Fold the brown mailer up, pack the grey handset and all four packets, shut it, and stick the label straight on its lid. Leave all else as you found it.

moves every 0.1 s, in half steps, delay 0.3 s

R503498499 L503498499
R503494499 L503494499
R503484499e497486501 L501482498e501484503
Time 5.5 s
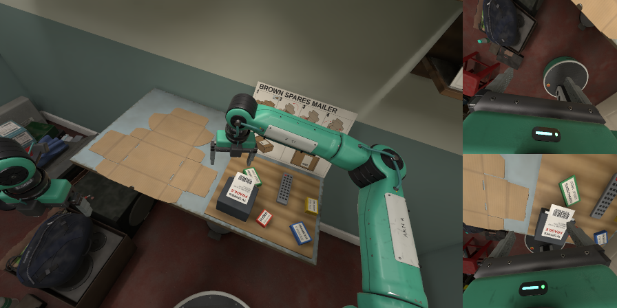C551 R519638352500600500600500505110e608596324 L412641303500600500600500505110e358601229

R501468498e497472501 L501468496e499468502
R501454496e497458501 L503454497e501454503
R503446497e498454499 L503446497e501452504
R503450499e498458499 L503448499e501456504
R503456499e497462501 L503456499e501460504
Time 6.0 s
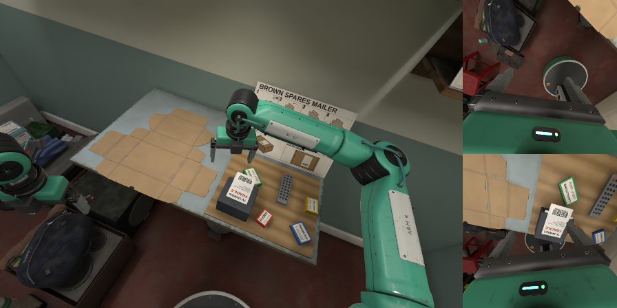C551 R519635353500600500600500505110e607593324 L412638303500600500600500505110e358598229

R501458498e497462501 L503458499e501458504
R503460499e497462501 L501460498e501456503
R503460497e497462501 L503458499e501458503
R503462497e499466502 L503460499e501462504
R503458499e497462501 L503458497e501458504
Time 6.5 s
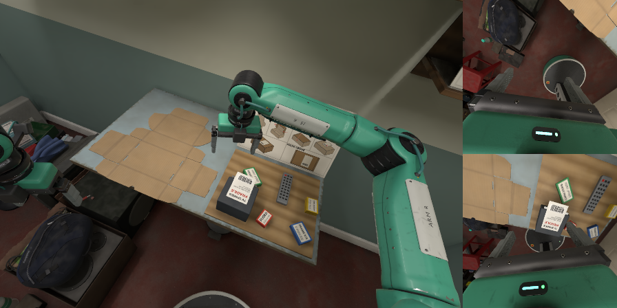C551 R519622353500600500600500505110e607582324 L412625303500600500600500505110e358587229

R503458499e497460501 L501458496e499456502
R503456499e497458501 L503456499e501454503
R501462496e497462501 L503462499e501458503
R503474497e499472502 L503472499e499464502
Re499486502
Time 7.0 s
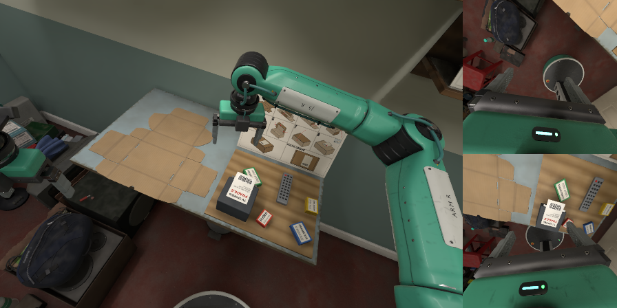C551 R519612352500600500600500505110e607571324 L412614303500600500600500505110e358576229

R503496499
hold
hold
hold
B500501500
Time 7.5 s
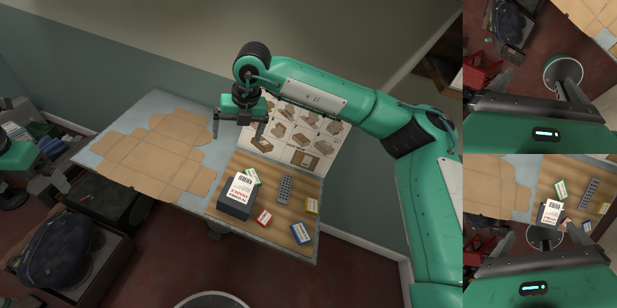C551 R520607352500600500600500505110e608565324 L412610303500600500600500505110e358569229

B503506498
B509516494
B515528489
B520539485
B524547483
B527553481
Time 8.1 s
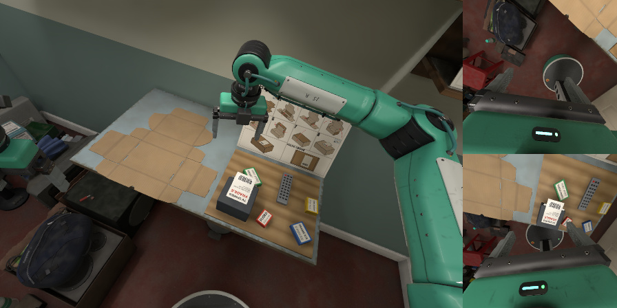C551 R519607353500600500600500504110e605565325 L411609305500600501600500504110e355570232

B530557479
B531559477
B531559477
B530557479
B527551481
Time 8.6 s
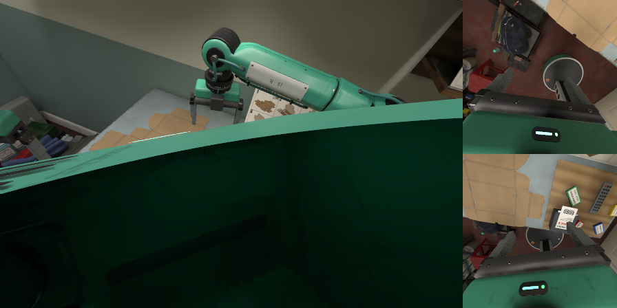C551 R502607365500600500600500498110e588565331 L391610324500600500600500498110e332570254

B523544484
B518536487
B513526491
B507514494
hold
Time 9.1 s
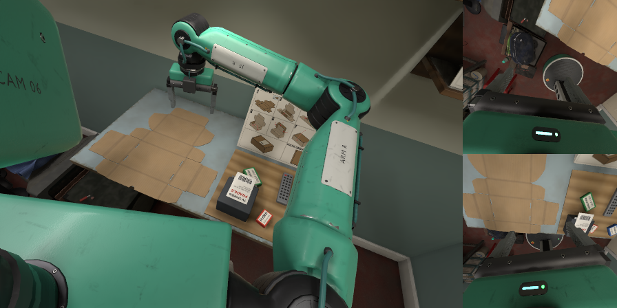C551 R485607380500600499600500490110e568565339 L371610347500600500600500490110e307569282

hold
hold
hold
hold
hold
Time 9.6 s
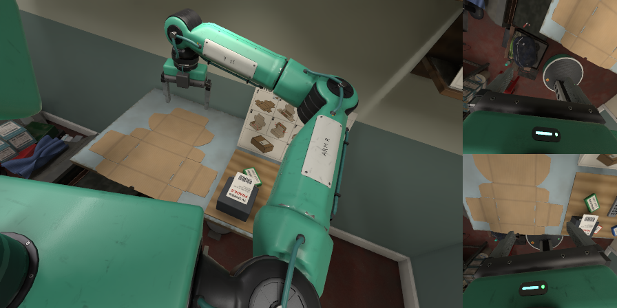C551 R481607384500600500599500489110e564565341 L367610353500600500599500489110e301569289

hold
hold
R503498497
hold
hold
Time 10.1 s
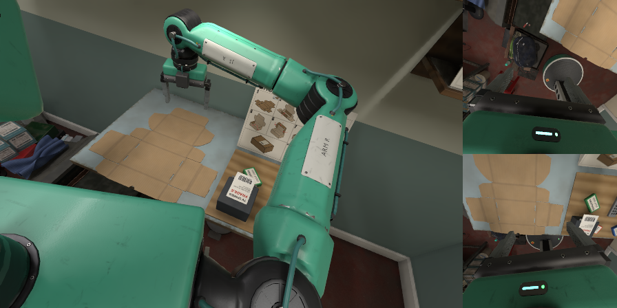C551 R481607384500600499599500489110e563565341 L367610353500600500599500489110e301570289

L501498503500502500500
R503498497 L503498511499508502500
L503500524501516504500
L501504540501524504500
L503506556500534506500
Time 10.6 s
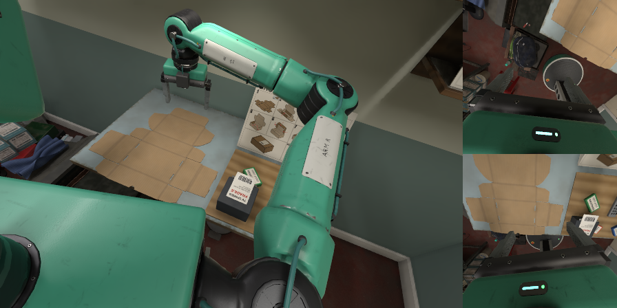C551 R481607384500600500599500489110e563565341 L367610353500600500599500488110e301569289

L506510570501542509500e523478563
L513516580501548509500e530480573
L521526589499556508500e539484585
L529532596499562510500e549488594
L539542599499568510500e556498599
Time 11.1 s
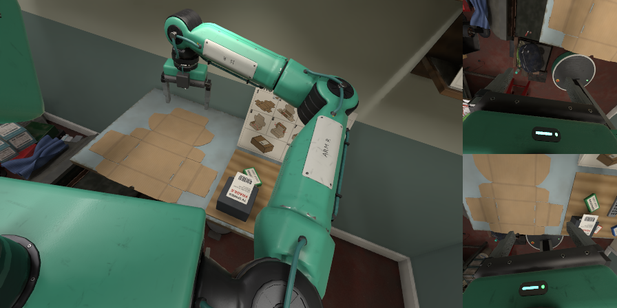C551 R481607384500600500599500489110e563565341 L367611366495600501593505464110e305564299

L549552599497570509500e562508599
L558562597496574507500e568520599
L566570592496574507500e573534596
L570576580494572504500e576540589
L574582569495568503500e573550577
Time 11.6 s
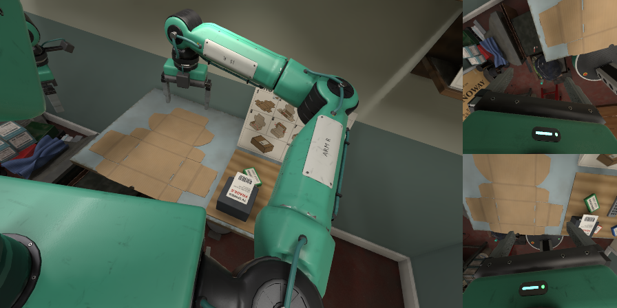C551 R481607384500600500599500489110e563565341 L375621391488599502559509420110e318562322

L574580556495564503500e571554566
L571578545495558503500e568556556
Re497500501 L565570534496550501500e563552546
L556560523496542501500e554546535
L544546515498532499500e544538527
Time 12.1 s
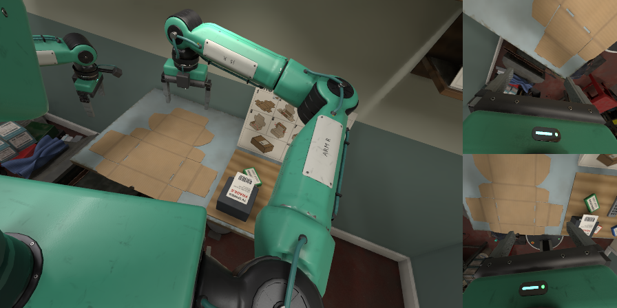C551 R481607384500600500599500489110e563565341 L393642412486599504499504400110e337573343

L531532508498522499500e530528516
L516518503500512500500
hold
L501498496
hold
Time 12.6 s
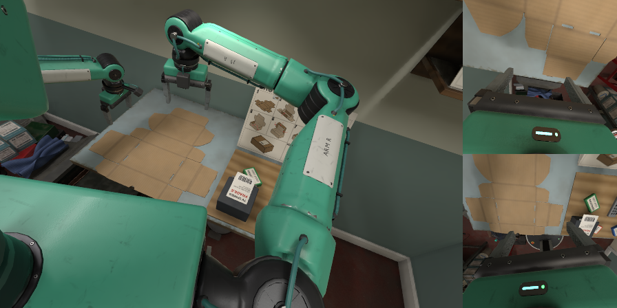C551 R481608384500600499599500489110e564565341 L406657418487599504465500406110e348583351

hold
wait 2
L501496498
L501494496
hold
hold
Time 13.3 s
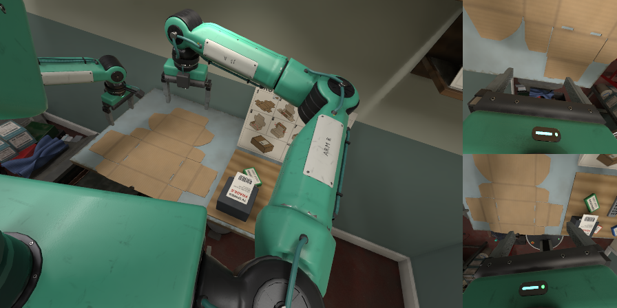C551 R481607384500600500599500489110e564564341 L407657418487599505464500407110e349584351

hold
R501506498501528522500 L502498501500500500460
R503512499503556543500 L503500503500500500460
R508516496497568554500 L506502502500500500460
R508514496490568556500 L504504499500500500460
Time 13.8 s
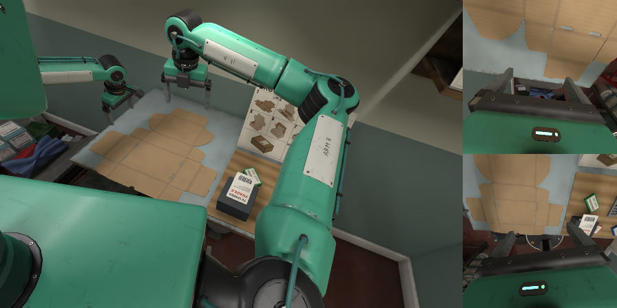C551 R481607384499600500599501487110e564564341 L407657418487599505464500407110e349584351

R506516496482568555500 L503506499500500500460
R505516497475568557460 L500508500500500500460
R505516497470566558460 L503508499
R509518499463564559460 L503508499
R509518499459562560460 L503506499
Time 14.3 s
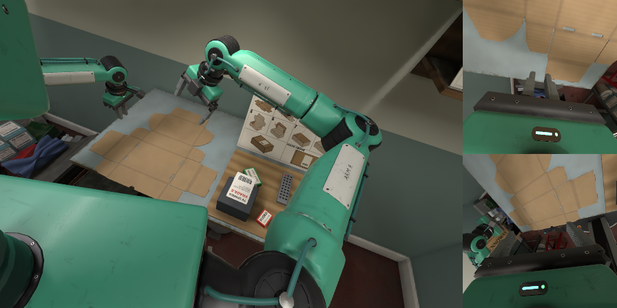C551 R482612384455589507563537432110e582579331 L407658419487599505464500407010e350584352

R508520501455560559460 L501506498
R508520501451558559460e536558442 L501508498
R508518503449556559471 L499508497
R509520503447556558500 L499506497
R511520506446554560500 L501504498
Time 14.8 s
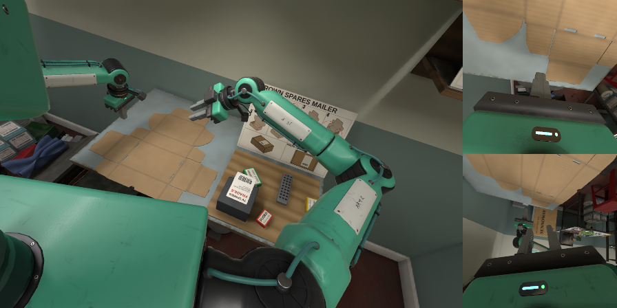C551 R484617384421559517495522403019e596597316 L408661419487599505463500407000e351586352

R511522506444552559500 L501506498
R513522506445550558500 L501506498
R512524508446550556500 L501506498
R510526508444548553500 L501506498
R508524507448544550500e509434522 L501504498
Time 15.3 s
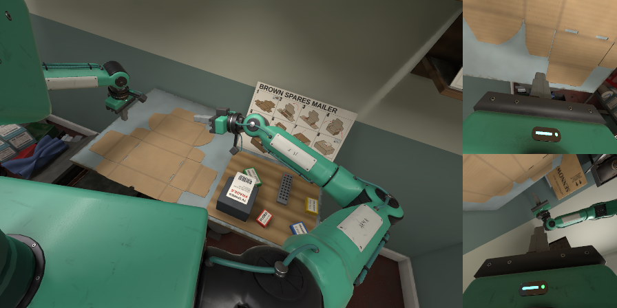C551 R487623386412526539453460421000e603609301 L408663419487599505464500407000e351587352

R510524508449544546500e501438530 L499504497
R514530509448546544500e492460529 L501506498
R516536509444548540500 L501506498
R515538507445548539500 L501504498
R513540506445546532500 L501504498
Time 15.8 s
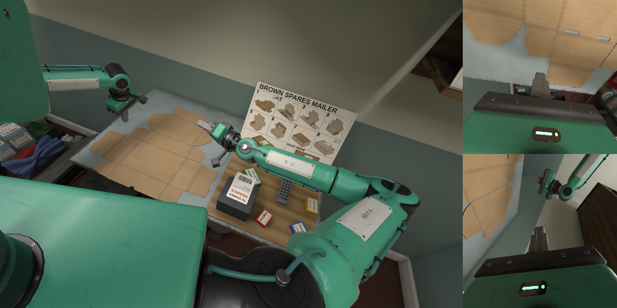C551 R490631389426513566460412472000e606601301 L408665419487599505464500407000e351588352

R511540504445544526500 L501504498
R511540504445544520500 L501504498
R508538501447544514500e466468552 L501504498
R509540499445542507500e463464553 L501504498
R509538499445540501500e458456556 L501504498
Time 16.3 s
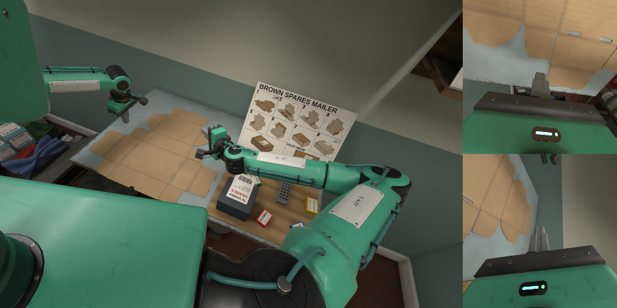C551 R494641391452531582491405530000e603596308 L408666419487599505464500407000e352589353

R510536495443536494500 L501504498
R511534493441534489500 L501504498
R511534491438534484500 L501504498
R510532489434532478500 L501502498
R509528484430530477500 L501502496
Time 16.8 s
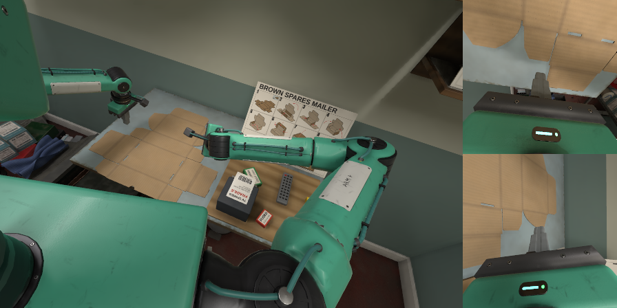C551 R497651391479568570512431571000e593587321 L409668420487599505464500407000e352590353

R508524482422532476500 L501502496
R507522479415532478500 L501502498
R499540483437524487500 L501502498
R494572492470510496500 L501504498
R497568495
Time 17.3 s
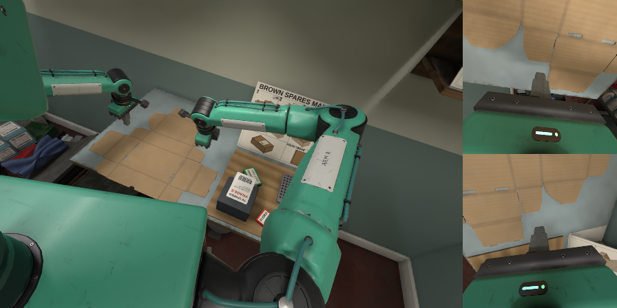C551 R499659388507597524527475593000e576577336 L409669419487599505464500407000e353590353

R501530498
hold
hold
hold
hold
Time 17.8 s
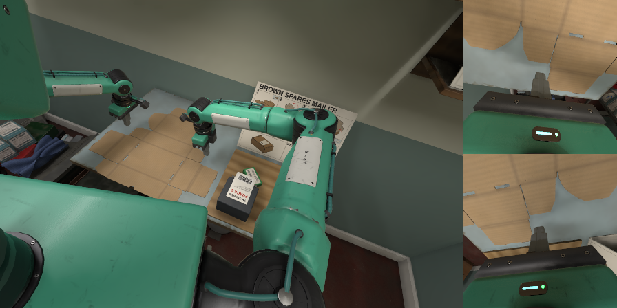C551 R499671386513599494536501593000e566586341 L409670420487599505464500407000e353591353

hold
R501496496
hold
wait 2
R499540502e484518505 L500534500e516514508
R497576503501502498500 L499566502502498501500
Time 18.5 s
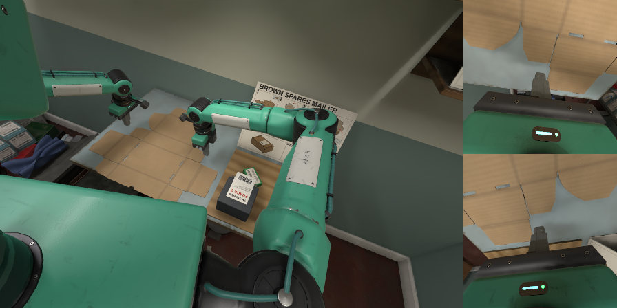C551 R498671386513599495536500593000e566585341 L409670419487599505464500407000e353591353

R495574503 L500566500
R495540503 L504538499
R489514501 L513514492
R482512503 L520512490
R482506503 L520506490
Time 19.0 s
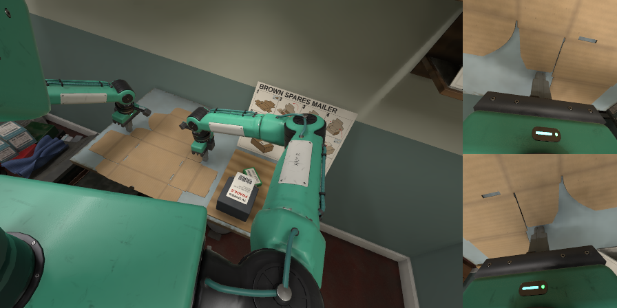C551 R498683387514599494537500593000e562591342 L409681420487599505465500406000e355595353

R484500503 L518500491497502497500
R487492502 L517492493
R488486504503498505500 L515486494497500495500
R487480521503494505500 L511478497499496496500
R485476539503488505500 L508476501499490496500
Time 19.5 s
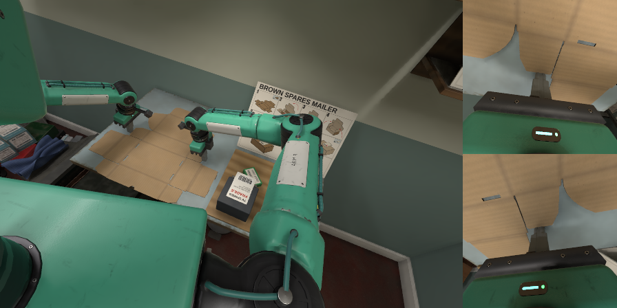C551 R497683388516599494537500593000e560592343 L409681420485599506465500406000e356596354

R483476551503486505500e471492511 L505478504499488496500
R482478553502486507500e466494514 L507482504497488495500
R481478557502486507500 L509482505498488493500
R479478556504486508500 L511480506498488493500
R476478553503486509500 L513480504499488491500
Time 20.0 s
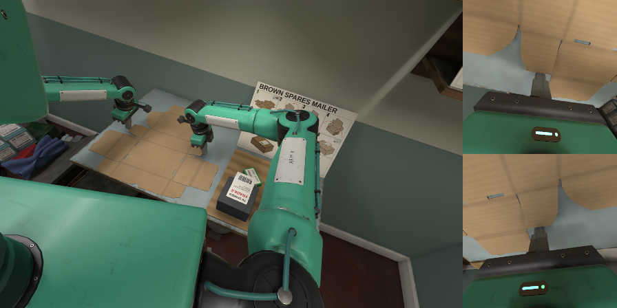C551 R496679395516599495530500595000e557590344 L408676421485599505472500404000e356594354

R472478552503486509500 L515478505499488491500
R470480553504486512500 L517480506497488489500
R469482549503486511500 L517480506497488489500
R464478532502492513500 L527478501498492487500e507494504
R455478515504496514500 L542476495500496487500
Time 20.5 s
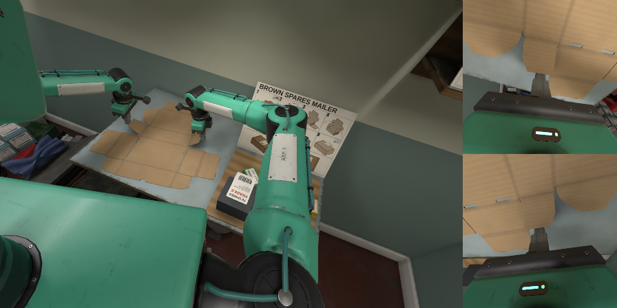C551 R493673409511599498518500598000e550589347 L409671423489599502482500402000e356593354

R450490504504500512500e473504504 L554488491499498489500
R448506504502500507500e451510509 L558506490500500494500
R444518504 L558520490
R445522507 L558522492
R453526503 L549524491
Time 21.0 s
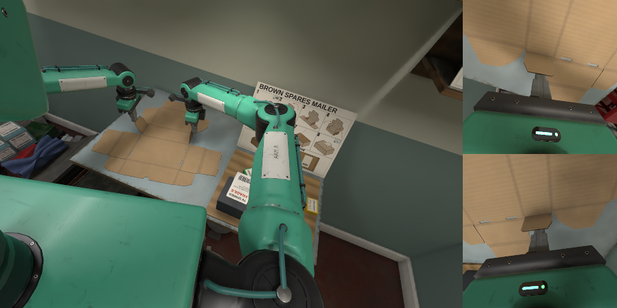C551 R482670416501600500513500599000e543590348 L418668423499600500488500401000e357592355

R463528503 L540528492501500498500
R475530500 L528530492
R485528499 L518528496
R494516498 L509516497
hold
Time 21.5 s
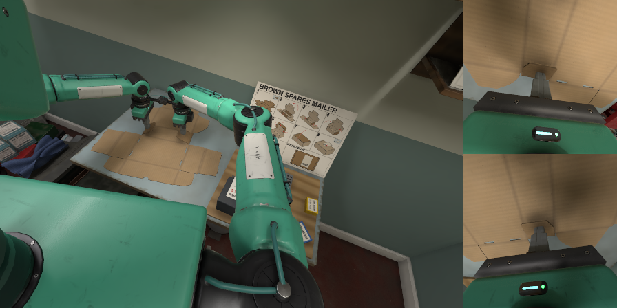C551 R470677418501600500513500599000e529595349 L430675422500600500487500401000e366596357

L501498498
R505492497 L496494499
R527470494 L474470502
R554446491e563464502 L448446506e468468496
R573448489e574464499 L433446505
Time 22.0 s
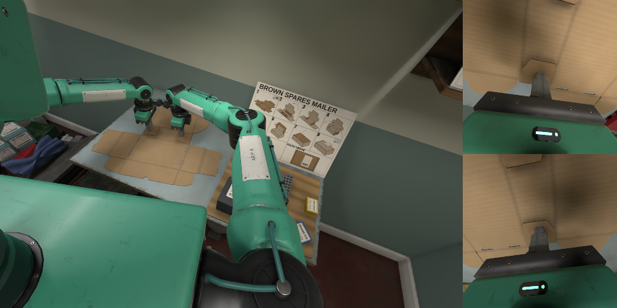C551 R468680418501600500513500599000e526598349 L432678421500600500487500401000e368599358

R577466484e571476494 L430466502499500502500
R582484470499500496500 L418484492500500506500
R586492457499500491500 L408492480501500511500
R585494442498500487500 L404496464502500513500
R579496434496500486500e568480478 L410496453502500513500
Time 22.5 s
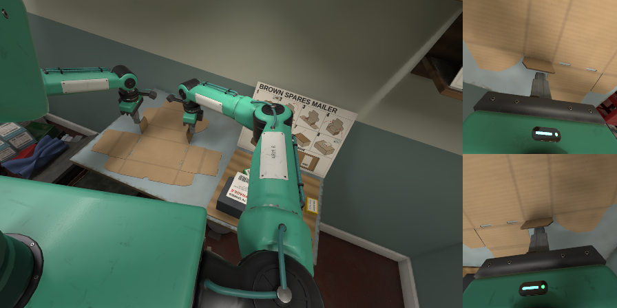C551 R483670415501600500513499599000e541591349 L417668423499600500487500401000e358592355

R570498430498500487500 L420496450502500513500
R559498437497500489500 L431496454500500513500
R536500461 L461498472
R515500486 L487498489
hold
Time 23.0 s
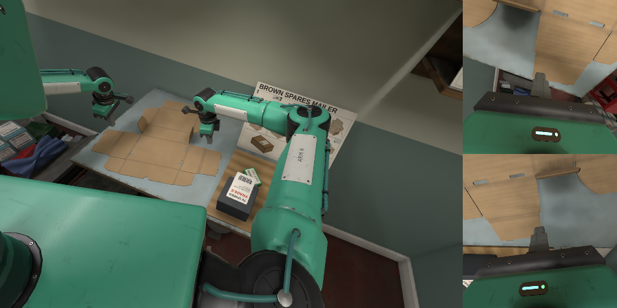C551 R503670400512599500513499599000e562585343 L394668413489599502487501401000e341589346

hold
R523504470500502500500 L461510477500502500500
R545510441 L428524457500504500500e451500458
R553518429500504500500e559500467 L434548457500504500500e461510464
R547528435 L466560474502504501500e491524489
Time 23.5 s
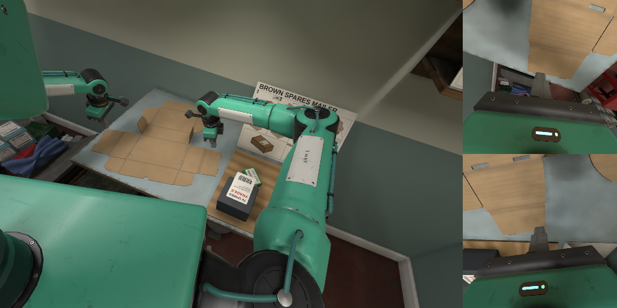C551 R506670397514599498513500599000e566584341 L390668411486599502487500401000e337589343

R530544461500504500500 L491546491e506522502
R513556481 L499520497e508510507
R500546494 L503512499
R494532498 L506518496500500500500
R487516500 L516514495
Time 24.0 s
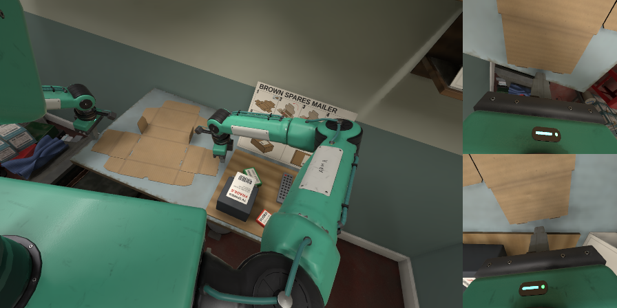C551 R516677383514599498516499599000e578586334 L378680404486599502484500401000e330592336

R478512501 L525512494
R476508503 L525508494
R480500502 L521500494
R485494501500500506500 L518494496498502493500
R485486501502500513500 L520486496497502489500
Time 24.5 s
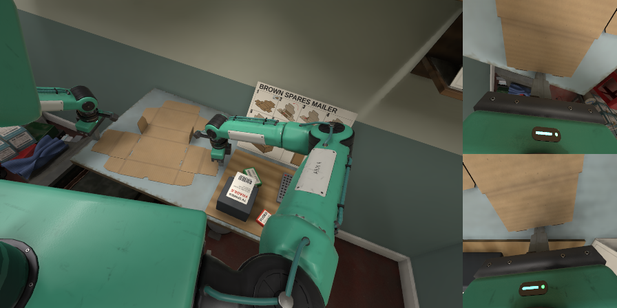C551 R515683383515599498517499599000e576589335 L380681404485599503485501401000e331592337

R484478499504498518500 L521478494497500482500
R482472498505498523500 L521472494497500478500
R480470497504500520500 L523472493499502478500
R477470501503500518500 L525472496499502483500
R487472502e502486501 L516472497
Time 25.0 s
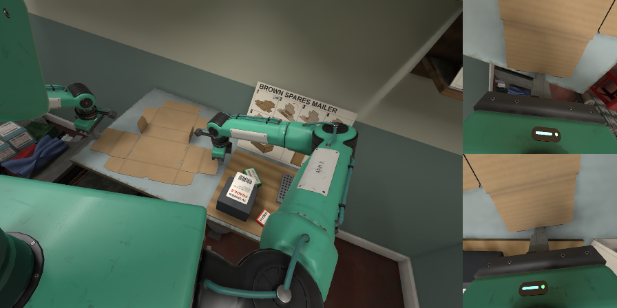C551 R515681383510600498517500599000e578589333 L380679404490600501485500401000e330592336

R482472503e494484506 L520470496
R474472502 L527470494
R467474504 L536474493
R456480506 L549482491498500499500e522494522
R445488507 L558488490e527498526
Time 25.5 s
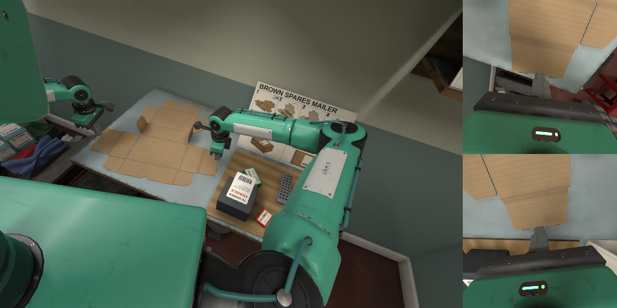C551 R509673384501600500516500599000e581586332 L385672403500600501484501401000e327590334

R441496508 L560494491e529502527
R452500505 L550500489e528506524
R508500496 L494498498e500498500
R568498487 L434496508
R601494481 L399492511
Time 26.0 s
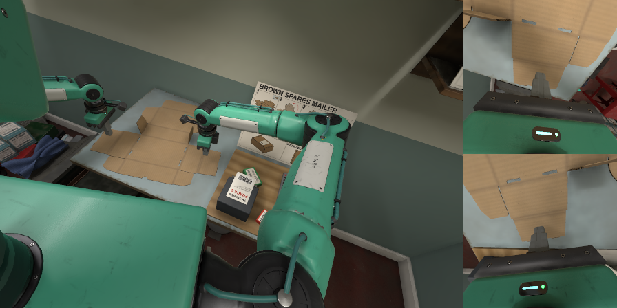C551 R496670386500600500516500599000e572586338 L398669401500600500484500401000e332589339

R597490473 L404490504
R560488446499500496500e552482463 L429488468501500504500
R517486417499500491500e528480480 L461486426501500509500
R480488403499500489500e505484497 L489488401503500509500
R462496405497500489500 L508494399503500509500e473490466
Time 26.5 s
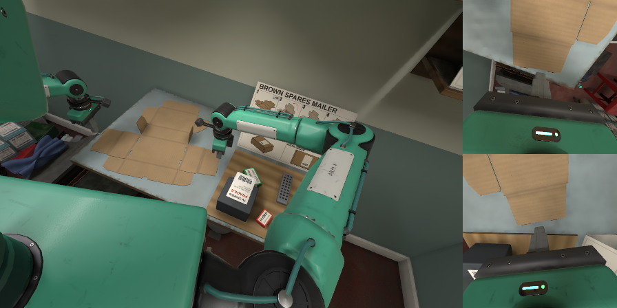C551 R512669383500600500516500599000e583585330 L383668403500600500484500401000e326588333

R440508434497500491500 L542504419501500511500
R419514465497500491500 L572512442501500511500
R414520492497500491500 L585522465499500510500
R422516506499500491500 L580516482499500508500
R452508505 L550508489
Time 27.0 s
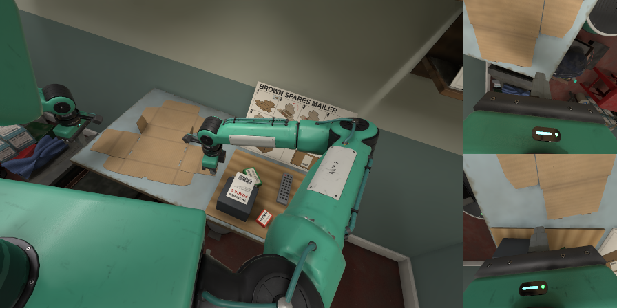C551 R504669361509600499517500599000e583581330 L383667380491600502484501401000e317585323

R484502499 L520500492
hold
hold
hold
hold
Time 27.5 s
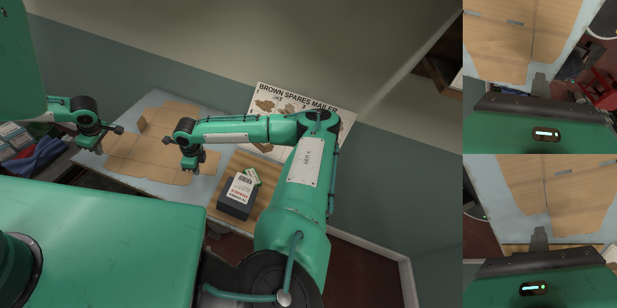C551 R491672362515599498517500599000e567585340 L396670376486599502484500401000e326589333

R503500499 L502500501
R503500499
hold
hold
hold
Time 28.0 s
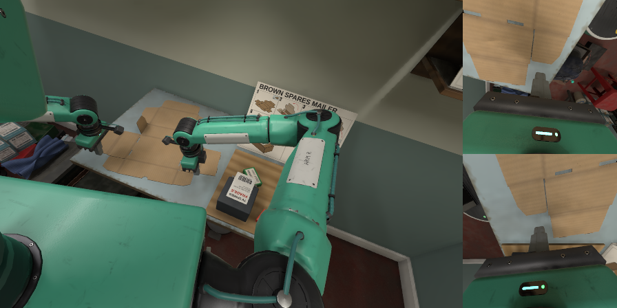C551 R491672362514599498517500599000e568585340 L396670376486599502484500401000e326589333

R517496531 L492496535
R534492564 L487492571
R541492579 L485490590e527494528
R540492577 L486490586e532494532
R540488577 L484490585e530494529
R538486576 L485488583
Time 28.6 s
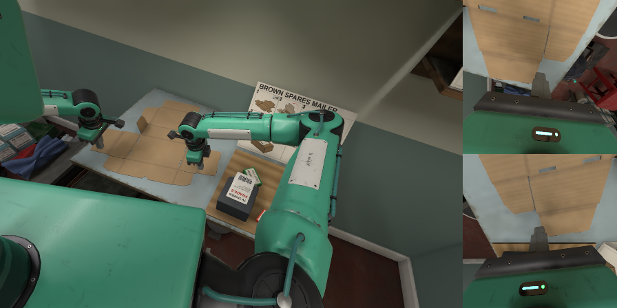C551 R495671371514599498517500599000e569585339 L394670386486599502484499401000e327589334

R532480570 L489480577
R523478558e487492506 L494476563
R512482534e490490505 L498482537
R504492512 L501492511
R501498498500498500500
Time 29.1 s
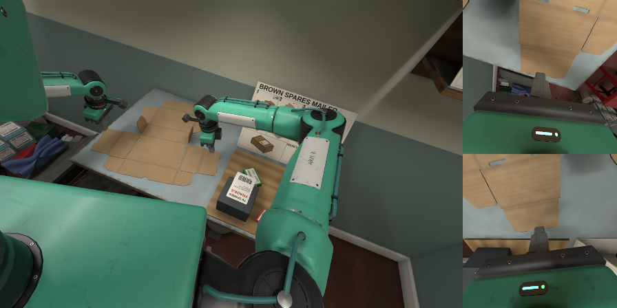C551 R504669389514599497517500599000e569584339 L391667406486599501484499401000e335588342

hold
L501496498502500501500
hold
hold
hold
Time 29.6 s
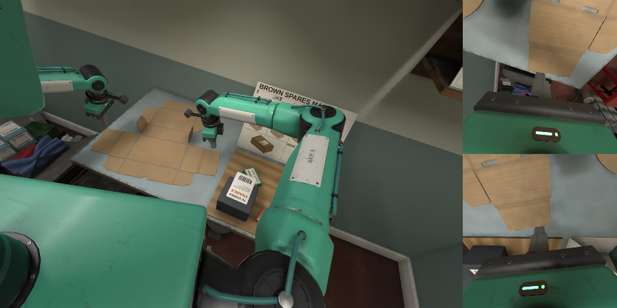C551 R505667393514599497516500599000e568582340 L390665411486599502484500401000e337587343

L501498496
R499498496
L501498496
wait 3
R526506473 L470506482
R550518451 L441516468
R556534445 L432534463
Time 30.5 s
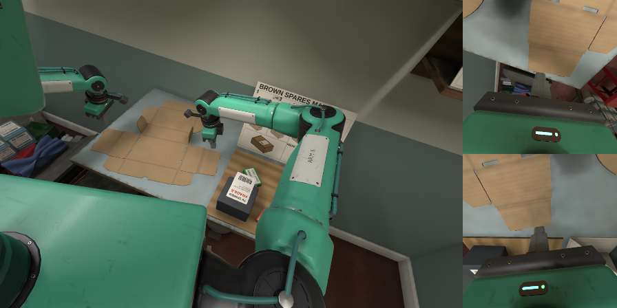C551 R505667393514599497516500599000e568582340 L390665411486599502484500401000e337587343

R542548455500502500500 L451546471500502500500
R523560474e511524491 L472558482
R508560490 L492558493e509526505
R496548499 L503550497e515520511
R494534500 L507532498e515514511
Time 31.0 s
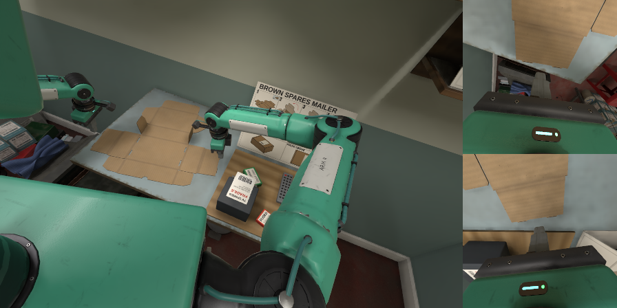C551 R514672385514599498516500599000e578585334 L380670406486599503484500401000e329589336

R488518498 L516516495e513508511
R503504499500500500510 L501496496e503502503
R501502503500500500505
hold
hold
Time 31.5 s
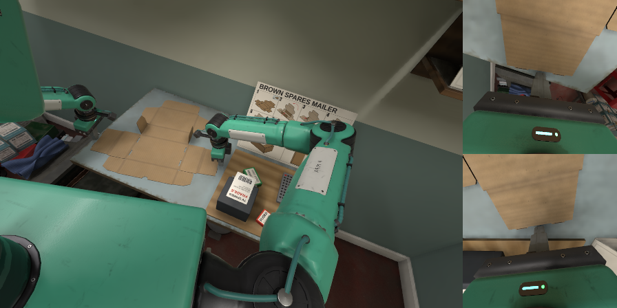C551 R515682382514599498517500599000e577589335 L378681405486599503484500401000e330592337

hold
R494502498 L507502498
R487504500 L513506498
R485504501 L518506497
R485504501 L520506498
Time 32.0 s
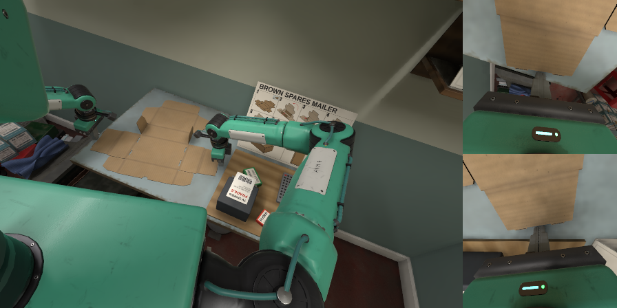C551 R515683383514599498517500599000e577589334 L378681405486599502483500401000e330592336

L520506498
R487504500
hold
hold
R487502502 L520504496
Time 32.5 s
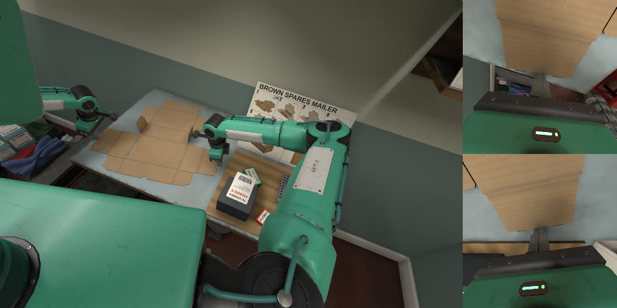C551 R514683383516599497517500599000e575589336 L379681405484599503484500401000e331593337

R487498502 L520500496
R485494501501498509500 L520496496499500491500
R485488501502498513500 L522490497498500487500
R484482499503500518500 L522482497499502483500
R484478499504500518500 L523478495498502480500
R482482498503498516500 L521484494
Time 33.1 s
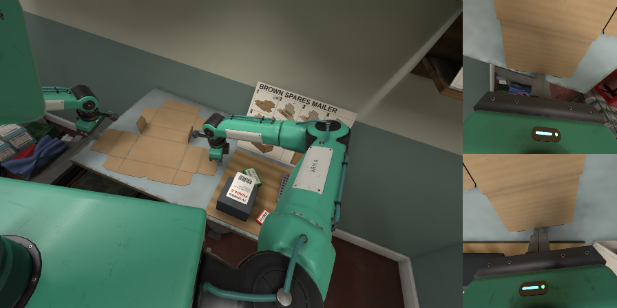C551 R514683383516599497517500599000e575589336 L379681405485599502484500401000e331593337

hold
hold
hold
R481488500503500511500 L522486497499500489500
R477476501503500516500 L527476496499500485500
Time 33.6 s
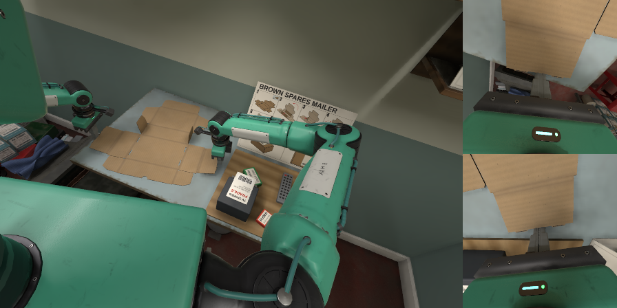C551 R514679383507600498517500599000e579589333 L379678405493600501484500401000e329592335

R472470503504498514500 L532470494499502485500
R468472502 L536472493
R461474504 L542476493
R452478505e475492517 L549478491
R444486509501500504500e462494525 L556484491
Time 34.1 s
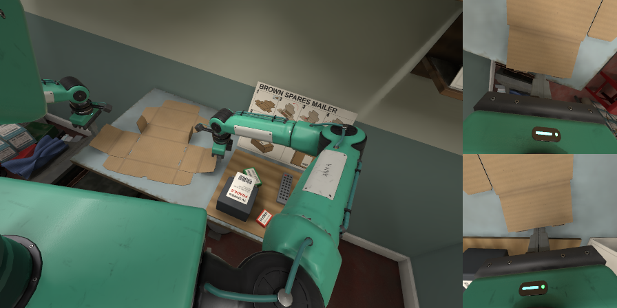C551 R512675383503600500517500599000e581587332 L381674404498600501484500401000e327591334

R441488508 L561488489
R437494506 L564496485e529504527
R448498506 L552498488e529498527
R503502497 L496500499
R563500487 L436496508
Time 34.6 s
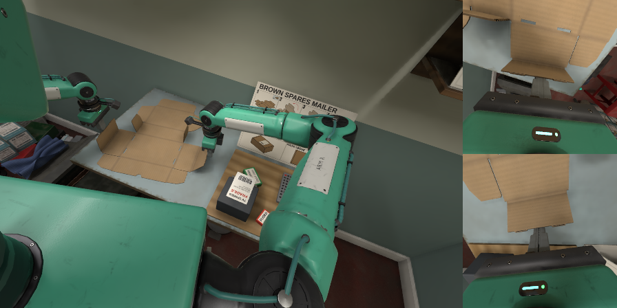C551 R501670385501600500517500599000e574585336 L393669403500600500483500401000e330590337

R599494482 L401492513
R597488475e570486454 L403488506
R560486446499500497500 L430486468501500504500
R515486417498500493500 L461486426501500509500e457484452
R482490401497500489500 L489488401503500511500e461482453
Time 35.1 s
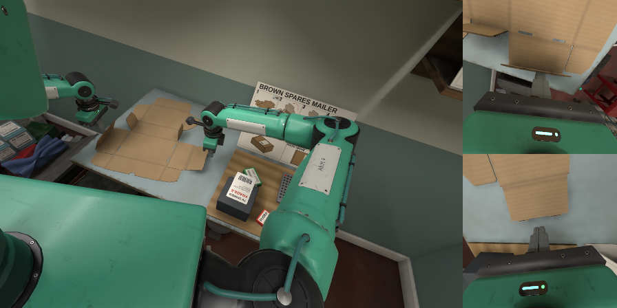C551 R506670384500600500517500599000e579585333 L387668403501600500483500401000e328589335

R463496408497500489500 L508494399501500511500e473490466
R440508434497500489500 L540508417501500511500e496502494
R418514466499500491500 L570514443501500509500
R414520492499500491500 L585520465499500508500
R422516506499500491500 L580518480499500508500
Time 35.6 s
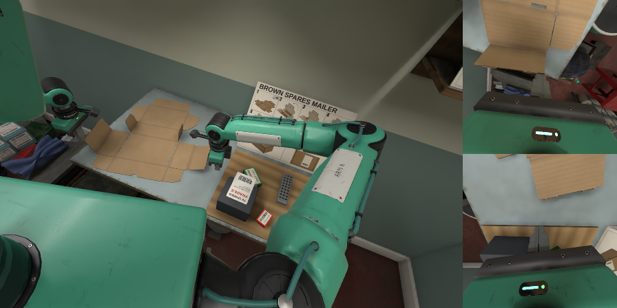C551 R509668365506600499517500599000e586582328 L378666386494600501483500401000e317586323

R452510505 L552508488
hold
R501498496
R501496496
hold
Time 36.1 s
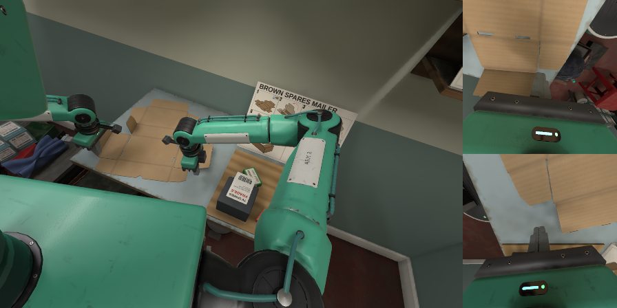C551 R490672362514599498517500599000e567586340 L395670378486599502483500401000e325589332

hold
R502500501 L502500501
hold
hold
R503498499
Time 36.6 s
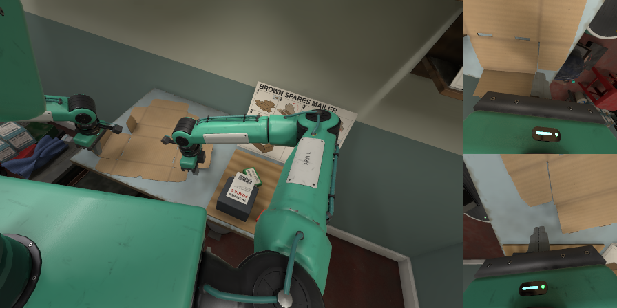C551 R490672362514599498517500599000e567586340 L395670377487599502483500401000e325589332

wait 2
R480516515500494500500 L478512484500494500500
R463534528498488499500 L457528471501488503500
R465546522498488499500 L460544474501488503500
R482546509500490500500e470526509 L485548487500490500500
R495540503e482520504 L501540492
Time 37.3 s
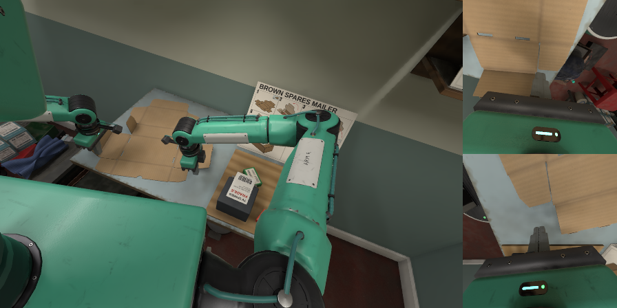C551 R489673364513599498515500599000e566586341 L394671377487599502485500401000e324590331

R498526499 L508524496
R490510499 L514510496e512500515
R482506498 L522504497e515502518
R481504500 L522502497e514504515
R487498500 L516498497
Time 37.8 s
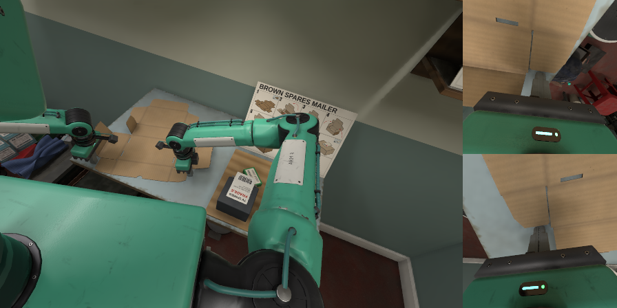C551 R484683367514599498508501600000e558592343 L389681373486599501492500400000e322594328

R487492500 L515490499
R490484499 L518482497
R497476497 L528474499
R505470497 L538470500
R507466498502500507500 L549466504500502494500
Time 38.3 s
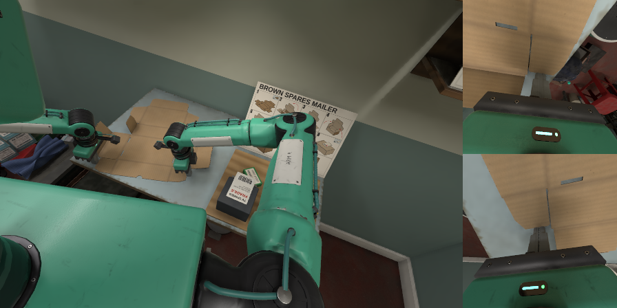C551 R483683367516599498508501600000e556592344 L390681373484599501492500400000e324593330

R504464499501502509500 L556464504501502492500
R498464499500502513500 L561464501500502487500
R491468501501502517500 L563468500499502483500
R474472502503500518500 L562472497498502480500
R461476504501500517500e495496503 L558478496499502483500
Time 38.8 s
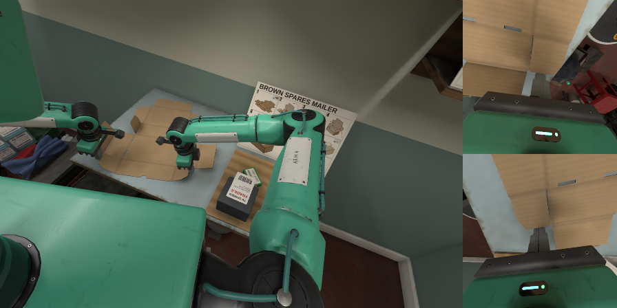C551 R485676367515599499509500600000e561588343 L395675374485599501492500400000e326591333

R448490504500500513500 L557490494500500487500
R444508503 L555508493
R442520502501500504500 L559518494499500496500e541512535
R446522503 L559520494
R455524502 L551524492
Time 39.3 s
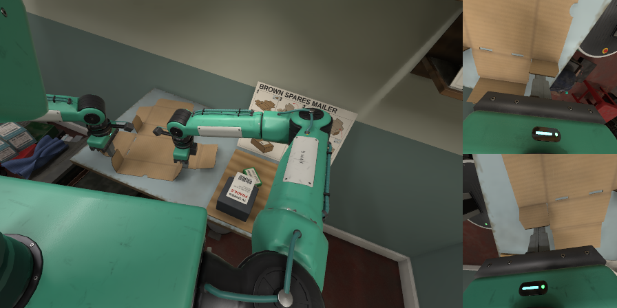C551 R479669369502600499509501600000e562587342 L409668374497600501491500400000e330592336

R462528500 L540530492
R473530499 L527530494
R484528499 L516526497
R494518498 L508516496
R501508498
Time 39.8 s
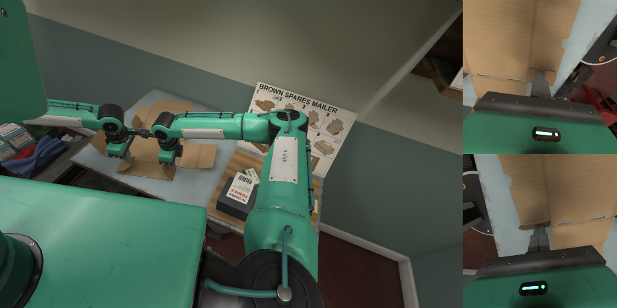C551 R465676370500600499509501600000e550593346 L424674372500600500491500400000e339596343

L503498499
R507494498 L498494499
R528470497 L474470502
R554446495e554458491 L448446504
R570448492 L434448503
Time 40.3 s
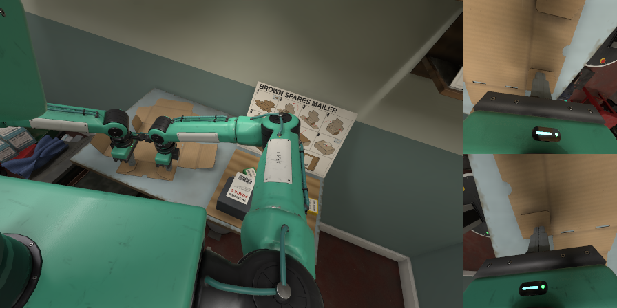C551 R462680370500600499509501600000e548596346 L426678372500600500491500400000e341598344

R569462489500500500540 L434462501499500502540
R545460492500500500540 L458458501499500502540
R512448496500500500540 L490448499500500500540
R482458496501500498540 L519458494500500500540
R468478496499500497540 L533478490499500502540e525490525
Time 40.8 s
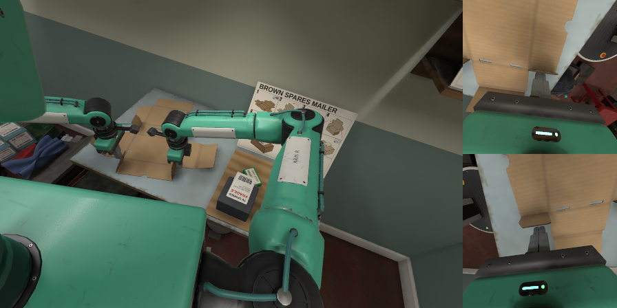C551 R475670369500600500510500600001e561588343 L413669373500600500491500400001e331592337

R473494497498500499524 L528492492500500500524
hold
hold
L503498497
hold
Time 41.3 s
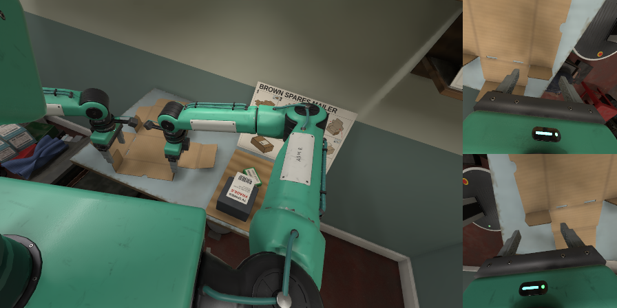C551 R472663368500600499510501600085e559585344 L416661372500600500491500400085e332589339

hold
hold
hold
hold
R501498496
R502498494 L501498496
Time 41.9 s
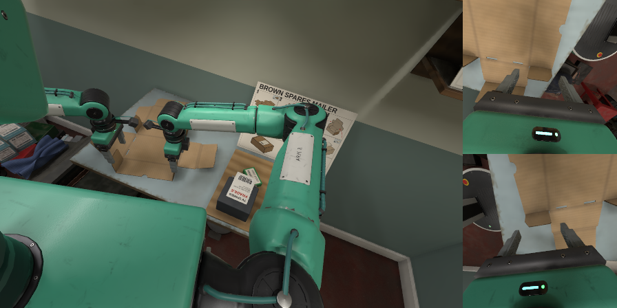C551 R472663368500600499510501600085e559585344 L416661372500600500491500400085e332589339

hold
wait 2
R498500499 L537500534500500500525
R492502499496500501500 L572502568
R492506499493500502500 L592504585
R492506499493500502500 L588510584
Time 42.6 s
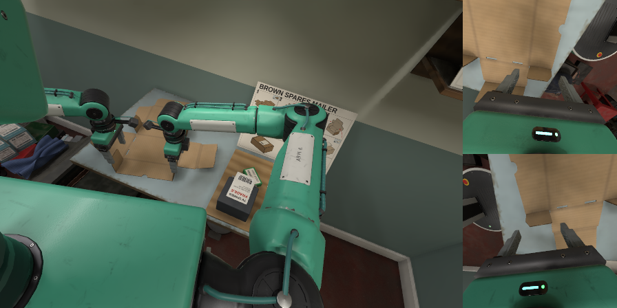C551 R472663368500600499510501600085e559585344 L416661372500600500491500400085e332589338

R491504497496498501500 L578530575
R491506497496500501500 L565554559502500501500e590526540
R494524498 L540572537
R498544499498500499500e487522502 L518578515
R500554500494498500500 L502572501
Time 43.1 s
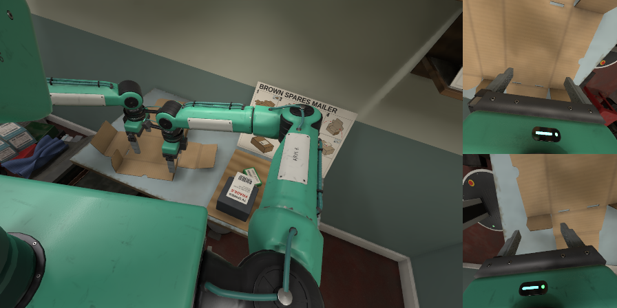C551 R470664368499600495509505599085e557586345 L436664392500600499491499400110e354593353

R501546504487500502500 L499556497
R503526516472500501500 L498530499
R504504527457500503500
R502492532448500504500
R503488535452502505500
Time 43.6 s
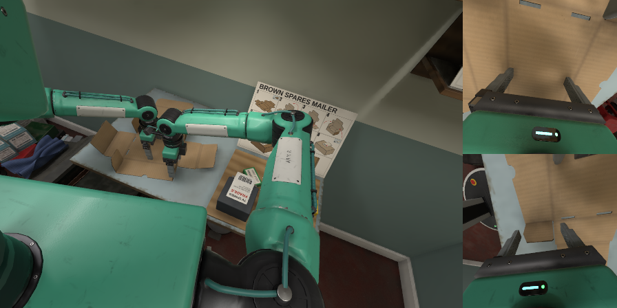C551 R469674369499599488509512599085e554593345 L442680397500600501491501400109e363601355

R504484539467502504500
R504480544
R506478552515500499500e489472509
R506478557539500496500e512452508
R508476558552500494500
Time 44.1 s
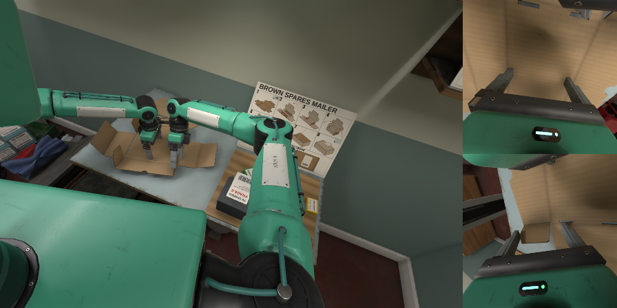C551 R469672375495587450508550586088e543600346 L442680397500600501491501400109e363601355

R507480555556500496500
R506488551552500496500
R506498544543500497500 L499520496
R506508532530500497500 L499502496
R503514518520500498500 L499476496
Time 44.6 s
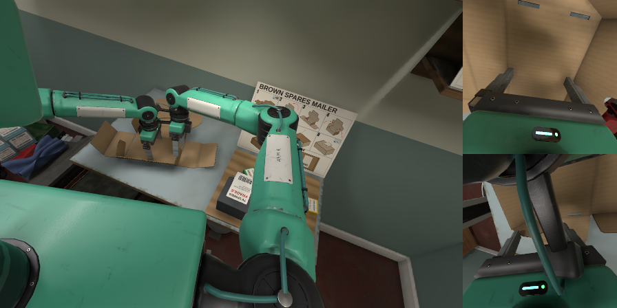C551 R471666388498597476509524597087e545591348 L442680397500600501491501400109e363601355

R501514504511500499500 L501436498
L501400498e488452504
L501394492e488446504
L500408481e487454502
L497446453
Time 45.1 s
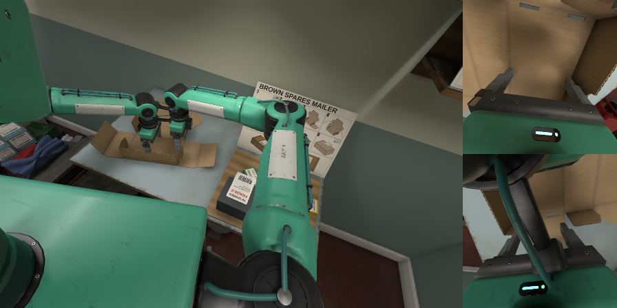C551 R471665396500600498509502600084e548587347 L442678397500600500491500400110e362599356

L494488430
L496536444
L497572476
L501592509
L504592527e530540506
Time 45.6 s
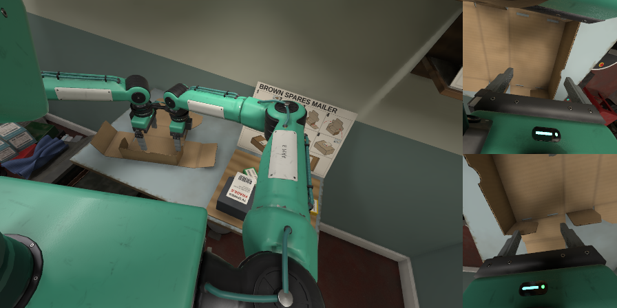C551 R471665395500600498509502600084e548587347 L441658388500600501491501400110e356590354

L502578526
R501510498 L501560517
R503494511 L500534506
R504478533e489486503
R505474573e465488509
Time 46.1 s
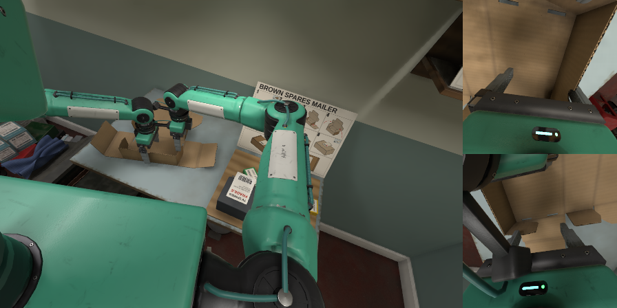C551 R471665395500600498509502600084e548587347 L441679390500600500491500400110e359599354

R506484603504500499500e443502513
R507502606507500498500e438514509 L498516499
R508514589511500499500e442516508
R506536552511500499500
R503552518
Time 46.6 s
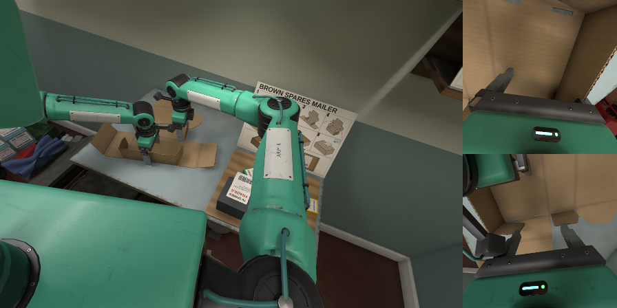C551 R472662408500600500509500600085e541586349 L441681391500600503491503400109e360601354

R499558497506500500500
R501548492511500499500
R503526480522500499500
R500500468530500497500
R497484459525500500500e547468497
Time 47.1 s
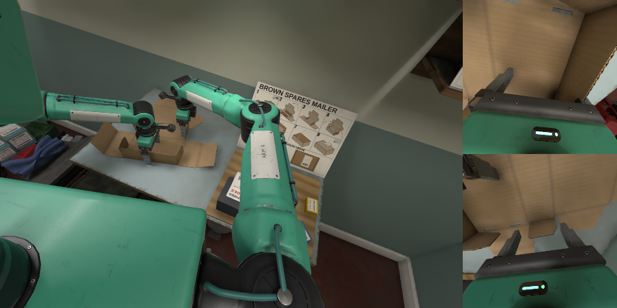C551 R473671420501600506509494599085e533592349 L442681391500600503491503400109e360601354

R496480456513500500500
R494474454496500501500
R495472452483500501500
R494476448472498501500
R494486443467498504500
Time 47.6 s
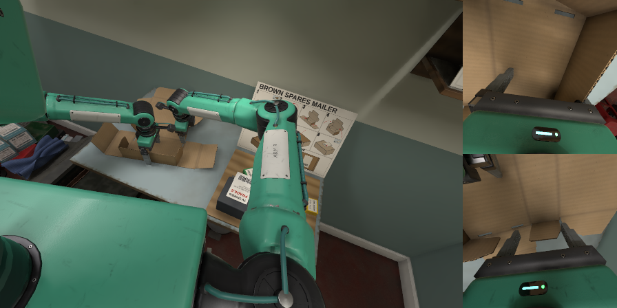C551 R473671414502596527509473596086e544587348 L442681391500600503491503400109e360601354

R494492441467500504500
R496498444470500503500e500508500
R496510448477500501500e501508498
R498520455485500499487e503510499 L499510497
R498528468 L498486493
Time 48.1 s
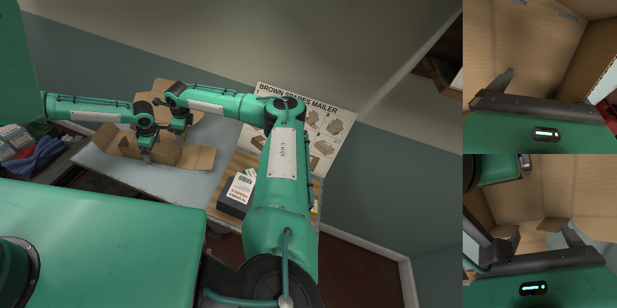C551 R472663403500599510509490599087e547584348 L442681391500600503491503400109e360601354

R500532481491500501482 L499452491
R499530491 L499404497494500498500e483454501
R494528492 L491378501497500497500e473440497
L455390508497500495500e447444482
L411422513497500495500e420458463
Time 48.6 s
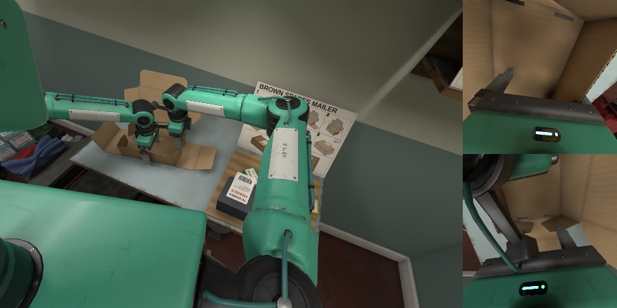C551 R471663395500600504509496599065e548584348 L441677390500600501491501400110e359600354

R499526497 L380458517497500495500e410474449
L369484520498500493460e407486437
L365498520498500493460
L365500520499500496460
R503526497 L365502518499500496460
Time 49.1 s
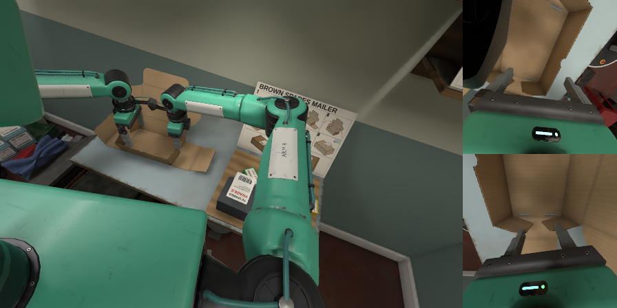C551 R470664395500600503510497599065e547584348 L426655392504600500490501400110e343588348

L369510520499498496460e442496439
L379540521499498496460e462504456
L401568520499500496471
L427586518
L451582515501500498500
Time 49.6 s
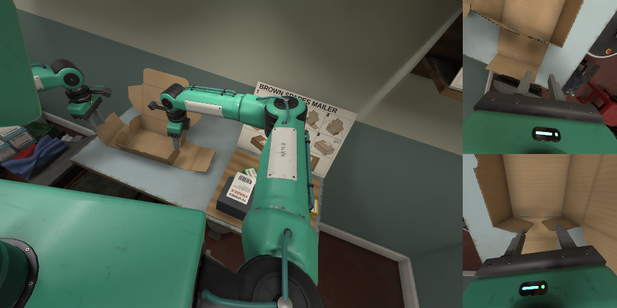C551 R470664395500600503510497599065e547584348 L390655397510599499491500400029e323587330

L478552509
L494518504500500500500
L502500501
hold
hold
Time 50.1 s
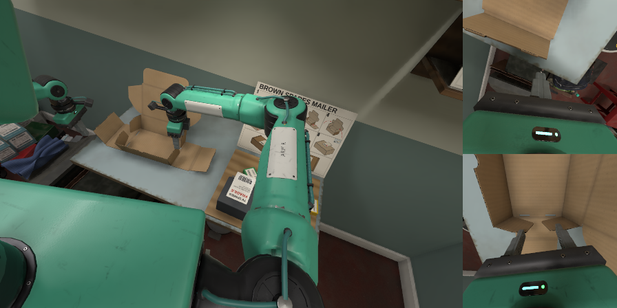C551 R470664395500600503510497599065e547584348 L373673402513599499491500400000e320593326

hold
L503500503
hold
hold
L502500501
hold
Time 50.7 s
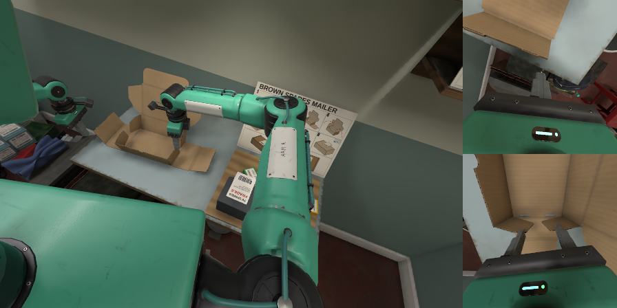C551 R470664395500600503510497600065e547584348 L373673402513599499491500400000e320593326

hold
R503524499496500501488
R501522498496500501476
R499522497
R499518497494500500488
R499520497
R498516499
hold
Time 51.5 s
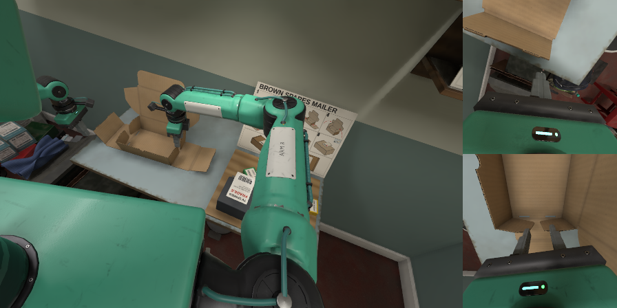C551 R469665395500600502510498600040e547584348 L373674402513599499491500400000e321593326

R501516498
hold
hold
L504450501501504503500
L513406506500510506500
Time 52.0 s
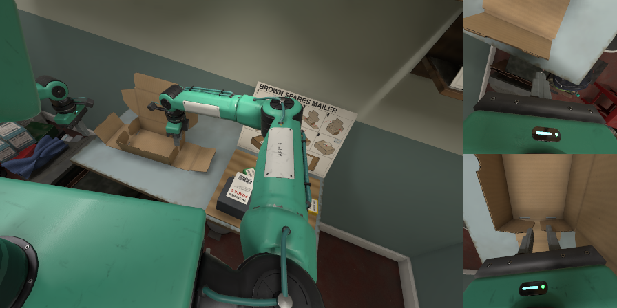C551 R468666395500600501510499600027e545585348 L373673402513599499491500400000e321593326

L543400510501512509500e515464526
L578432511501512509500e534474545
L604466511501512509500e549490556
L614492513501512509540e566502568
L616504511501510509540e571510566
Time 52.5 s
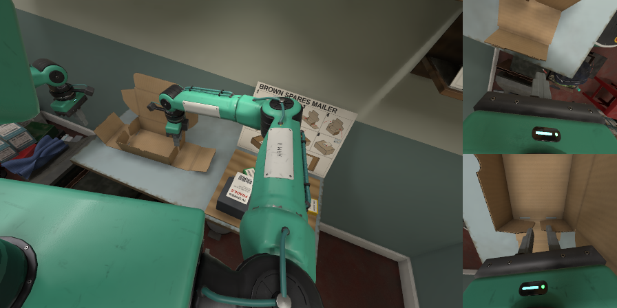C551 R468666395500600501510499600027e545585348 L378658403509600499484500401000e321588327

L613506510502510507540e574510563
L597504507501510504540e565502551
L576504506501508504526e558500542
L543500504e536506525
L515500501e514506509
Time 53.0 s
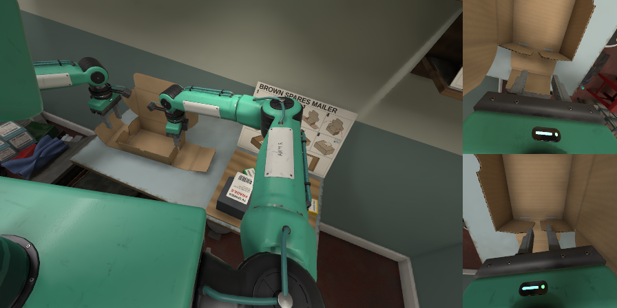C551 R468666395500600501510499600027e545585348 L407656406501600500474500403062e337587343

hold
hold
hold
hold
L501516498
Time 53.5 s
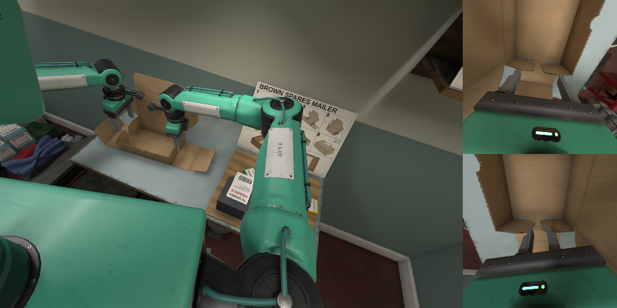C551 R468666395500600501510499600027e545585348 L414657407500600500472500404078e344588348

L501534498500498500500
L502536501
L503526505
L504520508
R503514497 L504524506
R503498499 L505522504
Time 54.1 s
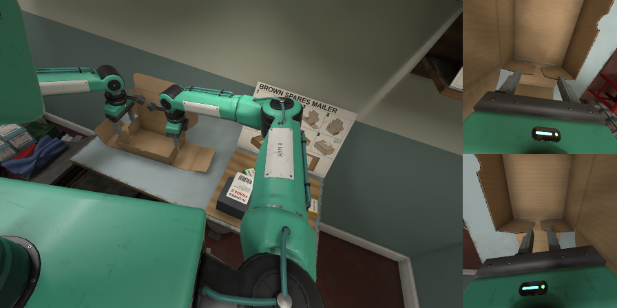C551 R468666395500600501509499600026e545585348 L414662407500600500473500404078e344590348

R509480499 L503520499502500501494
R537462491499502502500 L504520495
R568454478501506504500
R594466472502508507500e602478466
R604488467501510509471e604490459
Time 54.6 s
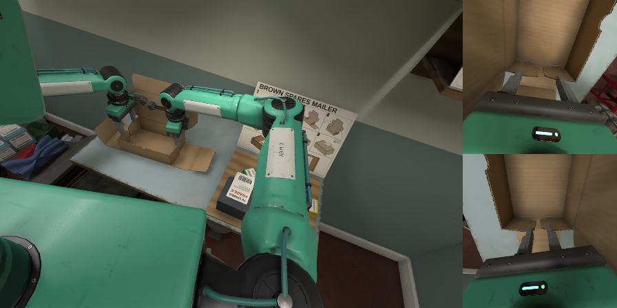C551 R469665395500600500509500600029e546585348 L415663409500600500473500404073e346591349

R606504468501512509500e608500447
R601514468501512511500e598510446
R589538473499512510500
R571566477499510508500
R551570487500510506500
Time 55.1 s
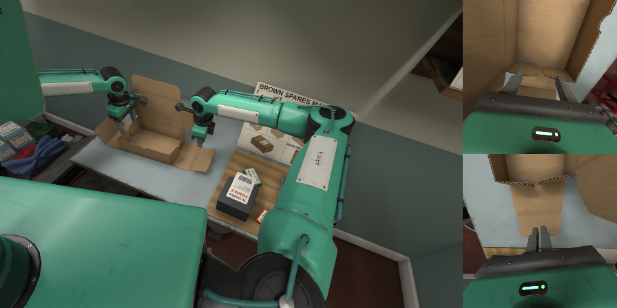C551 R494659387493600503518499598000e571581338 L415663409500600501473501404071e346591349

R533568490500508506500
R516542495
R505516497502502501500
hold
hold
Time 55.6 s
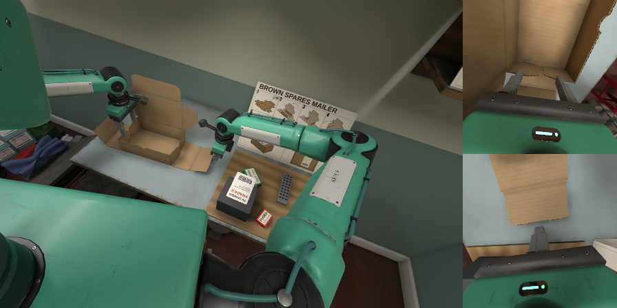C551 R509675383486599503527500596000e586589328 L415663409500600501473501404070e346592349

hold
hold
R497498501
hold
R497500501
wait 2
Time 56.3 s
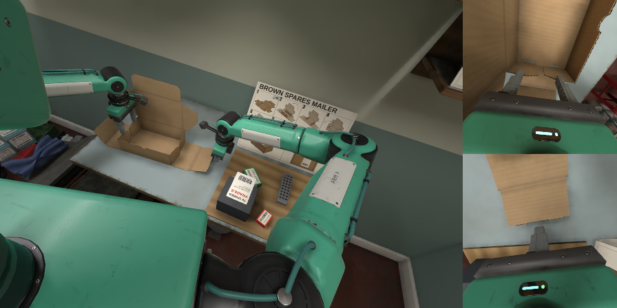C551 R509675383487599504527499596000e587590327 L415663409500600501473501404070e346592349

hold
R491522501504500520500e514520484
R484540503508500539500
R486530504508500534500
R484502505505500516500
R477474507
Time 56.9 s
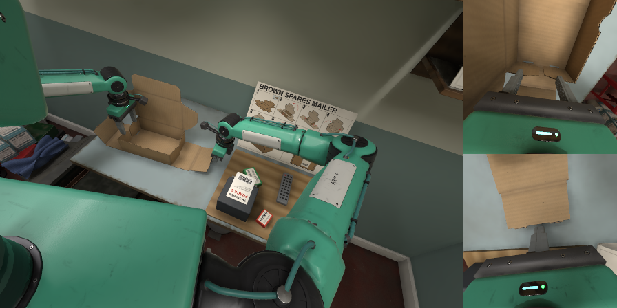C551 R508678383478597506527500596000e587591326 L415663409500600501473501404070e346591349

R471462505501500498500
R463460509496498482500
R456464513491500465500
R444472515488500454500e392456582
R437482517488500454500e374460582
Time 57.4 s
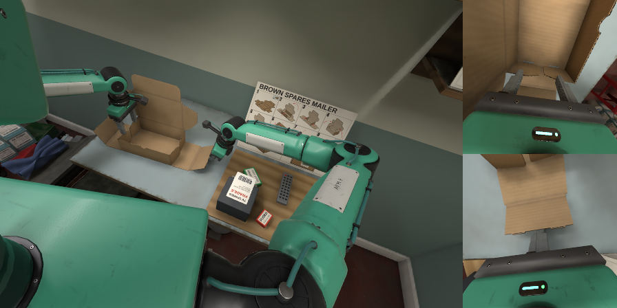C551 R503676385469595509527500596000e589595324 L416663409500600501473501404070e346591349

R433492518493500470500
R444500515
R503500499
R561498482
R592498476503500511500e592496453
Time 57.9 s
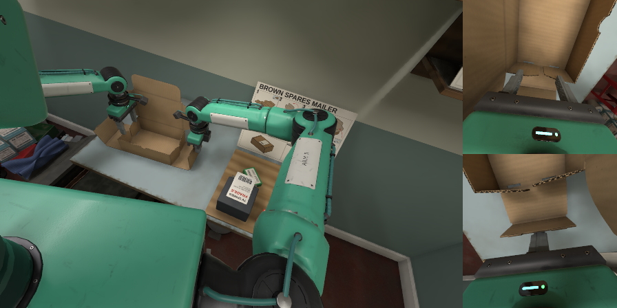C551 R488670389500600500527500596000e565586341 L416663409500600501473501404070e346592349

R589504475505500523500
R561526480508500528500
R528546491508500528500
R503552499506500525500
R486544504505500523500
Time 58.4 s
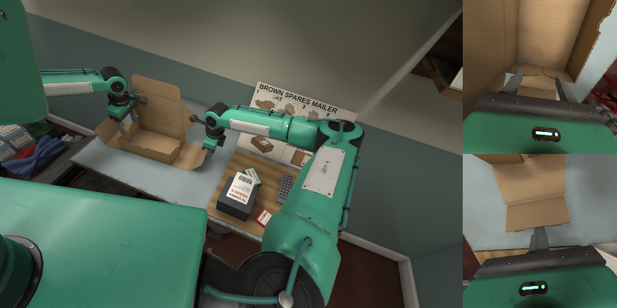C551 R504671385490599503527500596000e579586333 L416663409500600501473501404070e346591349

R464526507504500518500
R445508513504500512500e473518516
R435496518504500508500e461506529
R436494515503500505500
R452494511
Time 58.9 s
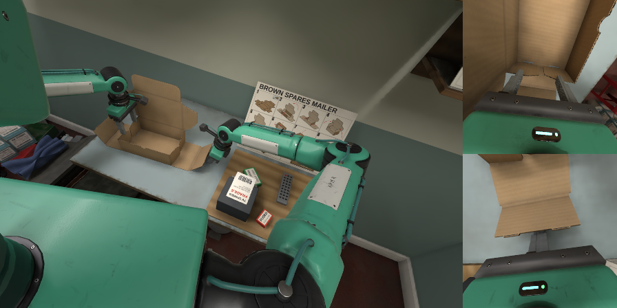C551 R501682386470595508527500596000e586597326 L416663409500600501473501404070e346591349

R470488507
R480474504499500497500
R477458505498502493500
R472448509496516486500
R470450513498530480500
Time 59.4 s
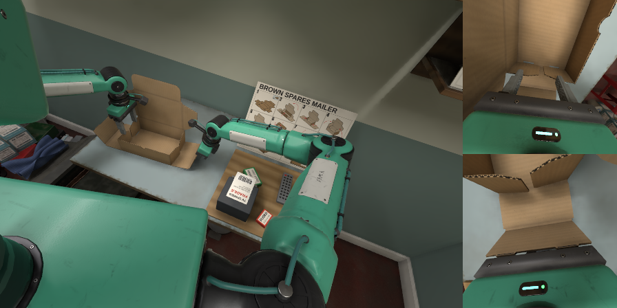C551 R490680389468594509527500596000e579598331 L416663409500600501473501404070e346591349

R478466509499526485500
R491486503
hold
hold
hold
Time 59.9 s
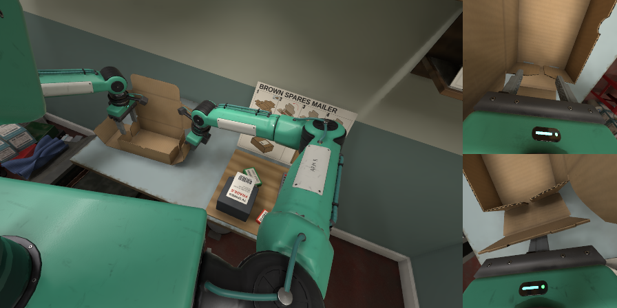C551 R484669391481598511541498591000e571590337 L416663409500600501473501404070e346591349

R482482511506534489500e466478520
R465464524512570483500e435464535
R452458530521590494500e439472530
R454466531530596510500e453494520
R456468532540600520500e456508517
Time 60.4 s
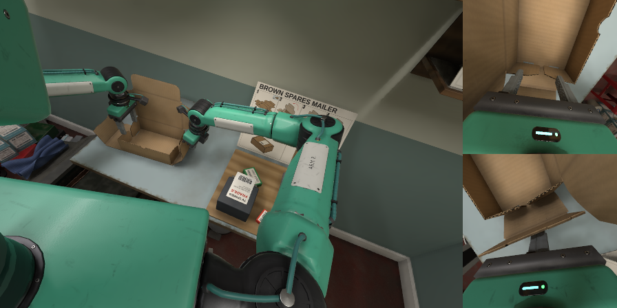C551 R482667392487598515555494583000e569588339 L416663409500600501473501404070e346591349

R458468530541602522540e448516518
R473478525540600524540
R488494517535588520540
R493516508523554514528
R490532505509522505500
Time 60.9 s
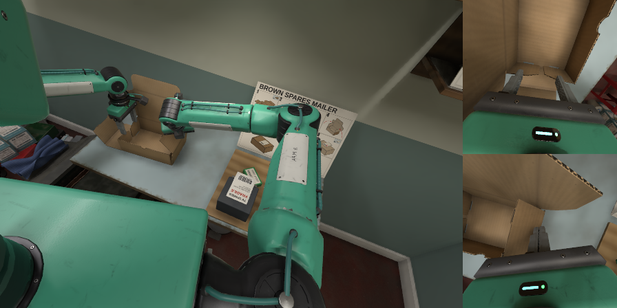C551 R471658400505588547599491507012e555586345 L416663409500600501473501404070e346591349

R492542504e483522501
R497544501500500500500e487520500
R503542499e494520498
R503538497500500500480
R503534497
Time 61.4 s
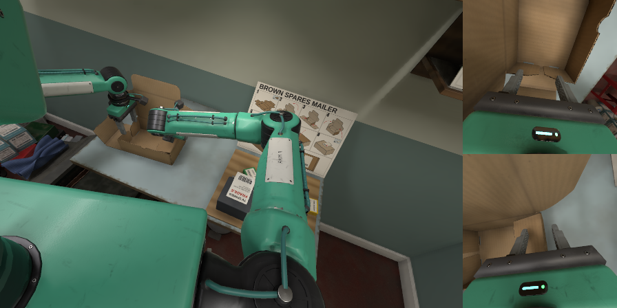C551 R469664402515582555596500473050e547594347 L416663409500600501473501404070e346591349

R508538496497500497460
R506540500496498499490
R501524503498500499481
R499524502498500499500
R500518500498500499491
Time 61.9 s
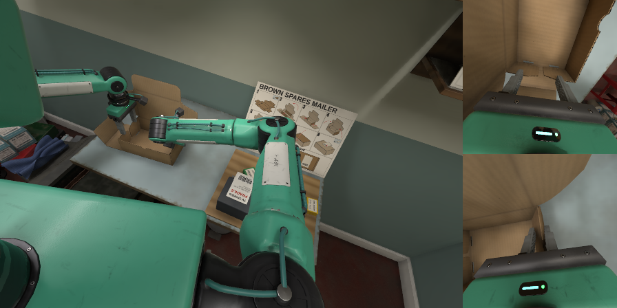C551 R469671402515581556596500473018e546599346 L416663409500600501473501404070e346591349

R497520501
R496524501
R496532501
R496538501
R496538501499498502492e491518497
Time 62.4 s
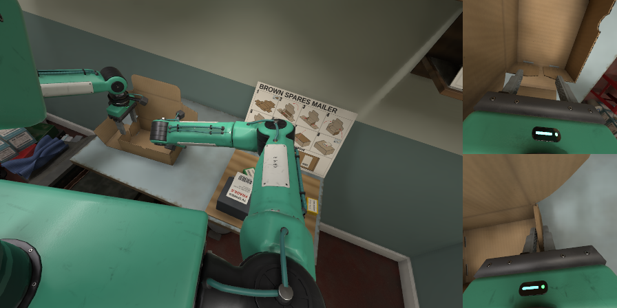C551 R470675402516582555596500473014e545600346 L416663409500600501473501404070e346591349

R496536501499498502495e490514499
R496540501
R494544500
hold
R495538503
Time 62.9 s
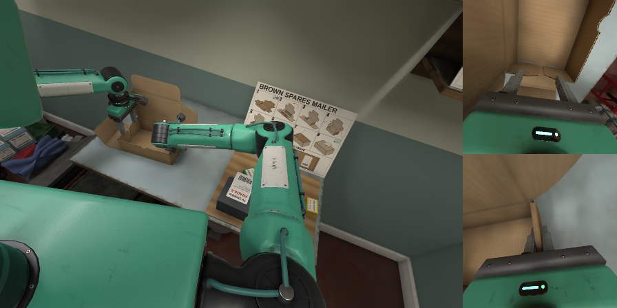C551 R470678402515582554596500473011e545602345 L416663409499600501473501404070e347591349

R495536503507498498506
R495536503507498498500
hold
hold
R494520504 L475484504
R494506504 L448454510
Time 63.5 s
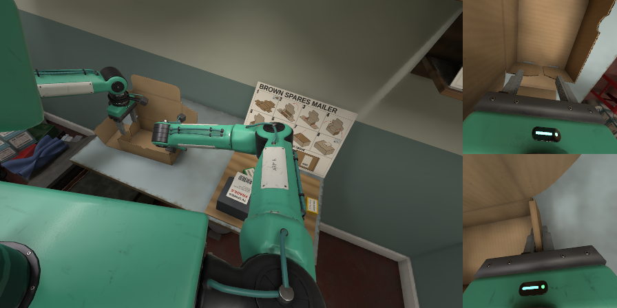C551 R470679402515584552596500473011e545603345 L416663409499600501473501404070e347591349

R495504503 L417452521499500496500e454474472
R502504501 L401472520498500493460e455482470
L393490523497498491460e456494466
L396502522497498489460e462504468
L409528520496498486460
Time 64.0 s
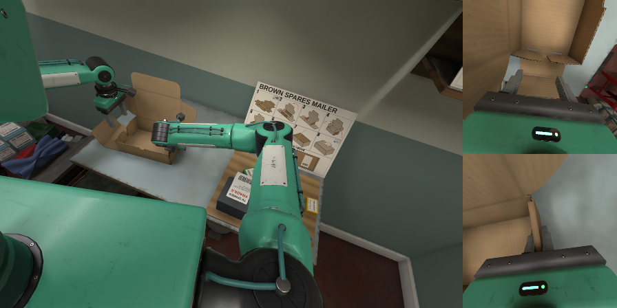C551 R468679402513584553597501475010e545603345 L403657412501600500473500404071e341588346

R503508499505502497490 L427554516496500486500
L457578509497500489500
L487586502497498489500
L510580495497498484500
L524560491495500477500
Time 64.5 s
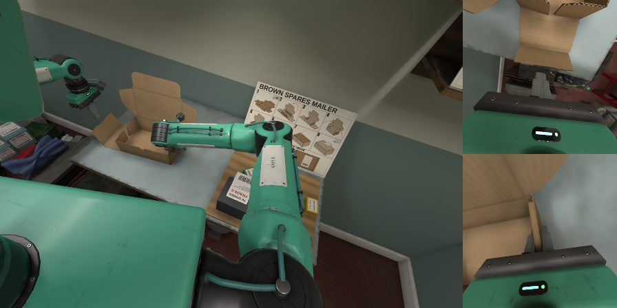C551 R469679402514583553597501474009e545602345 L380664417513599496473500404000e332590338

L534532488494500479500e513526504
L542512489497500484500e511512506
L546500488499500489500
L547496486498500493500
L540492488
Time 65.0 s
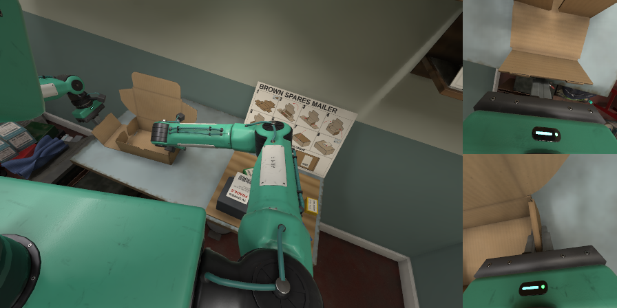C551 R469679402514583553597500474009e545602345 L384679416529595492474499403000e334601338

L530486491500500500500
R503508499 L525472494501500503500
L527460494502498507500
L533450496504484514500
L533448496507470517500
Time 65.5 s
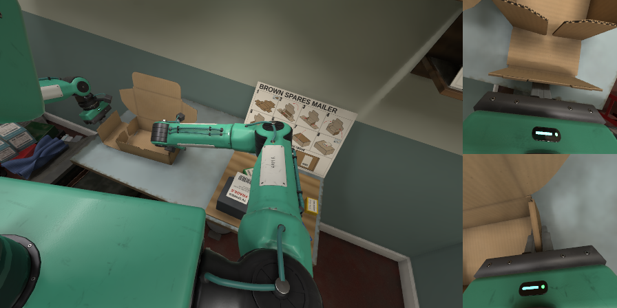C551 R469679402514583553596500474009e545603345 L392677414532594492474500403000e335601338

L522464497506476513500
L509486499503490505500
hold
hold
L521480501510466508500e501482504
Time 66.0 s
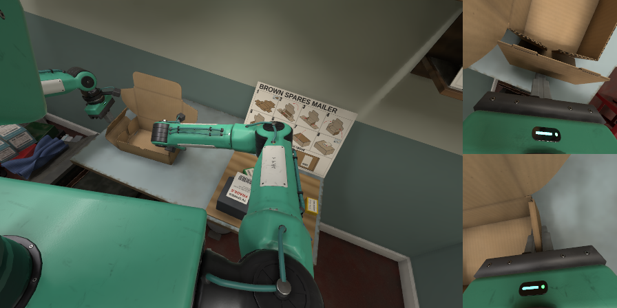C551 R469679402514583553596501473009e545603345 L399668413522598500489502401000e334595339

L542462501518430510500e499474504
L556456502521410494500e491484495
L556466502521404475500e484508484
L556468504523400463500e484550473
L554468503524398460540e493584470
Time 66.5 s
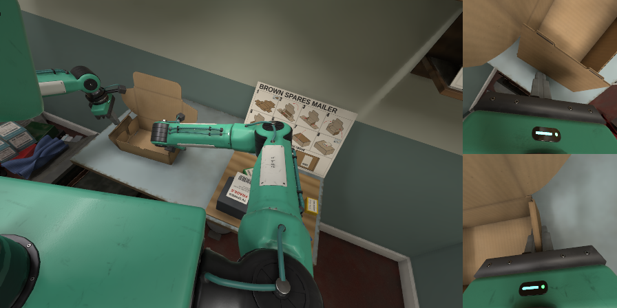C551 R469679402515583553596500473009e545602345 L404663413516598513521510403000e333592339

L534480507523400461540e502582475
L516496509520410465540
L511516504514444477530
L516532497505478491500
L512540496
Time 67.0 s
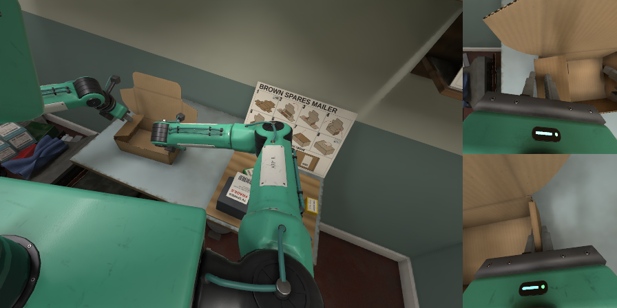C551 R469679402515583553596500473009e545603345 L415656415519587546587508451020e330604333

L505544497
L498540499
L496538499499500502479
L494544498
L494540500499500504460
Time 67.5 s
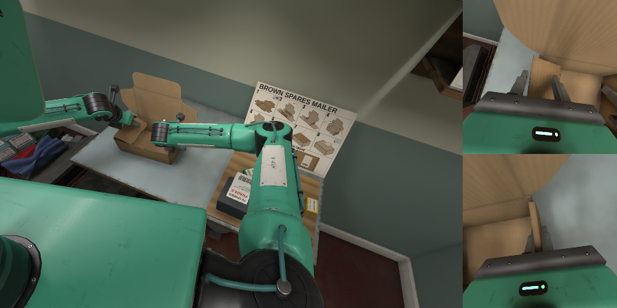C551 R469679402514583553596500473009e545603345 L418664415515582556597499474051e333612332

L498524499499500502470
L501520498499500502500
L503522497
L508526496497502501496
L510528495
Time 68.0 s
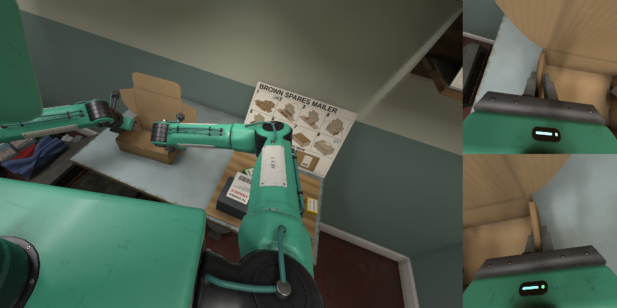C551 R469679402514583553596500473009e545603345 L416670415515581556597500475014e333615331

L508532496e512506508
L508530496498500499497
L508536494
L508540494
L508538494
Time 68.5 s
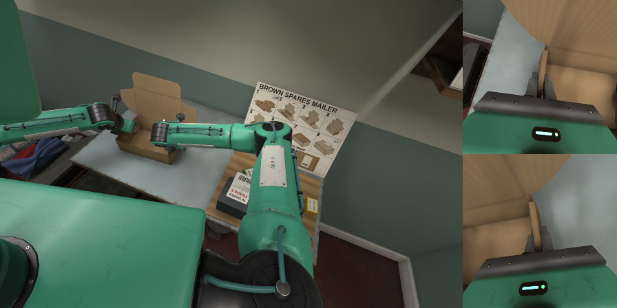C551 R469679402515584553596500473009e545603345 L416674416514581556597501474011e333616331

L508542494
L508544496500502500500
L508542496503502499504
hold
hold
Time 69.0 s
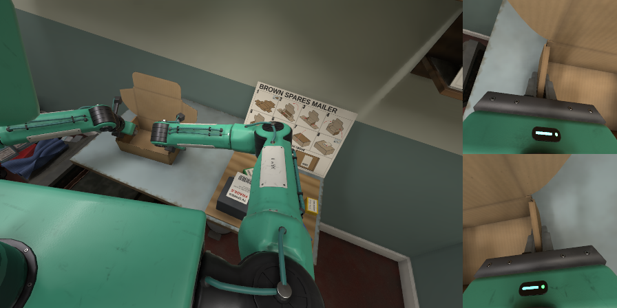C551 R469679402514584553596500473009e545603345 L416677415514583555597501475012e334616331

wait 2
R502506501505500497506 L509538499504502499490
L509536499
R502510501 L509534499
R502516501 L509532499
R502522501
R502528501
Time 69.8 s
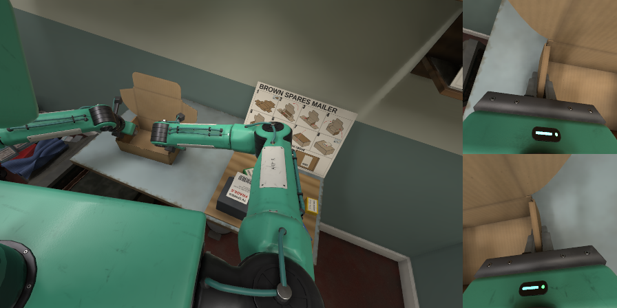C551 R469679402514584553596500473009e545603345 L416677415514583554597501475011e335617332

R502532501
R502534501
L509534497
hold
hold
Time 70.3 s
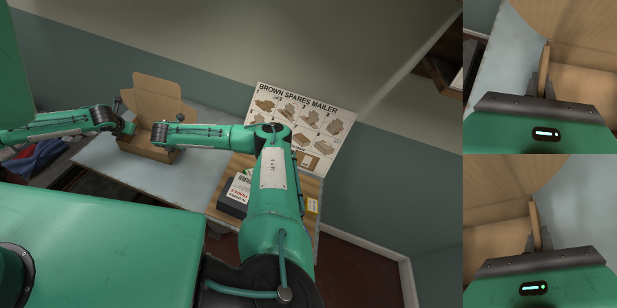C551 R469679402515584553596500473010e544603345 L416677415514583554597501475011e335617332

hold
hold
hold
hold
hold
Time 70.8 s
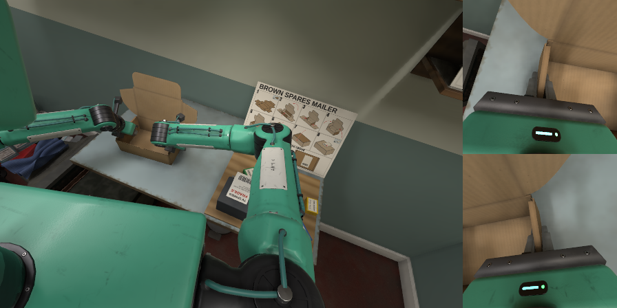C551 R469679402515584552596500473009e544604345 L416677415514583554597501475011e335617332

hold
hold
R502532501507500498510 L509526499
L509518499
L509512499
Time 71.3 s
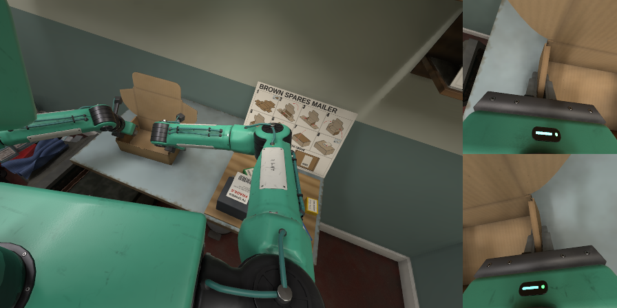C551 R469679402515584552596500473009e544604345 L416677415514583554597501475011e335617332

R504532501 L509506499
R504532501510500495500
R506532502510500495490
R506534502
L509506499505502497500
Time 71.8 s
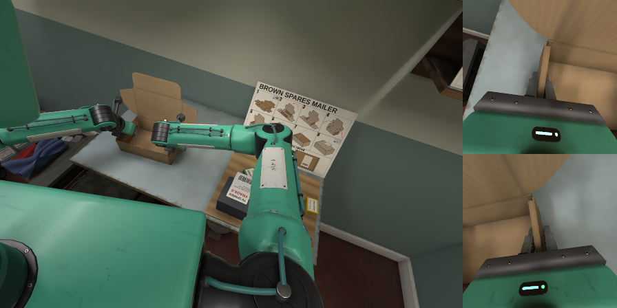C551 R468680402513585552596501474019e545604345 L416677415514583554597501475011e335617332

hold
hold
hold
hold
hold
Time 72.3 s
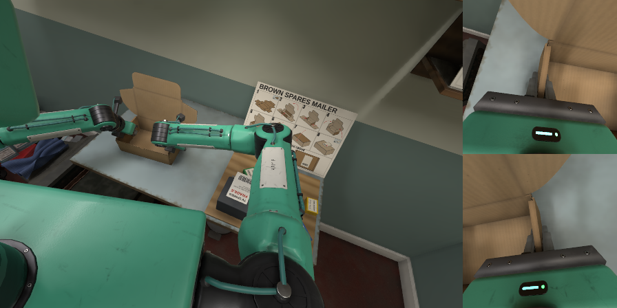C551 R469680402514584552596501474011e545604345 L416677415514583554597500475010e335617332

hold
hold
hold
hold
hold
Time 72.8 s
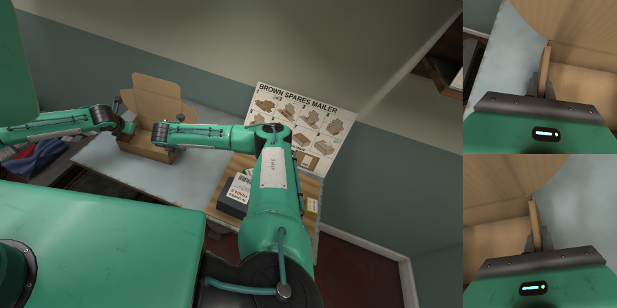C551 R469680402514584552596501473010e545604345 L416677415513583554597500475010e335617331

R504530501 L506506500504502499505
R504526501 L502506501
L502510501
L502516501
L502522501
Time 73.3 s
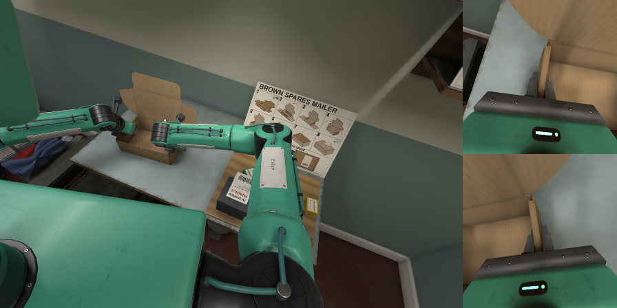C551 R469680402514584552596501473010e545604345 L416677415513583554597500475010e335617332

L502530501
L502532501
L500536500
hold
L500536500507502498490
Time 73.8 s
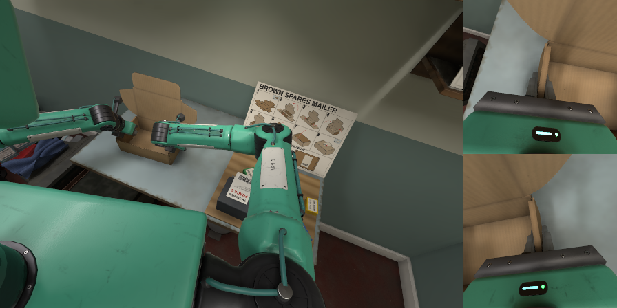C551 R469679402514584552596501473010e544604345 L416677415513583553597500475010e335617331

hold
hold
L500538500
hold
hold
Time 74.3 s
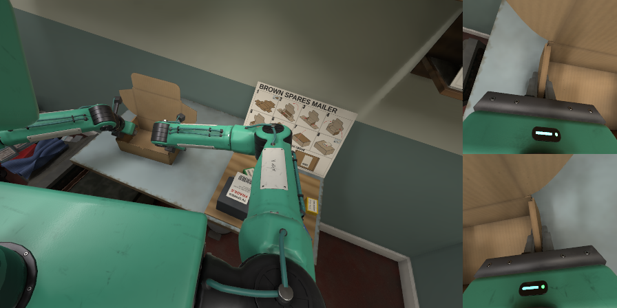C551 R469679402514584552596501473010e544604345 L416677415514583553597500475009e335617331

hold
hold
hold
hold
hold
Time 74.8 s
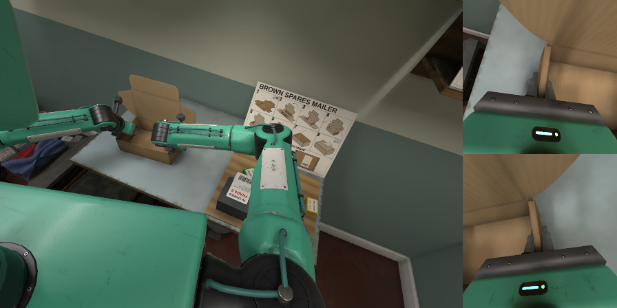C551 R469679402514584552596501473010e544604345 L416677415514583554597501475009e335617331

R503510503e495498503 L502516501505502497507
R506494502 L504498499
R515490494 L513494492507500498500e498498499
R526492485 L525494483e506502502
R537496478507498498497 L535496472504498499500
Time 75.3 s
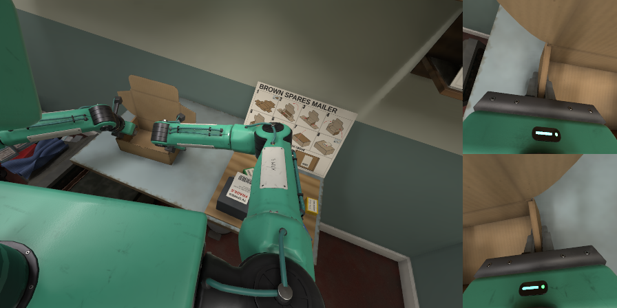C551 R469679402514584552596501473010e544603345 L416677415514583553597500474009e335617331

R537498477 L537498470
R532500481503498499500 L531500477
R522500486501498498520 L522500484500500500520
R511492493 L511492491
R504480495502500501500 L504480495
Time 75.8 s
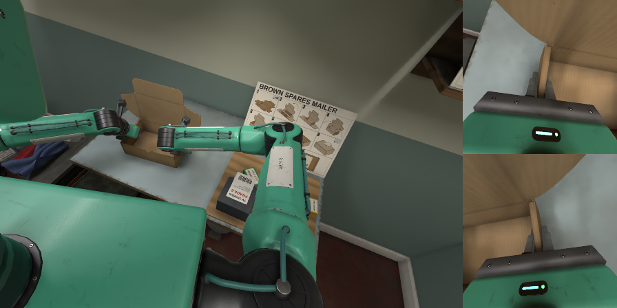C551 R475678398514582555597500475009e551601344 L422676411514582555597500475010e336618332

R499456489e505476504 L499456491
R500434481e509462505 L496430482500500500505
R508420482e518454502 L489404477493500502500
R524420485e531456496 L477394480484500503500
R559430480496502501500e559458482 L444410484465500509500
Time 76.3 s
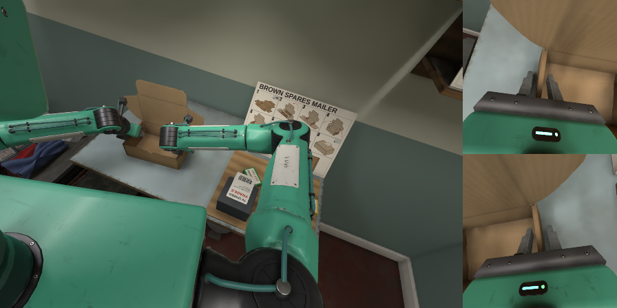C551 R477672396514582556597500475029e555599343 L424670408514582555597500475035e336617332

R595450468491502501500e590464463 L413436488449500513500
R616472461486502504500e611474444 L396454491442500515500
R622492456481504506500e611482434 L396464491445500513500
R625502455477506507500e608490424 L410472491454500510500
R623502453477506507538e601486418 L430480494463500509500
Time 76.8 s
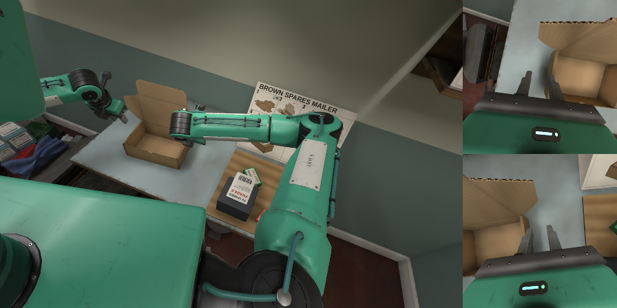C551 R491654390514584552597500474029e568587339 L409649404507595531597500475035e330603333

R623504453477504507500e595488411 L460490495479500506500
R623502454477504507500e585490408
R623502453477504507500e575488407
R623498453477504507500
R620498456477506505500
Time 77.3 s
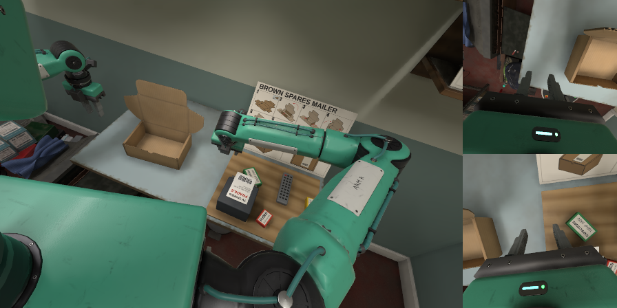C551 R523654378509593534596501471065e596583319 L392643403500600501597500475035e328596334

R622500456477506505500
R621500454477504507500
R620502456477504507500e532494424
R616516456479504506500e524494434
R604536461482504504500
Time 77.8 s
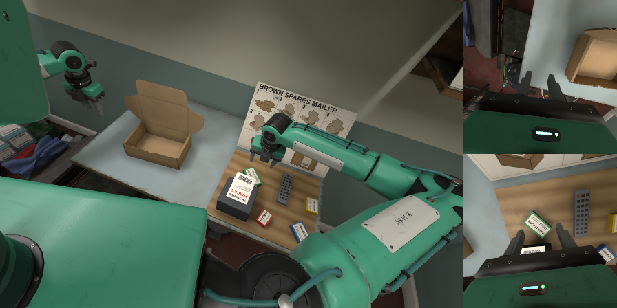C551 R555654366504599515594501466067e613580293 L392643403500600501597500475035e328596334

R573560472 L499500497
R539570485
R515548494
hold
hold
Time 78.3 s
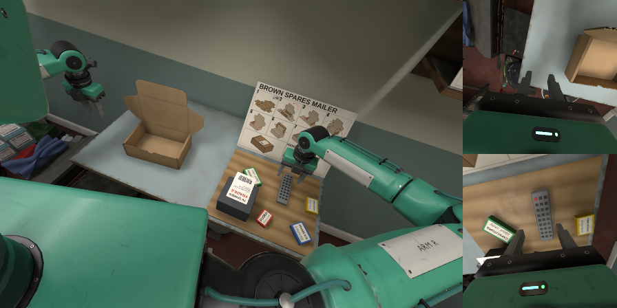C551 R580664357499600500593501464067e619581276 L392643403500600501597500475035e328596334

hold
R499500497
hold
hold
L497498497
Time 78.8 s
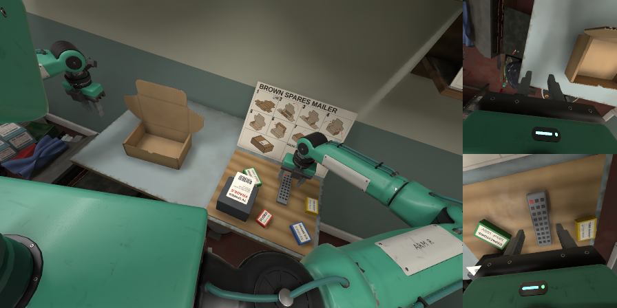C551 R581668357500600500593500464067e619582276 L392643403500600501597500475035e328596334

hold
L497498497
hold
R499500497
R501512498
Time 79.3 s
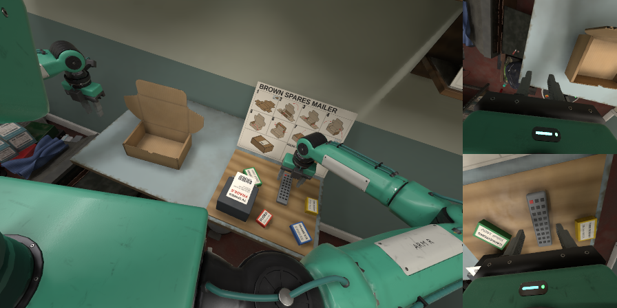C551 R581668357500600500593500464067e619583276 L392643402500600501597500475035e328596334

R503534497
R505548497
R503548497
R501538498500500500500
R499526497
R498514499
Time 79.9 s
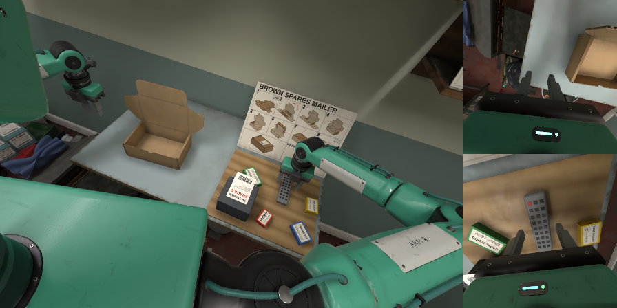C551 R582674356500600500593500464067e619584278 L391643402500600501597500475035e328596334

hold
hold
R501498498500500500466
hold
hold
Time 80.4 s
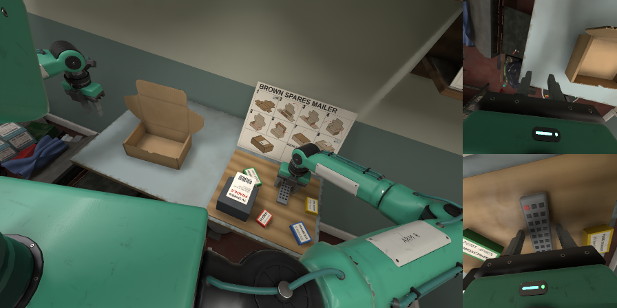C551 R582681356500600500593500464067e618587279 L391643402500600501597500475035e328596334

hold
R499496497
R499484497
R501468498e500488500
R500450500e504478493
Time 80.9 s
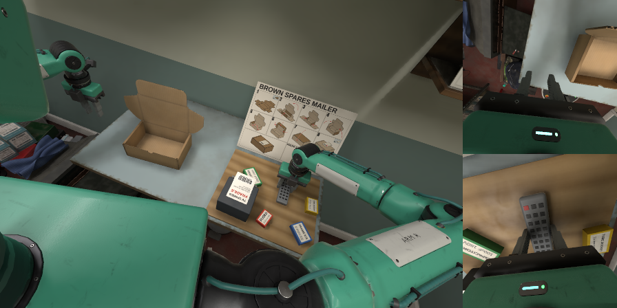C551 R582681356500600500593500464043e618587279 L391643402500600501597500475035e328596334

R498440499
R499456497
hold
hold
hold
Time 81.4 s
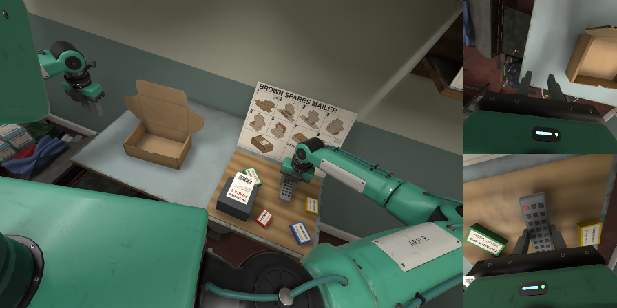C551 R582672356500600500593500464043e619583277 L391644402500600500597500475035e328596334

R489456501
R475418506500498500500
R440416516500480500500
R403442525500458500500
R379470534500446500500e466490594
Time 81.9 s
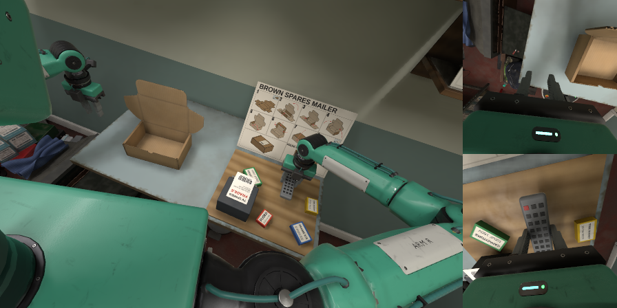C551 R582667357500600500593500464043e619582276 L392643403500600500597500475035e328596334

R374490536500446500500e457494604
R372498535500444500500e451502604
R373498534500444500500e442504605
R373496534502444501500e434500602 L499498497500500500500
R370496535501444503500e427504600
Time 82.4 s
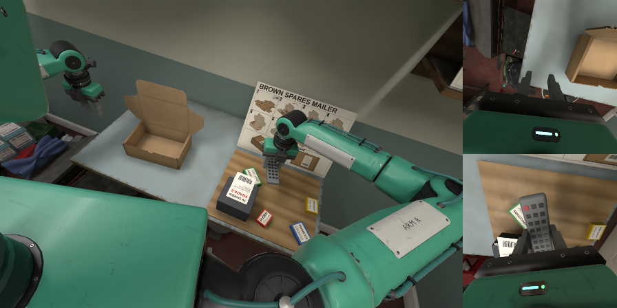C551 R557654364500600500600500497043e614579292 L391643403500600500597500475035e328596334

R372498535499444502500e420508596
R375500534500446500500e413506591
R372498535502446501500e403504588
R373498534502444501500e399506580 L501498496
R372498535500444500500e391508575
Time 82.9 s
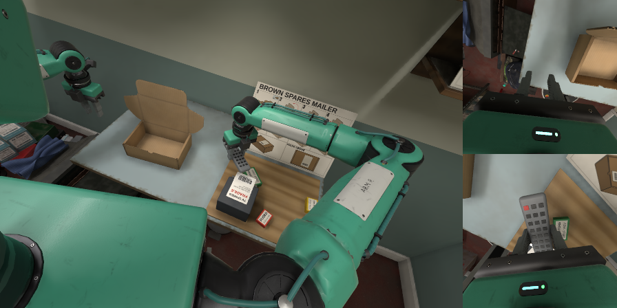C551 R523654374500600499588500547043e596580319 L391644403500600500597500475035e328596334

R372496535501444503500e387506568
R372498535501444503500e384508558 Le503498503
R375496534502448501500e382508549
R374496536502460501500e374508542
R375506534502472501500
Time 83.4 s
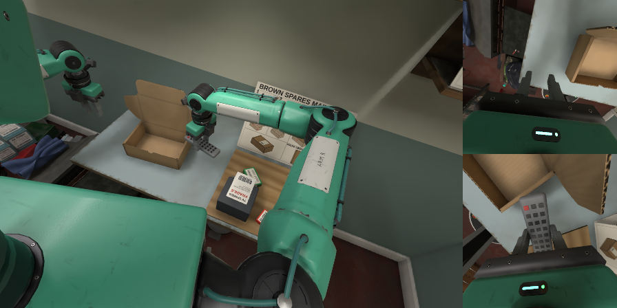C551 R489654384500600499554501584043e569581339 L391644403500600500597500475035e328596334

R386528534501486503500
R405562525
R442588516
R477600505e453554497
R500590500e475550494
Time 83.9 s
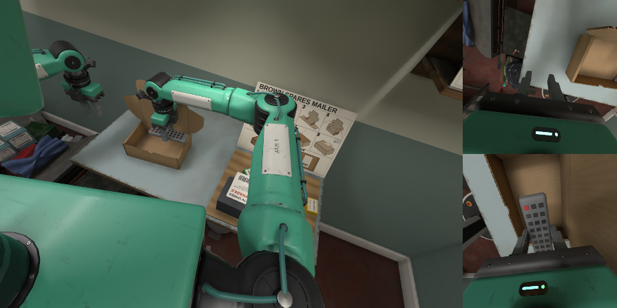C551 R457657394500600499524501597043e537585350 L391644402500600500597500475035e328595334

R506566500e483542494
R505540497e487530496
R503520497500500500516e492512497
R501506498e492504499
Re492506499
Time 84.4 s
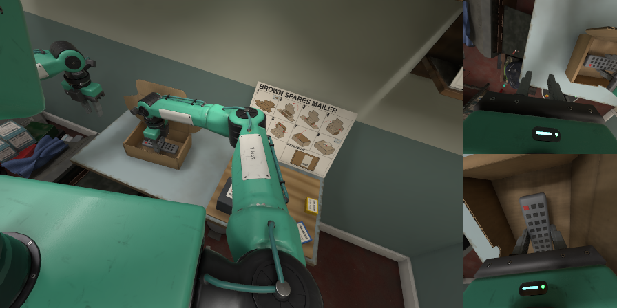C551 R448679396500600499524501597043e525597349 L391643403500600500597500475035e328595334

R503498499
hold
hold
hold
hold
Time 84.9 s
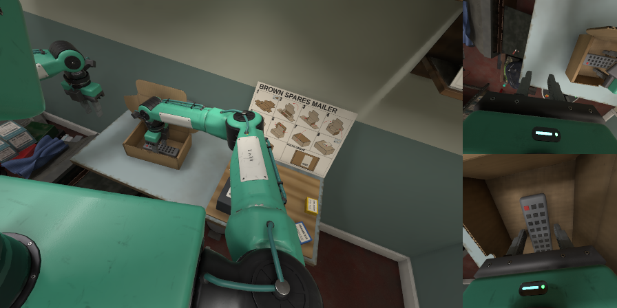C551 R448682396500600499524501597059e525599349 L391643402500600500597500475035e328595334

hold
R505494497
R506494496
R503496497
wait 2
R501460496
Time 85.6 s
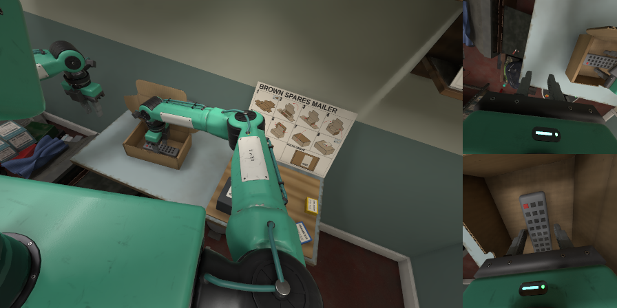C551 R449681396500600499524501597059e525599349 L391644402500600500597500475035e328596334

R503420497
R516390497503506499500e527438509
R533386490501512498500e545434504
R568406478500522500500e579446497
R602440471500532500500e606464487
R623472465498538499500e616480475
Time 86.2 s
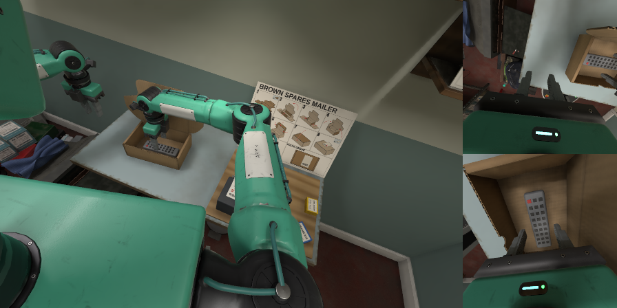C551 R450668396500600500526500597059e529591350 L391644402500600500597500475035e328595334

R631490461498540499506e619492466
R632500460497540501500e620492458
R632502460498540499500
R629498461500540500500
R631498461500540500500
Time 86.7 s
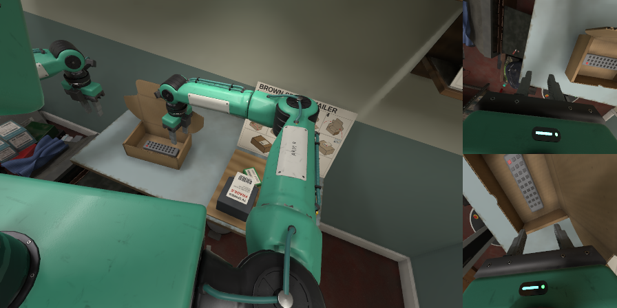C551 R471653390500600500548500588059e556581345 L391643403500600500597500475035e328595334

R632500460498540499500e600496428
R631498461498540499500e593492423 Le503488503
R628498463498538499500e589494418
R626506462498538499500e578502417
R623514465500534500500e571504414 L500496500500500500500
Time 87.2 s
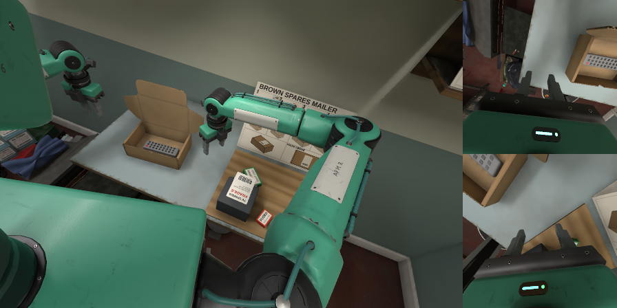C551 R509654379500600500578500562065e586580328 L391643402500600500597500475035e328596334

R613534466500530500500e558512422 Le507508504
R580560474500518500500
R542570487
R515550494
R503518497
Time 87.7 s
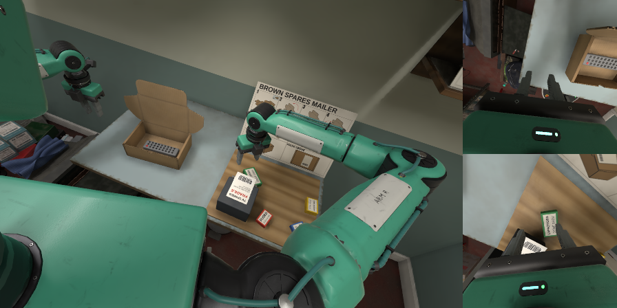C551 R538656370499600500593501536065e606580306 L391644402500600500597500475035e328595334

hold
hold
hold
hold
R497498501
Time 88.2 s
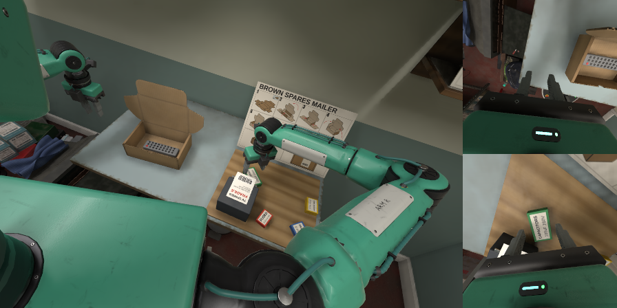C551 R547668368499600500595501532065e608584302 L391644403500600500597500475035e328596334

hold
hold
hold
R501522496500498500500
R503546497
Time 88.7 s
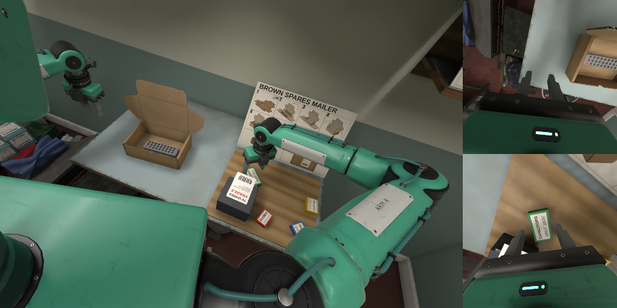C551 R547668368500600500595500532065e608585303 L391644403500600500597500475035e328596334

R501554496500498500500
R501544498 L501498498
R501530498e489506515
R499518497e492506510
R498508499e492504510
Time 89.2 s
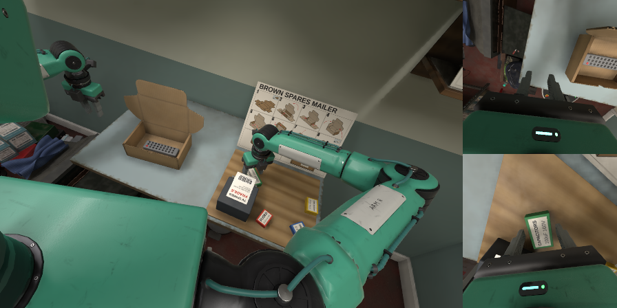C551 R547677368500600500594500533065e607588303 L391644403500600500597500475035e328596334

Re496504505
hold
R501498498500500500473
hold
hold
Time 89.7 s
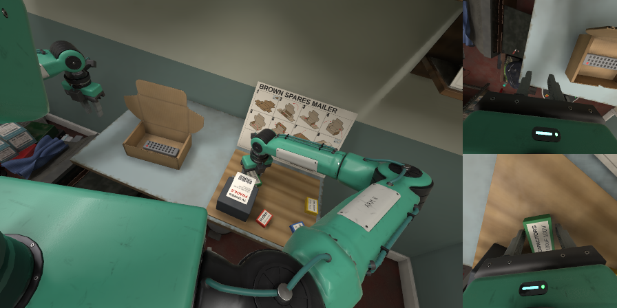C551 R547680368500600500594500533065e606589305 L391644402500600500597500475035e328596334

hold
R501494498
R501484498
R500470500
R498460506
R496456513
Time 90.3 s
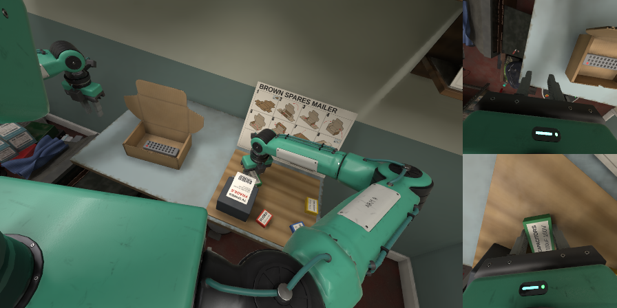C551 R547680368500600500594500533049e606589305 L391644402500600500597500475035e328596334

R496466520
R494480523
R497492516
R501496504501500498500
hold
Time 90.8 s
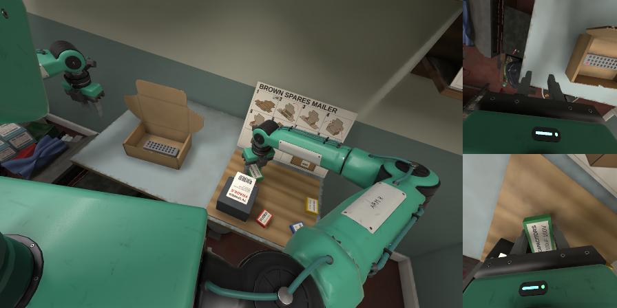C551 R547672371500600500594500533049e606586305 L391643402500600500597500475035e328596334

hold
R494458500
R482420503500502500500
R448412510500510500500e482468528
R415430516500518500500e457470559
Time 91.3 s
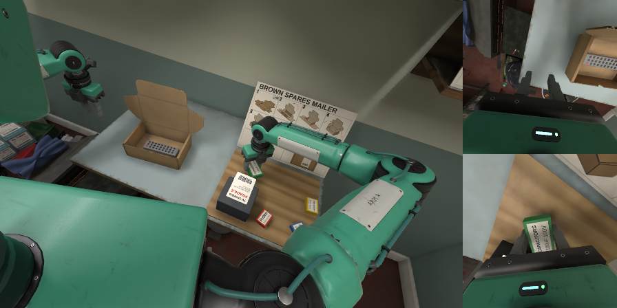C551 R546671373500600500594500533049e605586307 L391643402500600500597500475035e328596334

R387460523500522500500
R377484527500524500500
R375494526500526500500
R375496526500526500500e408502581
R374496525500526500500
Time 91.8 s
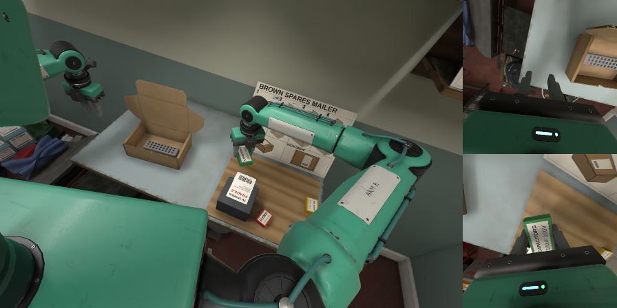C551 R530654376500600500597500523049e599579316 L391644402500600500597500475035e328596334

R375496528502524501500
R374500530502524501500
R375500532502526501500e389508556
R377502533502526501500e382508549
R377500533502524501500e381510540
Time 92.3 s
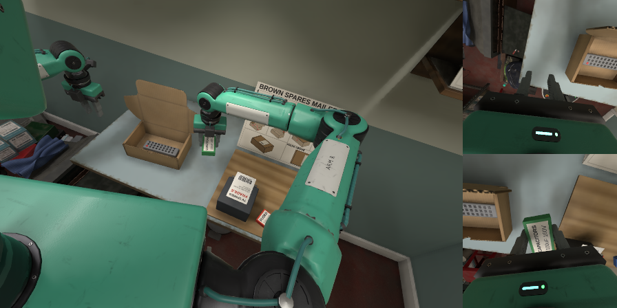C551 R497653384501600499600499499049e575581336 L391644402500600500597500475035e328596334

R377500533502518501500e375516532
R377504533502512501500e372516525
R384518531e373522515
R394538528e372534506
R428564520e402544497
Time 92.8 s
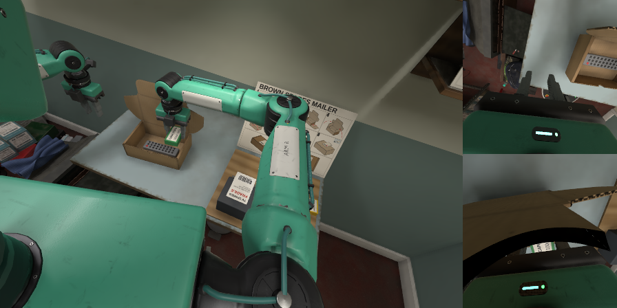C551 R464654394501600499598499478049e544583349 L391644402500600500597500475035e328596334

R463588511e435558491
R491586503e465556491
R502564501e482538492
R505538497
R503520497500500500515
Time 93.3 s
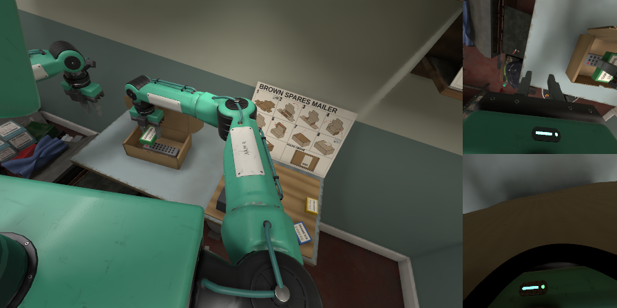C551 R441667400501600499597499475049e517592350 L391644402500600500597500475035e328596334

hold
hold
hold
hold
hold
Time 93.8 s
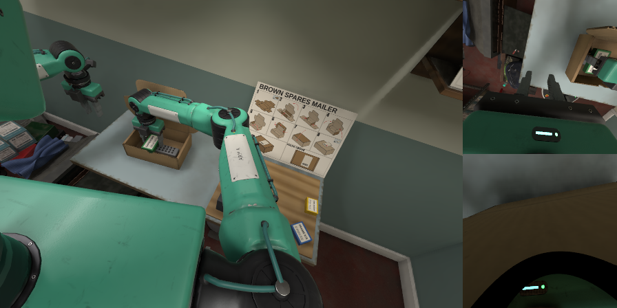C551 R440677400501600499597499476064e515598349 L391644402500600500597500475035e328596334

hold
hold
R505498497
hold
R503498497
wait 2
R501460496
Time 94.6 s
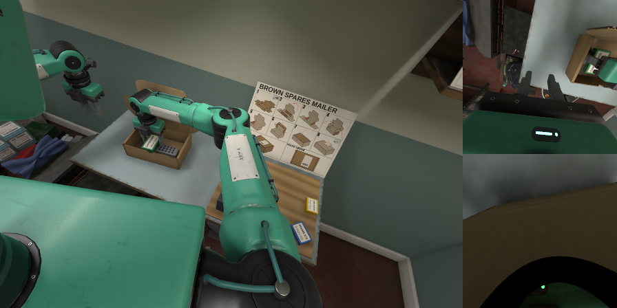C551 R441677400501600499597499476064e515598349 L391644402500600500597500475035e328596334

R506422496
R526396485
R547400472500496500500e571440507
R578426454500492500500e596450503
R602460439500488500500e616470492
R615486433498486499500e626486481
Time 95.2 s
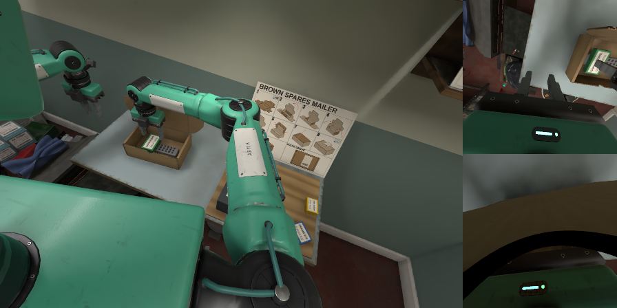C551 R444662398500600500597500476064e520591350 L391644402500600500597500475035e328596334

R618496430498486499500e628492471
R616500429498486499500e617494465
R616500429498486499508e616496456
R616500429498486499500e614494449
R616500429498486499500e613492441
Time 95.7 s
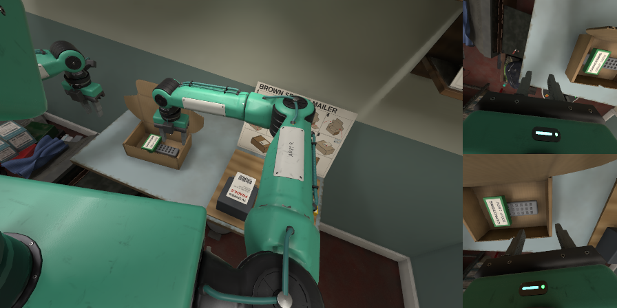C551 R470654383500600501599500487064e551582347 L391644403500600500597500475035e328596334

R616500429498486499500e607496432
R616496431498488499500e603492425
R616502429498488499500e602492416
R614502430498486499500
R613498432498486499500
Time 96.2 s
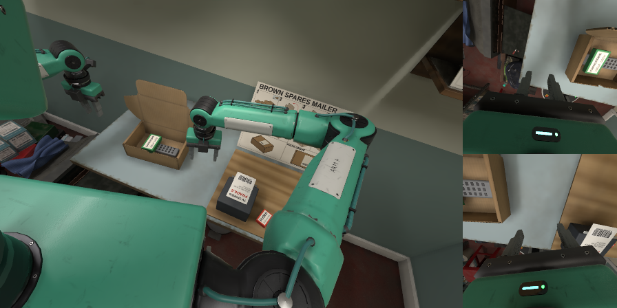C551 R499654365500600500600500499072e581580332 L391643403500600500597500475035e328596334

R616498431498486499500
R616498431498486499500e578496379
R614498430500486500500e571492370
R611498432500486500500
R611500432498486499500
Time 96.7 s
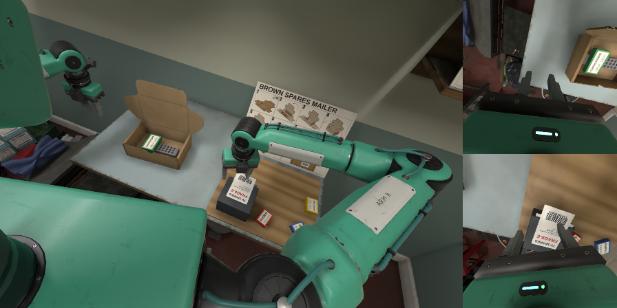C551 R529654347500600500599500512072e606579306 L391644402500600500597500475035e328596334

R611500432498486499500
R611498432500488500500
R611498434501488498500
R608502435499488497500
R606516436498490499500
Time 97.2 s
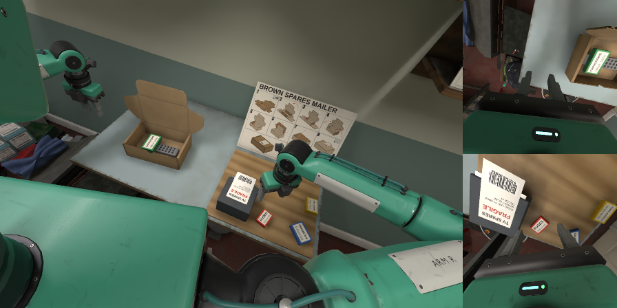C551 R559654330499600500597501524072e621579268 L391644402500600500597500475035e328596334

R595536441500494500500e484502396
R566558459e489502444
R537568478e497502491
R513548492e501502511
hold
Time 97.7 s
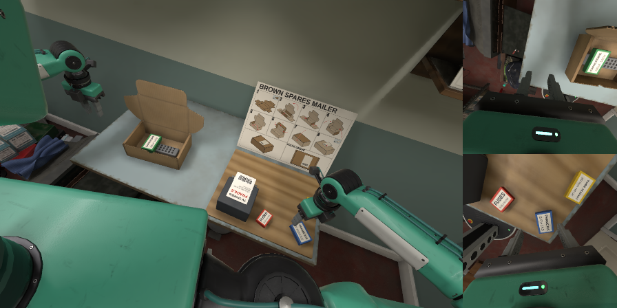C551 R584658314499600500595501532072e621579232 L391643402500600500597500475035e328596334

hold
hold
R499498497
hold
R498500499
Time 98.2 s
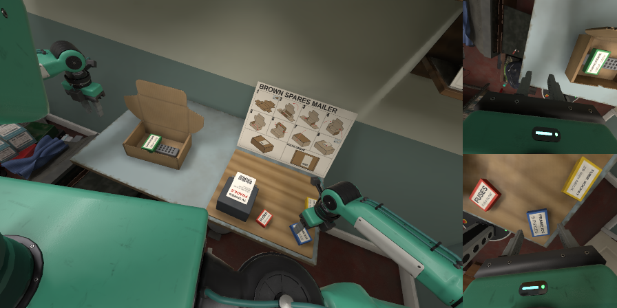C551 R589667311500600500595500532072e620580230 L391643402500600500597500475035e328596334

R497500501
hold
hold
R499498497
hold
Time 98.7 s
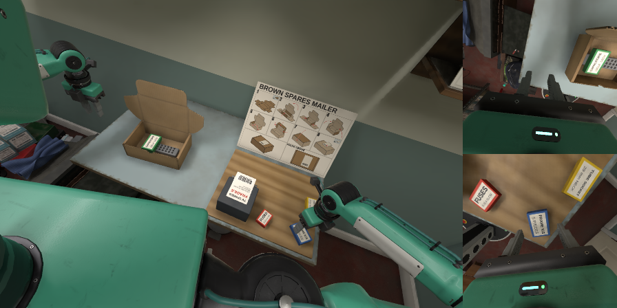C551 R589668312500600500595500532072e620580230 L391643402500600500597500475035e328596334

R497510495
R498534493500502500500
R499548491
R499548496
R497538497
R499524497
R499512497
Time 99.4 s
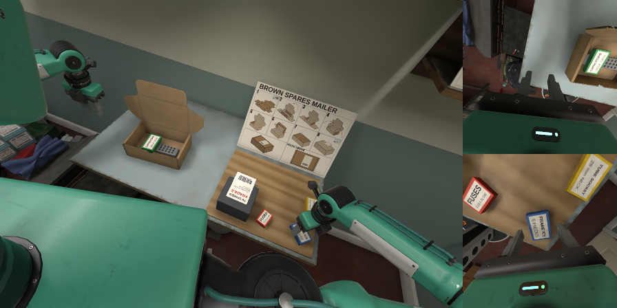C551 R589674311500600500595500531072e621580233 L391643402500600500597500475035e328596334

hold
hold
R498498499500500500466
hold
hold
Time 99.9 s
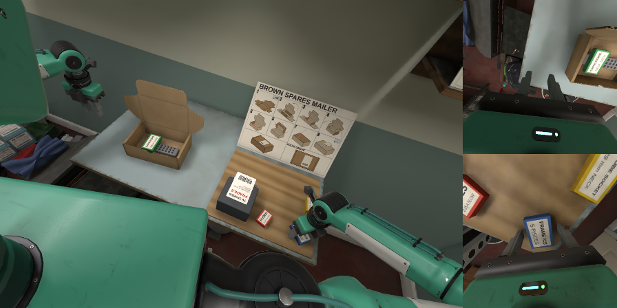C551 R589680311500600500595500531072e621580236 L391643402500600500597500475035e328596334

hold
R501496498
R501484498
R499470497
R499450497
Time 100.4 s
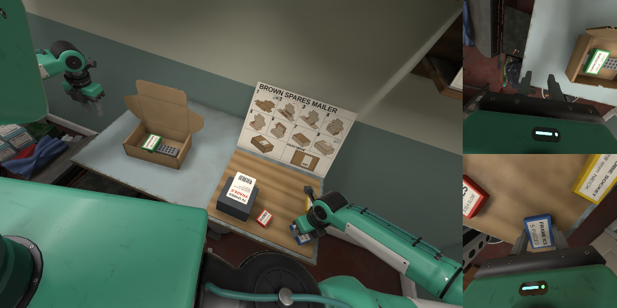C551 R588680311500600500595500531048e622580236 L391643402500600500597500475035e328596334

R498440499
R498456499
hold
hold
R501500498
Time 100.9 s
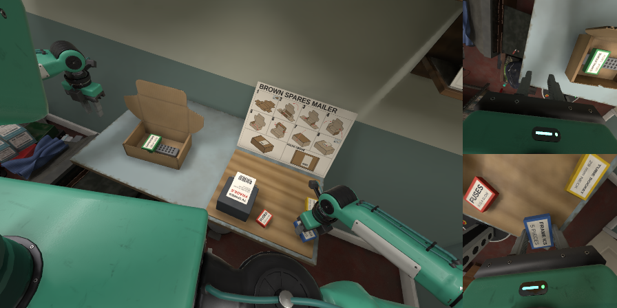C551 R588670311500600500595500531048e621579231 L391643402500600500597500475035e328596334

R499492497
R491458501
R479424512
R448422531500506500500
R418444551500512500500
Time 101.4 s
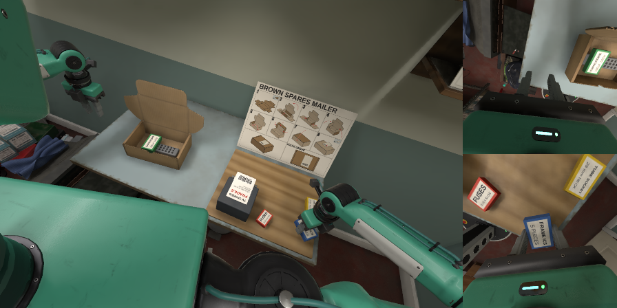C551 R588668311500600500595500531048e620579230 L392644402500600500597500475035e328596334

R399472563498516499500
R391490567500516500500e506498652
R389498566500516500500e495494661
R390496565502516501500e481492658
R390498565500516500500
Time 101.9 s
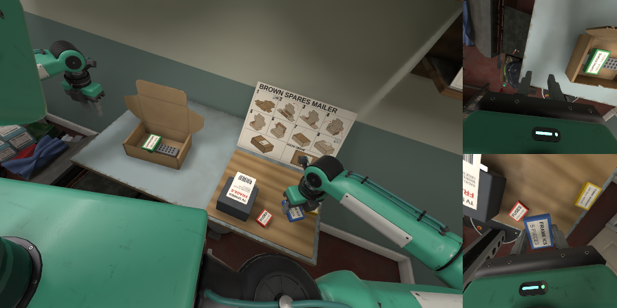C551 R570654323500600499597500523048e622579244 L391644403500600500597500475035e328596334

R387498566500516500500
R389500568502518501500
R389498566502518501500e433500638
R391498567502516501500e423500628
R391498569502516501500e418504618
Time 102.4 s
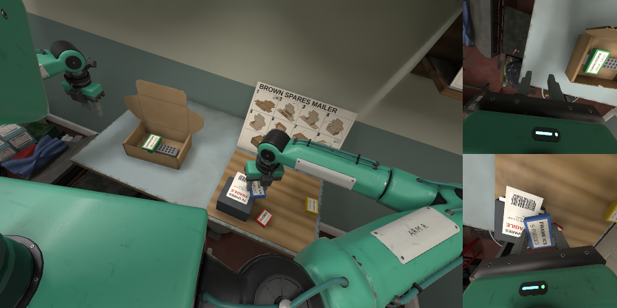C551 R541654341501600499600499508048e617578285 L391643402500600500597500475035e328596334

R391500567502516501500e411506609
R391498567502516501500
R391498569502516501500
R389498568501516503500
R391500567501516503500e391512573
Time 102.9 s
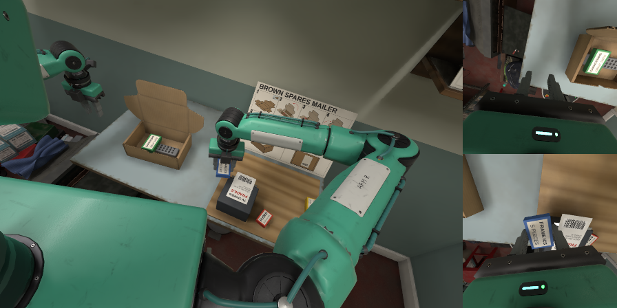C551 R512654359501600499600499493048e597579318 L391644402500600500597500475035e328596334

R391498569502516501500e389506566
R391498567502512501500e386510557
R393504568502508501500e382518549
R398514567e381520540
R409540558e389530530
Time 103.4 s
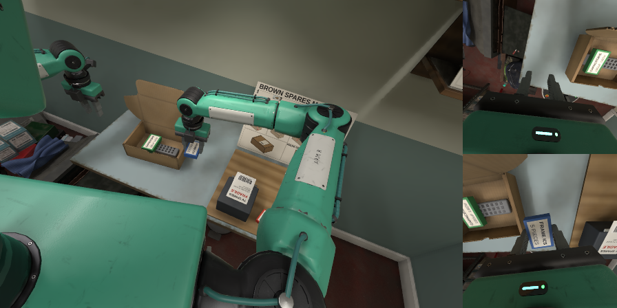C551 R483654378501600499598499478048e569580339 L391644402500600500597500475035e328595334

R435566542
R467586523
R493582508
R504566501
R505540497
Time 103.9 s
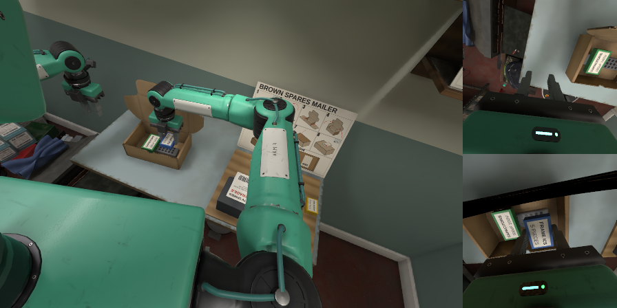C551 R459665392501600499597499476048e541587349 L391644403500600500597500475035e328596334

R503520497500500500516
R503506499
hold
hold
hold
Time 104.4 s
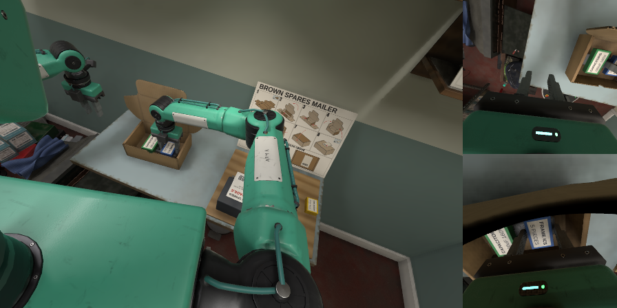C551 R459677393500600500597500476064e537596348 L391644402500600500597500475035e328596334

hold
hold
hold
R505498497
R506496496
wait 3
R501462498e501476503
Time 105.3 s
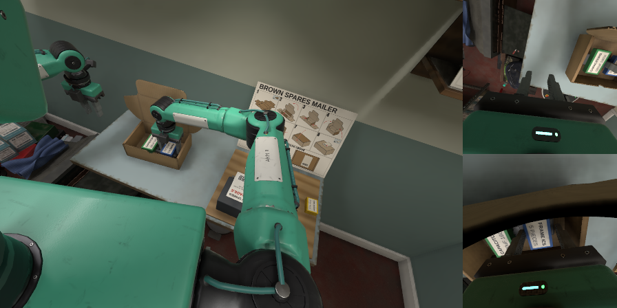C551 R460677393500600500597500476064e538596348 L391644402500600500597500475035e328596334

R503424497e509456505
R508390494e520440504
R520386485500504500500e529442501
R549400466500508500500e565446490
R578430444500512500500e592462478
R599464430500514500500e608476466
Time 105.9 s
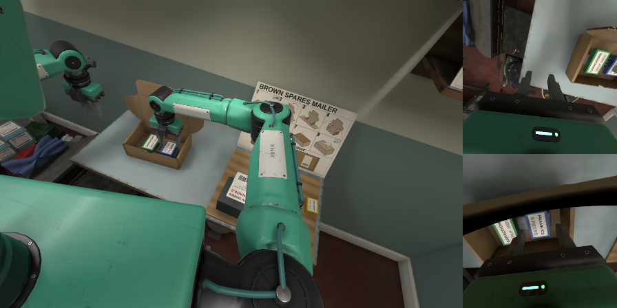C551 R460664392500600500597500476064e541588349 L391644402500600500597500475035e328596334

R606484423500514500500e609486458
R607500420498514499500e609496450
R607500420498514499491e608498443
R609500420498514499500e607498432
R609500420498514499500e603498425
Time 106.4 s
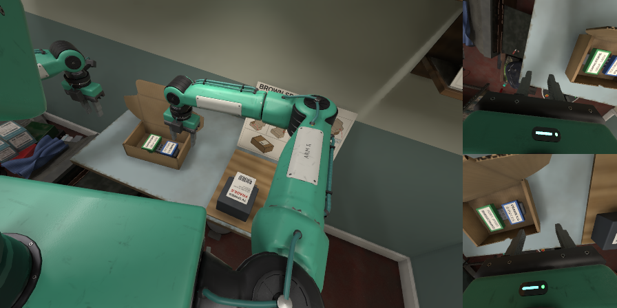C551 R479648379500600501594500466064e564578342 L391644402500600500597500475035e328596334

R609500420497516501500e597496417
R607500420498516499500
R607500420498514499500
R606500422498514499500
R607500420498514499500
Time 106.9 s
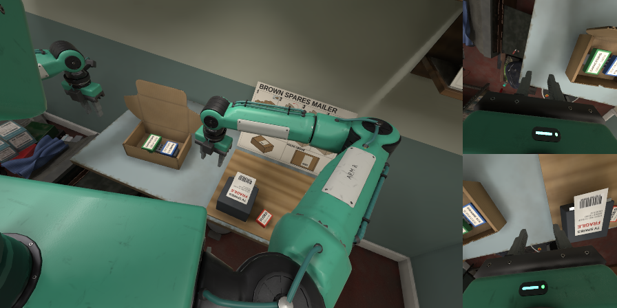C551 R507648359500600500589500455055e592577323 L391644402500600500597500475035e328596334

R607500420500514500500
R606502422500514500500
R602510422498514499500
R588540432498512499500
R568570447498510499500
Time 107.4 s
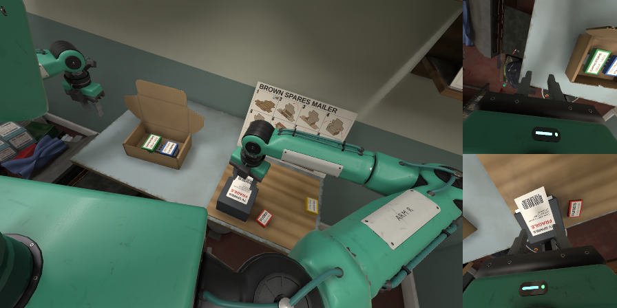C551 R534648338500600500583500444055e614578292 L391644402500600500597500475035e328596334

R542586470
R517582487e501510503
R503550497
R500516500
hold
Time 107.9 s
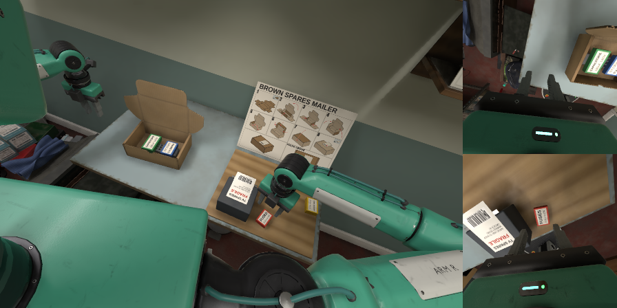C551 R555661323500600499577500436055e622581263 L391643402500600500597500475035e328596334

R499498496
hold
hold
R498498499
R496500501
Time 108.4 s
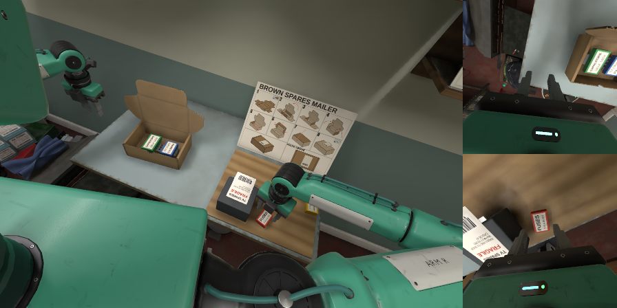C551 R556668323500600499577500436055e622582265 L391643402500600500597500475035e328596334

hold
hold
hold
R505520497
R509542497502500501500
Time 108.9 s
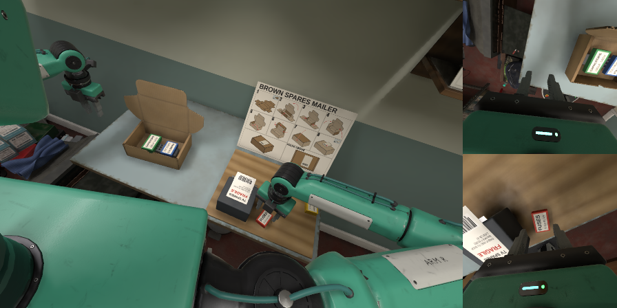C551 R555668323500600499577500436055e621582266 L391644402500600500597500475035e328596334

R506550496
R501544498
R498530499
R501518498
R501508498
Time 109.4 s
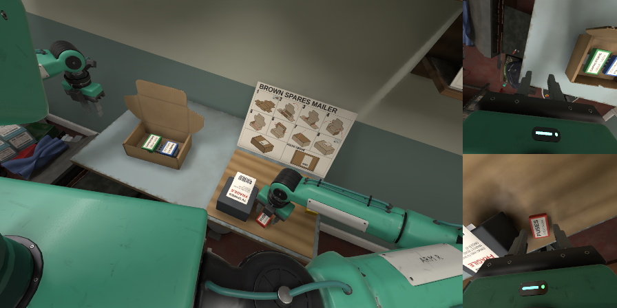C551 R556675323500600500577500436055e621584266 L391643402500600500597500475035e328596334

hold
hold
R499498497500500500473
hold
hold
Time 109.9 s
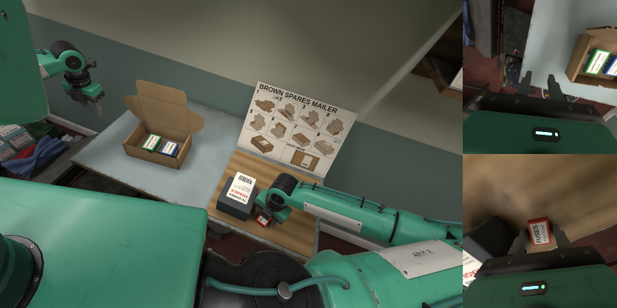C551 R556680323500600500577500436055e621585268 L391644402500600500597500475035e328596334

hold
R501496498
R501486498
R500470500
R498450499
R501440498
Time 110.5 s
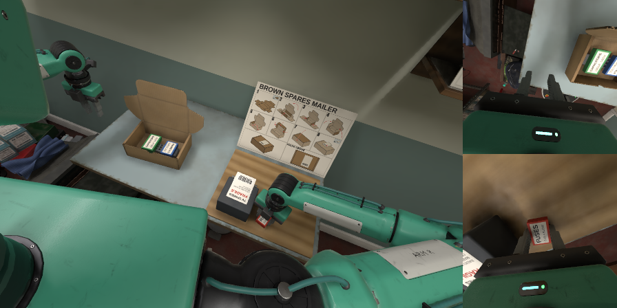C551 R556680323500600500577500436039e621585268 L391644402500600500597500475035e328596334

R499458497
hold
hold
hold
R498454499
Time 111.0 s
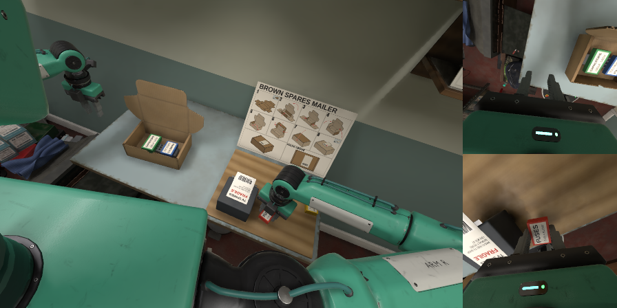C551 R556669323500600500577500436039e622583264 L391643402500600500597500475035e328596334

R493412502
R468398519501494498500e497474528 Le503498503
R439412537501488498500
R411446557498486499500
R396478566498486499500
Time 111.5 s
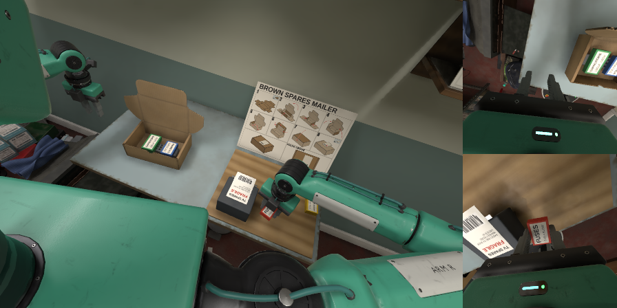C551 R556660323500600500577501436039e622581262 L392643402500600500597500475035e328596334

R386496571500486500500e436494662
R386498570502484501500e425496650
R386498570501484503500e417496635
R386498570501486503500e413502623
R387498572502486501500e403504613
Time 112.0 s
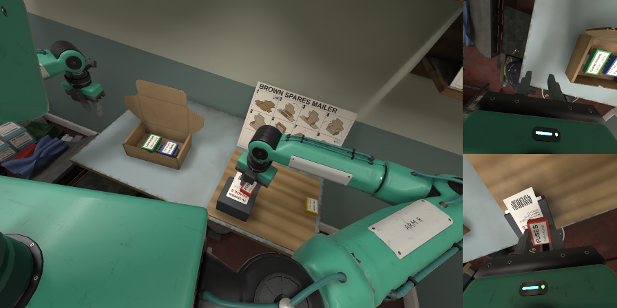C551 R533648338501600499584499445039e613577294 L391644403500600500597500475035e328596334

R388498570502486501500e401502600
R388500570502484501500e394504591
R390498571502484501500e393506580
R389498573502486501500e388508570
R389498573501486503500e387508561
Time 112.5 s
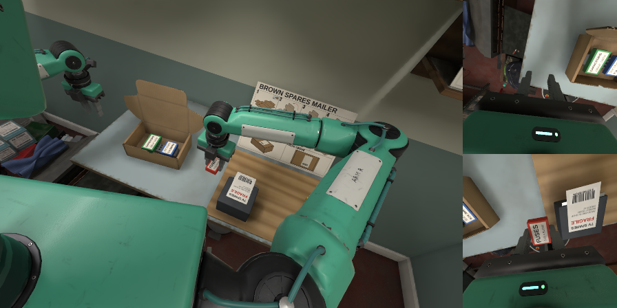C551 R506648355501600499590499456039e589577326 L391644403500600500597500475035e328595334

R389498573501486503500e383506554
R389498573502486501500
R389498573502488501500
R390500571502492501500
R394514570
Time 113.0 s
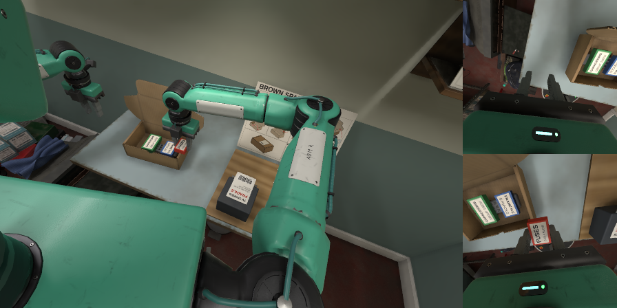C551 R474648376500600499595499470039e560578344 L391644402500600500597500475035e328596334

R405534565e377528508
R434566546e401544501
R466588527e434554495
R490588511e465556492
R503570505e481542494
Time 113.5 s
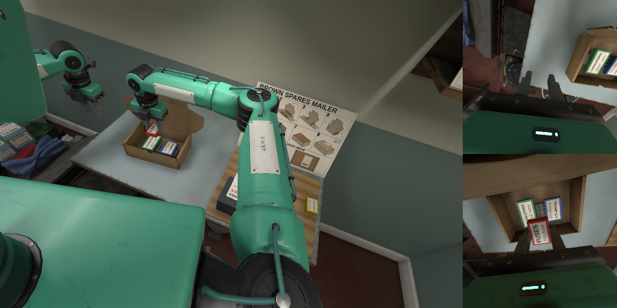C551 R445652394501600499597499475039e526583351 L391644402500600500597500475035e328596334

R506544500
R506520500502500501515
R504506499
hold
hold
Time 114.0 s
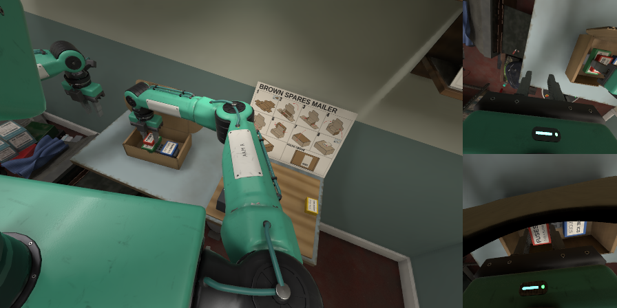C551 R440670398500600500597500475039e517594350 L391644403500600500597500475035e328596334

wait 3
R503498497
R506498496
hold
R503496497
hold
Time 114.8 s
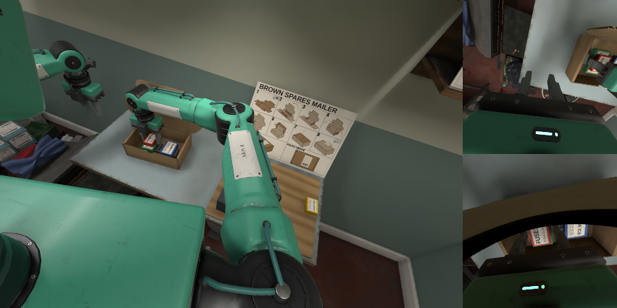C551 R440671398500600500597500475054e517594350 L391644402500600500597500475035e328596334

hold
R508458496
R520422492
R553410480e565448507
R588428464e599452501
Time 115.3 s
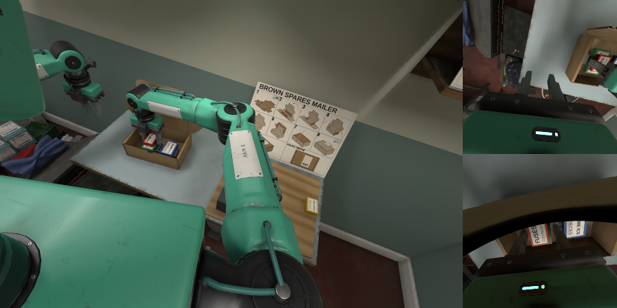C551 R440671398500600500597500475054e518594350 L391644402500600500597500475035e328596334

R618456457e623468491
R630484453e634486477
R635496450e635492467
R633500447498502499500e625496460
R631500449e620496451
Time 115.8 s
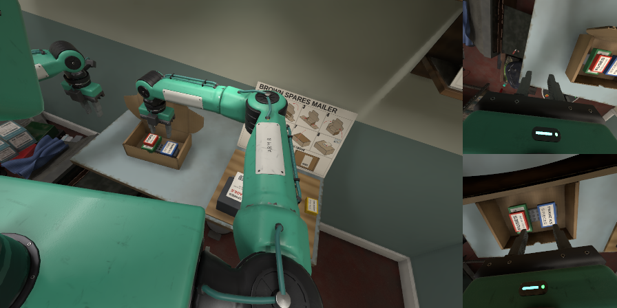C551 R456654392500600501597500475054e539583350 L391644402500600500597500475035e328596334

R631500449498502499513e616492444
R633502447e614494435
R631498449e609494425
R633498449498502499500e606494417
R631498449e600494409
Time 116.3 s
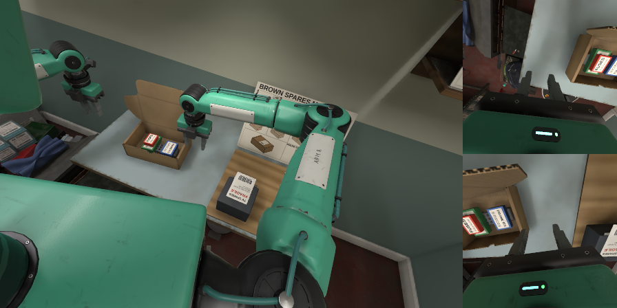C551 R491654379500600501597500474057e572580338 L391644402500600500597500475035e328595334

R631500449e591498404
R632496451e585496396
R630500451500502500500e577498391
R628500452e566498389
R628498452e557500386
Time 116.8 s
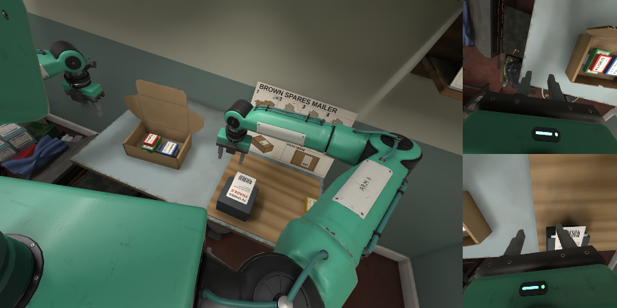C551 R525654367500600500596500473067e600579314 L391643402500600500597500475035e328596334

R630498451498502499500e549500386
R630498451e540500387
R628500452e530500390
R628500452
R625500453
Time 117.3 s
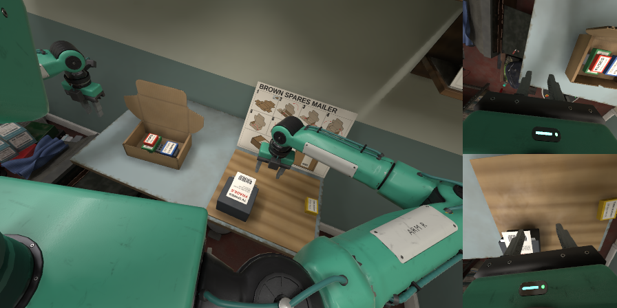C551 R559654354500600500596500472067e617578283 L391644402500600500597500475035e328596334

R623514454500502500500
R613534458
R582558468
R546572482
R515550492
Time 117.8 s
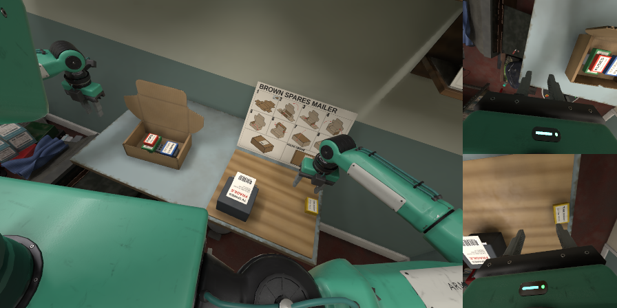C551 R593655341499600500596501471067e623579255 L391643402500600500597500475035e328596334

R503518497
hold
hold
hold
R498498499
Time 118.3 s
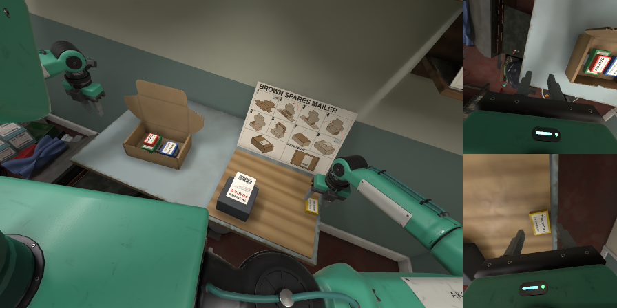C551 R605668337499600500596501471067e623580251 L392644403500600500597500475035e328596334

R496498501
R493498502
hold
hold
hold
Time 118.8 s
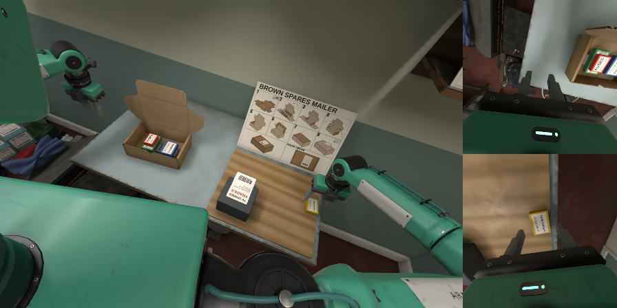C551 R605668337500600500596500471067e623580251 L392643402500600500597500475035e328596334

R503520497500498500500
R508542496
R505552497
R501544498
R499532497
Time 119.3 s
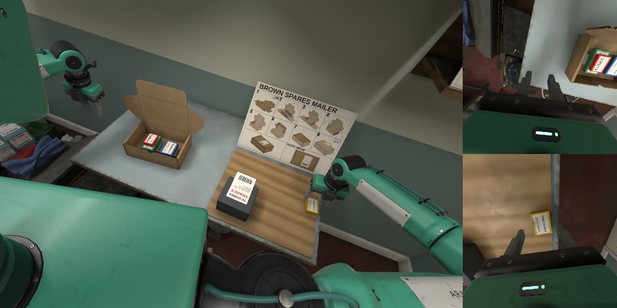C551 R604669337500600500596500472067e623580251 L391643402500600500597500475035e328596334

R499518497
R499508497
hold
hold
R500496500500500500466
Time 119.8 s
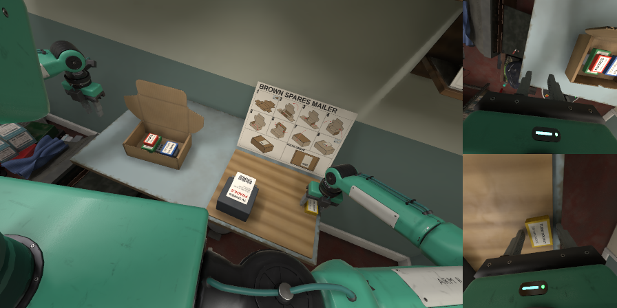C551 R605680337500600500596500472067e622582255 L392643402500600500597500475035e328596334

hold
hold
R499498497
R499496497
R499484497
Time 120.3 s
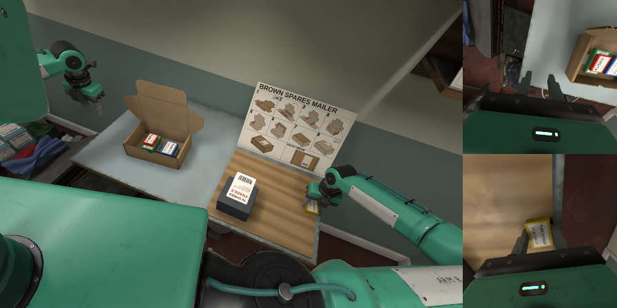C551 R605680337500600500596500472044e622582255 L391643402500600500597500475035e328596334

R498470499
R498450499
R499438497
R499456497
R499482497
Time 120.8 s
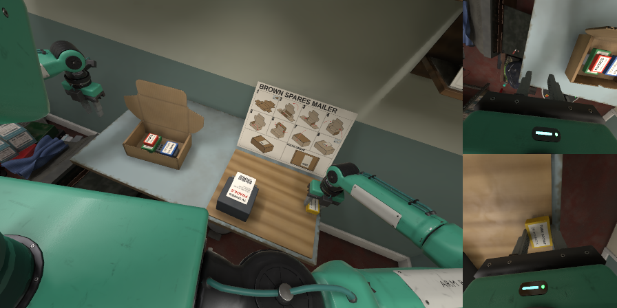C551 R605676337500600500596500472043e622582254 L392643402500600500597500475035e328596334

hold
hold
hold
hold
hold
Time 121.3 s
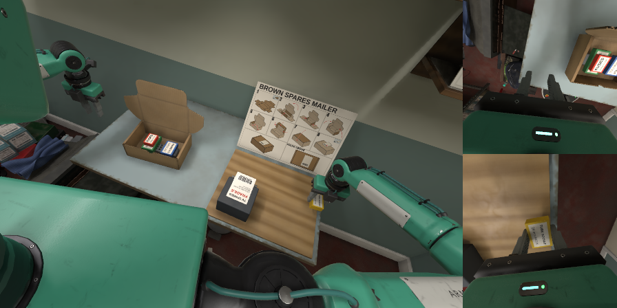C551 R605669337500600500596500472043e623580251 L391644402500600500597500475035e328596334

R499498497
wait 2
R491458501501498498500
R477422507
R442420521
R410444531e498490556 Le503502503
R387470540
R380486544
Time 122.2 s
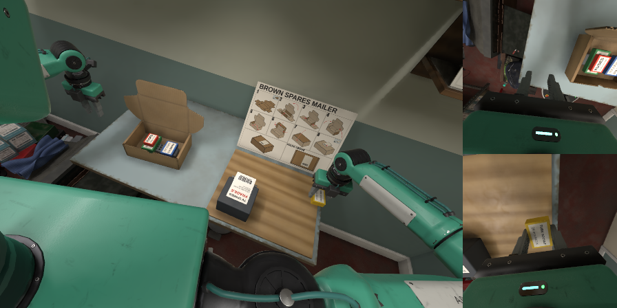C551 R602659338500600500596500473043e623580250 L392643402500600500597500475035e328596334

R376500543
R378498544500498500500
R380498542e471498613
R379498542e461496616
R380498542e454496613
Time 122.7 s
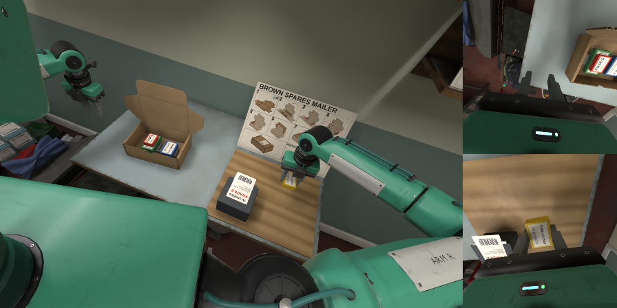C551 R572654350501600500596499473043e621578270 L391644403500600500597500475035e328596334

R380498544e445500614
R380498544501498503500e435502611
R380498542
R380498542502498501500
R380498544
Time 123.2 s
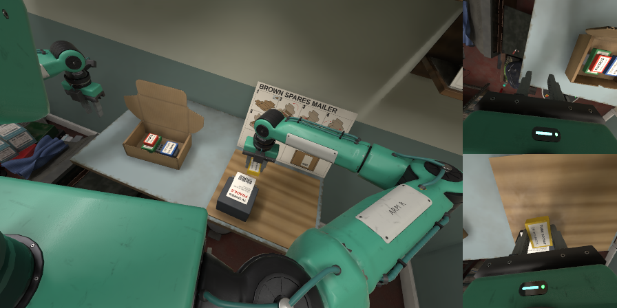C551 R541654362501600499596499474043e610578299 L391644402500600500597500475035e328596334

R380498544e406506593
R380498544e399504587
R380498544e396504579
R380498542502498501500
R380498544
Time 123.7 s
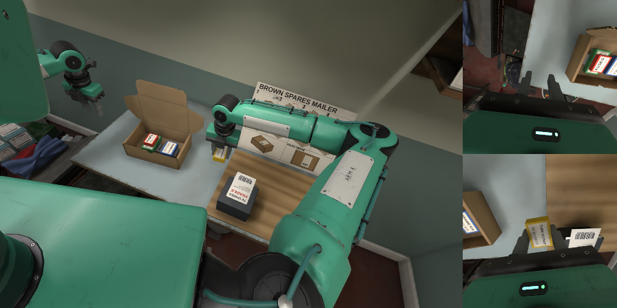C551 R509654374501600500597499475043e590580325 L391644402500600500597500475035e328596334

R382498545
R382506543e384514546
R387516540e382518537
R411544532e401532524
R440572522e424548513
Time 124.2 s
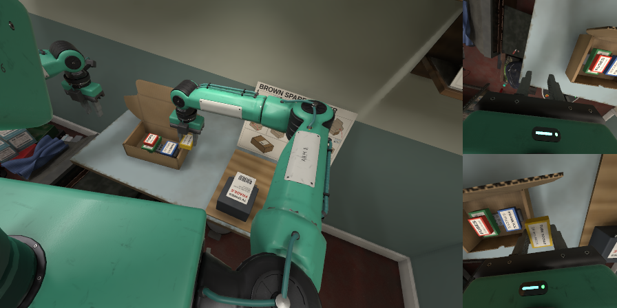C551 R477655387501600500597499475043e561582343 L391644402500600500597500475035e328597334

R473574512e457550503
R494560504e477540499
R504540499e492524497
R505522497500500500516
hold
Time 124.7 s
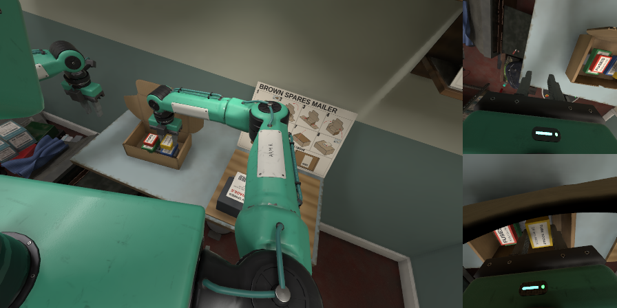C551 R459668393501600500597499475043e539590349 L391644403500600500597500475035e328596334

hold
hold
R503498497
hold
hold
hold
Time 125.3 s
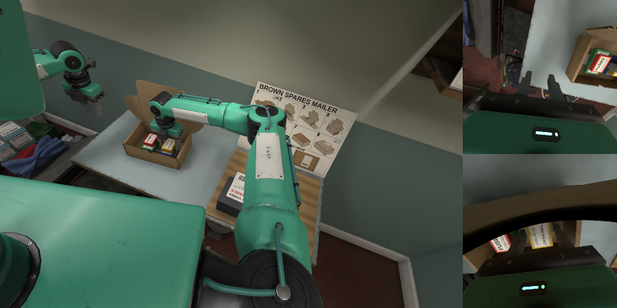C551 R459673393501600500597499475059e538593349 L391644402500600500597500475035e328596334

hold
hold
R505498497
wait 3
R503462497 L523476501
R507426498500496500500 L544456506500504500500
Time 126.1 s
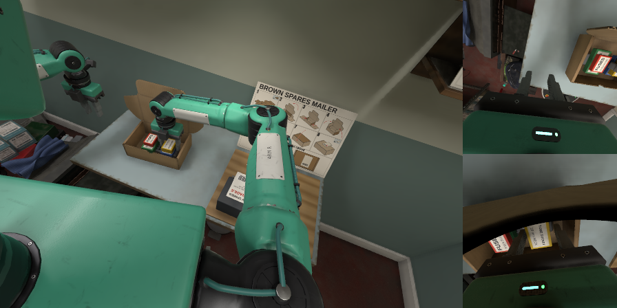C551 R460673393501600500597499475059e538593349 L391644402500600500597500475035e328596334

R516408497503482503500 L546454507501526498500
R526418492503464503500e535456497 L534468505502548494500
R531430489505448504500e544458494 L528476505504558493500
R535442491505436504476e547466491 L526476504505560491500e511492512
R542452489504432506500e554480484 L525478506503560492500e513494513
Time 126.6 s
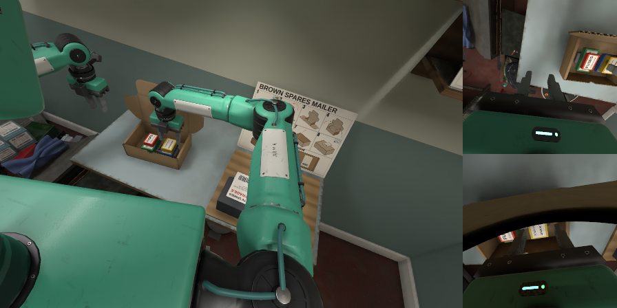C551 R461661393500600501598500480059e542587349 L397637404500600500595500468035e332594338

R546450490506432506500e556480483 L526474511503560492500
R547460484506434506500e557490481 L526482511504560493500
R547458486505434504500e554486478 L525480515504560493500e513496511
R547458486505432504500e552484477 L525482515504560493500
R546458488507432504500 L523484518503560492500
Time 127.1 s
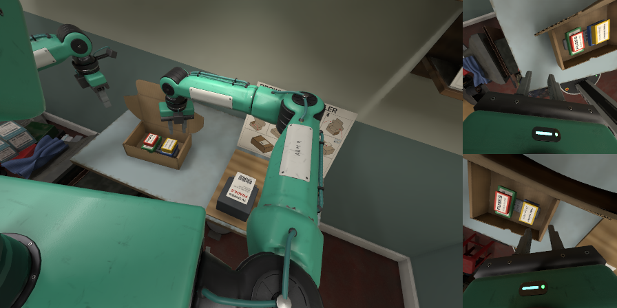C551 R471646391494600505594504535035e556578345 L404632406507600500565496424035e335593341

R546458494506432506500 L523486520503560492500
R547458503504432506500 L520488522504560493500
R542460525505440504500 L518490521504562493500
R537466548505452504500 L517492525504556493500
R525476571502472501500e477494513 L522494541504536495500
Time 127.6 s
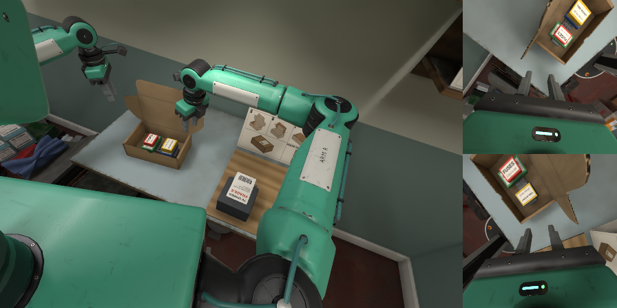C551 R483635388487599505556504583035e571575339 L410628411514599497515495401035e340592345

R516486579500490500500e461492521 L524494554503516499500
R505492554e470496515 L518494540
Re487506506
hold
L500496494500500500500
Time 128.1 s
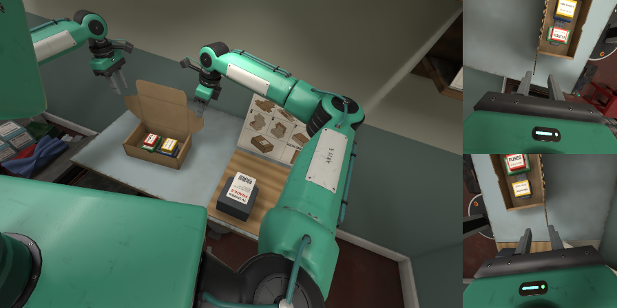C551 R491628402483598502524502597035e570573339 L415626421517598494476498403035e350590351

hold
hold
hold
hold
L502494494
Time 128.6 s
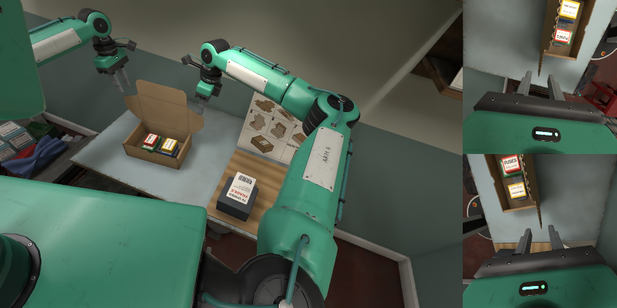C551 R491627404483599502524502597035e569573339 L416626422516598494476498403035e352590352

hold
hold
R501498498
hold
hold
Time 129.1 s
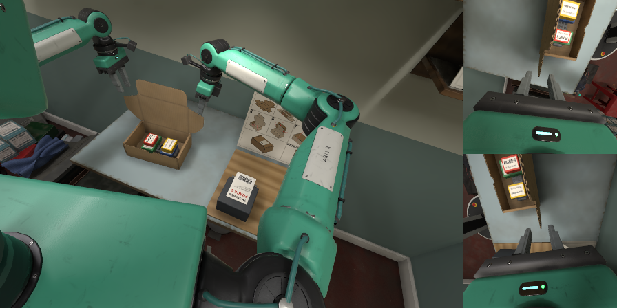C551 R491628405483599502524502597035e569573339 L416626422516598494476498403035e352590352

R491526501 L506526496502498501500
R482552503 L509552492
R482560503 L508560494500498500500
R489546503502500501465 L508546496500498500465
R496528499 L506528494
R500512494502504501500 L504512493500496500500
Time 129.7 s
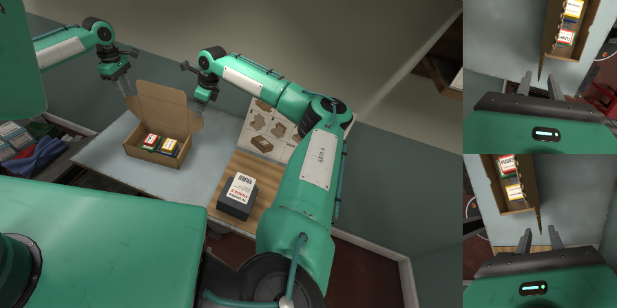C551 R489635405483599502524502597035e567577340 L417633422516599494477498403035e352592352

R497504484501530498500e503494499 L501504485502470501500
R491508476501560498500e507490498 L500504475502442501500e470506482
R485508470504582499500e507488498 L501504465504420499500
R479510468504594499500 L506506462504408499500
R472510470506598500500 L513506462503404499500
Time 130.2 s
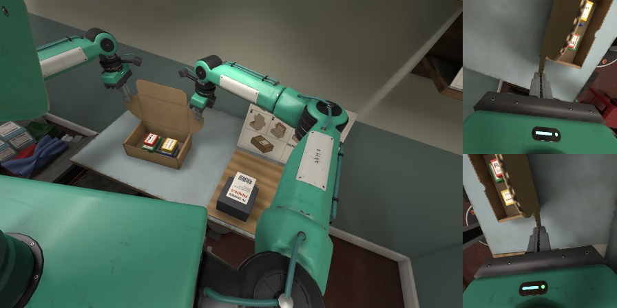C551 R487640404484599505538501593002e567579341 L418638420517599498491499400002e350596351

R469510473506596500500 L518506464503404497500
R465510478506596502500e463496517 L524506466504402495500
R463512484507596504500e453498520 L527506469504404493500
R463514485513592504500e449502521 L528508472508408490500
R465518486520584504500e447510520 L528512472515416486500
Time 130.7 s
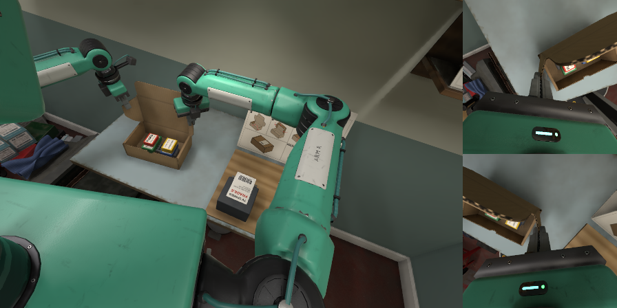C551 R481640397495598521594497534002e566576341 L420639411513598517567503426002e341598344

R470526475533558503500e461514515 L517520468529442482500
R478536465547532497500 L505530460544468481500
R484544459556512491500 L497538457552488484500
R490548461557502487500 L495542458556496485500
R492550468555500487500 L495544465555500487500
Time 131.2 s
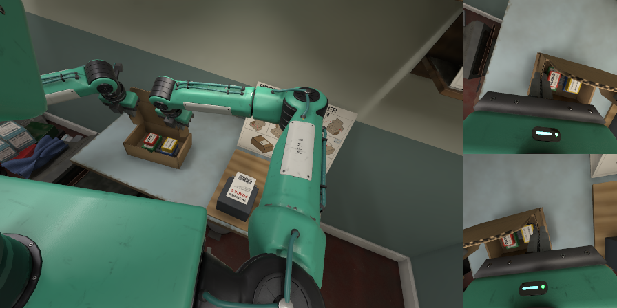C551 R473643393512591540594503466002e555575346 L425642403508591541599498486002e339604341

R495552471552500488500 L497544470555500487500
R496552475552500488500e431542511 L497544476554502489500e478556438
R497546482546500490500e430540508 L501540479549502491500e488552448
R497530489528500492500 L501526485530502493500
R500512494509500497500 L505508491511502497500
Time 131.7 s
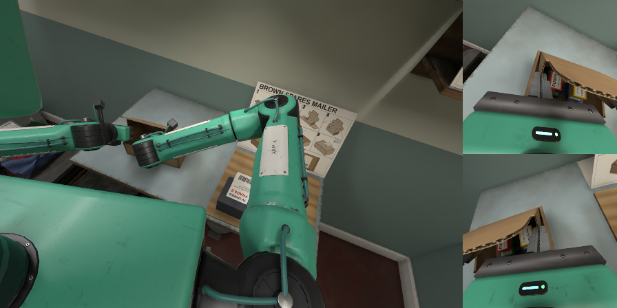C551 R470655385522556579594510467002e544584349 L424654395517557580599490487002e327617323

hold
hold
R500494494496500499516 L503490492499504504516
R499486483493498496500 L499480485496506507500
R493468458491498497500 L492464460494504506500
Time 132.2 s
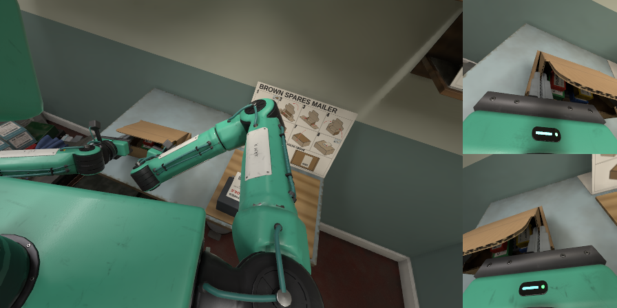C551 R470660383524540588594512469002e534589350 L423659393519540589598488484002e325624315

R485454438491496497521e492474504 L483454437492504506500
R479452449492486491500 L455450451490514511500
R478458476495476484500 L432456484489528522500
R479464493496470480500 L433466518484540530500
R480466496497470478500 L450474536480550535500
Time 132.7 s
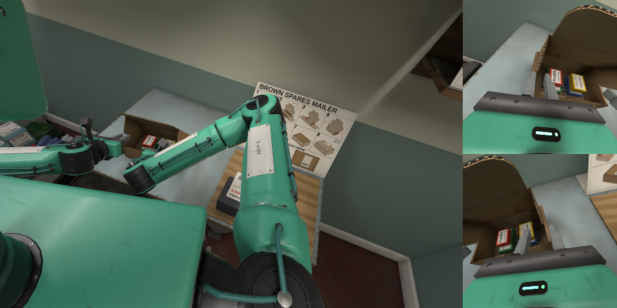C551 R467653374522545586596507472040e534586350 L420651384521546586598492480018e321619313

R480466496497468478500e492438499 L465474547477554539500e483450494
R481466494497468478500 L472476552477554539482e501438528
R479464493497468478500 L480482554477556539500
R480466491497470478500 L483480564478560541500
R481466494496470480500 L498488563476558540500
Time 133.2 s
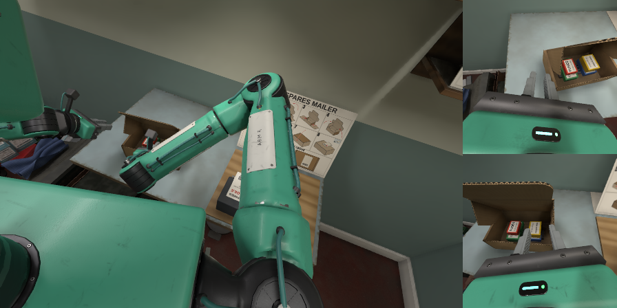C551 R461644372507545589599488499039e532573350 L406644391534567566581513444018e309597306

R481468494494468479500e500440487 L511500556476556540500
R481466494495468477500 L522504556476556540500
R480466491497468478500 L529508552478556539500
R479466493497468478500 L535514547478556539500
R482466498497470478500 L537514548478556539500
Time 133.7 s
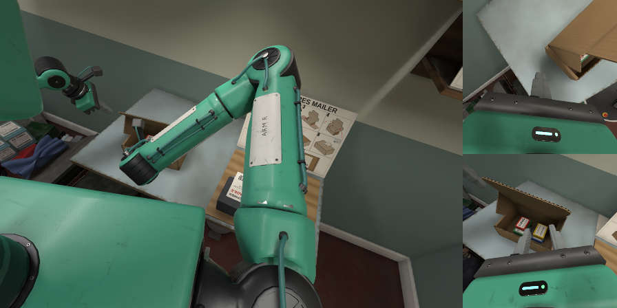C551 R455636371491549587591469527039e532557348 L405642407531590532536520409000e318588324

R480466502496470480500e508440477 L539514553479552537500
R481468506496468480500 L546516558482546534500
R482470511497468478500 L571524558491528522500
R483472513495468477500 L599532550
R482474515494468479500 L616538513e606520537
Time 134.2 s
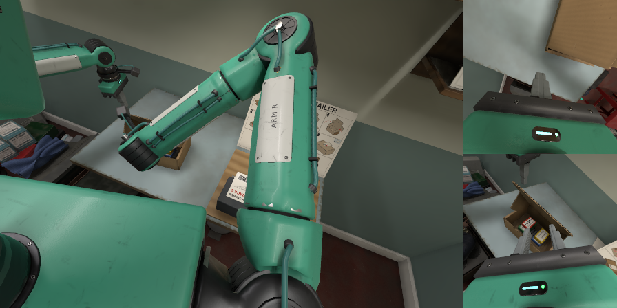C551 R450627371478555581572453551039e533541344 L414646421507600503484504401000e344585349

R482474517496468480500 L621540477e581518523
R485478518497470478500 L616546454e568526516
R487480521497470478500 L603554450e560536509
R488484523496470480500 L570558456e539538503
R490488524496474482500 L534558467e520534498
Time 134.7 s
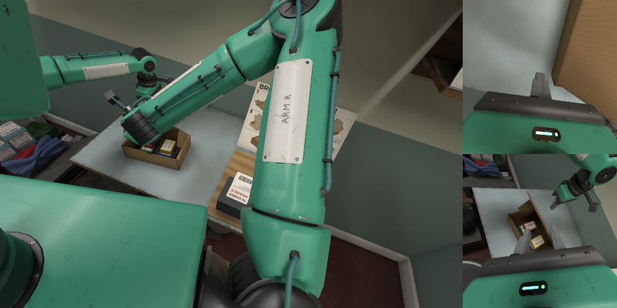C551 R445621376468563571544444570039e534528337 L440655426500600499476499403000e373588361

R493490515497484489500 L513538481e508522496
L503512492e506508500
hold
hold
hold
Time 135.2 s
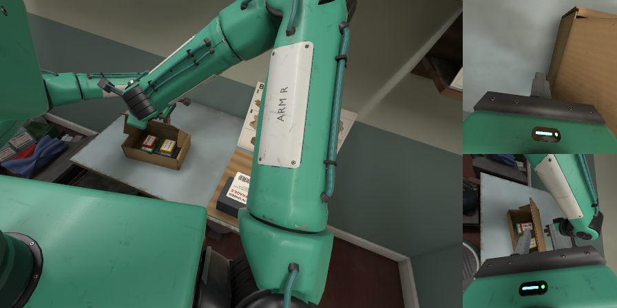C551 R442617381464570562520441578039e530517330 L453667418500600500476500403000e381596362

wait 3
L501498498
hold
hold
R498524506503496499500 L488498492500496500500
R494548511505492497500 L478498484500494500500
R496552518 L482498485
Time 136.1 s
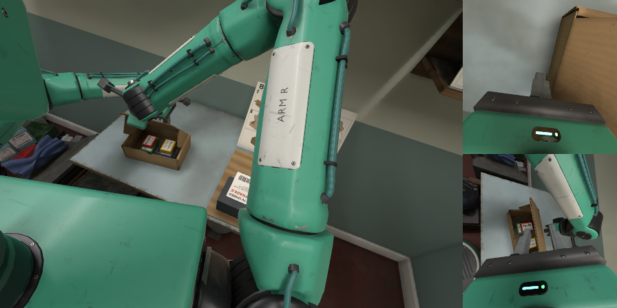C551 R442617381464570562520441578039e530517330 L453667418500600500476500403000e381595362

R501538522502498501460e500540525 L493498489500498500500
R506520515
R506510502506500500500 L502498494
R503518486535500491500
R499530472566500484500e448576542
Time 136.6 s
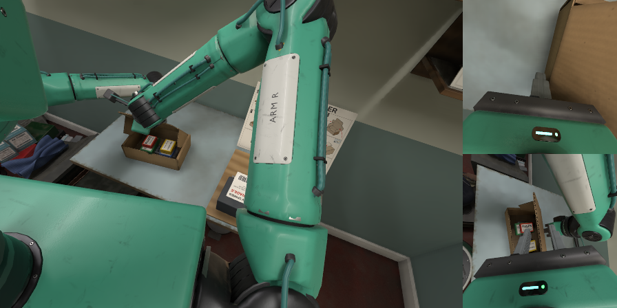C551 R441627385463569562516439578032e530526336 L450667416500600500479500402000e376595361

R492534472583498484500e428612552
R490530480588498483500e442648554
R494528487587498485500e463676547
R498530493589498485500e478682533
R501530498585500484500e487670515 Le508502503
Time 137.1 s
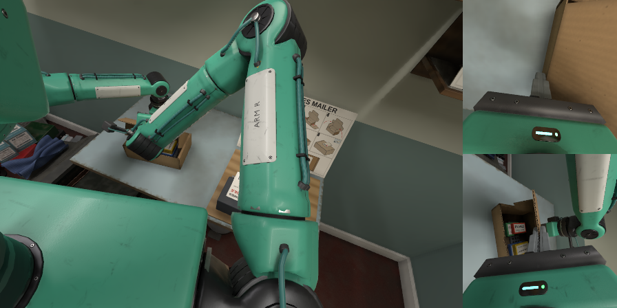C551 R442633382467544584510413549002e522540344 L450667416500600500479500402000e376595361

R501528498577500485500e493646502
R503518499547500491500e497586497
R503506499516500497520e507536498
R501490492471502505500e565516501 L499500496500500500500
R499476483437502513500e612510499 L501508496503500499500
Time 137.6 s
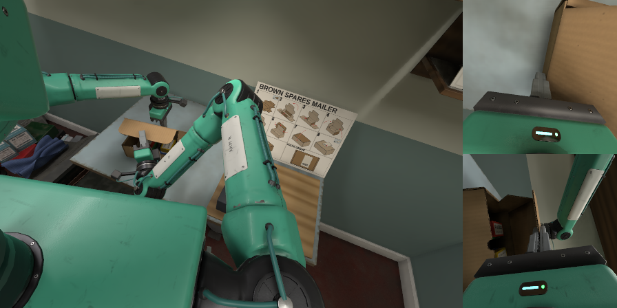C551 R441641381468479593495403477002e516582351 L450668416500600501480501402000e376595361

R497468470428500514500e604496497 L503516499504500499500
R494470456434498514500e566480497 L503520499506500500500
R489476446439498513500 L501526498507500498500
R488486441439500513478 L499528497507500498500
R491494457444500511500 L499526497
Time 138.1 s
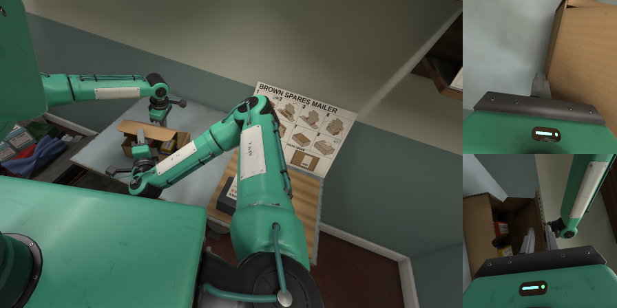C551 R440638378470503595500400504022e532588350 L450669416501600502480502402000e376596360

R495498477455500508500e533492496 L500508500
R499500489473500506500e522492497 L501504498
Re511492499
hold
hold
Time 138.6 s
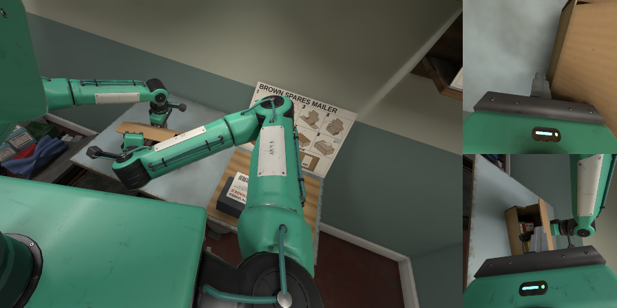C551 R438635367467546582511415552000e541585349 L450673416502600506480506402000e375598360

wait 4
R502500501
hold
hold
hold
R509496516500496500500
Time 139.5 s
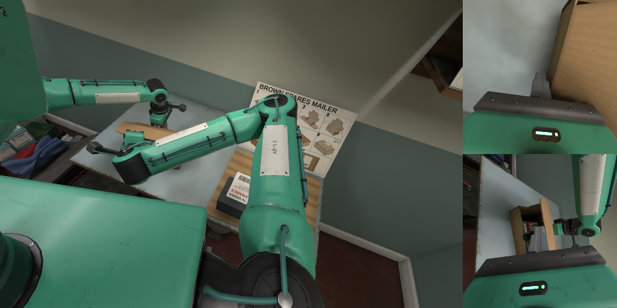C551 R438636366466550580512418556000e542584349 L450673416502600506480506402000e375598360

R518496529500494500500
R516504527500496500500
R507514511
R504528506
R504538506 L499504496
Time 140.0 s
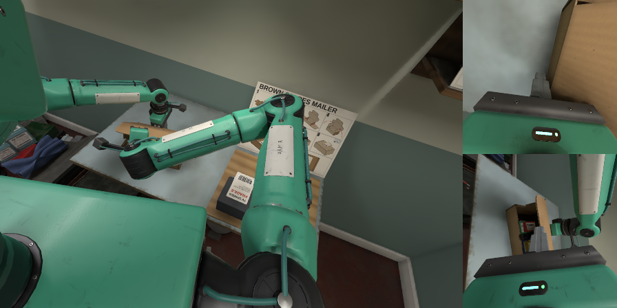C551 R440636370464550579510418556000e546583348 L450673417502600506480506402000e375598360

R504542508
R504542512
R504538514e503518499
R505534516
R504530518
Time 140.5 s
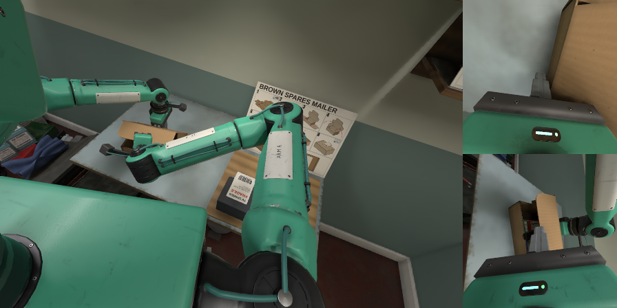C551 R440644371463550578510418557000e547588347 L450673417501600505480505402000e376598360

R506528521498500499500
R507520523482500503500 L499504497504498499500
R506510525467502504500 L496504499506494500500
R505508523462502506500e522468499 L496504499508496501500
R503514516462500506500 L498506499508498501500
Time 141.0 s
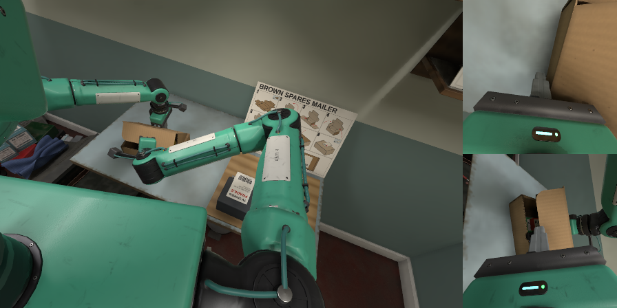C551 R441652376463551577510419558000e548593347 L450673416502600505480505402000e376598360

R503516509466500506500 L498508499509500499500
R503516505471502505500 L500510500511500497500
R502510501482502503500
hold
R502498501 L498506499
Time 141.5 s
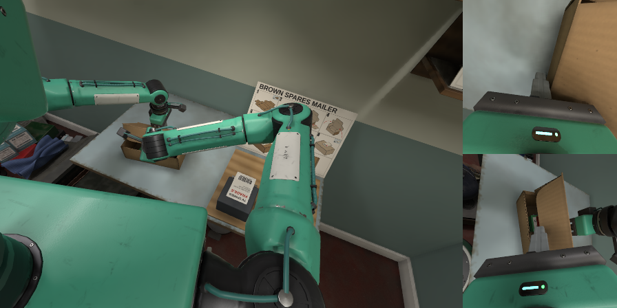C551 R442656380459571558514443581000e552587346 L449673417502600509482509402000e375598360

hold
L498506499504500499500
R502504501497502501500 L499508502509502499500
R501510498493502502500 L501508503511502497500
R501516496491502501500 L501510504516502497500
R499516496491502501500 L502510507518500497500
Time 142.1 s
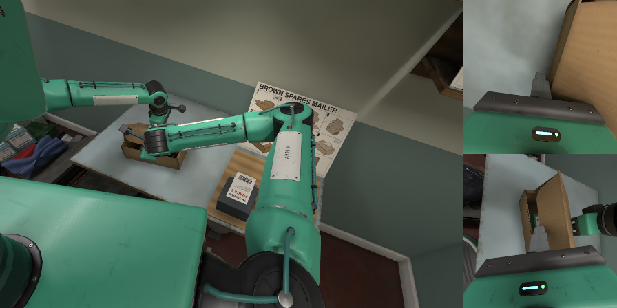C551 R442657380459574554515447584000e552586346 L450674417502599511482511402000e374598359

R500514494 L501508509522500497500
R499510489 L501508509525500496500
R496500473 L501508509525500496500
R495484458e493496502 L501508509525500496500
R503454453e504472501 L501506511527502496500
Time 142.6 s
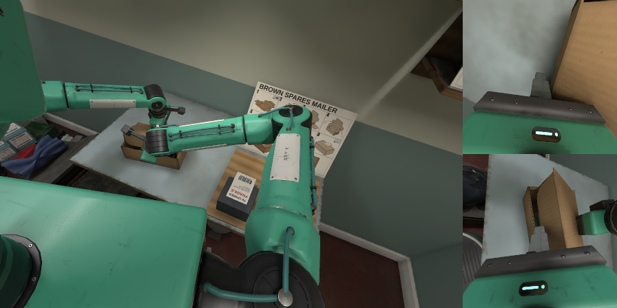C551 R442661379458577549517453587000e552588346 L450674419504598521482522404000e371599359

R519430456500496500500 L501502511527500496500
R552426471502476501500 L502500513529500495500
R583436485504454501500 L504498514532500494500e487508494
R609440494509452509500 L502502513525502496500
R622438494516460520500 L503506509
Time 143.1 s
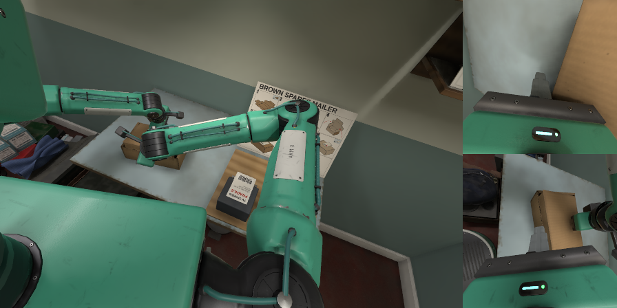C551 R443651369457576548514453587000e555584346 L450674422507591541483542411000e368600357

R627444492523470527500 L500508506506500500500
R627450492528480530530 L501506504
R630460489532490532500 L499488504
R634468484534498530500 L499468504
R635478480538504525500 L499448504
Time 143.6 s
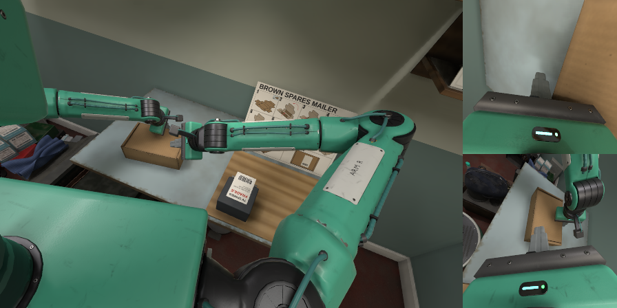C551 R473636367433562540492440579000e590570324 L451674424510585552484553416000e366600357

R637484476542506520500 L499440496503500499500
R638494472542506512500 L498446474491500501500
R637502474543504504500 L500458449480500502500
R635514473542500495500 L499464439475500504500e497472503
R634526471538494487500 L497466438473500506500e499470504
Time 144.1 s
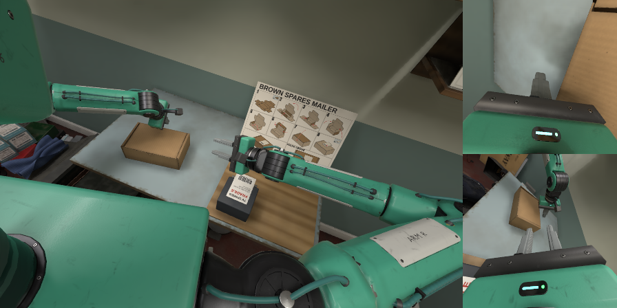C551 R509629362422529556507416555030e618582279 L451664423510585553484553417000e364597357

R625538468532482479500 L497464438471500505500e503470505
R611552465527470471500 L498466436471500505500
R590560465518458464500 L499464434473500506500
R568558468509452461500 L501464435473500504500
R538536481501466471500 L499462434472500503500
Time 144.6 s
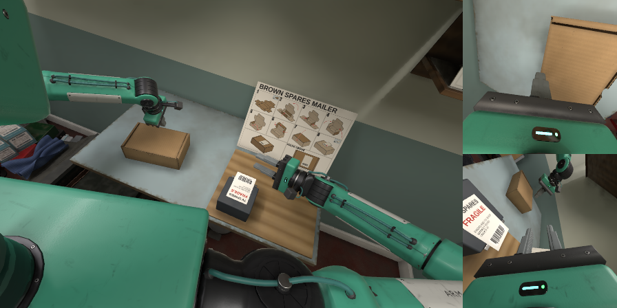C551 R544636353420518557495403524030e622582248 L451654408506595532482533407000e362589357

R511514493500484487500 L499464434471500505500
L499464439473500506500
L499468445477500505500
L499478466487500502500
R498498499 L497492484494500500500
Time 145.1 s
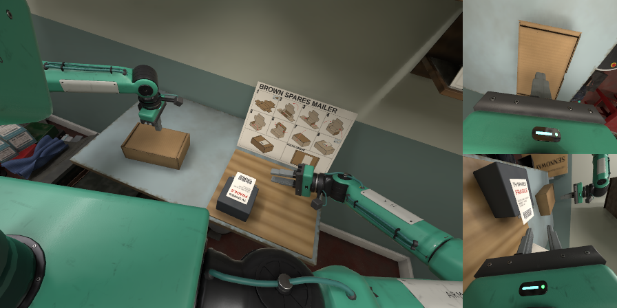C551 R557646348413534536469406513030e622582248 L451646391501600509481509402000e362585358

hold
hold
hold
hold
R496496499
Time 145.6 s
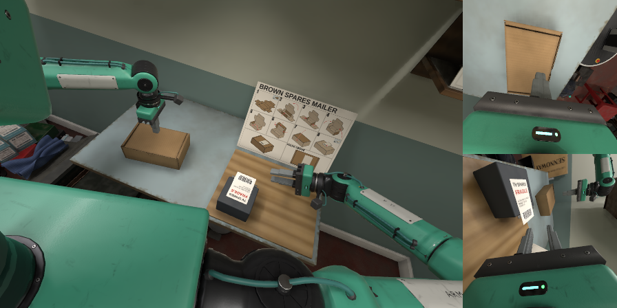C551 R557646348413534536469406513030e622582248 L451642385500600500481500402000e362583358

R494496498
hold
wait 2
R499524497507502517500
R499550497512502534500
R491572503516502541500 L498500499
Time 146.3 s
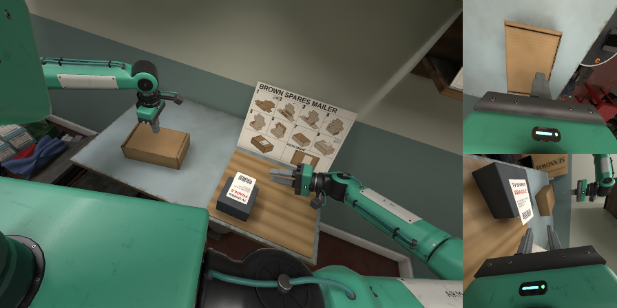C551 R556645348413534536469406513030e623582248 L451642385500600500481500402000e362583358

R475570511515502537500
R454552516511502525500
R442524521506502513500
R439506520503500505500
R446500518499500502470
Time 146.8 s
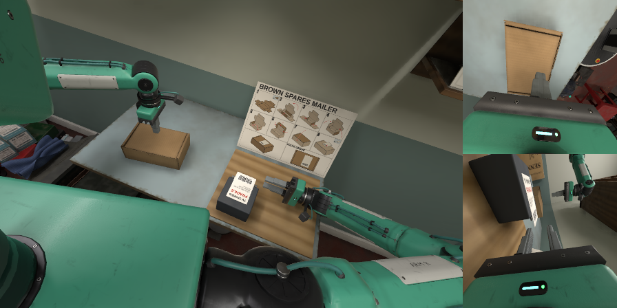C551 R553660350408505539496400502030e621591261 L451642386500600500481500402000e362584358

R467498510500500500500
hold
hold
R499494497
R498486499
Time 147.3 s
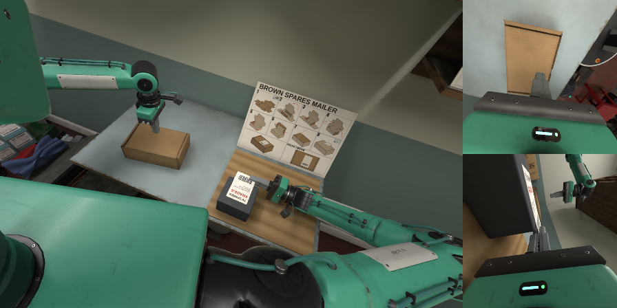C551 R541662354408500539500400500000e619598270 L451642385500600500481500402000e362584358

R498476499
R498462499
R499454497
R497444497e507472485
R498444499
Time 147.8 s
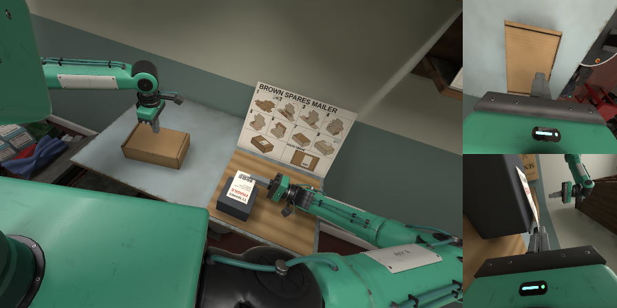C551 R541659354408500539500400500000e619597269 L451642385500600500481500402000e362584358

R498464499
R499486497
R499496497
hold
R493498502
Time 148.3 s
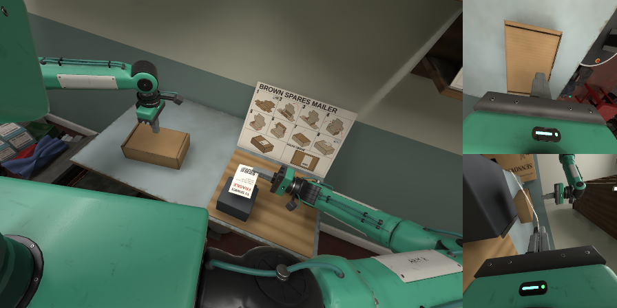C551 R541648354408500539500400500000e621591264 L451642385500600500481500402000e362583358

R468498521501496498500
R437498542499492497500
R411496563499490496500
R398496573499490496500e468526603
R392494576499490496500e458522613 Le504494501
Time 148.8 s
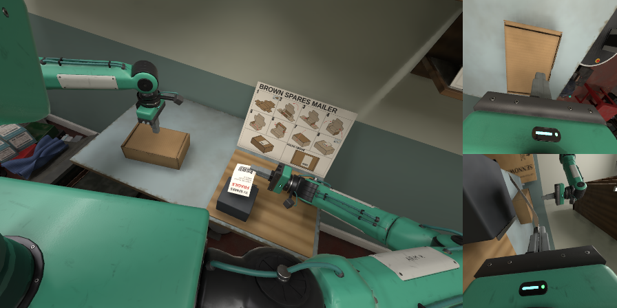C551 R537648357407501537499400500000e620592266 L451642385500600500481500402000e362583358

R392496576498490493500
R392496576498488493500
R391496575499488496500
R389498575499490496500e423510611
R389502568498490493500
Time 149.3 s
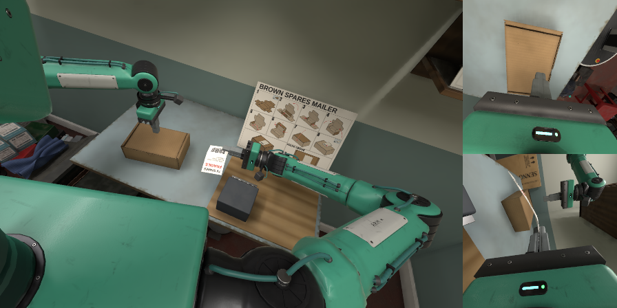C551 R511647377404505528495400501000e612598292 L451642385500600500481500402000e362582358

R384504563499492496500
R380508555499496497500
R381512547
R388512539e411524559
R403514527e422522546
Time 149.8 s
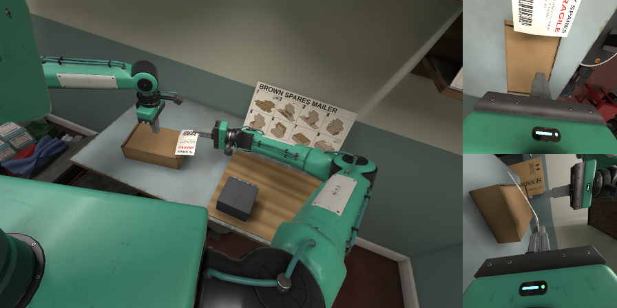C551 R482648396402508518492400502000e592601319 L451642385500600500481500402000e362582358

R425512515e439520530
R460508506
hold
hold
hold
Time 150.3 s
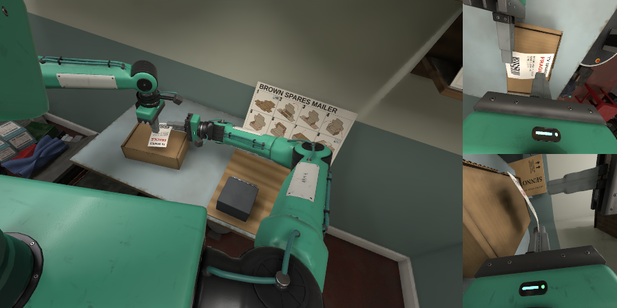C551 R456651405402509518491400502000e571607333 L451642386500600500481500402000e362582358

hold
hold
hold
R503498499
hold
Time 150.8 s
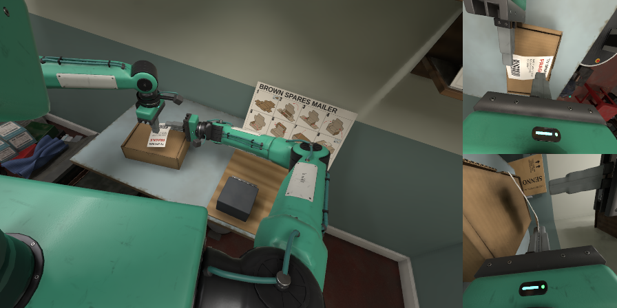C551 R456651405402509518491400502000e570608334 L451642385500600500481500402000e362582358

hold
hold
R501508498503502499500 L502512494
R503518499 L503528491
R506524500500502500500 L503538491
R508522501 L501540492
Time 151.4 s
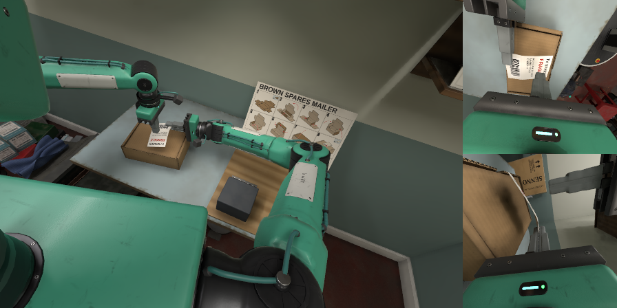C551 R457651405402509518491400502000e570608334 L451642385500600500481500402000e362582358

R511520499 L498544493
R509516499 L498550493
R506512500 L499548497
R504510499 L499546496
L499538497
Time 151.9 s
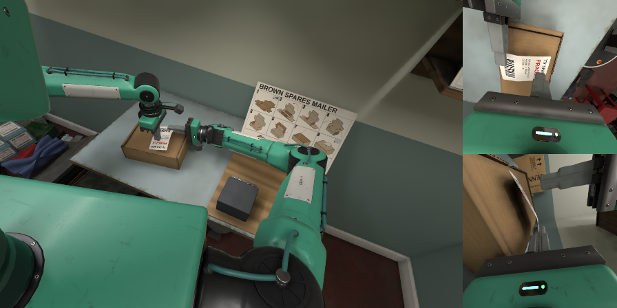C551 R458657405402509520491400502000e570612332 L451652384500600500481500402000e363588358

L499530496
L501516498
R498496499502502501512
hold
R498498499500500500500
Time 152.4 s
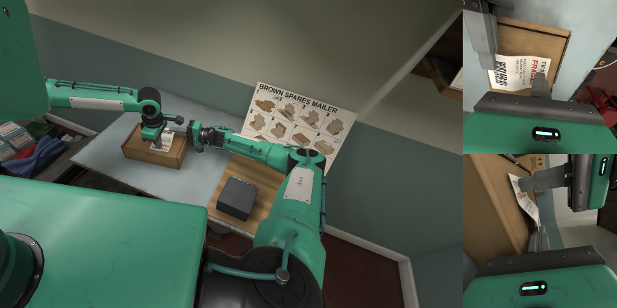C551 R459660405402509520491400502000e569613332 L451663384500600500481500402000e363594357

hold
R502498501
R503498509
R505496523
R506494538
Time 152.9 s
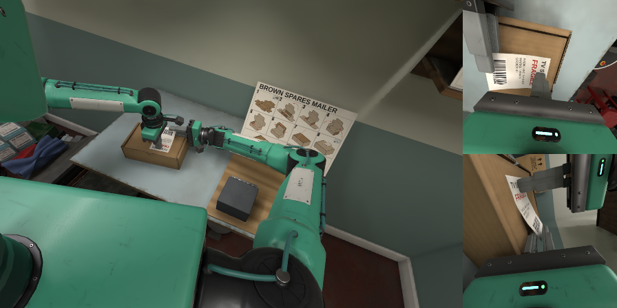C551 R459659405402509520491400501012e569613332 L451663384500600500481500402000e363594357

R512488546 L501504498
R520474530 L501488498e503488503
R532458506 L501470504
R550444489e545458492 L506458525
R565440484e556452483 L510466546500500500528
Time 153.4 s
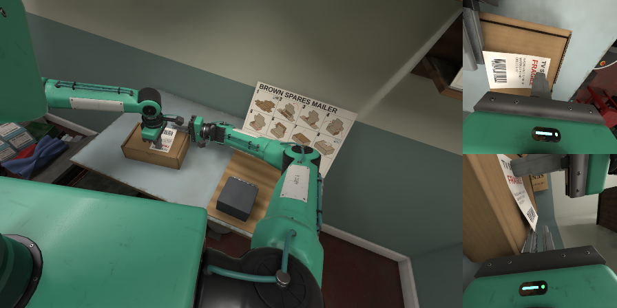C551 R461658413402509520491400501012e565612335 L451663384500600500481500402000e363594357

R571448484e556458478 L512490559
R566462486 L511516556
R541476491 L505534535
R515490494 L502540513
R497498497500500500500 L498526499
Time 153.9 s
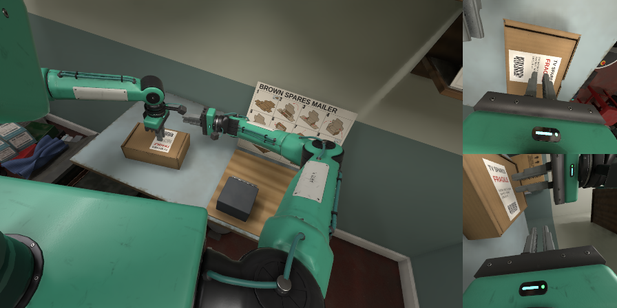C551 R474646412402509520491400501012e577602331 L453657392500600500481500402023e367590359

hold
hold
R500500500
hold
L499512496
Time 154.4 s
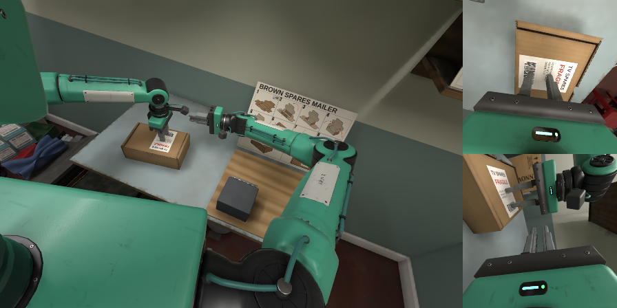C551 R479643410402509520491400502012e581600329 L454662397500600501481501402028e370593359

R511488491500500500540 L497496497
R534468480500500500540 L493468496
R549452472500500500540 L481434494
R549450468500500500520 L466408489e463454492
R542458470 L448404485500500500527e453446489
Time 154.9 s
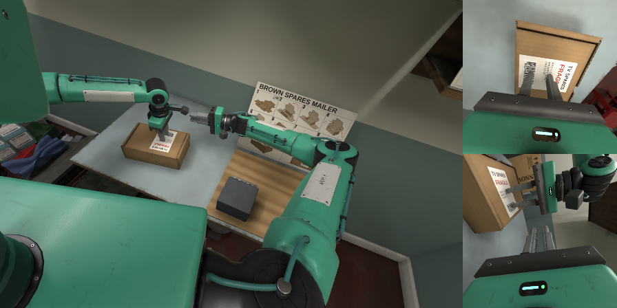C551 R481642410402509520491400502024e582599328 L453662398500600500481500402028e370593359

R535464478e525478481 L435414485
R523478487e515484488 L435432485e446470478
R510484495 L443440487
L458464488
hold
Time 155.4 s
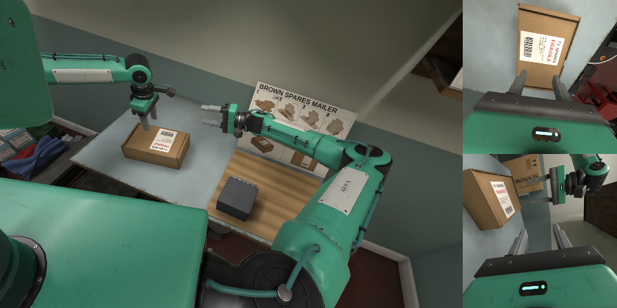C551 R493631403403509521491400502055e594592320 L442640395500600501481501402055e359582357

L496494499
L501498498
hold
hold
hold
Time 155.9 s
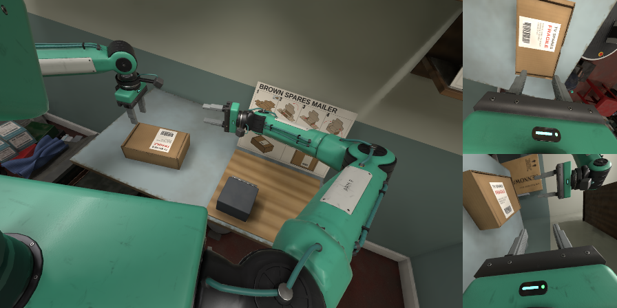C551 R493631403402509520491400502055e595590319 L435634393500600500481500402055e351578353

hold
hold
hold
hold
hold
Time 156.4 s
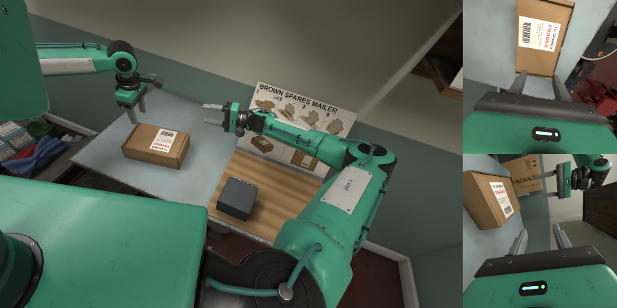C551 R493631403402509520491400502055e595590319 L435634393500600500481500402055e351578353

hold
hold
hold
hold
hold
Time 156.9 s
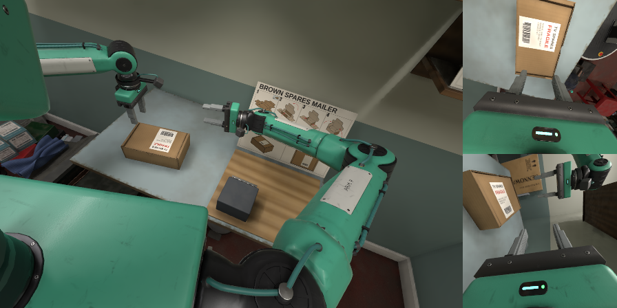C551 R493631403402509520491400502055e595590319 L435634393500600500481500402055e351578353

done
